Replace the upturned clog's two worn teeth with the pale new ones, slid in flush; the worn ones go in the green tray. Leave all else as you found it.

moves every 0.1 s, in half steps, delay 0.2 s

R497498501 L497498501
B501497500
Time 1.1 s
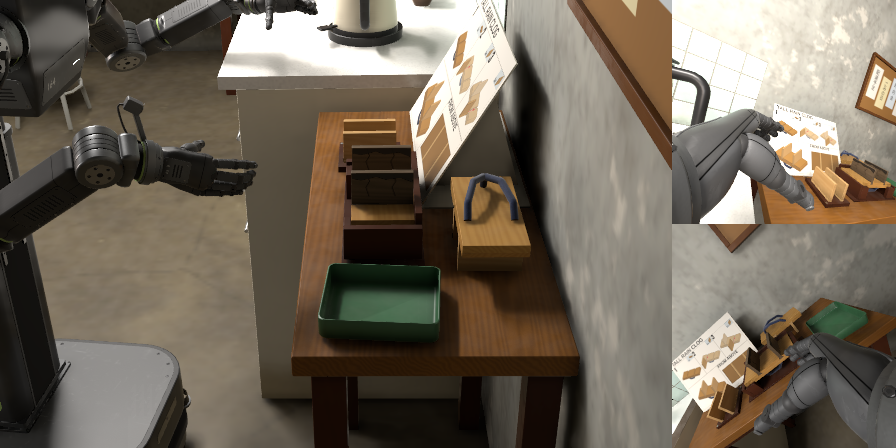C529 R458655581548525584583519447081t513490603i518589604m503590605r489590602l476588586e352678564 L478649742525531408409541489080t513510603i518411604m503411605r489410602l476412586e378676779

B505490500
B509481500
R501504491 L501498491 B514471500
B518462500
B522454500
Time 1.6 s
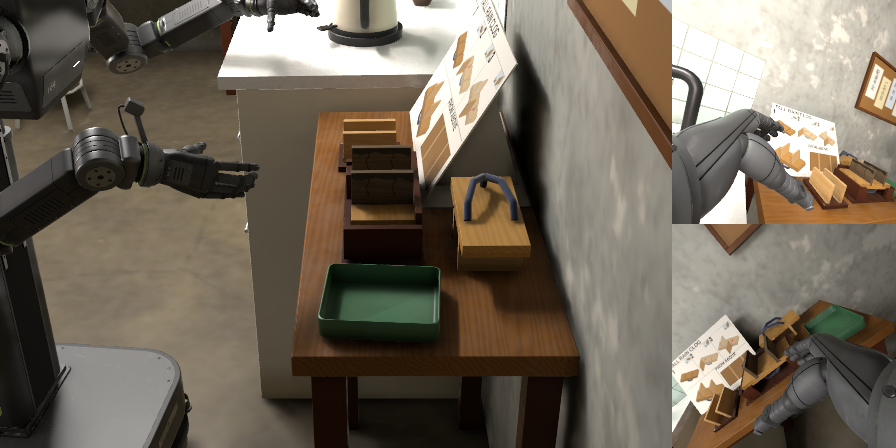C529 R460654573548525584583519447081t513490603i518589604m503590605r489590602l476588586e354678555 L480649734525531408409541489080t513510603i518411604m503411605r489410602l476412586e381676770

B524449500
B526444501
B528441501
B528440500
B528440500
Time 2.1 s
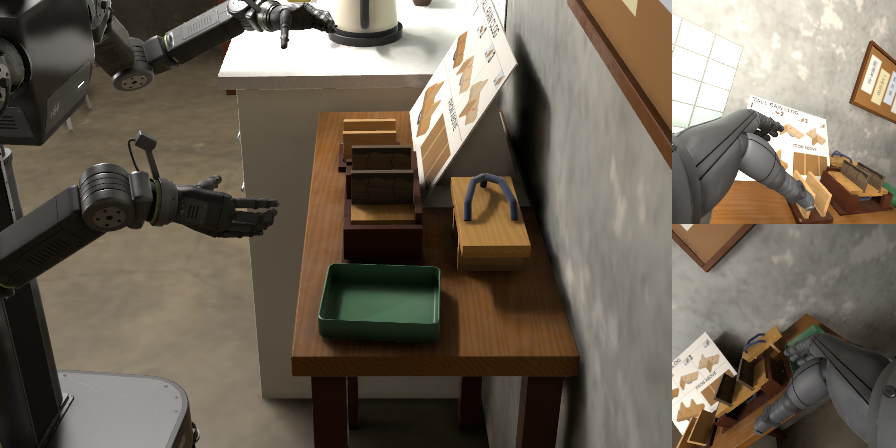C529 R469655543548525584583519447081t513490603i518589604m503590605r489590602l476588586e364678525 L489649704525531408409541489080t513510603i518411604m503411605r489410602l476412586e390676740

B527442500
B526446500
B523452500
B520459501
B516467501
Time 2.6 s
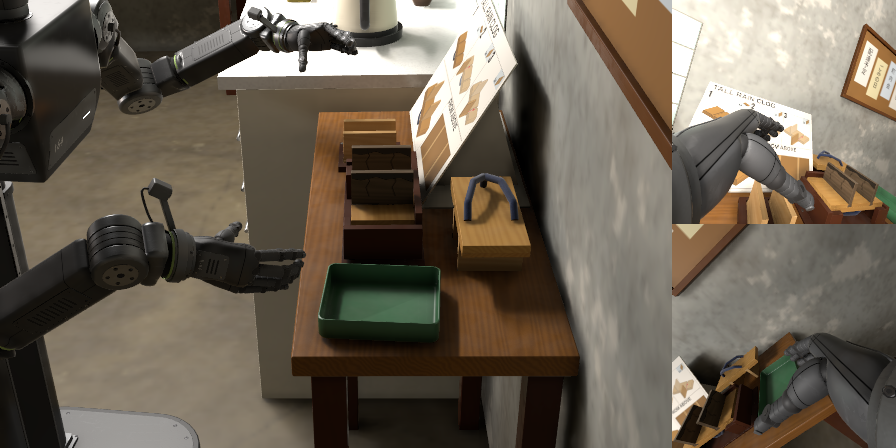C529 R479655510548525584583519447081t513490603i518589604m503590605r489590602l476588586e373678493 L499649671525531408409541489080t513510603i518411604m503411605r489410602l476412586e399676708

B511475500
B507485500
B503494500
hold
hold
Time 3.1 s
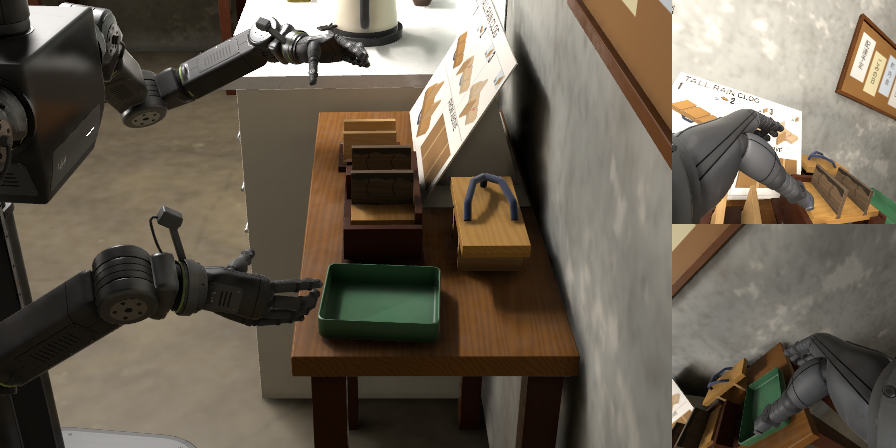C529 R483655497548525584583519447081t513490603i518589604m503590605r489590602l476588586e377678481 L502649659525531408409541489080t513510603i518411604m503411605r489410602l476412586e402676696

hold
hold
hold
hold
hold
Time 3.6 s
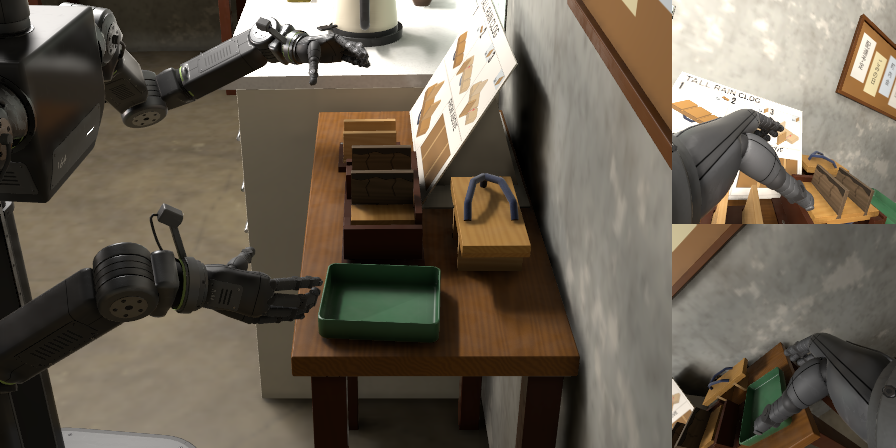C529 R483655498548525584583519447081t513490603i518589604m503590605r489590602l476588586e377678481 L502649659525531408409541489080t513510603i518411604m503411605r489410602l476412586e403676696

hold
Lr500502500
Li501500500m501500500r500521501l501508504
Li502500500r501546487l503534504
Lm502500500r502550465l506552486
Lr502533455l505543464
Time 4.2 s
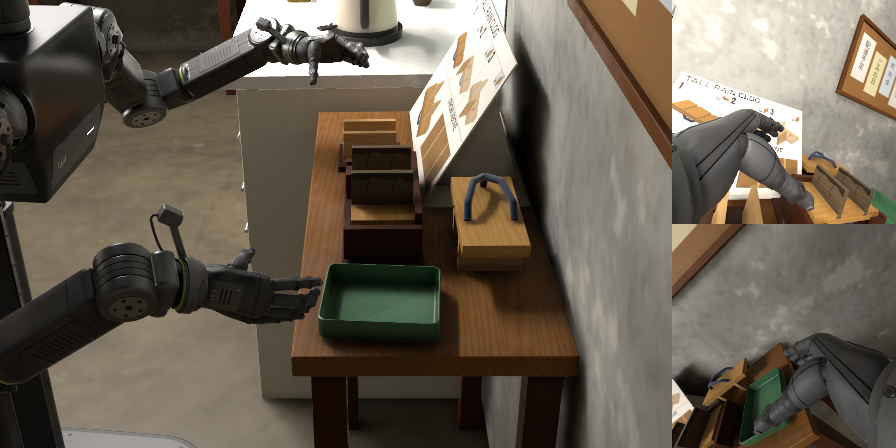C529 R483655498548525584583519447081t513490603i518589604m503590605r489590602l476588586e377678481 L502649659525531408409541489080t513510603i518411604m504411605r489423603l477417588e403676696

Ll503521463
Ll500503478
Lr500500496
Lt500497501i500506501m500503500l500499497
L499498494504502498500t500491501i500512501m500509500
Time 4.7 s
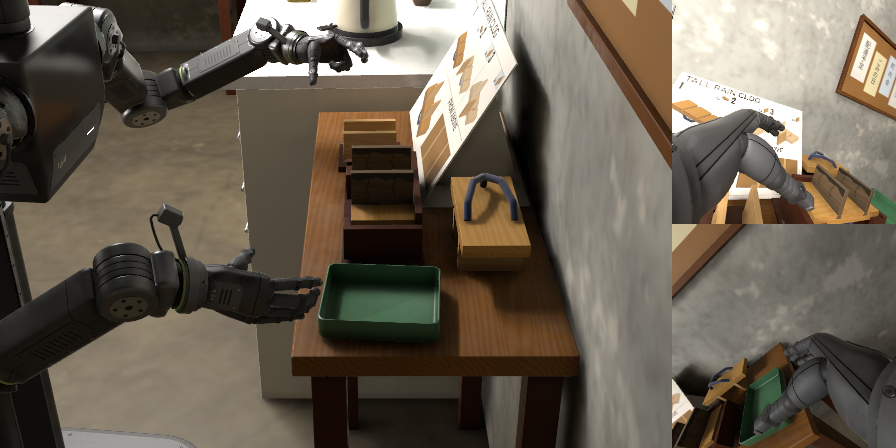C529 R483655498548525584583519447081t513490603i518589604m503590605r489590602l476588586e377678481 L502649659525531408409541489080t513511603i520411604m505411605r492467557l482468552e403676696

L500500490506504495500t500489501i500514501m500512500
L500500478513508492500t500489500i500512500m500512500
L503502468518512488500t500489500i500511500m500512500
L505502457525516485500t500488500i500511500m500512500
L505502450530520482500t500486500i500510500m500512500
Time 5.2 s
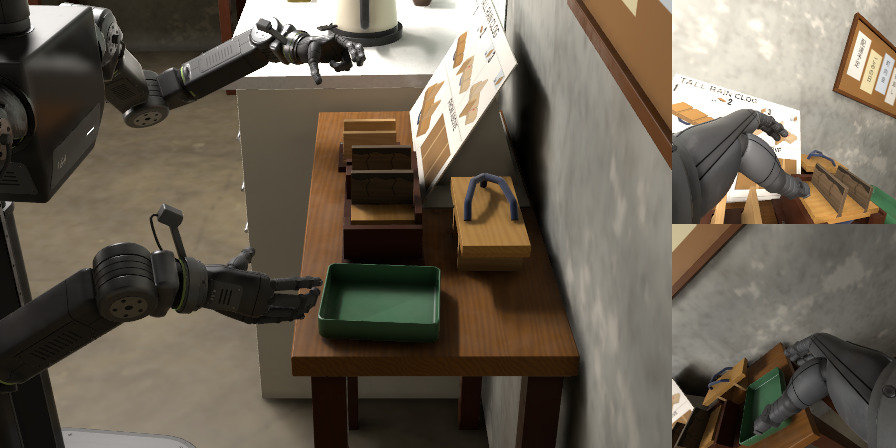C529 R483655498548525584583519447081t513490603i518589604m503590605r489590602l476588586e377678481 L503650657523535409411544494059t513498604i520428606m505424605r492467556l482467551e405676696

L505502447532522481500i500505500m500505500
L506502446534522479500t500497500i500503500m500505500
L504502445534522479500t500497500m500503500
L505502443534522479500t500492499i500506499m500505499r500499499l500500499
L505502443534522479500t500498500i500501500m500501500
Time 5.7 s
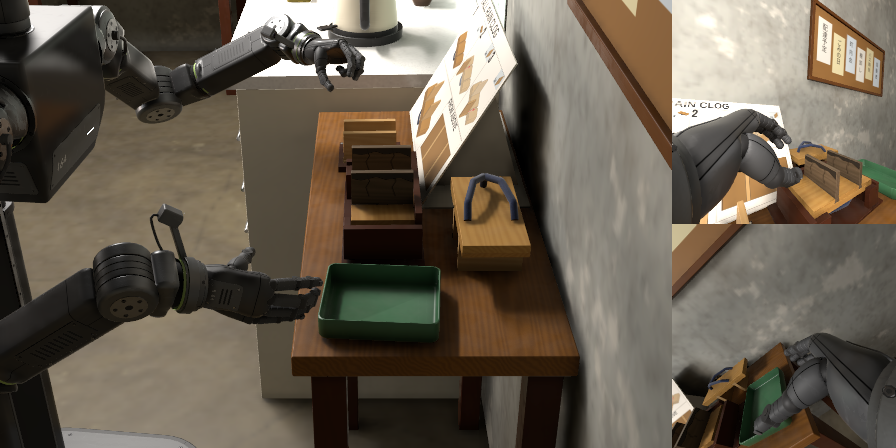C529 R483655498548525584583519447081t513490603i518589604m503590605r489590602l476588586e377678481 L504651646516552416418554518033t513484605i520439606m505437605r492467556l482467551e413673696

L505502443532522478500i500499500
L505502443532522478500
L504502442534522479500l501500500
L504502442534522479500
L503502443534522479500
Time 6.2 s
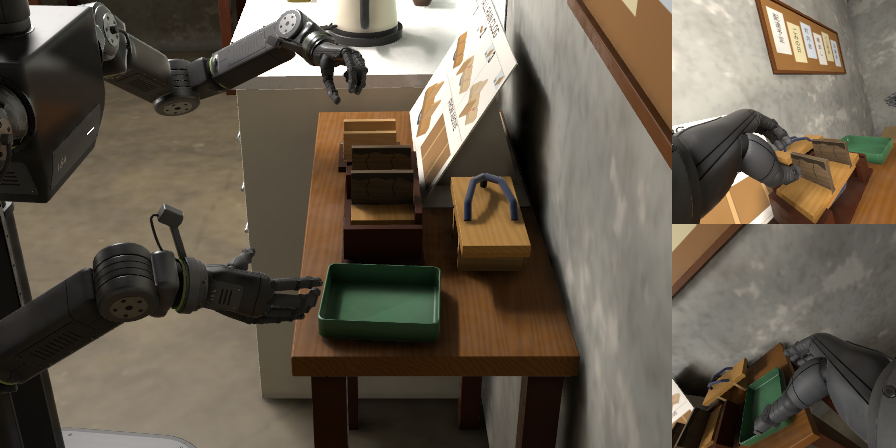C529 R483655498548525584583519447081t513490603i518589604m503590605r489590602l476588586e377678481 L506652634512569429432558544029t513481605i520440605m505439605r492466555l482467550e423669695

L503502443532522478500
L505502443532522478500
L504504442534522479500
L504504442534520479500
L504504442532520478500
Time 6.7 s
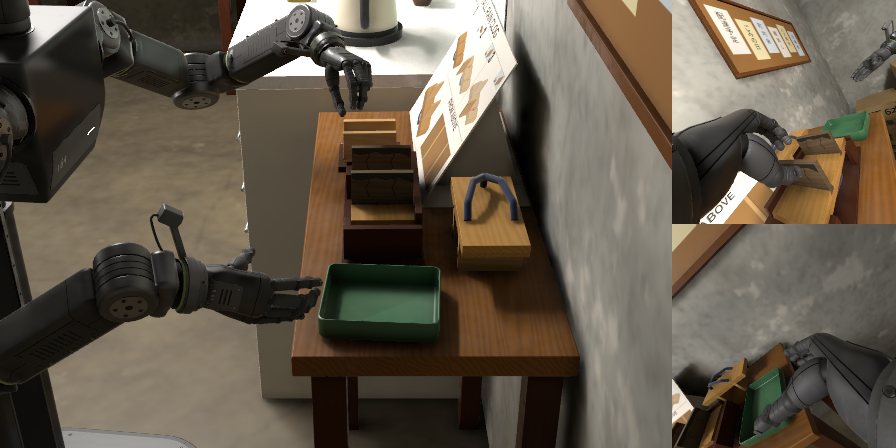C529 R483655498548525584583519447081t513490603i518589604m503590605r489590602l476588586e377678481 L507654622514583446450553568030t513482605i520439605m505439605r492466555l482467550e434665691

L504502442532522478500
L504502442532522478500
L504504442534522479500
L502504441534522479500e549470468
L501504442534522479500e548458473
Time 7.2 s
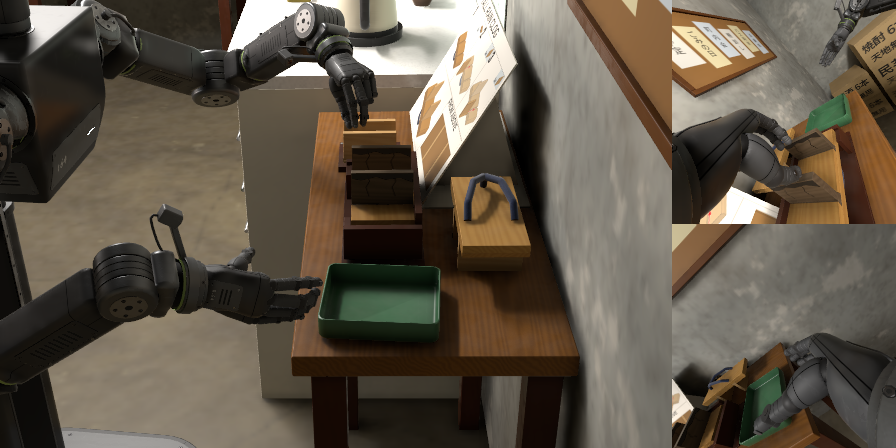C529 R483655498548525584583519447081t513490603i518589604m503590605r489590602l476588586e377678481 L508655610520591465470540587030t513482605i520439605m505439605r492466555l482467550e445662684

L501504442532522478500e547452474
L503504443532522478500e547452471
L503506443532522478500e546450469
L501506445531520480500e544450465
L501504452529518483500e537452467
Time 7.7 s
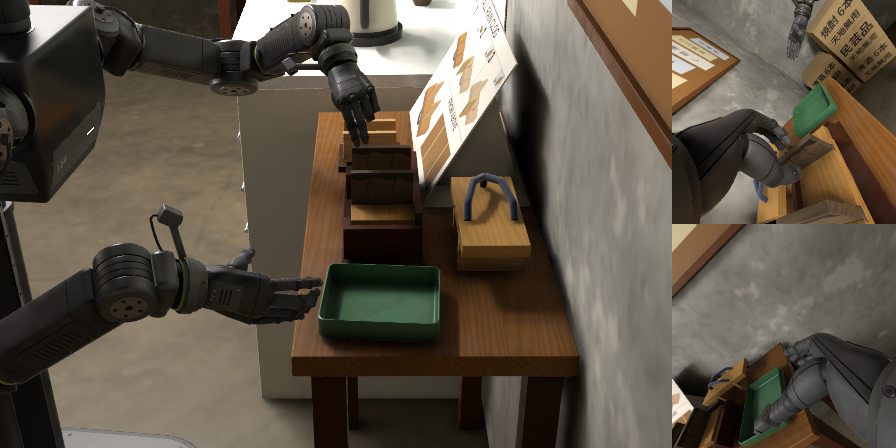C529 R483655498548525584583519447081t513490603i518589604m503590605r489590602l476588586e377678481 L510657598530594484490520598030t513482605i520439605m505439605r492466555l482467550e456652678

L501504460525516485500e531454473
L500502471517512490500e523466477
L500500483510508492500e515476486
L498500492505504496500e506488495
hold
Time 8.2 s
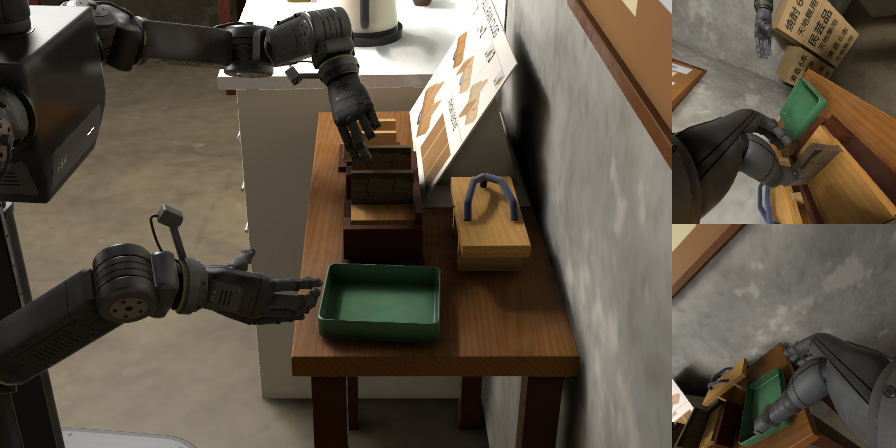C529 R483655498548525584583519447081t513490603i518589604m503590605r489590602l476588586e376678481 L511658589539592498503501600030t513482605i520439605m505439605r492466555l482467550e462644673

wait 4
L496498502
hold
hold
L498498503
hold
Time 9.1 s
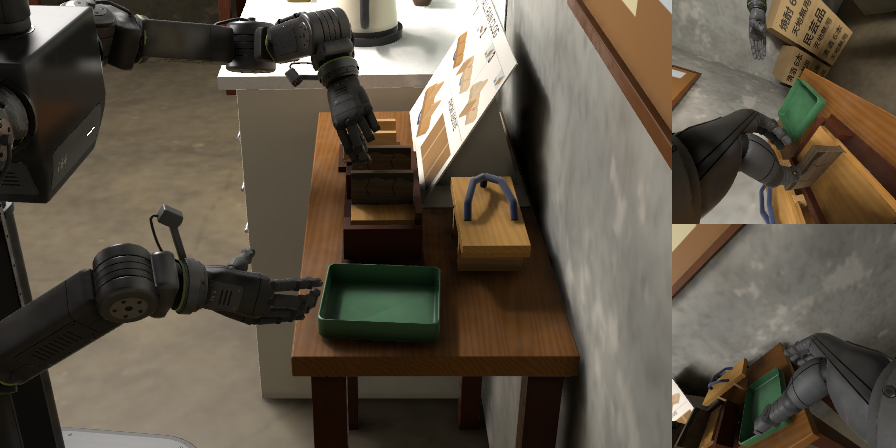C529 R483655498548525584583519447081t513490603i518589604m503590605r489590602l476588586e376678481 L511658588540592498504500600030t513482605i520439605m505439605r492466555l482467550e462643672

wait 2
L498506503
L498514506t500497500i500503500m500503500
L499532509t500496500i500502500m500502500
L498546510t500492498i500504499m500504499r500500498l500500498
L499556509t500499500i500501500m500501500r500500501l500500501
L498556506i500501500m500501500l500500501
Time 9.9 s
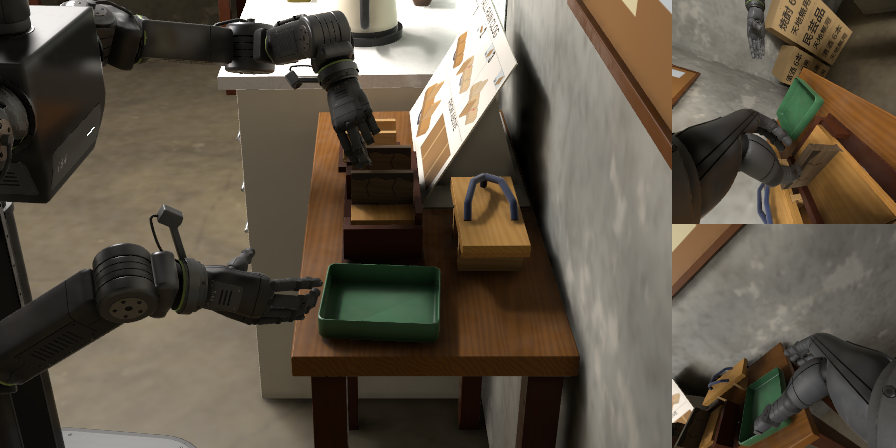C529 R483655498548525584583519447081t513490603i518589604m503590605r489590602l476588586e376678481 L511662589540592498504500600025t513479605i520441605m505441605r492466555l482467550e461645674

L498546503
L497534501
L497518501
hold
hold
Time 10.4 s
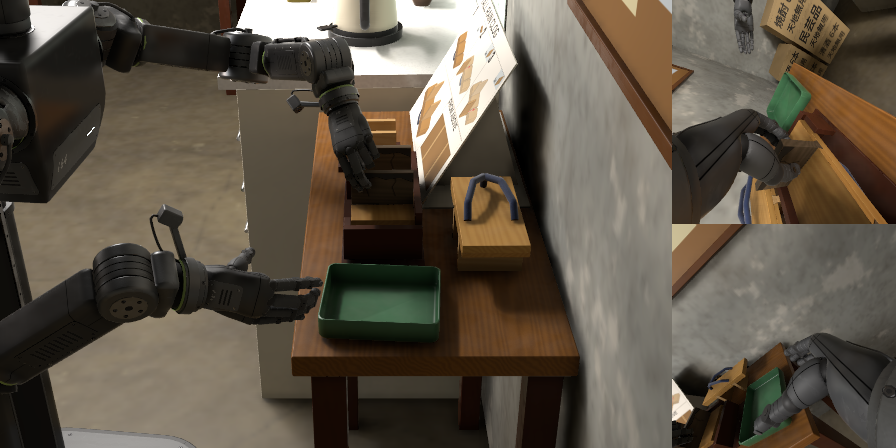C529 R483655498548525584583519447081t513490603i518589604m503590605r489590602l476588586e376678481 L511672590540592498504500600023t513478605i520443605m505442605r492466556l482467550e459649675

Lt500497500i500502500m500502500
L499498502t500495500i500505500m500505500
Lt500495500
Lt500495500i500505500m500505500
Lt500495500i500505500m500505500
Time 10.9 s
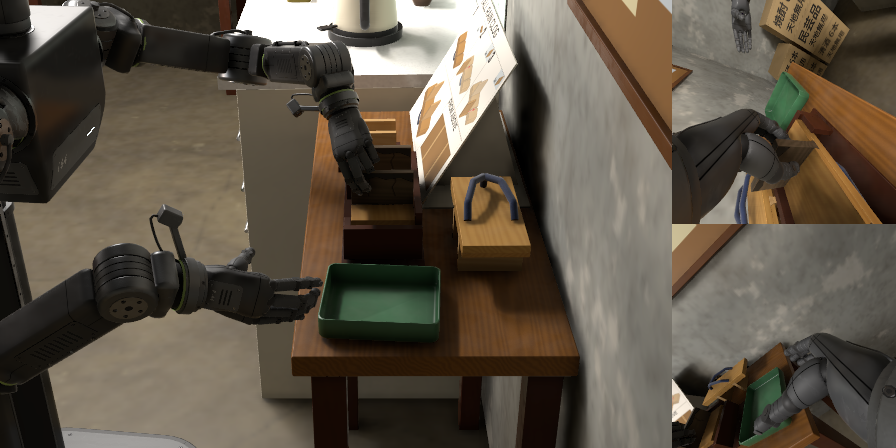C529 R483655498548525584583519447081t513490603i518589604m503590605r489590602l476588586e376678481 L511672590540592498504500600015t513474605i520446605m505446605r492466556l482467550e459649675

Lt500495500i500501500m500505500
Lt500495500i500499500m500499500
Lt500497499i500503499m500502499r500500499
Lt500493497i499506498m500504498r500500498l500500498
Li499507498m500506497r500500497
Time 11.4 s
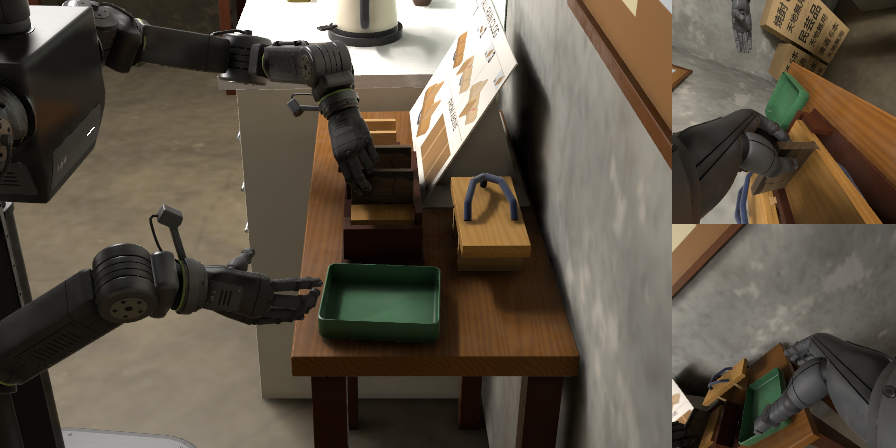C529 R483655498548525584583519447081t513490603i518589604m503590605r489590602l476588586e376678481 L511672590540592498504500600009t513470605i520448606m506448606r492466556l482467550e459649675

Lm499506498
Lt501493498r500500498l501500498
Lm499504499r500500498
Lr500500498l501500498
hold
Lr500500498l500500498
hold
L494498501
L486496500
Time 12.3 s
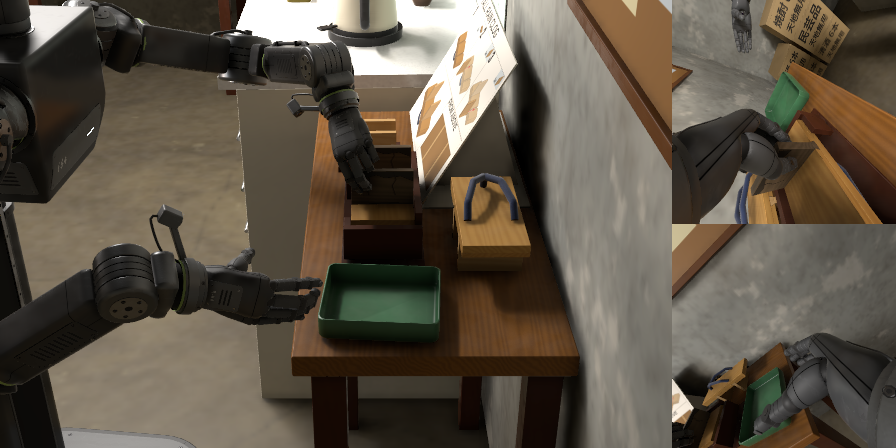C529 R483655498548525584583519447081t513490603i518589604m503590605r489590602l476588586e376678481 L511672590540592498504500600007t513470604i520450605m505450605r492466550l482467545e459649675

L468496500r500499499l500499499
L450496502
L432498504
L419498505
L419498505
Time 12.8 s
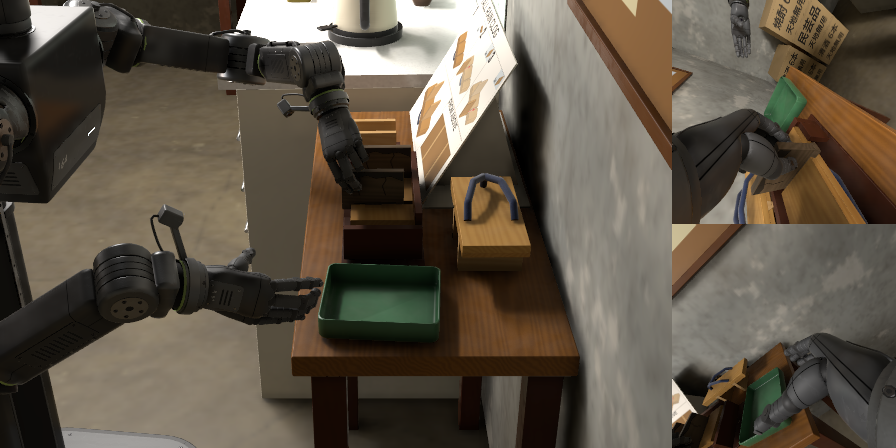C529 R483655498548525584583519447081t513490603i518589604m503590605r489590602l476588586e376678481 L504672590541591498504500600007t512470604i520450605m505450605r492465549l482466544e457650677

L433498505
L454500503
hold
hold
hold
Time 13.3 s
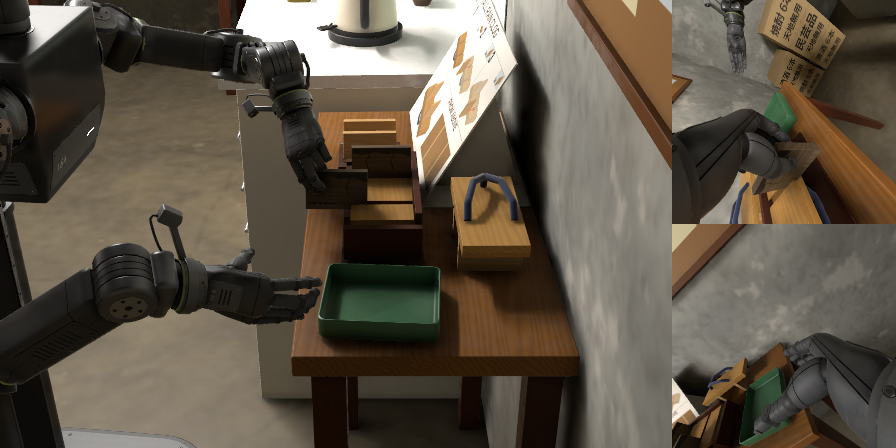C529 R483655498548525584583519447081t513490603i518589604m503590605r489590602l476588586e377678481 L492672590541591498504500600007t513470604i520450605m505450605r492465549l482466544e454651682

hold
L494498501t501487496i499506499m500507497r499499499
L489498502t502481492i499509497m500510495
L479498502t502480492l500499499
L471498504i498510496r500499499
L463498504
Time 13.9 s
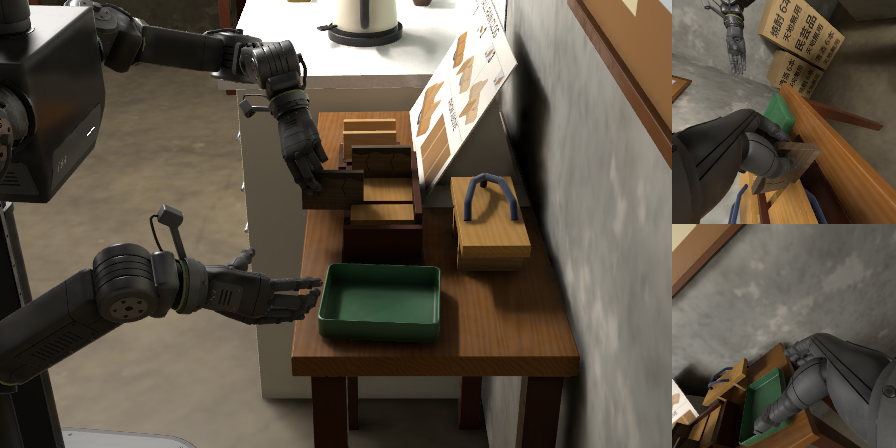C529 R483655498548525584583519447081t513490603i518589604m503590605r489590602l476588586e377678481 L490672590540592498504500600006t513469604i520451605m505450605r491464548l482466544e453651682

L462496503
L467488499
L474476492e509486497
L490462476
L505456457e540470460
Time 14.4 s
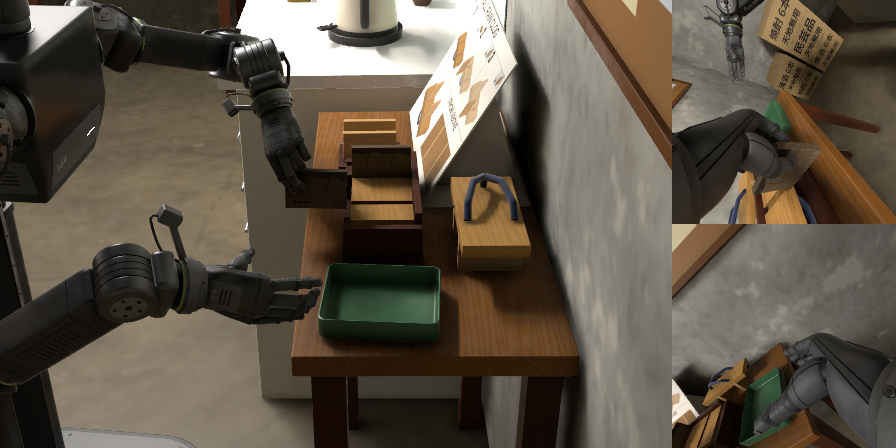C529 R483655498548525584583519447081t513490603i518589604m503590605r489590602l476588586e377678481 L483670590540591498504500600006t512470604i519451605m506451605r491464547l482465543e453650683

L522466433502502501500e552468436
L533480411503504499500e556476412
L540490394503506499500e554486394
L544496384e548490382
L545498378503506499500
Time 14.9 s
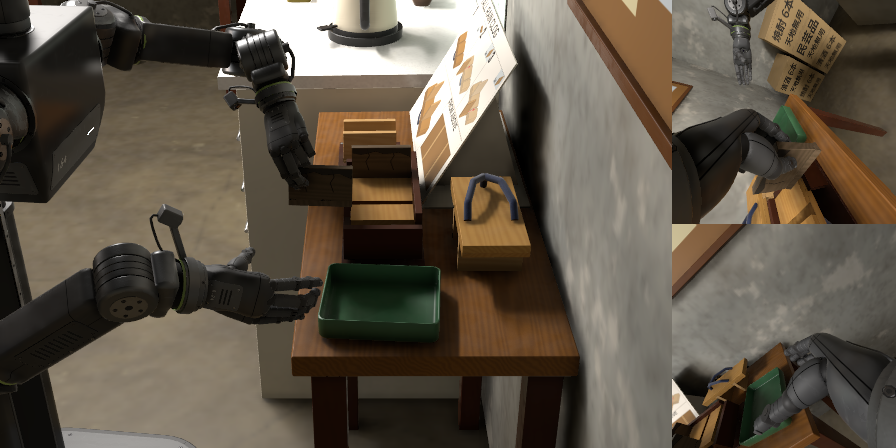C529 R483655498548525584583519447081t513490603i518589604m503590605r489590602l476588586e377678481 L488665575540592499506498600006t512470604i519451605m506451605r491464547l482465543e463645669

L546498377502506497500
L546498377502506497500
L545500378502504497500
L544506384502504497500
L540518394502504497500
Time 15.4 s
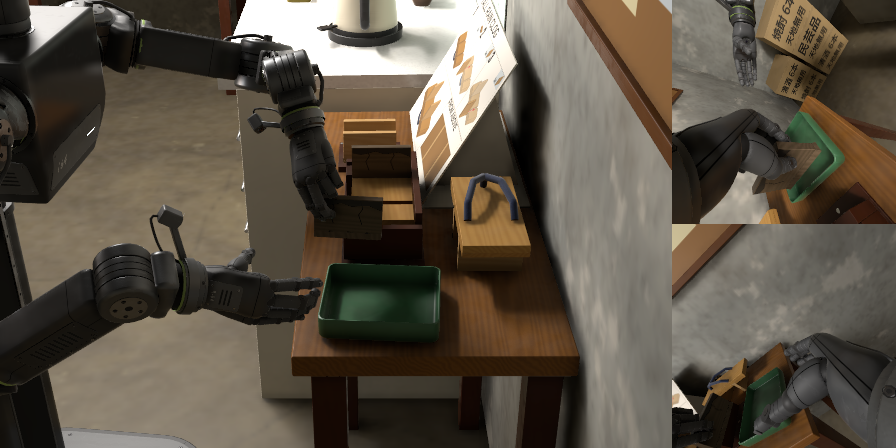C529 R483655498548525584583519447081t513490603i518589604m503590605r489590602l476588586e377678481 L498664549540592500510495599006t512469604i519451605m506451605r491464547l482465543e470642641

L531534412
L524548434
L515548457
L509540477
L502522490
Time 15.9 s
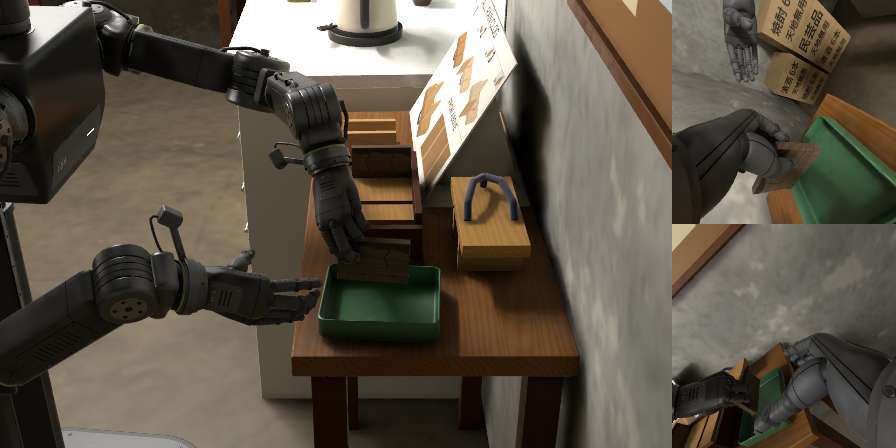C529 R483655498548525584583519447081t513490603i518589604m503590605r489590602l476588586e376678481 L505672531540592501512494599006t512469604i519451605m506451605r491464547l482465543e468641622

L501510498
hold
L499500502
hold
hold
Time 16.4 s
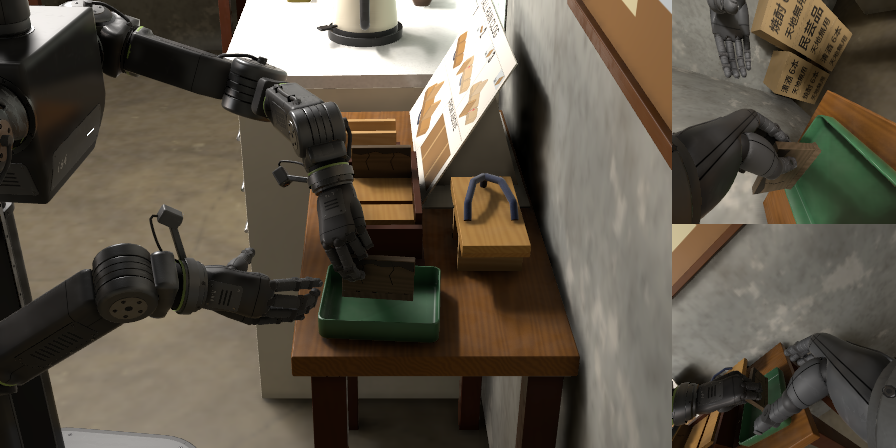C529 R483655498548525584583519447081t513490603i518589604m503590605r489590602l476588586e376678481 L506675529541591501512494599006t512469604i519451605m506451605r491464547l482465543e467643620

L498506503498500499500
L498514503496500499500
L498530503494500498500
L498542503491500496500
L498546503491500496500
L498540503492500497500
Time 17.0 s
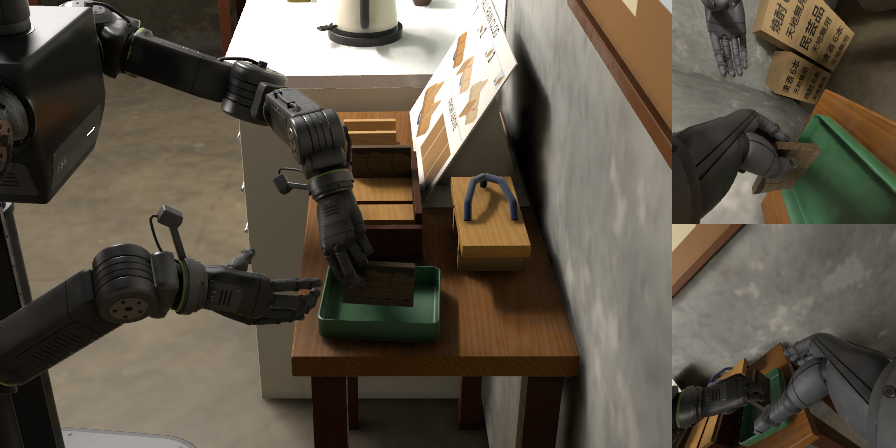C529 R483655498548525584583519447081t513490603i518589604m503590605r489590602l476588586e377678481 L506679529541591498512497599006t512469604i519451605m506451605r491464547l482465543e466646622

L496530502
L498520503t503485495i499507498m499508497
L499512502t501495499i500502500m500503499
Lt500501500i500499500m500499500
Lt499501500m500499500
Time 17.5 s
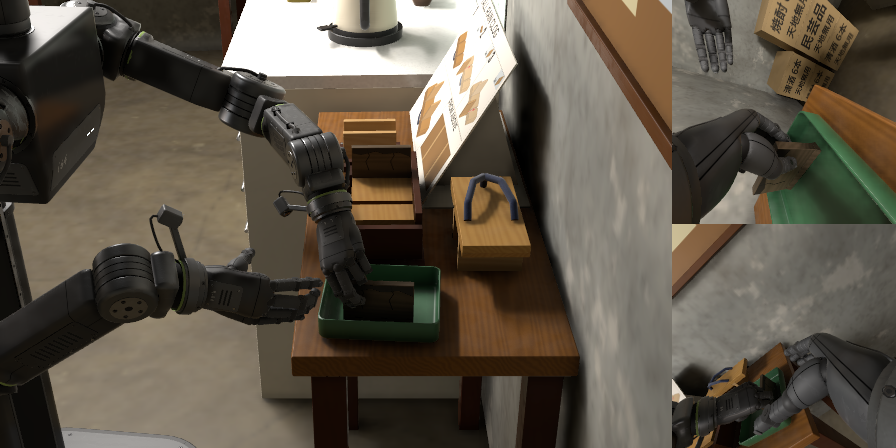C529 R483655498548525584583519447081t513490603i518589604m503590605r489590602l476588586e377678481 L506686529543590495512500599007t513470605i520450606m505450606r491464547l482465543e465651623

Lt500502499i500498499m500498499
Lt500502500i500498500m500497500
Lt500505500i500495500m500495500r500501501l500501501
Li500496500l500501503
Li500498500m500498500r500502503
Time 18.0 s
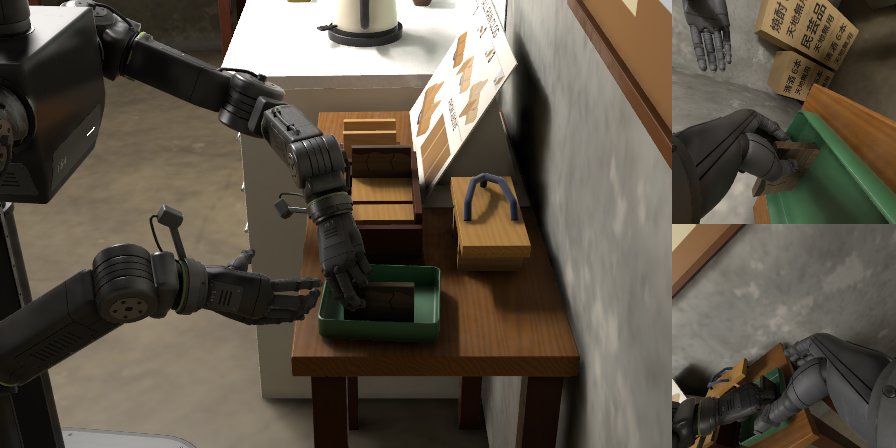C529 R483655498548525584583519447081t513490603i518589604m503590605r489590602l476588586e377678481 L506686529543590495512500599014t512474604i520447605m505446605r491464548l482465543e465651623

Lr500502504l501502503
Lr500501505l501502503
hold
Lr500499503
Lr500500502l500500501
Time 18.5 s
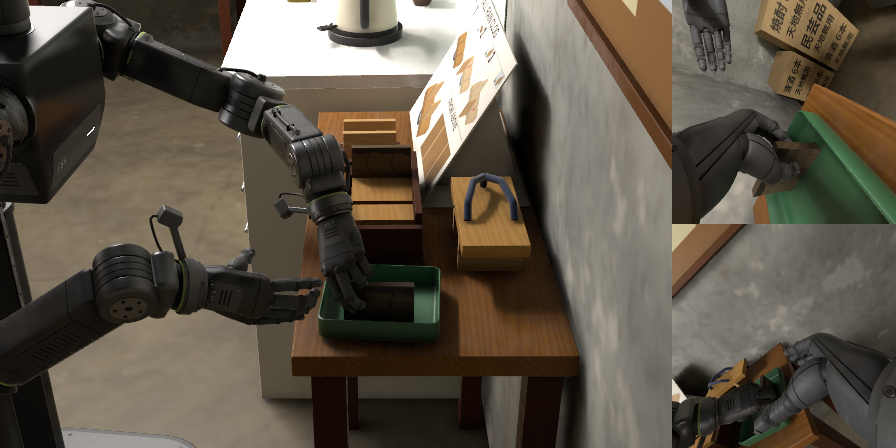C529 R483655498548525584583519447081t513490603i518589604m503590605r489590602l476588586e377678481 L506686529543590495512500599019t512477605i520445605m505444605r492466553l482468548e465651623

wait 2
L498486503t500505500i500495500m500495500l500499501
L498472503
L497448505
L499432509
L501432527e516466523
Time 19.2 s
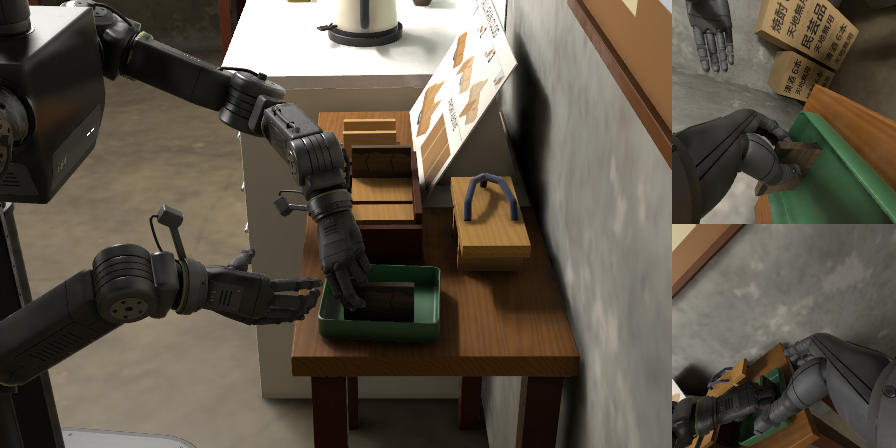C529 R483655498548525584583519447081t513490603i518589604m503590605r489590602l476588586e377678481 L506684529543590495512500599027t512481605i520441605m505440605r492466555l482467550e466649623

L504440551499498502500
L504454583
L508464608
L508470625501498503500
L508472632501496503500
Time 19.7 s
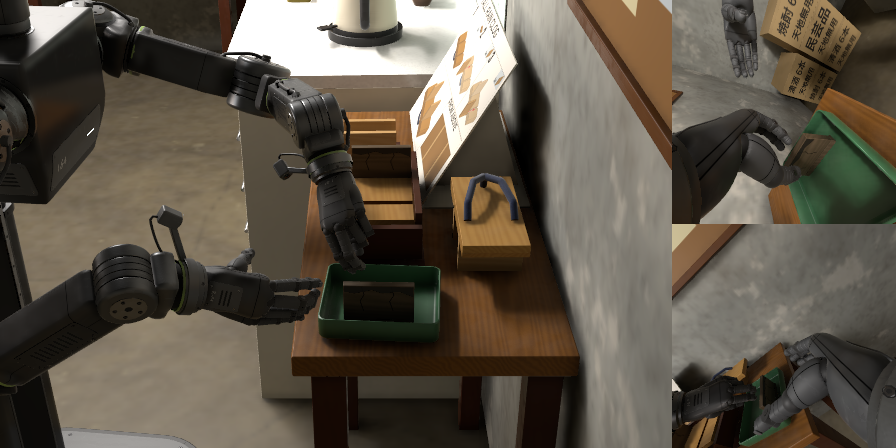C529 R483655498548525584583519447081t513490603i518589604m503590605r489590602l476588586e377678481 L507671538542590495511501599029t512481604i520440605m505439605r492466555l482467550e469645635

L509474635
L509472635502496504500
L510472633
L510472633502496504500e474482604
L510472636
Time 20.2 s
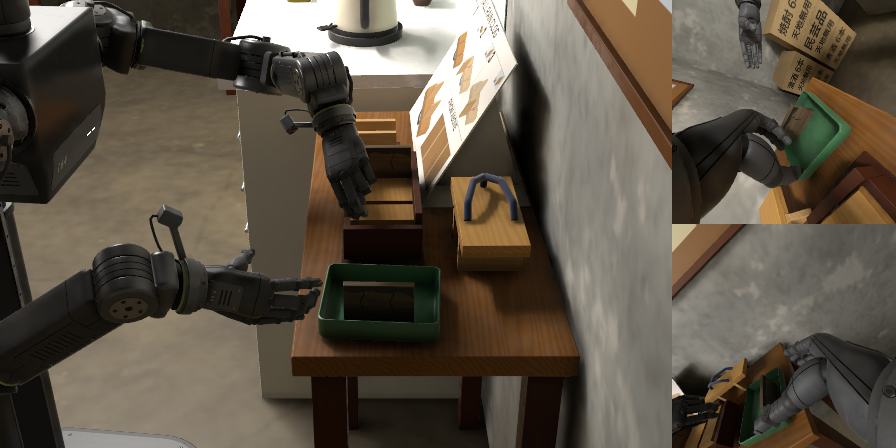C529 R483655498548525584583519447081t513490603i518589604m503590605r489590602l476588586e376678481 L509665566541591495508501600029t512481604i520440605m505439605r492466555l482467550e467644659

L510472636501496503500
L510474633
L508480629503498502500
L507490617503498502500
L507500599
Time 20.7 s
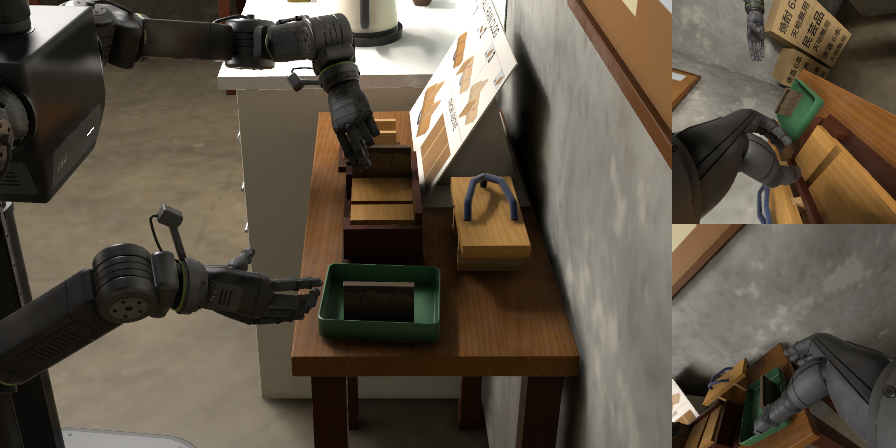C529 R483655498548525584583519447081t513490603i518589604m503590605r489590602l476588586e376678481 L511659594540591497506501600029t512481604i520440605m505439605r492466555l482467550e459641679

L505506574
L502510553
L501506530
hold
hold
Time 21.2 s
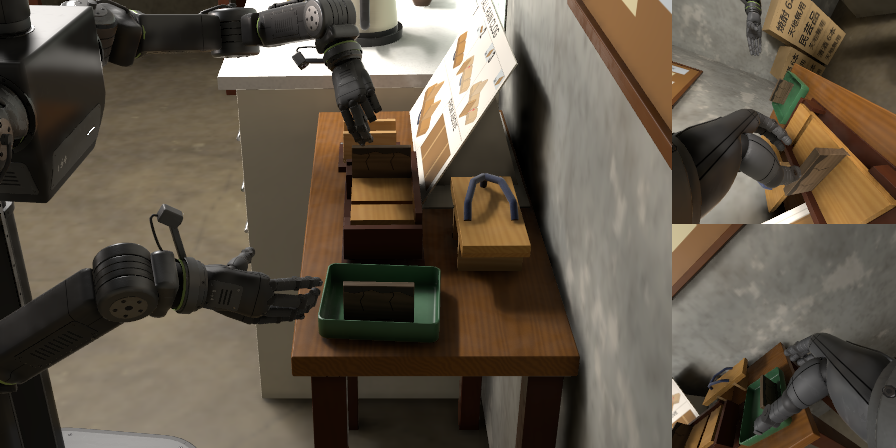C529 R483655498548525584583519447081t513490603i518589604m503590605r489590602l476588586e377678481 L513660611540592498505500600029t512481604i520440605m505439605r492466555l482467550e452641689

hold
L497512501
L497526501t500497500i500503500m500503500
L497546501t501495499m500502499
L497560501t500498500m500502500
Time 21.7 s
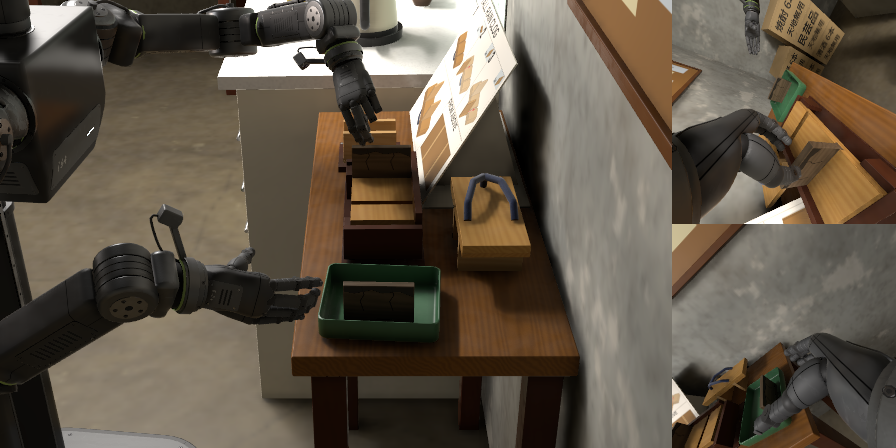C529 R483655498548525584583519447081t513490603i518589604m503590605r489590602l476588586e377678481 L513662612539592498505500600028t512481605i520440605m505440605r492466555l482467550e452641689

L497560501t500497500i500502500m500502500
L497548501t500494499i500503499m500504499r500500498l501500498
L497528501t500501500i501500500m500501500r500500501l501500500
Lt500502500i500499500r500500501
Lr500500501l500500501
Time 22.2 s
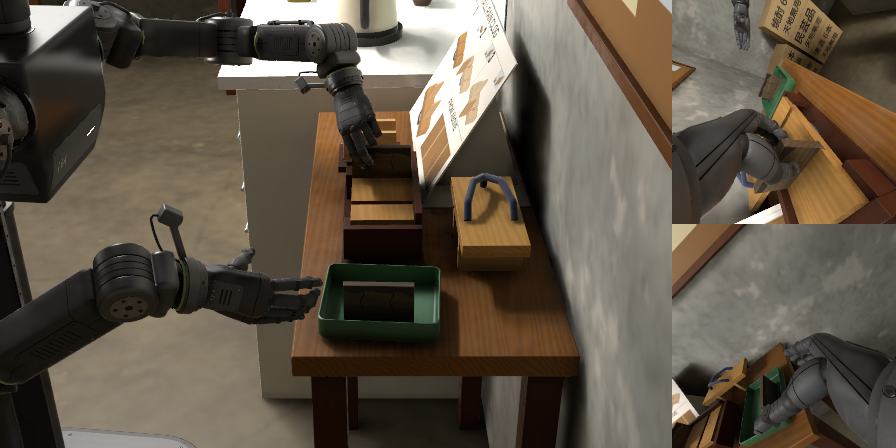C529 R483655498548525584583519447081t513490603i518589604m503590605r489590602l476588586e377678481 L513673612539592498505500600018t513475604i520445605m505444605r492466554l482467549e450646689

Lt500499500i500502500m500502500
Lt500496500i500505500m500505500
hold
Lt500496500i500505500m500505500
Lt500497500i500505500m500505500
Lt500497500i500505500m500505500
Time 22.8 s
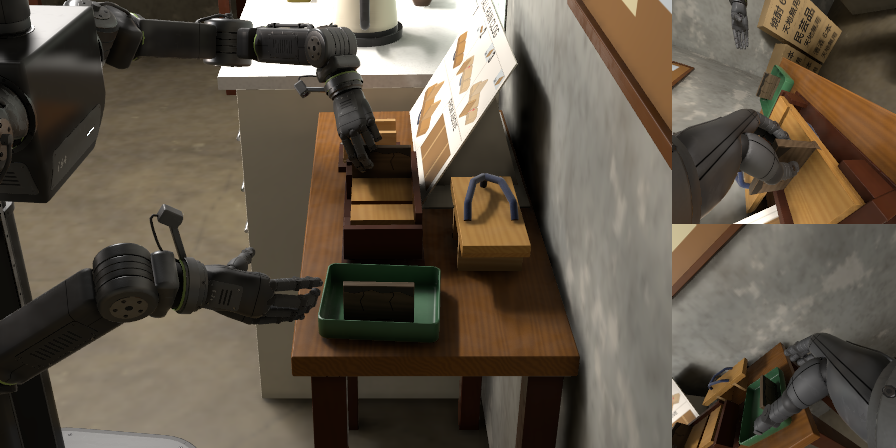C529 R483655498548525584583519447081t513490603i518589604m503590605r489590602l476588586e377678481 L513673612539592498505500600014t513474604i520448605m505448605r492466556l482467550e450646689

Lt500497500i500505500m500505500
Lt500499499i500501499m500501499
Lt501494498i499502498m500502498r500500498l500500499
Lt501492497l500500498
Lt501492498i499503499r500500497
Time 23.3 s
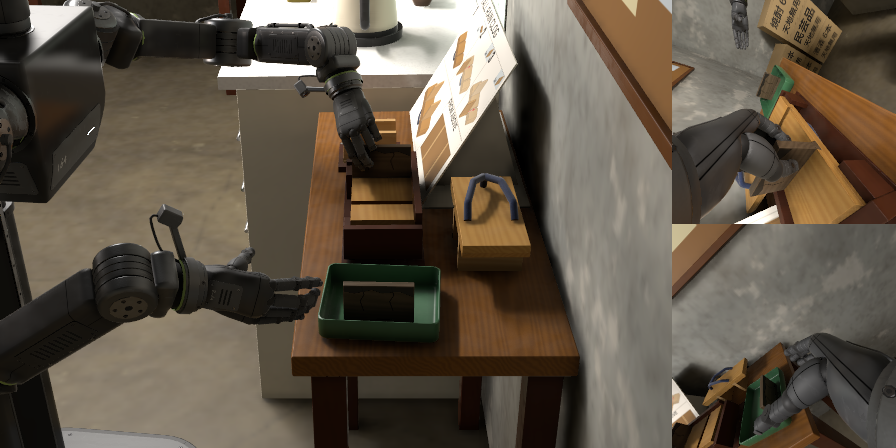C529 R483655498548525584583519447081t513490603i518589604m503590605r489590602l476588586e377678481 L513673612539592498505500600009t513474605i520452606m506452606r492466556l482467550e450646689

Lm499503499l501500498
Lt500494499r500500498l501500498
Lr500500498
Lr500500498l500500498
hold
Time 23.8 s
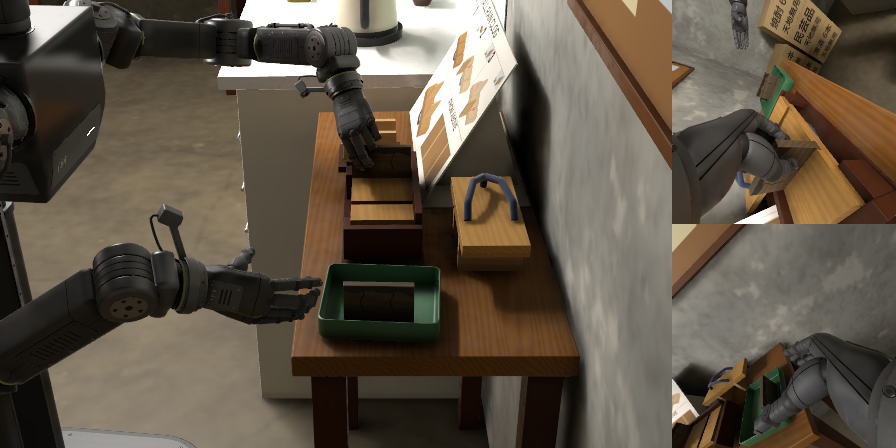C529 R483655498548525584583519447081t513490603i518589604m503590605r489590602l476588586e377678481 L513673612539592498505500600008t513472604i520451605m505452605r492466552l483467547e450646689

Lr500499498l500499498
L494498501
L486498500
L470496501
L450498502r500499499l500499499e479490527
L432498504
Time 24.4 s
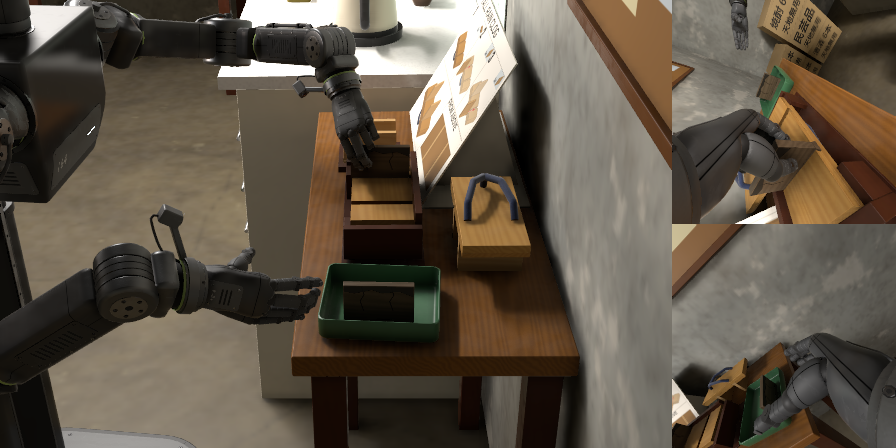C529 R483655498548525584583519447081t513490603i518589604m503590605r489590602l476588586e377678481 L511673612540592498505500600008t512472604i520451605m505451605r492466549l482466544e449646690

L418498506
L421498506499500502500
L434498503
L457500502
L477500501
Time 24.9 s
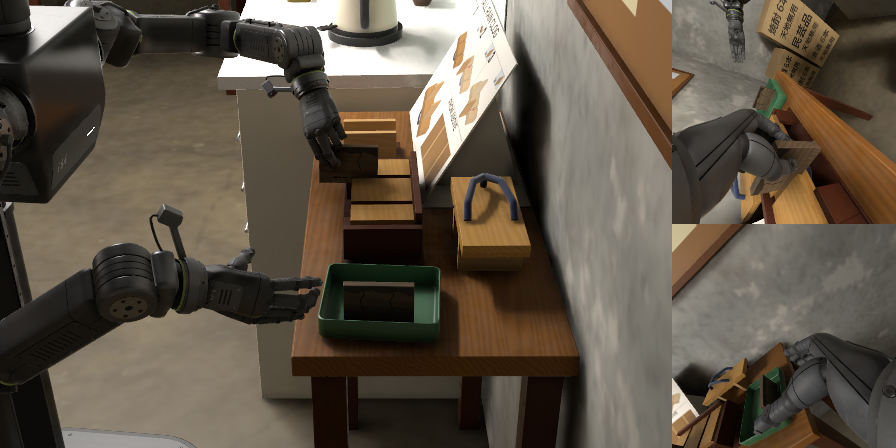C529 R482655498548525584583519447081t513490603i518589604m503590605r489590602l476588586e377678481 L496673613540592498505500600008t512472604i520451605m505451605r492465548l482465543e442643698

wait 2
L497498501
hold
Lt501492497i500504499m500504498
L494498501t501486495i499507498m500507497
L490498500t502482493i499509497m500509496
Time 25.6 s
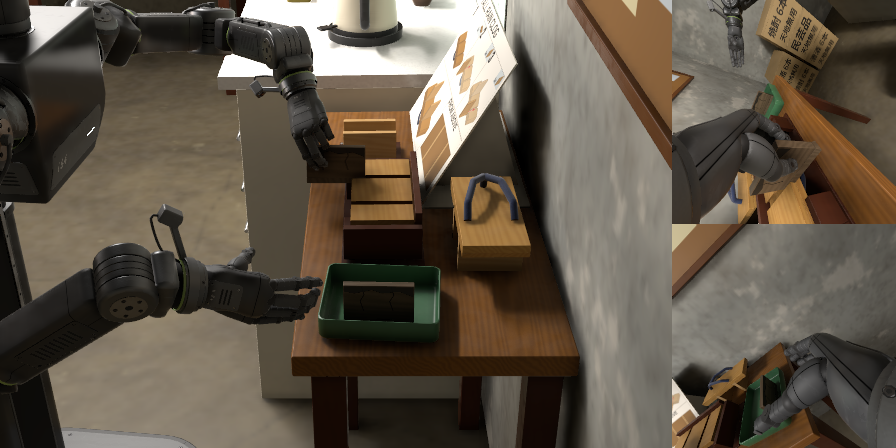C529 R483655498548525584583519447081t513490603i518589604m503590605r489590602l476588586e377678481 L493673613539592498505500600008t512472604i520451605m505451605r492465548l482465543e441643699

L480498501r499499499
L470498501i498509497m499509496
L462500503
L462498503
L467486499
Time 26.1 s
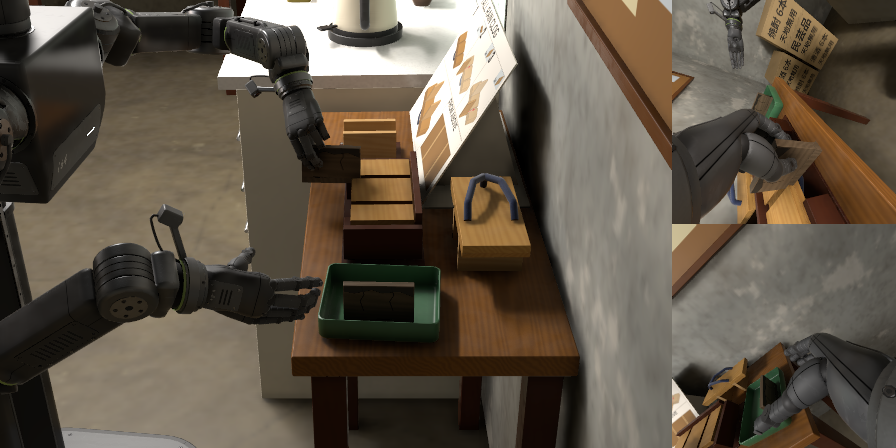C529 R483655498548525584583519447081t513490603i518589604m503590605r489590602l476588586e377678481 L491673613539592498505500600006t512471604i520452605m505452605r491464548l482465543e439642700

L475472490
L490460472
L508458450
L524468419500502500500
L536482396500504500500
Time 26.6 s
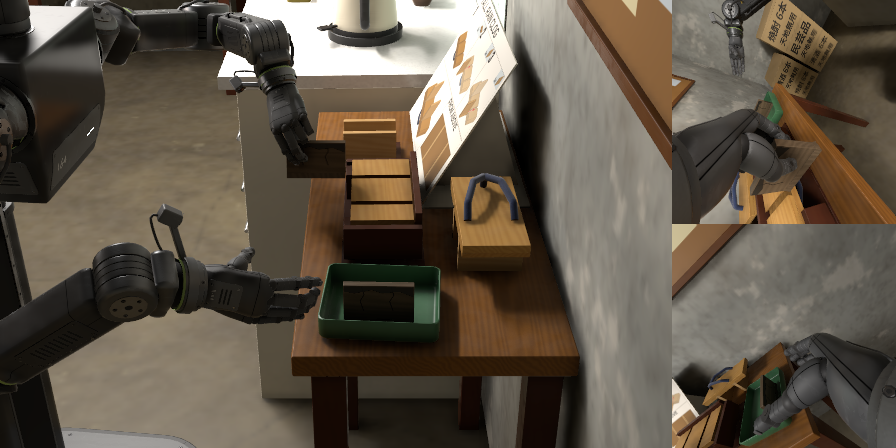C529 R482655498548525584583519447081t513490603i518589604m503590605r489590602l476588586e377678481 L485668611539592498505500600006t512471604i520452605m504452605r491464548l482465543e441642699

L541494380501506498500
L544496373
L545498368501506498500
L546498367
L546498367499506497500e554492372
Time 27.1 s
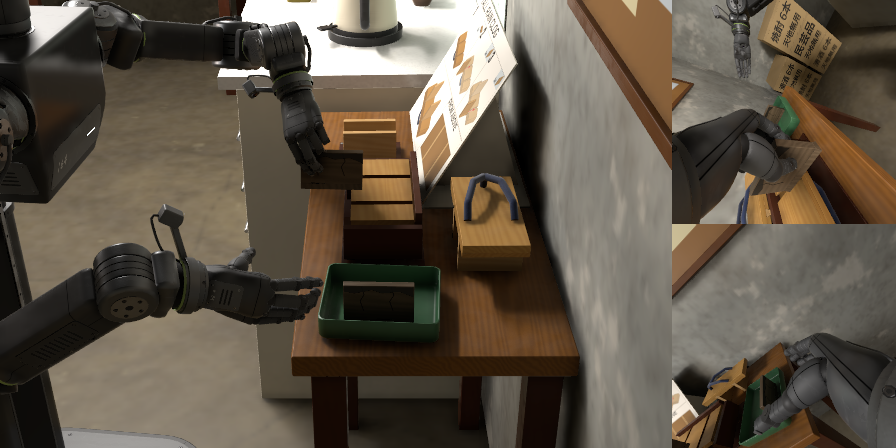C529 R483655498548525584583519447081t513490603i518589604m503590605r489590602l476588586e377678481 L494666588539592498508499600006t512471604i520452605m504452605r491464548l482465543e459646676

L546500367499506497500
L545504371
L541514380499504497500
L534532402
L526546423
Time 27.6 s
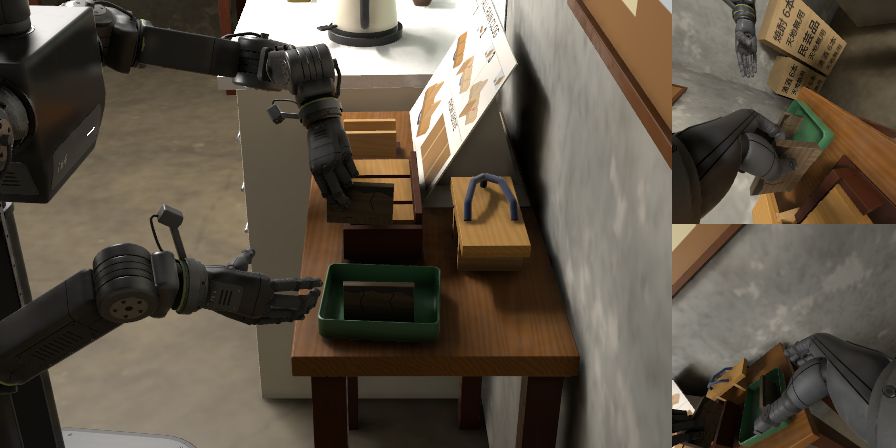C529 R483655498548525584583519447081t513490603i518589604m503590605r489590602l476588586e376678481 L504666559538592497512498599006t512471604i520452605m504452605r491464548l482465543e469644648

L517550451
L509542470
L504526488
L501512496
L499504502498502499500
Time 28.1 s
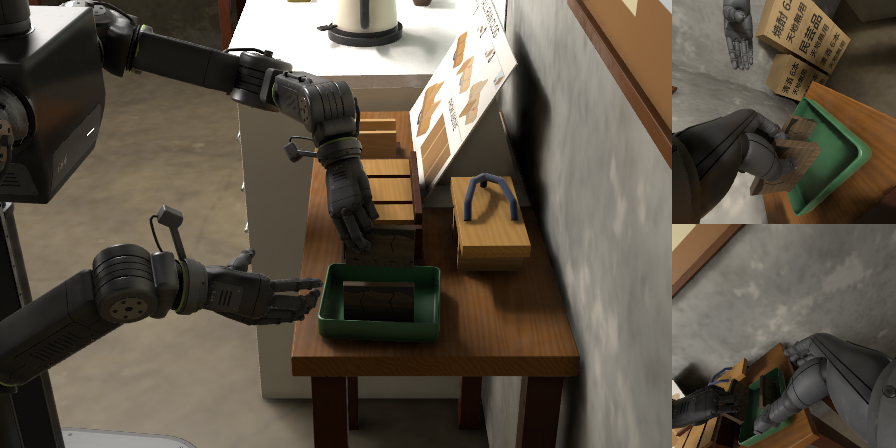C529 R483655498548525584583519447081t513490603i518589604m503590605r489590602l476588586e376678481 L509675545539592497513498599006t512471604i520452605m504452605r491464548l482465543e468647636

L499500502
hold
hold
L498504503498500499500
L498514503497500498500
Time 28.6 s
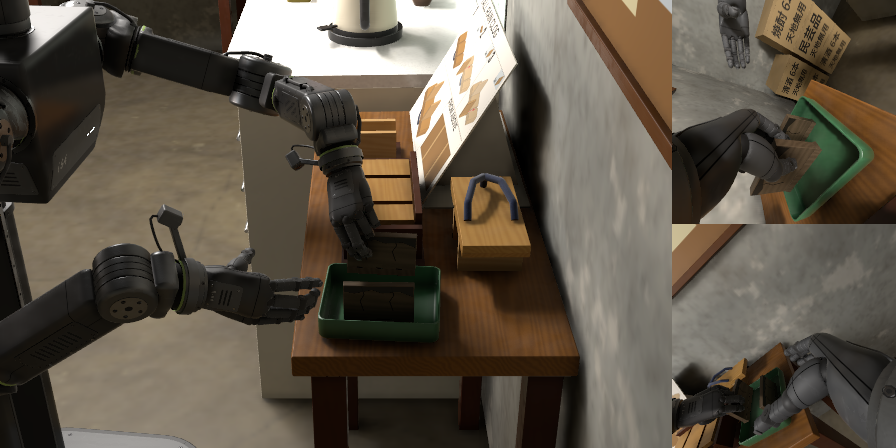C529 R483655498548525584583519447081t513490603i518589604m503590605r489590602l476588586e376678481 L509676545539592496514499599006t512471604i520452605m504452605r491464548l482465543e468647636

L498530503494500498500
L498542503492502497500
L498546503
L498540503494502498500
L498530503t501483494i498510496r500500499l500500499
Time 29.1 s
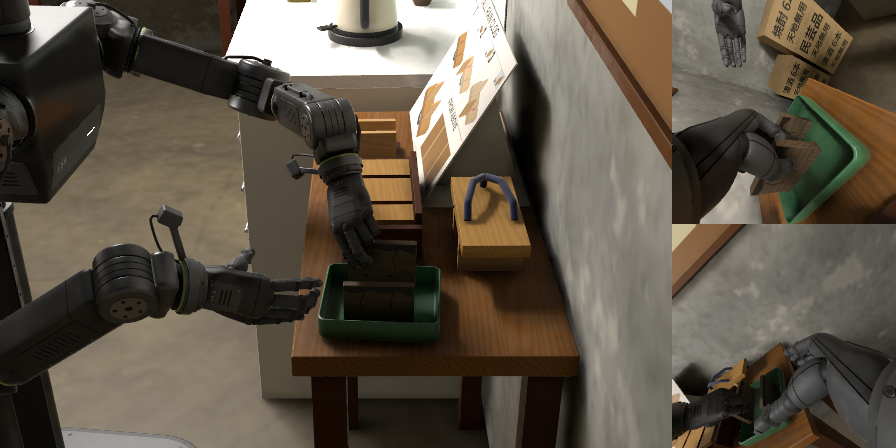C529 R483655498548525584583519447081t513490603i518589604m503590605r489590602l476588586e376678481 L509681545540591492514502599006t512471604i520452605m504452605r491464548l482465543e467652638

L498520503t501487496i499508497m500507497
Lt500496499i500503499m500502499r500499500l500500501
Lt501500500i500499500m500499500r500500501l500500501
Lt500501500i500498500
Lt500501500i500498500m500498500
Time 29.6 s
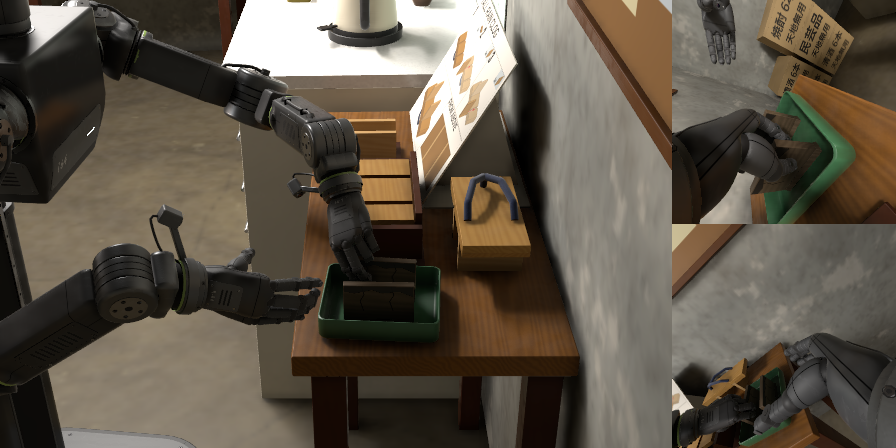C529 R483655498548525584583519447081t513490603i518589604m503590605r489590602l476588586e376678481 L509687545540591490515504599007t512472604i520452605m505452605r491464547l482465543e465655639

Lt500502500i500497500m500498500
Lt500504500i500494500m500494500r500500501l501500501
Lt501504500l500500501
Lt501502500r500502503l501502503
Lm501499500r500501503l500501503
hold
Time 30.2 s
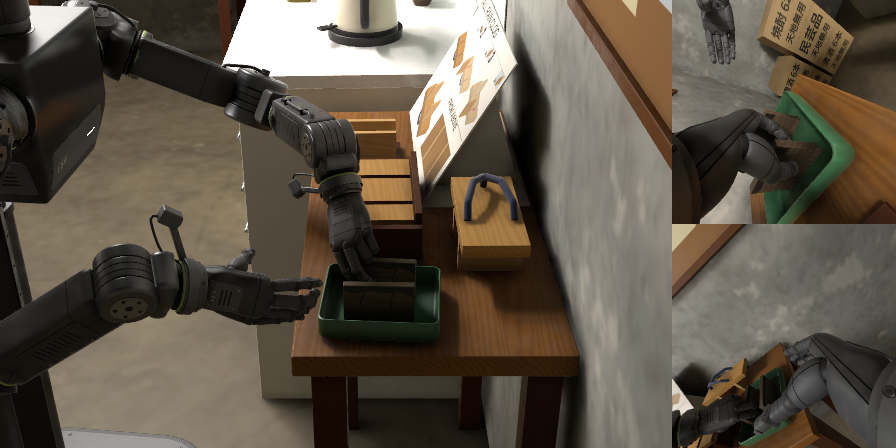C529 R483655498548525584583519447081t513490603i518589604m503590605r489590602l476588586e376678481 L509687545540591490515504599019t512477604i520445605m505445606r491464549l481465544e465655639

Lr500500502l500500501
Ll500500501
Lr500500502l500500501
Ll500500501
Lr500500502l501500501
hold
L499494502t500505500i500495500m500495500l501500501
L499482502r500501501
L499462502
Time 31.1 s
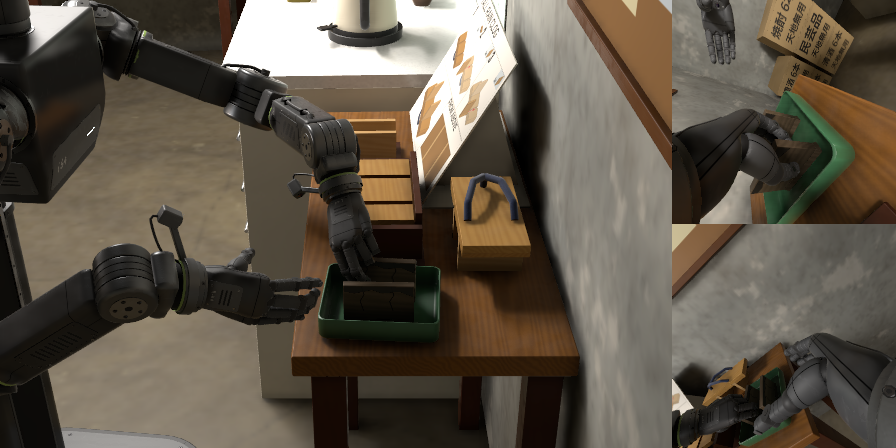C529 R483655498548525584583519447081t513490603i518589604m503590605r489590602l476588586e376678481 L509687545540591490515504599020t513477604i520444605m506444606r491466555l482466549e465655639

L496436502l500501501
L497424508
L499422519
L500440539500498500500
L503462566502498501500
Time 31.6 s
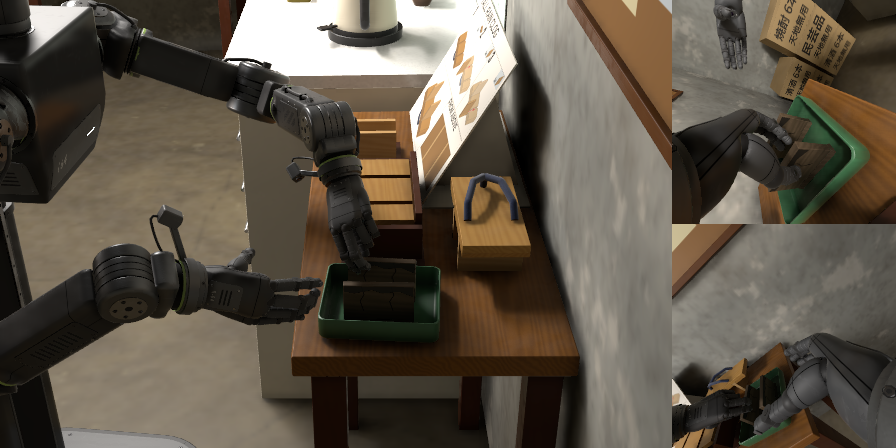C529 R483655498548525584583519447081t513490603i518589604m503590605r489590602l476588586e376678481 L509677545540591490515504599029t513482604i520439606m506440606r491467556l482467550e467649639

L506482594e497492578
L508492615501496503500
L509498628501496503500
L507500634502496504500
L507500634502496504500
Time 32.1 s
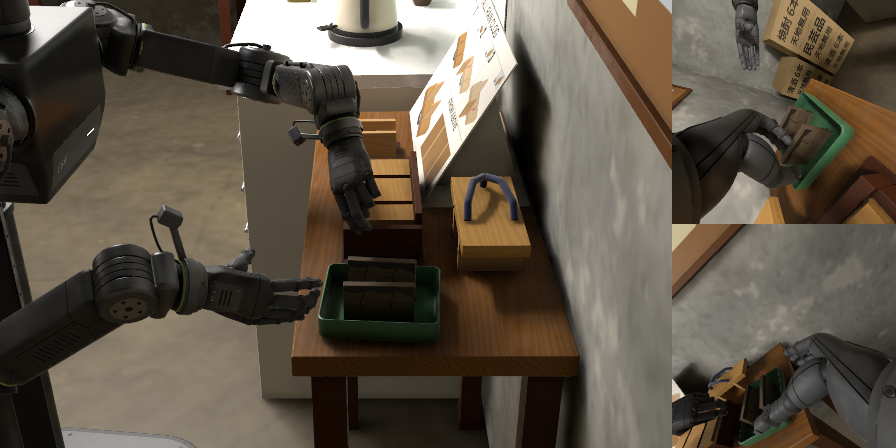C529 R483655498548525584583519447081t513490603i518589604m503590605r489590602l476588586e377678481 L510670562540591491513504599029t513482604i520439606m506439606r491467556l482467550e466648656

L508500637
L508500637502496504500
L508500637
L509502635504496505500
L509500635e453480579
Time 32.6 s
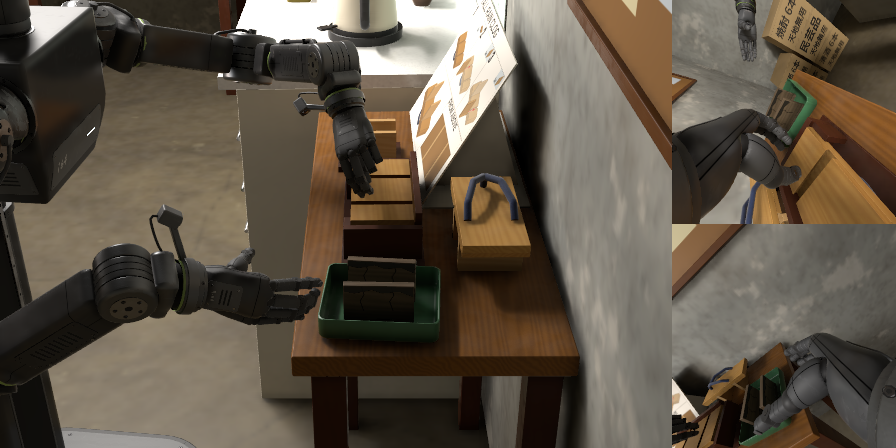C529 R483655498548525584583519447081t513490603i518589604m503590605r489590602l476588586e377678481 L512670588539592493510503599029t513482604i520439606m506439606r491467556l482467550e460648673

L509500635503496502500
L509500635503496502500
L509500635502496504500
L509500635502496504500
L507500634
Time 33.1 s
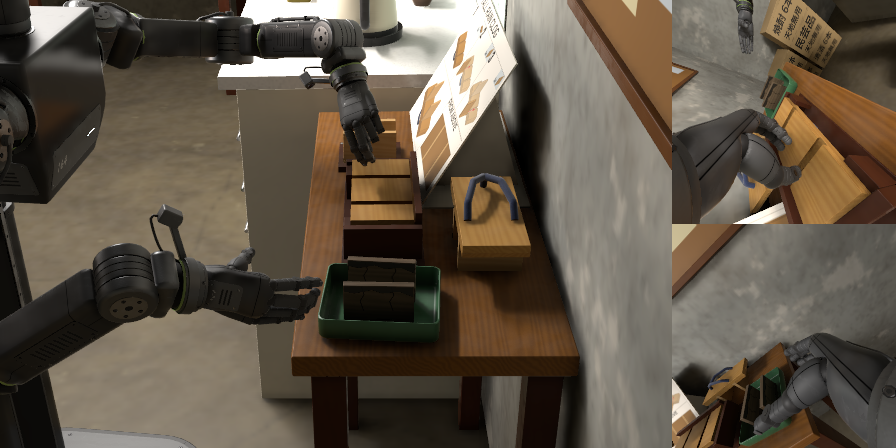C529 R483655498548525584583519447081t513490603i518589604m503590605r489590602l476588586e377678481 L514670619537593496507502600029t513482604i520439606m506439606r491467556l482467550e447644693

L508502629503496502500
L507506619
L506512604
L504514583502498501500
L502514560
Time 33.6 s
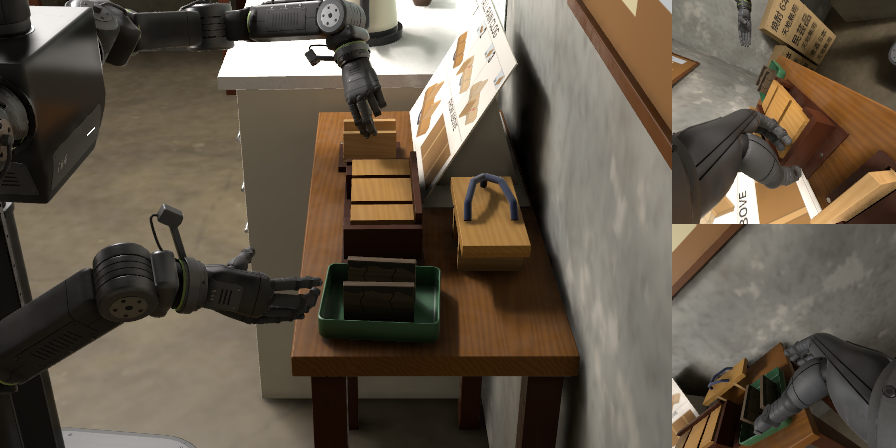C529 R483655498548525584583519447081t513490603i518589604m503590605r489590602l476588586e377678481 L516671647536593498505501600029t513482604i520439606m506439606r491467556l482467550e438641702

L501510537
hold
L498502506
hold
hold
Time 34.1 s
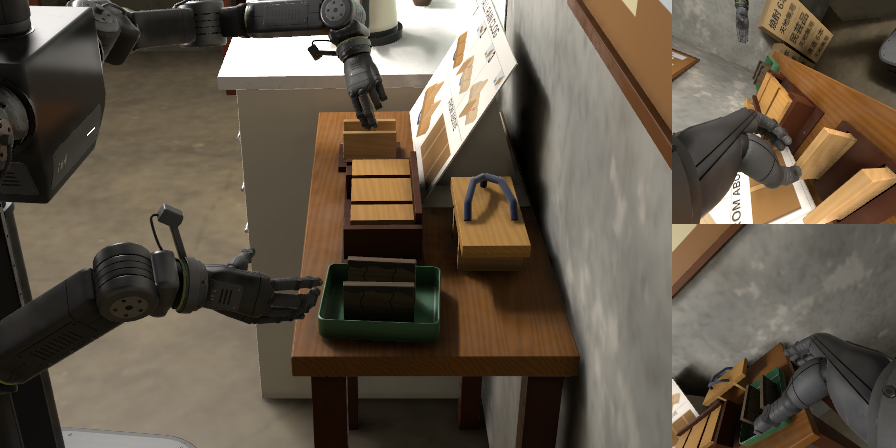C529 R483655498548525584583519447081t513490603i518589604m503590605r489590602l476588586e377678481 L517674657535594498504500600029t513482604i520439606m506439606r491467556l482467550e436640703

hold
hold
hold
L497498498
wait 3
L498508499
L497522501t500498501i500503500m500503500
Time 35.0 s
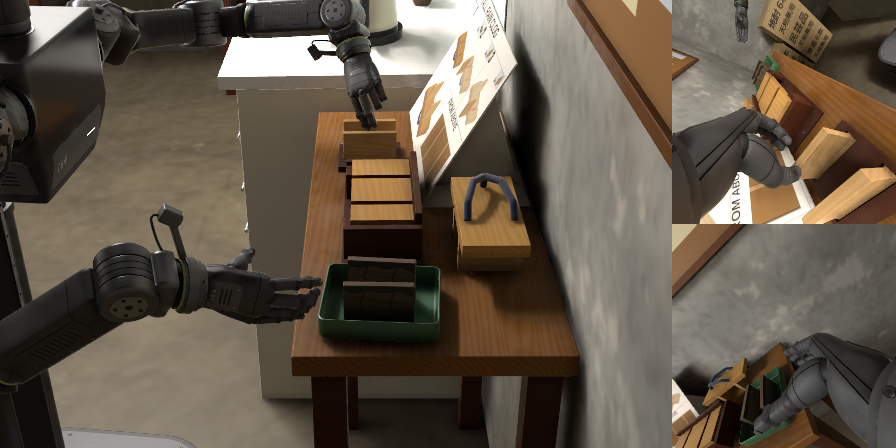C529 R483655498548525584583519447081t513490603i518589604m503590605r489590602l476588586e377678481 L517674657535594498504500600029t513482604i520439606m506439606r491467556l482467550e436640703

L497540501t500497500m500503499e498506499
L497552501t500495499i500503499m500503499r500500498l500500498
L497550501t500497500i500501500r500499500l501500500
L498540499t500499500
L498522499t500501500r500500501l500500501
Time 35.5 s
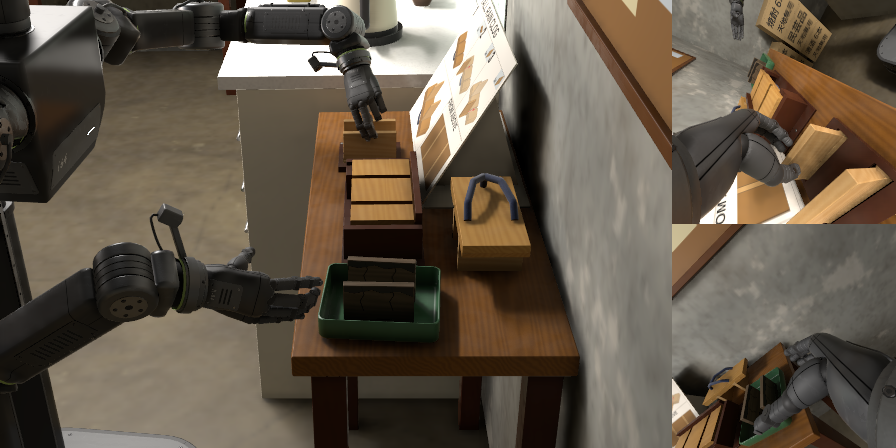C529 R483655498548525584583519447081t513490603i518589604m503590605r489590602l476588586e377678481 L517682657535594498504500600022t513478604i520443605m506443605r492466555l482467549e435642703

Lt500501500m500500501
hold
Lt500498500i500503500m500502500
Lt500496500i500506500m500506500
Lt500496500
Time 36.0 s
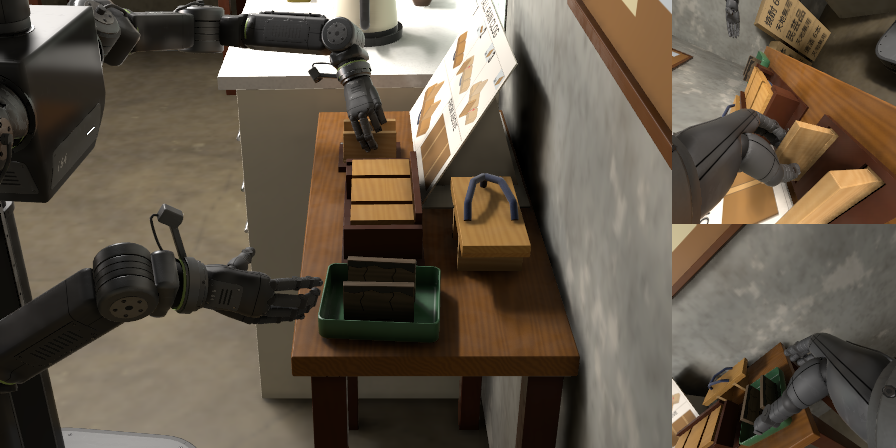C529 R483655498548525584583519447081t513490603i518589604m503590605r489590602l476588586e377678481 L517685657535594498504500600022t513478604i520443606m506443605r492466556l482467550e435643703

Lt500496500i500506500m500505500
Lt500496500i500506500m500506500
Lt500496500i500506500m500506500
Lt500498500i500506500m500506500
Lt500497499i499502499m500501499
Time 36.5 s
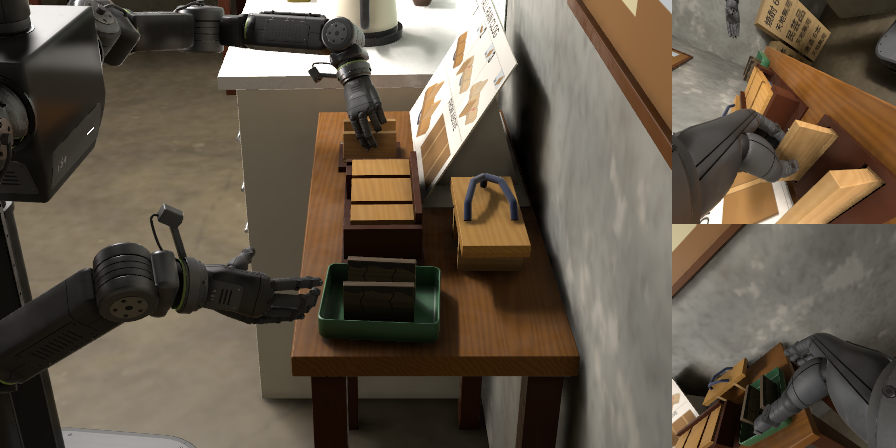C529 R483655498548525584583519447081t513490603i518589604m503590605r489590602l476588586e377678481 L517685657535594498504500600009t513473604i520451606m506451606r492466556l482467550e435643703

Lt500494498i499502498m499501498r500500498l500500498
Ll501500498
Lr500500497
Lt501496499l501499498
hold
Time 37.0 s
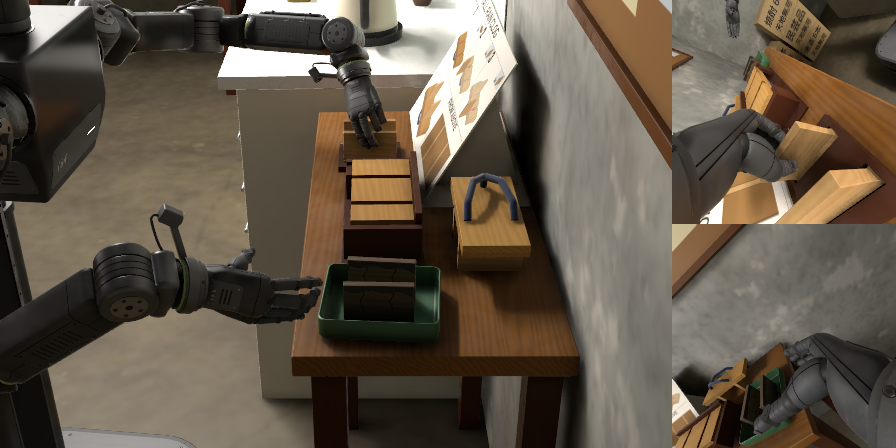C529 R483655498548525584583519447081t513490603i518589604m503590605r489590602l476588586e377678481 L517685657535594498504500600008t513473604i520452605m505452605r492466554l482467548e435643703

hold
L497488501t500496499r500499499l500500499
L497476501
L492458497
L482446490500504500500
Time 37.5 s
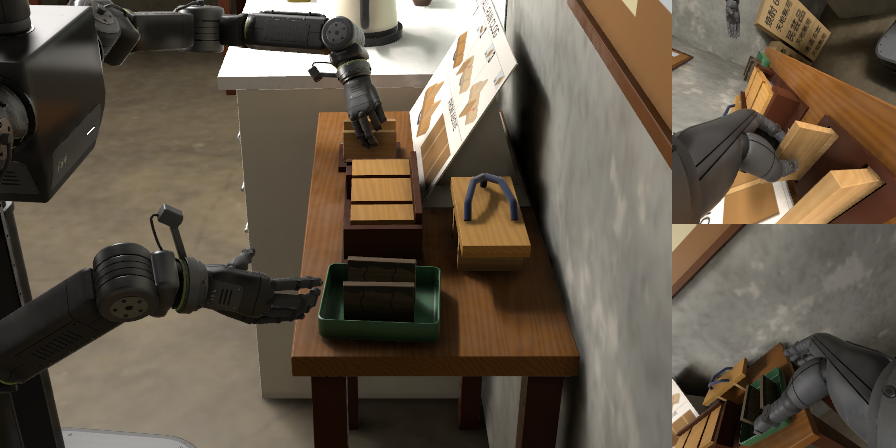C529 R483655498548525584583519447081t513490603i518589604m503590605r489590602l476588586e377678481 L517683657535594498504500600008t513473604i520452605m505452605r492466552l482467546e435643703

L463448477500508500500
L442456465500514500500
L419462451500518500500
L406464440500522500500
L402468427499522502500
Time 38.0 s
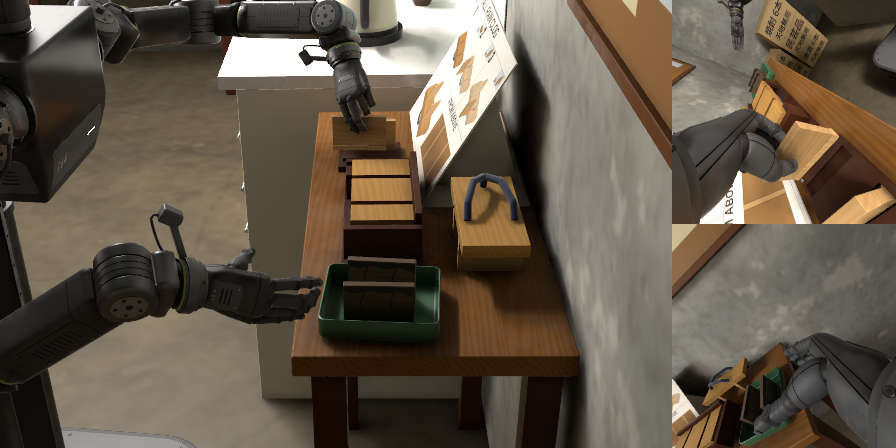C529 R483655498548525584583519447081t513490603i518589604m503590605r489590602l476588586e377678481 L509674651535594496511500599008t513473604i520452605m505452605r492466552l482467546e431638706

L408476415499522502500
L428486399499516502500
L451496388497512501500e540518474
L474504387
L486508398
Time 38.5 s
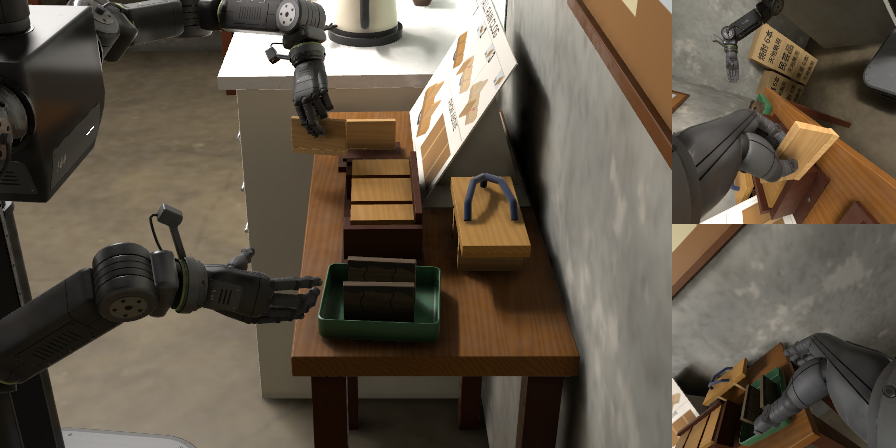C529 R482655498548525584583519447081t513490603i518589604m503590605r489590602l476588586e377678481 L492669633534594492524499597008t513473604i520452605m505452605r492466552l482467546e431638707

L497506420
L504504445
L513502467
L516500480500500500500
hold
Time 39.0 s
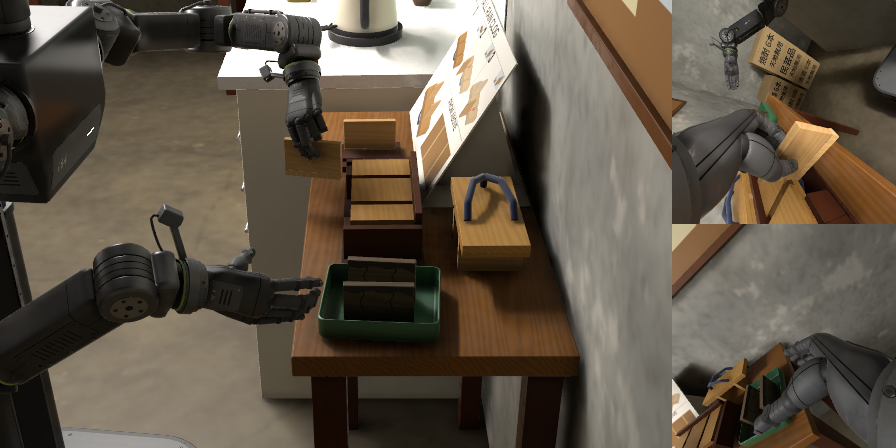C529 R483655498548525584583519447081t513490603i518589604m503590605r489590602l476588586e377678481 L492671616534594491525500597008t513473604i520452605m505452605r492466552l482467546e440643699

hold
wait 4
L499500502
hold
hold
hold
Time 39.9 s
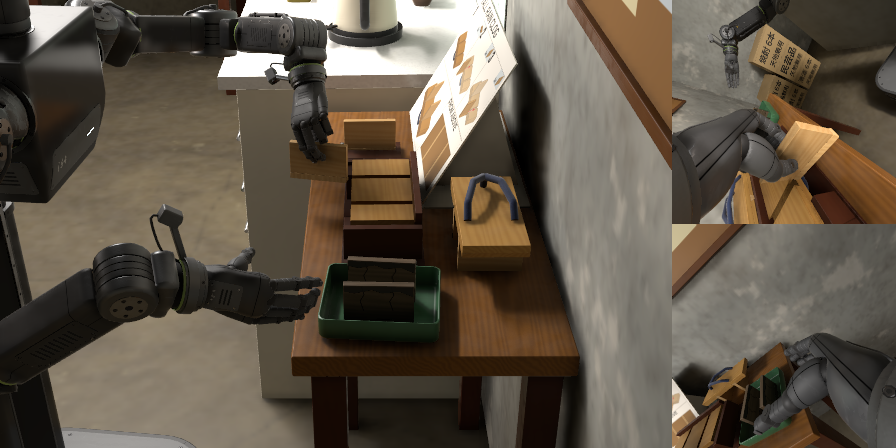C529 R483655498548525584583519447081t513490603i518589604m503590605r489590602l476588586e377678481 L493671615534594491525500597008t513473604i520452605m505452605r492466552l482467546e442644698

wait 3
L501498498503498499500
L504498498506496499500
L504498498
L506498499
L504498501501500498500
L504500501
L504500505
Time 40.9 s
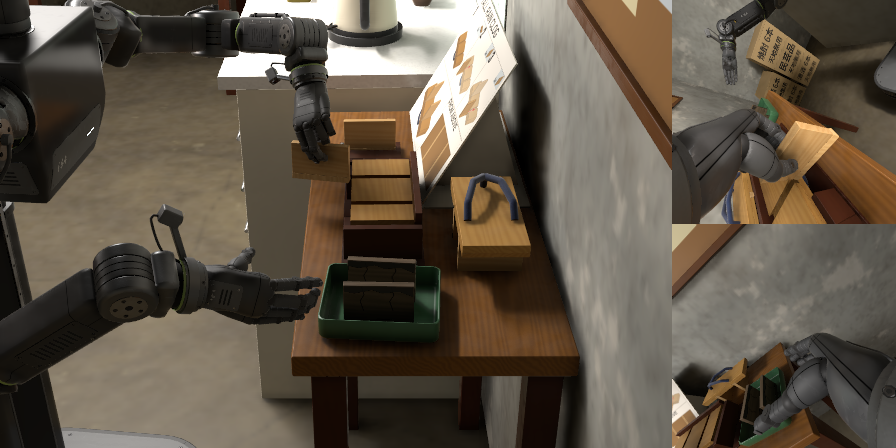C529 R483655498548525584583519447081t513490603i518589604m503590605r489590602l476588586e377678481 L494671615534594494524498597008t513473604i520452605m505452605r492466552l482467546e443644696

L503500507
L503500507
L505500503500498500500
L504500498500492500500
L507500490500484500500
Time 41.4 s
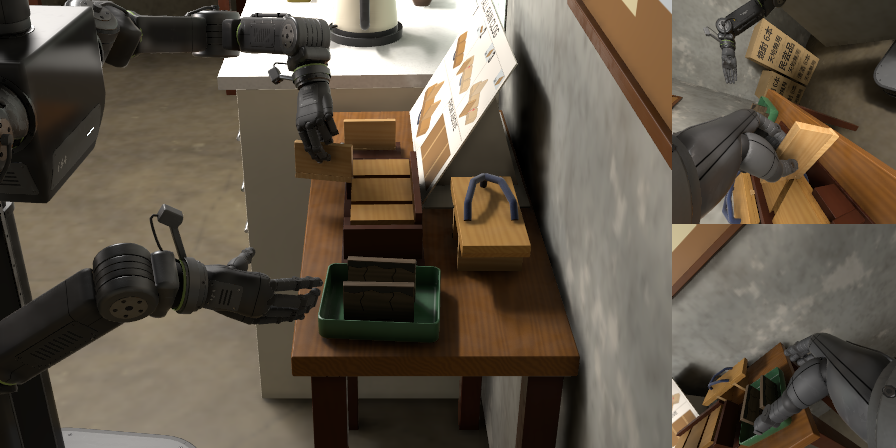C529 R483655498548525584583519447081t513490603i518589604m503590605r489590602l476588586e377678481 L495671615535594494524497597008t513473604i520452605m505452605r492466552l482467546e443644697

L509498484500472500500
L511498481500464500500
L509498484498472499500
L503498492498484499500
hold
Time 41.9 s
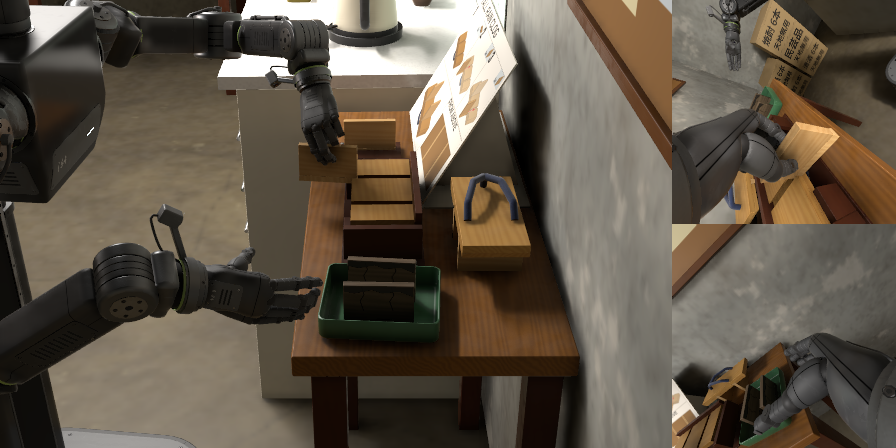C529 R483655498548525584583519447081t513490603i518589604m503590605r489590602l476588586e377678481 L498671613535594500507497600008t513473604i520452605m505452605r492466552l482467546e445644695

hold
hold
L509500501t500493498i499504499m500503499r500500499
L520500499t500491497i499505499m500504499r500499498l500499499
L537500499r500500498l500499498
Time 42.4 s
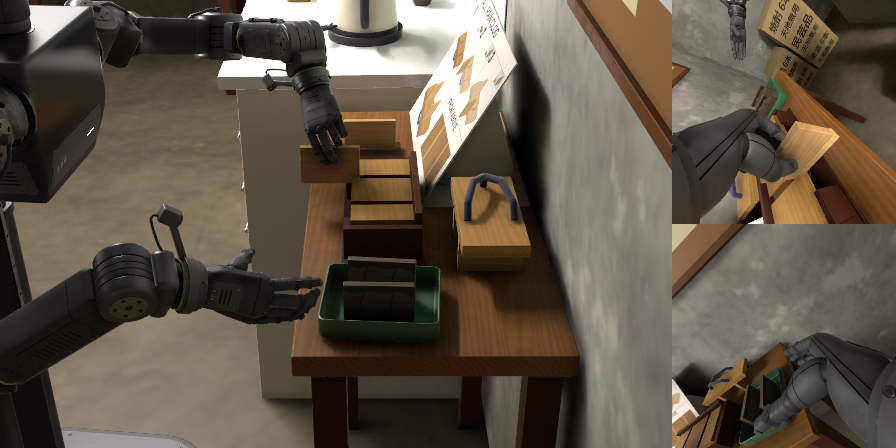C529 R483655498548525584583519447081t513490603i518589604m503590605r489590602l476588586e377678481 L498671613535594501503498600008t513473604i520452605m505452605r492466552l482467546e445644695

L552500499r500500498
L564500498m500504498r500500498l500499498
L574500498
L573500497501500498500
L563500497r500499499
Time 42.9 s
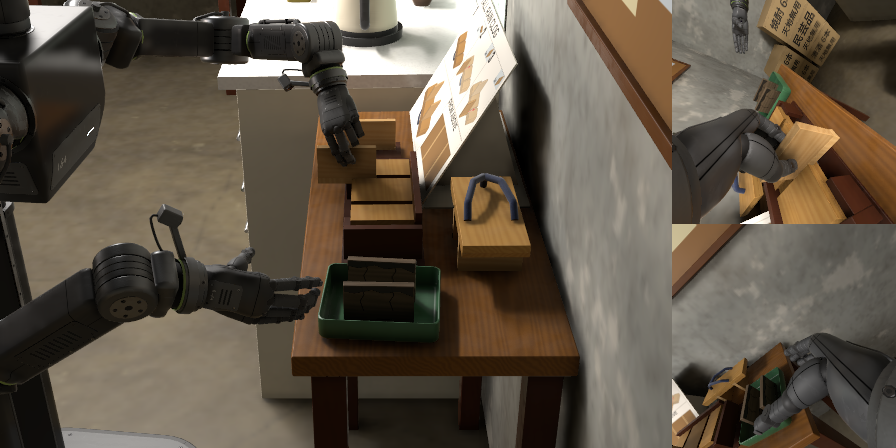C529 R483655498548525584583519447081t513490603i518589604m503590605r489590602l476588586e377678481 L508671612535594501503498600007t512472604i520453606m505452605r492465549l482465544e450646689

L544500499
L529498500
hold
hold
hold
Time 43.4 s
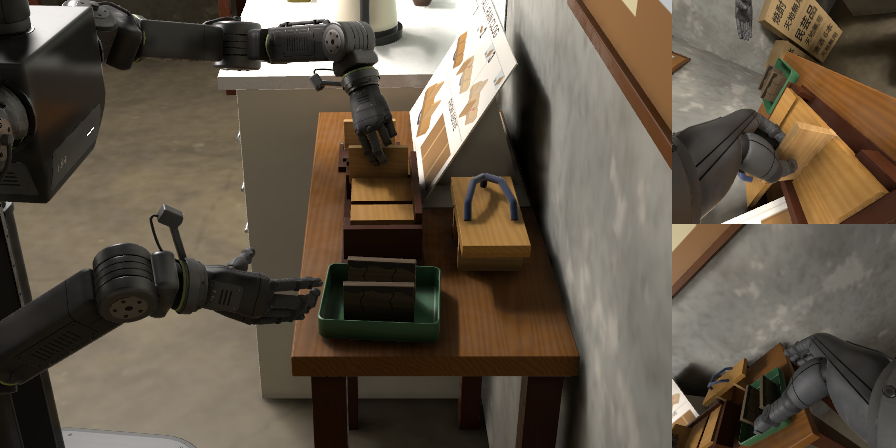C529 R483655498548525584583519447081t513490603i518589604m503590605r489590602l476588586e377678481 L520671612535594501503498600007t512472604i520453606m505452605r492464548l482465543e455646683

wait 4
Lt501495499i500502499m500502500
Lt501500500i500501500m500501500
Lt500501500i500499500m500499500
Lt500502500i500498500m500498500
Lt500502500i500497500m500497500
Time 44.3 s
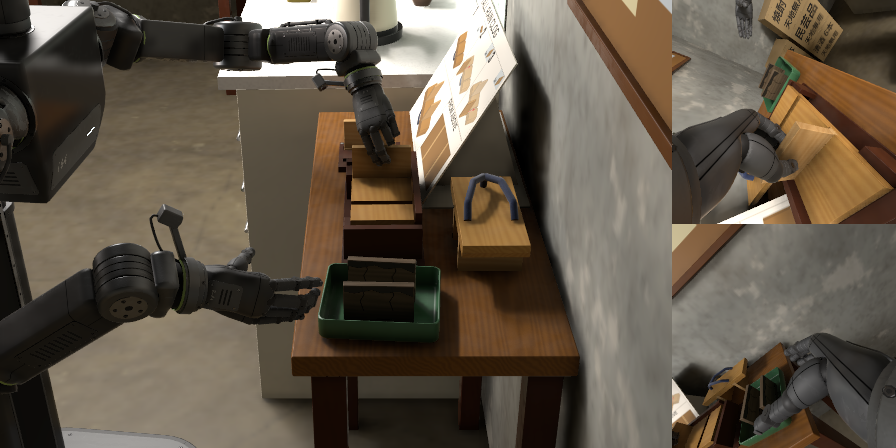C529 R483655498548525584583519447081t513490603i518589604m503590605r489590602l476588586e377678481 L520671612535594501503497600009t513474604i520452606m505452605r492464548l482465543e455646683

Lt500503500i500497500m500497500
Lt500503500i500494500m500495500r500500501l500501502
Lt500501500
Lm500497500r500502505l500502505
Lr500501503l500500503
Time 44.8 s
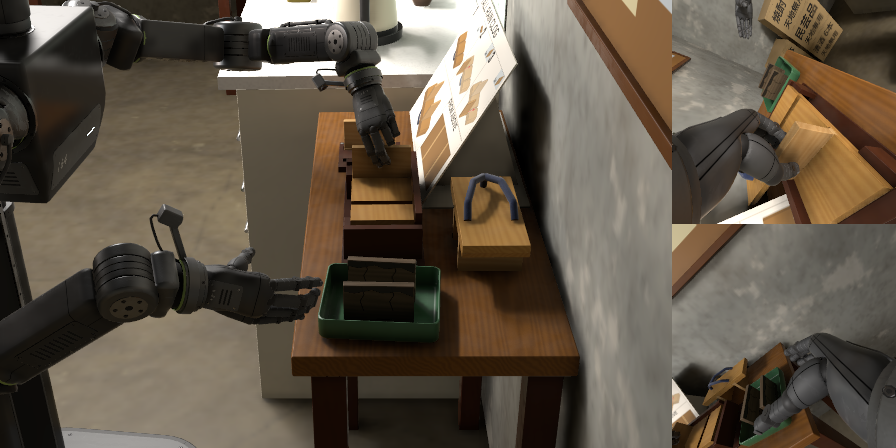C529 R483655498548525584583519447081t513490603i518589604m503590605r489590602l476588586e377678481 L520671612535594501503497600018t512477604i520446606m505446605r492464548l482466545e455646683

Ll500500503
Lr500500502
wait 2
L499488502t500505500i500495500m500494500r500500503l501501502
L499474502
L499450502l501500501
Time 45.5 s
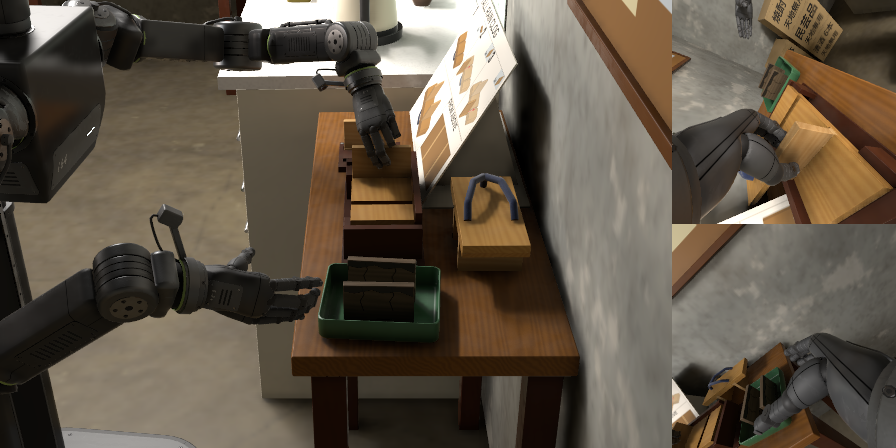C529 R483655498548525584583519447081t513490603i518589604m503590605r489590602l476588586e377678481 L520671612535594501503497600020t512477604i520444606m505445605r492466553l481466549e455646683

L498436506m500499500e510460502
L497442522e501456516
L495462543e491460528
L493488573l500501500
L495508599497500501500
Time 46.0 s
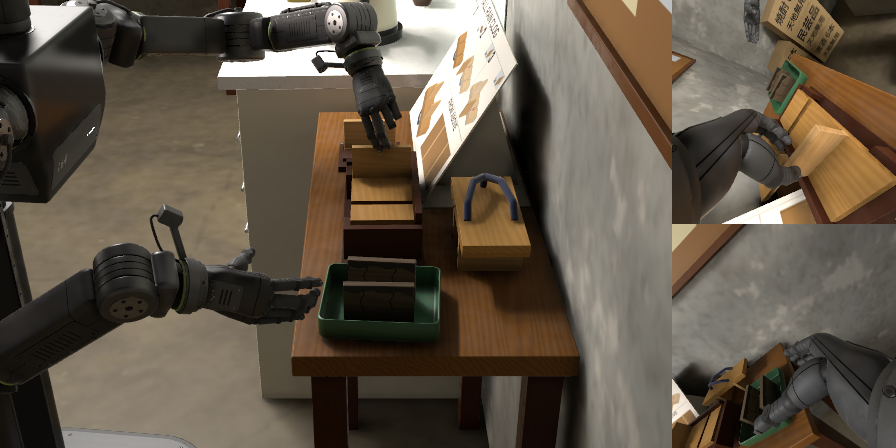C529 R483655498548525584583519447081t513490603i518589604m503590605r489590602l476588586e376678481 L520661614535593501503497600029t512482604i520439606m505439605r492466556l482467550e455639685

L494522618
L493528629
L493530634
L493530634498500499500
L492530631
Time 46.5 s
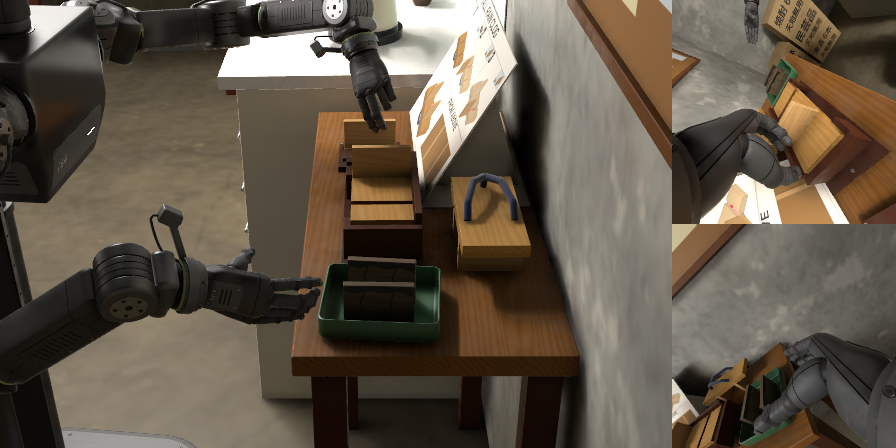C529 R483655498548525584583519447081t513490603i518589604m503590605r489590602l476588586e377678481 L519664636535594500503499600029t512482604i520439606m505439605r492466556l482468550e444638697

L493530626
L493530612500502500500
L493528595
L494522571
L496514548
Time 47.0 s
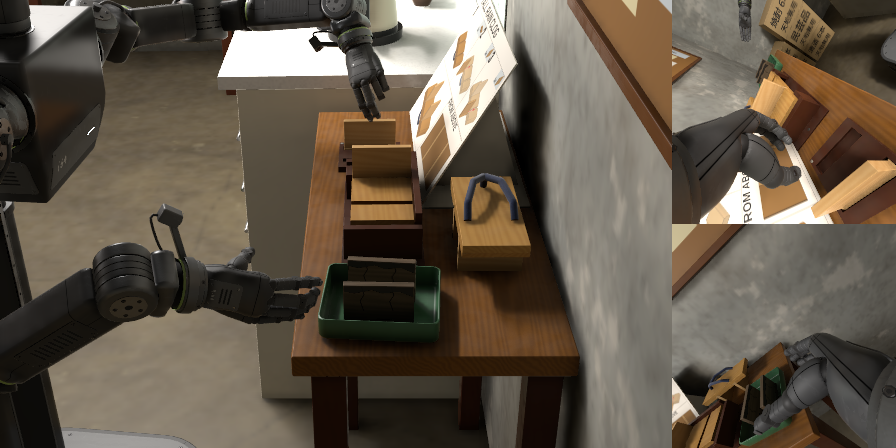C529 R483655498548525584583519447081t513490603i518589604m503590605r489590602l476588586e377678481 L518671662536593498504500600029t512482604i520439606m505439605r492466556l482468550e435638704

L496508527
hold
L498500503
hold
hold
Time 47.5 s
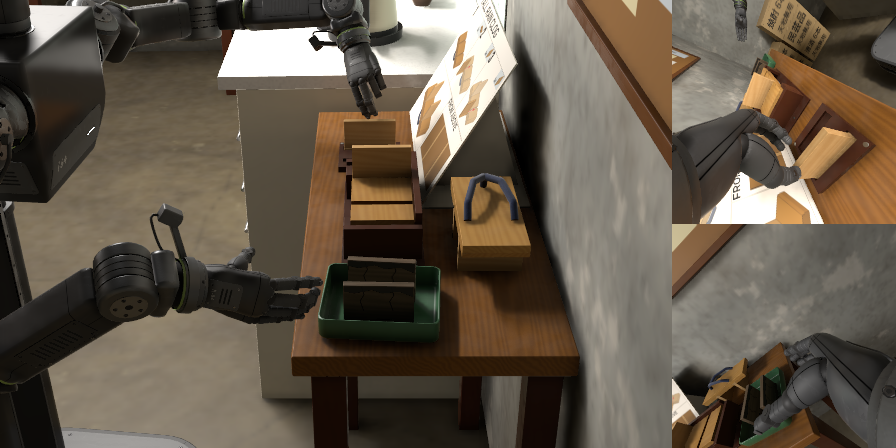C529 R483655498548525584583519447081t513490603i518589604m503590605r489590602l476588586e377678481 L518674671536593499504500600029t512482604i520439606m505439605r492466556l482468550e433638705

L499508502
L499520502t500498500i500503500m500503500
L499540502t500497499i500503499m500502499r500500499e501506498
L497554501t501495499i500504499m500503499r500500498l500500498
L497552501t500501500i500501500m500501500r500501500l500499500
L497540501t500498500i500502500m500502500r500500499l500499499
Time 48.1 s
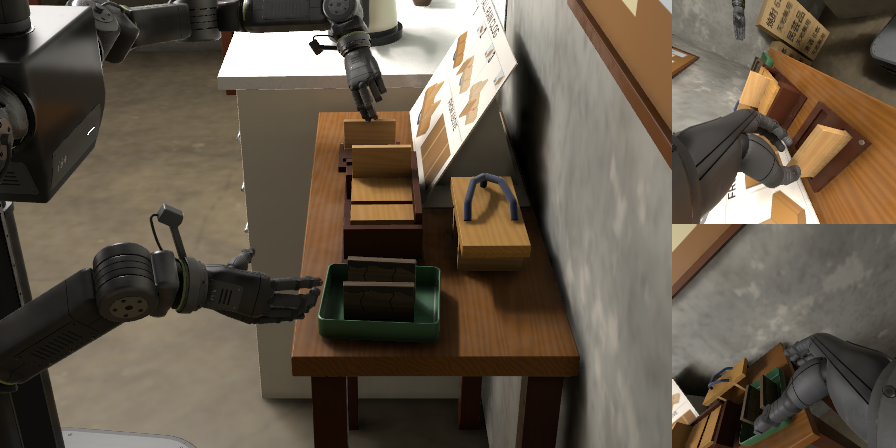C529 R483655498548525584583519447081t513490603i518589604m503590605r489590602l476588586e377678481 L518678671536593499504500600025t512480604i520442605m505442605r492466555l482468550e433639705

L497522501r500500498l500499499
Lt500501500i500501500m500501500r500500501l500500501
Lt500498500i500501500m500501500r499500500l500501500
Lt500500501i500502500m500502500r500500502l500501501
Lt500497500i500504500m500504500r500500501
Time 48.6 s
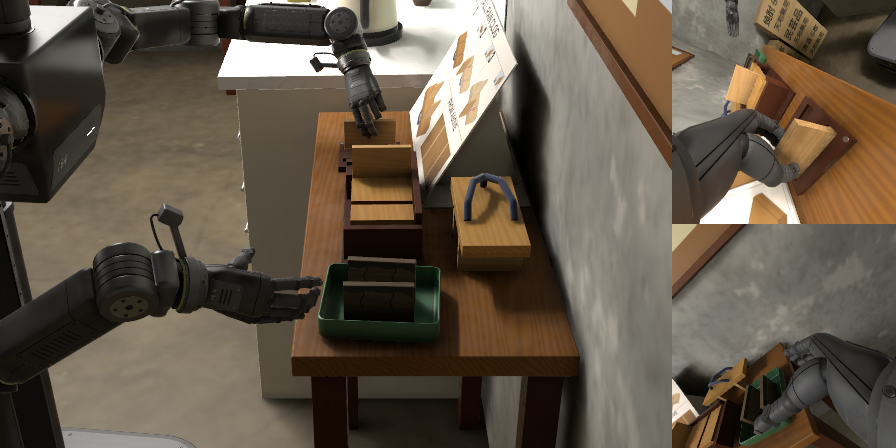C529 R483655498548525584583519447081t513490603i518589604m503590605r489590602l476588586e377678481 L518685671536593499504500600021t513478604i520444605m505444605r492466554l482467549e433640705

Lt500497500i500504500m500504500
Lt500496500i500504500m500504500
Li500505500m500504500
Lt500497500i500505500m500504500
Lt500496500i500505500m500504500
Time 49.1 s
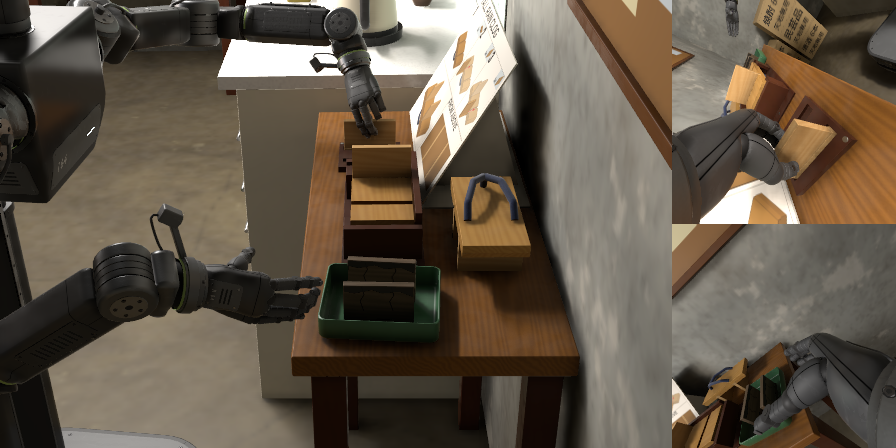C529 R483655498548525584583519447081t513490603i518589604m503590605r489590602l476588586e377678481 L518685671536593499504500600012t513474604i520449605m505449605r492466555l482468550e433640705

Lt500501500i499500500m500504500
Lt500499500i499501500m500501500
Lt500495499i499503499m500501499r500500499
Lt500493498i500504499r500500498l500499498
Lm500502499r500500497l501500498
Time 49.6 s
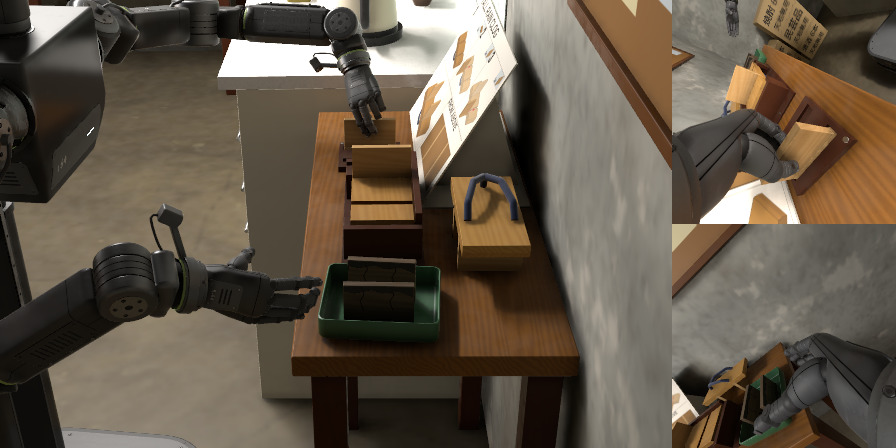C529 R483655498548525584583519447081t513490603i518589604m503590605r489590602l476588586e377678481 L518685671536593499504500600009t513475605i520452606m505452605r492466555l482468550e433640705

Ll501500498
Lt500495499i499504499r500500498l500499498
Lr500499498l500499499
hold
hold
L499488502
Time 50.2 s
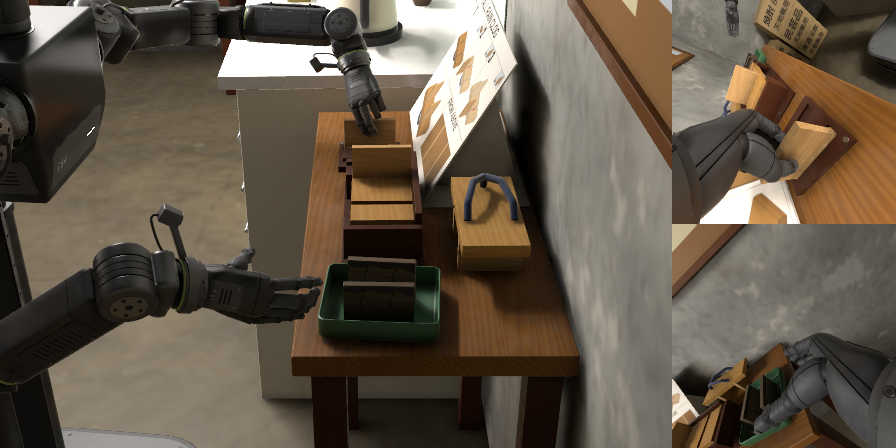C529 R483655498548525584583519447081t513490603i518589604m503590605r489590602l476588586e377678481 L518685671536593499504500600008t513473604i520453606m506452605r492466551l482466547e433640705

L498476499
L493458495
L486448485499502502500
L468450468499506502500
L453458448500510500500
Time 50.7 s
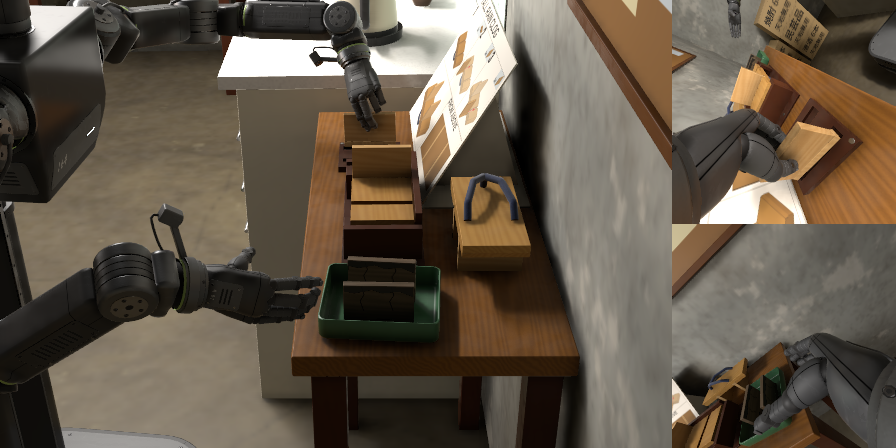C529 R483655498548525584583519447081t513490603i518589604m503590605r489590602l476588586e377678481 L517679671536593499504500600008t512473605i520453606m506452605r492465551l482466547e432638706

L435468428500514500500
L424472413500518500500t502495499l500500499
L417472406498520499500
L416472403497518501500
L420476398499518502500
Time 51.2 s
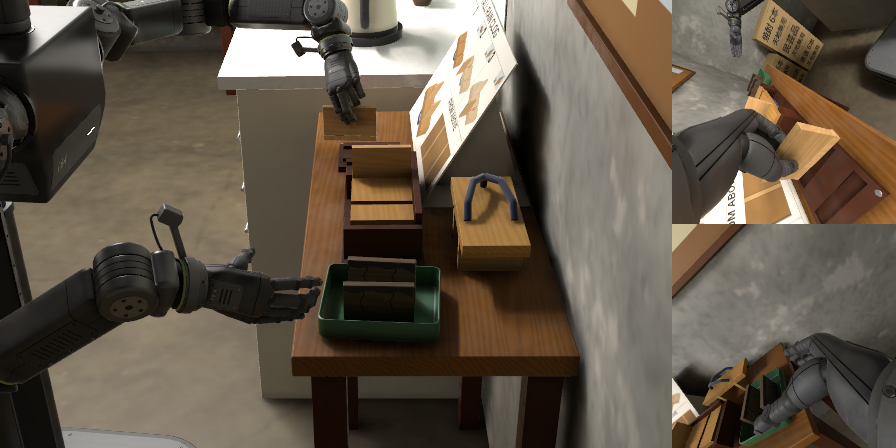C529 R483655498548525584583519447081t513490603i518589604m503590605r489590602l476588586e377678481 L504672656536593496514499599008t513473605i520453606m506452605r492466551l482466546e427635709

L430480391499516502500e515500493
L447488380
L464496373497508501500
L478502370
L486504369
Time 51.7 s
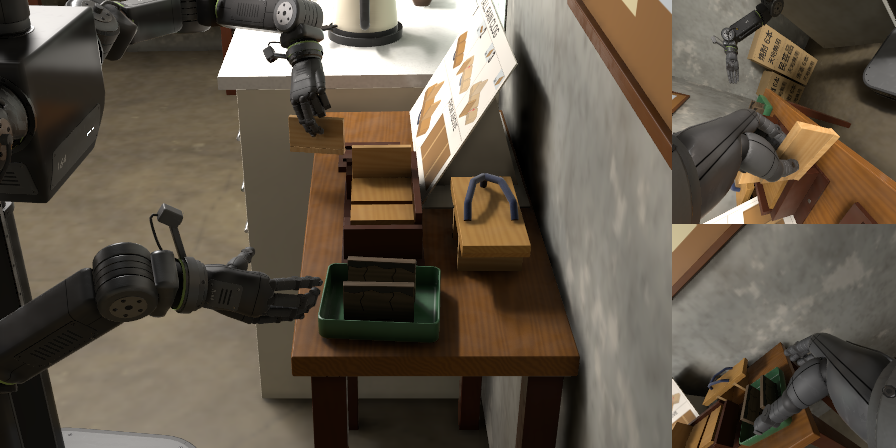C529 R483655498548525584583519447081t513490603i518589604m503590605r489590602l476588586e377678481 L491669632535593492523499597008t513473605i520453606m506452605r492465551l482466546e430636707

L491504369
L492504371
L491504379
L493504393
L500504420
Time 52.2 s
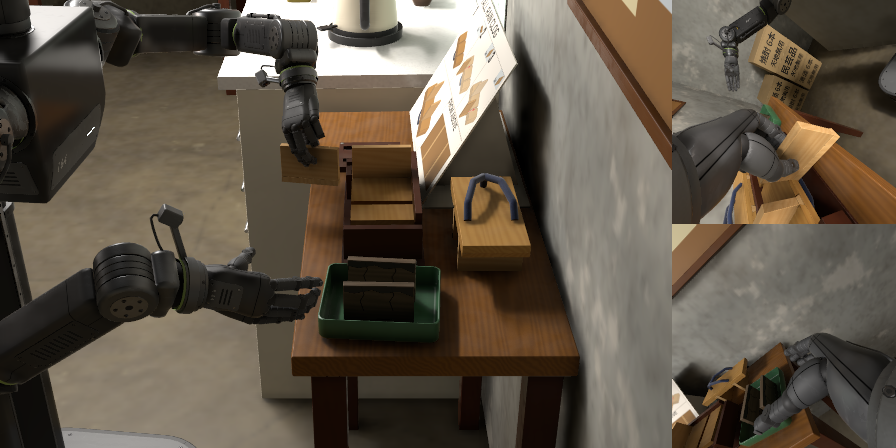C529 R483655498548525584583519447081t513490603i518589604m503590605r489590602l476588586e377678481 L489670605534594491525500597008t513473605i520453606m506452605r492465551l482466546e447644693

L507502444
L514500466
L516500480
hold
L505498496
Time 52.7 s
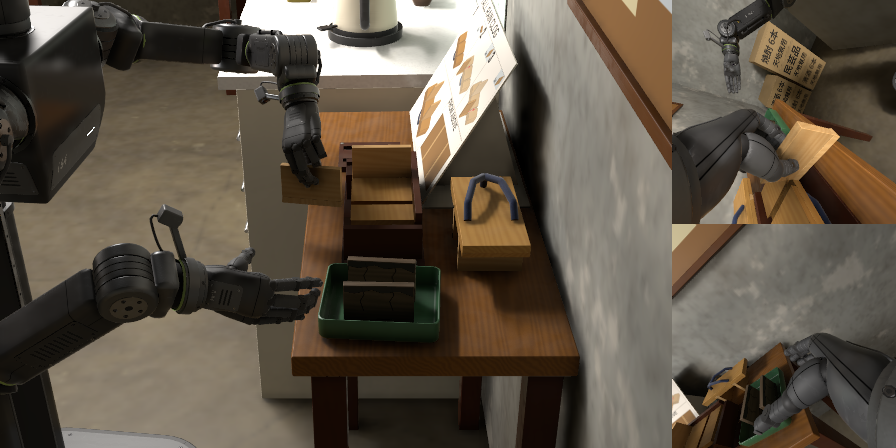C529 R483655498548525584583519447081t513490603i518589604m503590605r489590602l476588586e377678481 L491671592534593491525500597008t513473605i520453606m506452605r492465551l482466546e454647683

hold
L499498502
hold
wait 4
L501498498506498502500e510488492
L504498498510496502500
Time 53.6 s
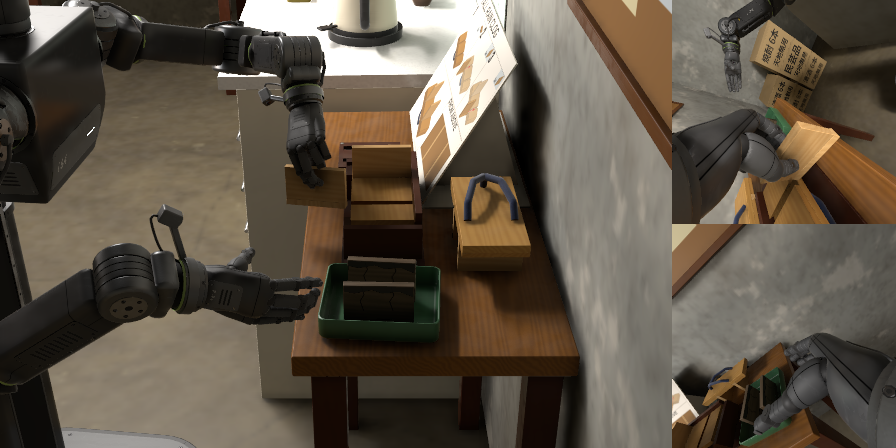C529 R483655498548525584583519447081t513490603i518589604m503590605r489590602l476588586e377678481 L492671591535593491525500597008t513473605i520453606m506452605r492465551l482466546e455647682

L507498497
L506500499t500494499
L504500501
L503498502
L504498505
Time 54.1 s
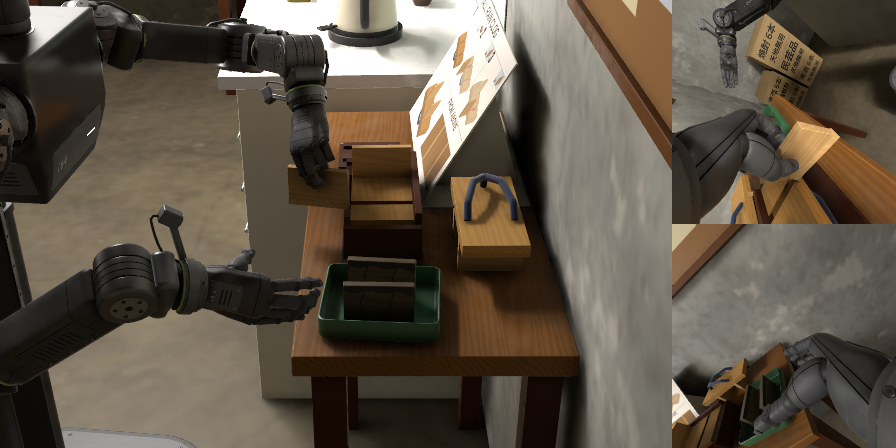C529 R483655498548525584583519447081t513490603i518589604m503590605r489590602l476588586e377678481 L494671591534594496523496597008t513473605i520453606m506452605r492465551l482466546e457645680

L504500508
L504500508
L504500505
L504500498500492500500
L507500490500484500500
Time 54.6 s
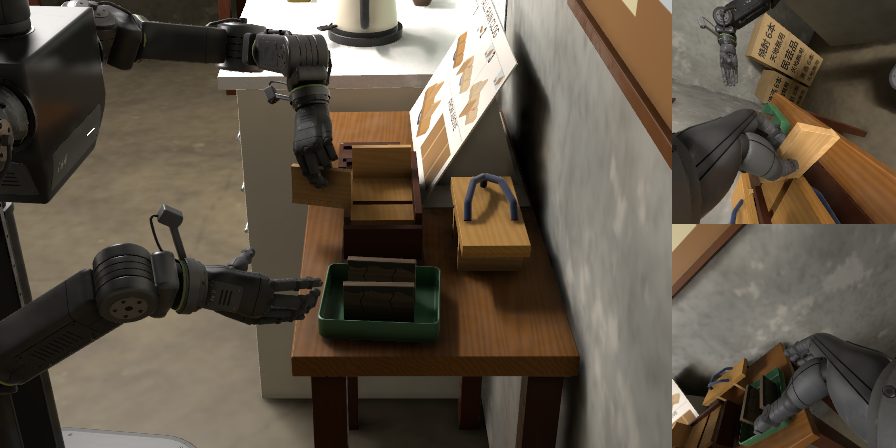C529 R483655498548525584583519447081t513490603i518589604m503590605r489590602l476588586e377678481 L495671592534594496523496597008t513473605i520453606m506452605r492465551l482466546e457645681

L509500484500472500500
L513498482500464500500
L507498486500472500500
hold
hold
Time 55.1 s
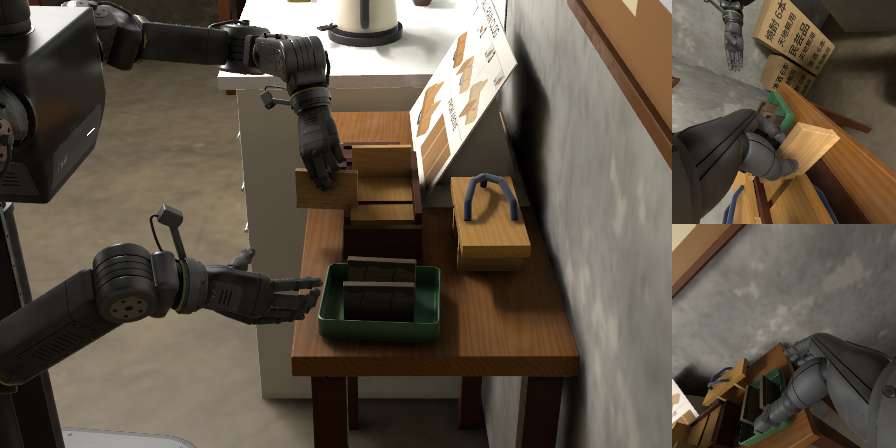C529 R483655498548525584583519447081t513490603i518589604m503590605r489590602l476588586e377678481 L497671589533594502505496600008t513473605i520453606m506452605r492465551l482466546e458646678

L499498502499498497500
hold
hold
hold
L509498501t502491497i499505498m499503499r500500499
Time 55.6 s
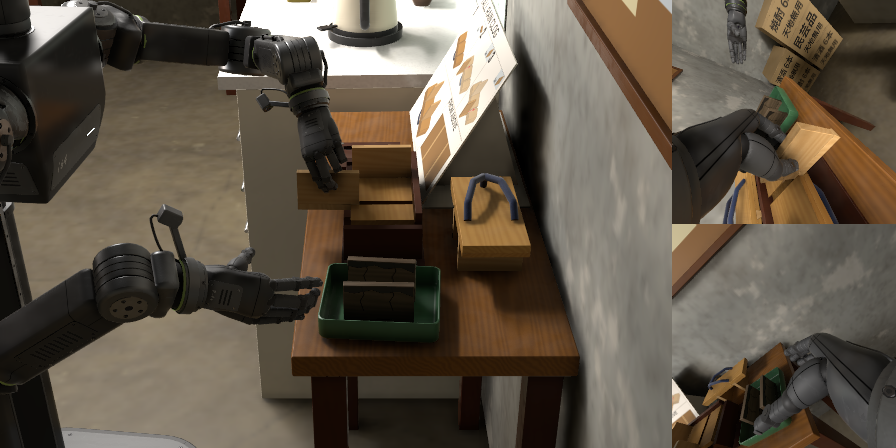C529 R483655498548525584583519447081t513490603i518589604m503590605r489590602l476588586e377678481 L497671589534594503502496600008t513473605i520453606m506452605r492465551l482466546e458646678

L519498501t502490497i499506498r500499498l500499499
L536500501t502489497i499507498m500505499l500499498
L552500499t501489497m500505498r500500498
L566500499500500500500r499499498l500500498
L574500498
L572500498
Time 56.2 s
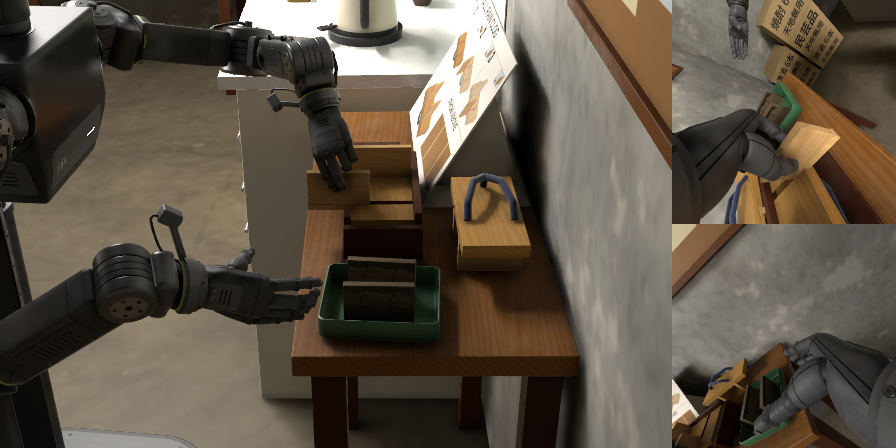C529 R483655498548525584583519447081t513490603i518589604m503590605r489590602l476588586e377678481 L504671589534594503502496600007t513473605i521453606m505453606r492465549l482465544e460645674

L562500499
L543500501
L529500500
hold
hold
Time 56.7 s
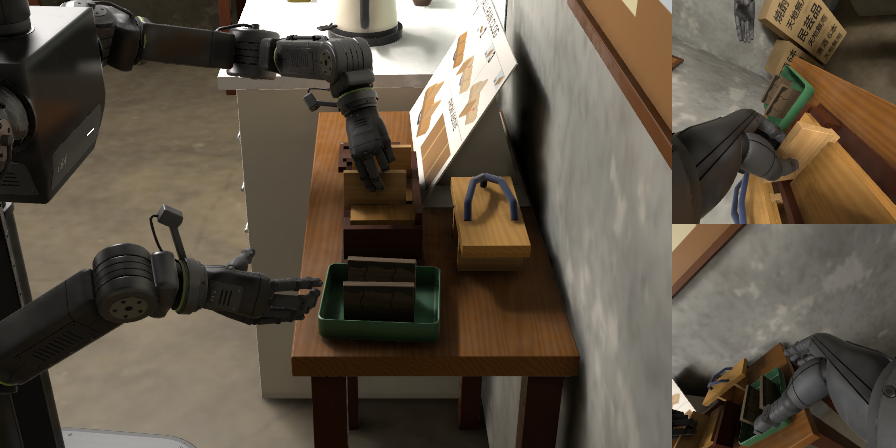C529 R483655498548525584583519447081t513490603i518589604m503590605r489590602l476588586e377678481 L517671588533594503503496600007t513473605i521453606m505453605r491464547l482465543e463645669

hold
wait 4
Lt501494499i499504499m500502500
Lt501500500i500501500m500501500
Lt500501500i500499500m500499500
Lt500501500i500498500m500498500
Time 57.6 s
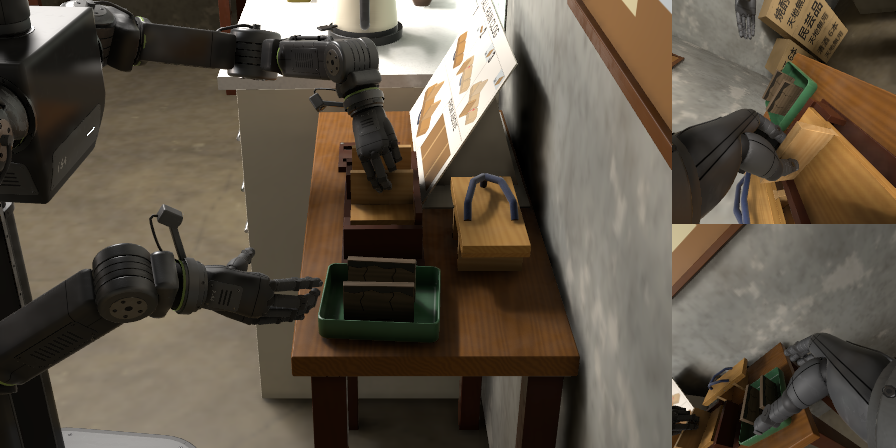C529 R483655498548525584583519447081t513490603i518589604m503590605r489590602l476588586e377678481 L519671588534594503502496600008t513474605i521453606m505453606r491464547l482465543e464644668

Lt500502500i500497500m500497500
Lt500503500i500497500m500497500
Lt500505499i499492499m500494499r500500501l500500502
Lt500502499i499494499r500502505l500501503
Lt499500500m500496500r500501503l501501505
Lr501503504l501501504
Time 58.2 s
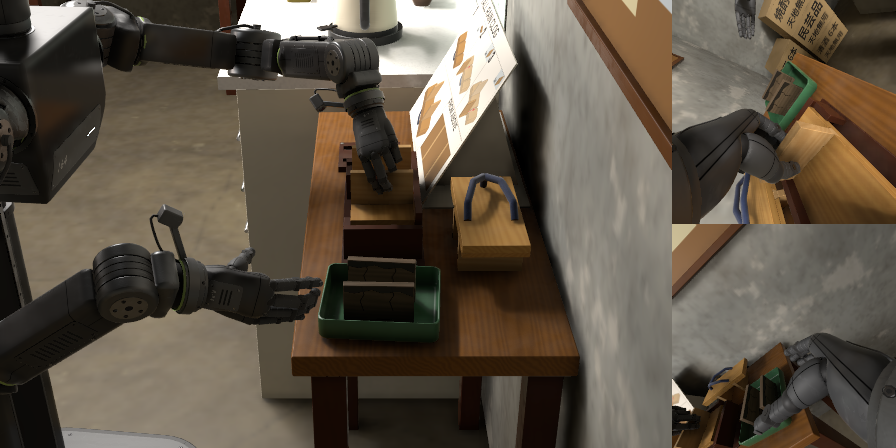C529 R483655498548525584583519447081t513490603i518589604m503590605r489590602l476588586e377678481 L519672588534594503502496600018t513478605i520447606m505447605r491464548l481466544e464645668

Lr501502503l500500502
Lt500499500r500501503l500500501
Ll500500501
Lr500499502l501501502
Ll500500501
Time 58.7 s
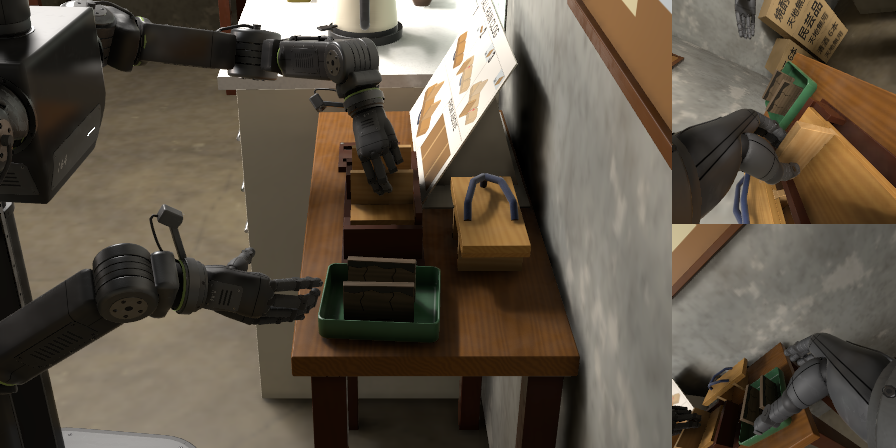C529 R483655498548525584583519447081t513490603i518589604m503590605r489590602l476588586e377678481 L519672588534594503502496600020t512477605i520444605m505445605r492467555l482467550e464645668

Ll500500501
L499496502t500502500i500498500m500498500
L499488502t500505500i500495500m500495500
L499476502
L496452502
L495430504e509460501
L482420512t500506500i500494500m500494500e506448512
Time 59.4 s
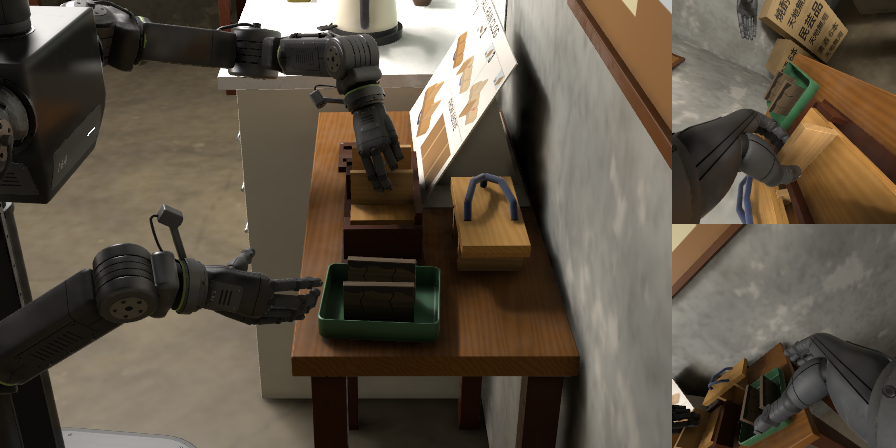C529 R483655498548525584583519447081t513490603i518589604m503590605r489590602l476588586e377678481 L519668588534594503502496600029t512482605i520440605m505440605r492466556l482467550e464643668

L467420523t500510500i500490500m500490500e498442530
L444428539m500491500e485442553
L426438551e472450568
L420446556e466460571
L425456553e465466561
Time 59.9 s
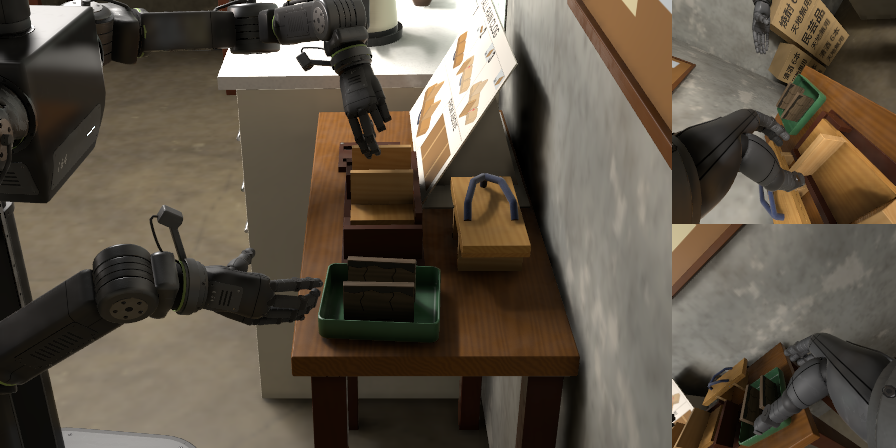C529 R483655498548525584583519447081t513490603i518589604m503590605r489590602l476588586e376678481 L511652593535594503502496600048t512491605i520430605m505430605r492466556l482467550e463632676

Re504502498 L443468541e471470548
L459478528e478472536
L477488516
hold
hold
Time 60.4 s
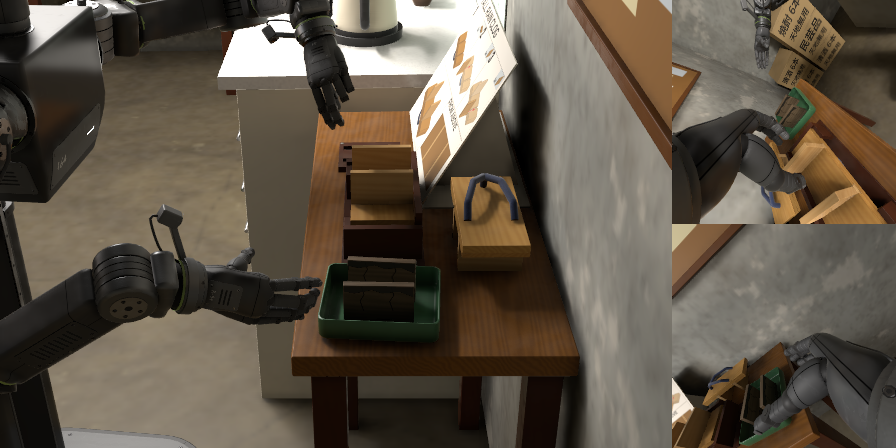C529 R483655498548525584583519447081t513490603i518589604m503590605r489590602l476588586e377678481 L500646601535594503502496600049t512492605i520430605m505430605r492466556l482467550e456625686

hold
hold
hold
hold
hold
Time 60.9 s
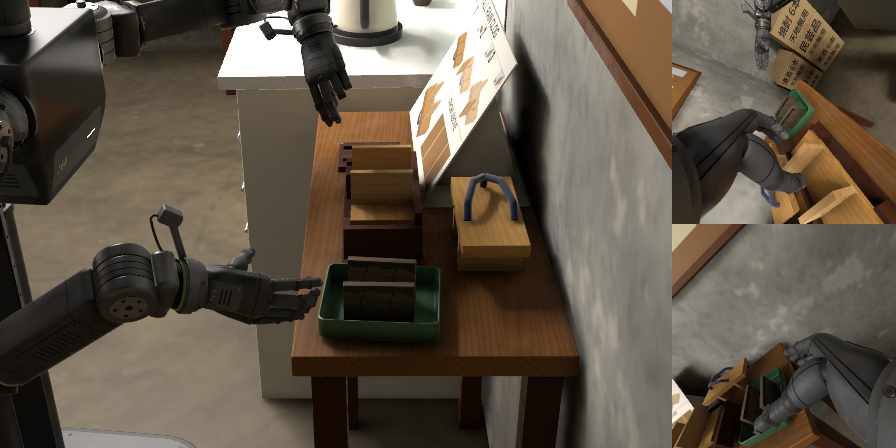C529 R483655498548525584583519447081t513490603i518589604m503590605r489590602l476588586e377678481 L500645601534594503502496600049t512492605i520430605m505430605r492466556l482467550e456625686

hold
hold
hold
hold
hold
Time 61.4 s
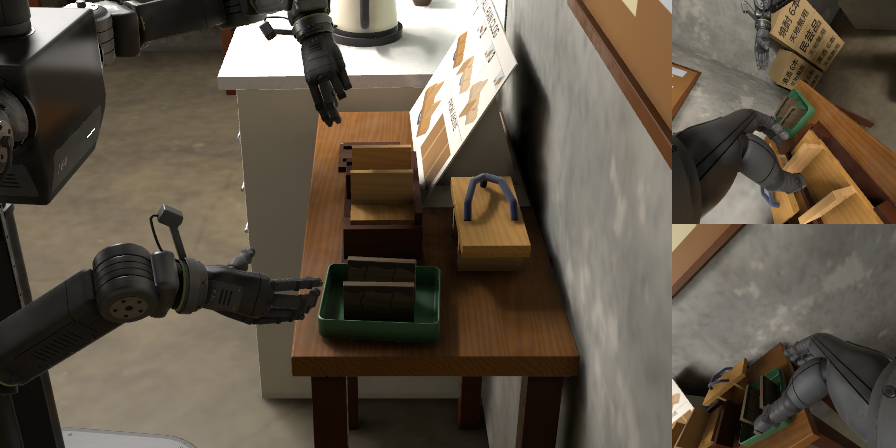C529 R483655498548525584583519447081t513490603i518589604m503590605r489590602l476588586e377678481 L500645601534594503502496600049t512492605i520430605m505430605r492466556l482467550e456625686

done
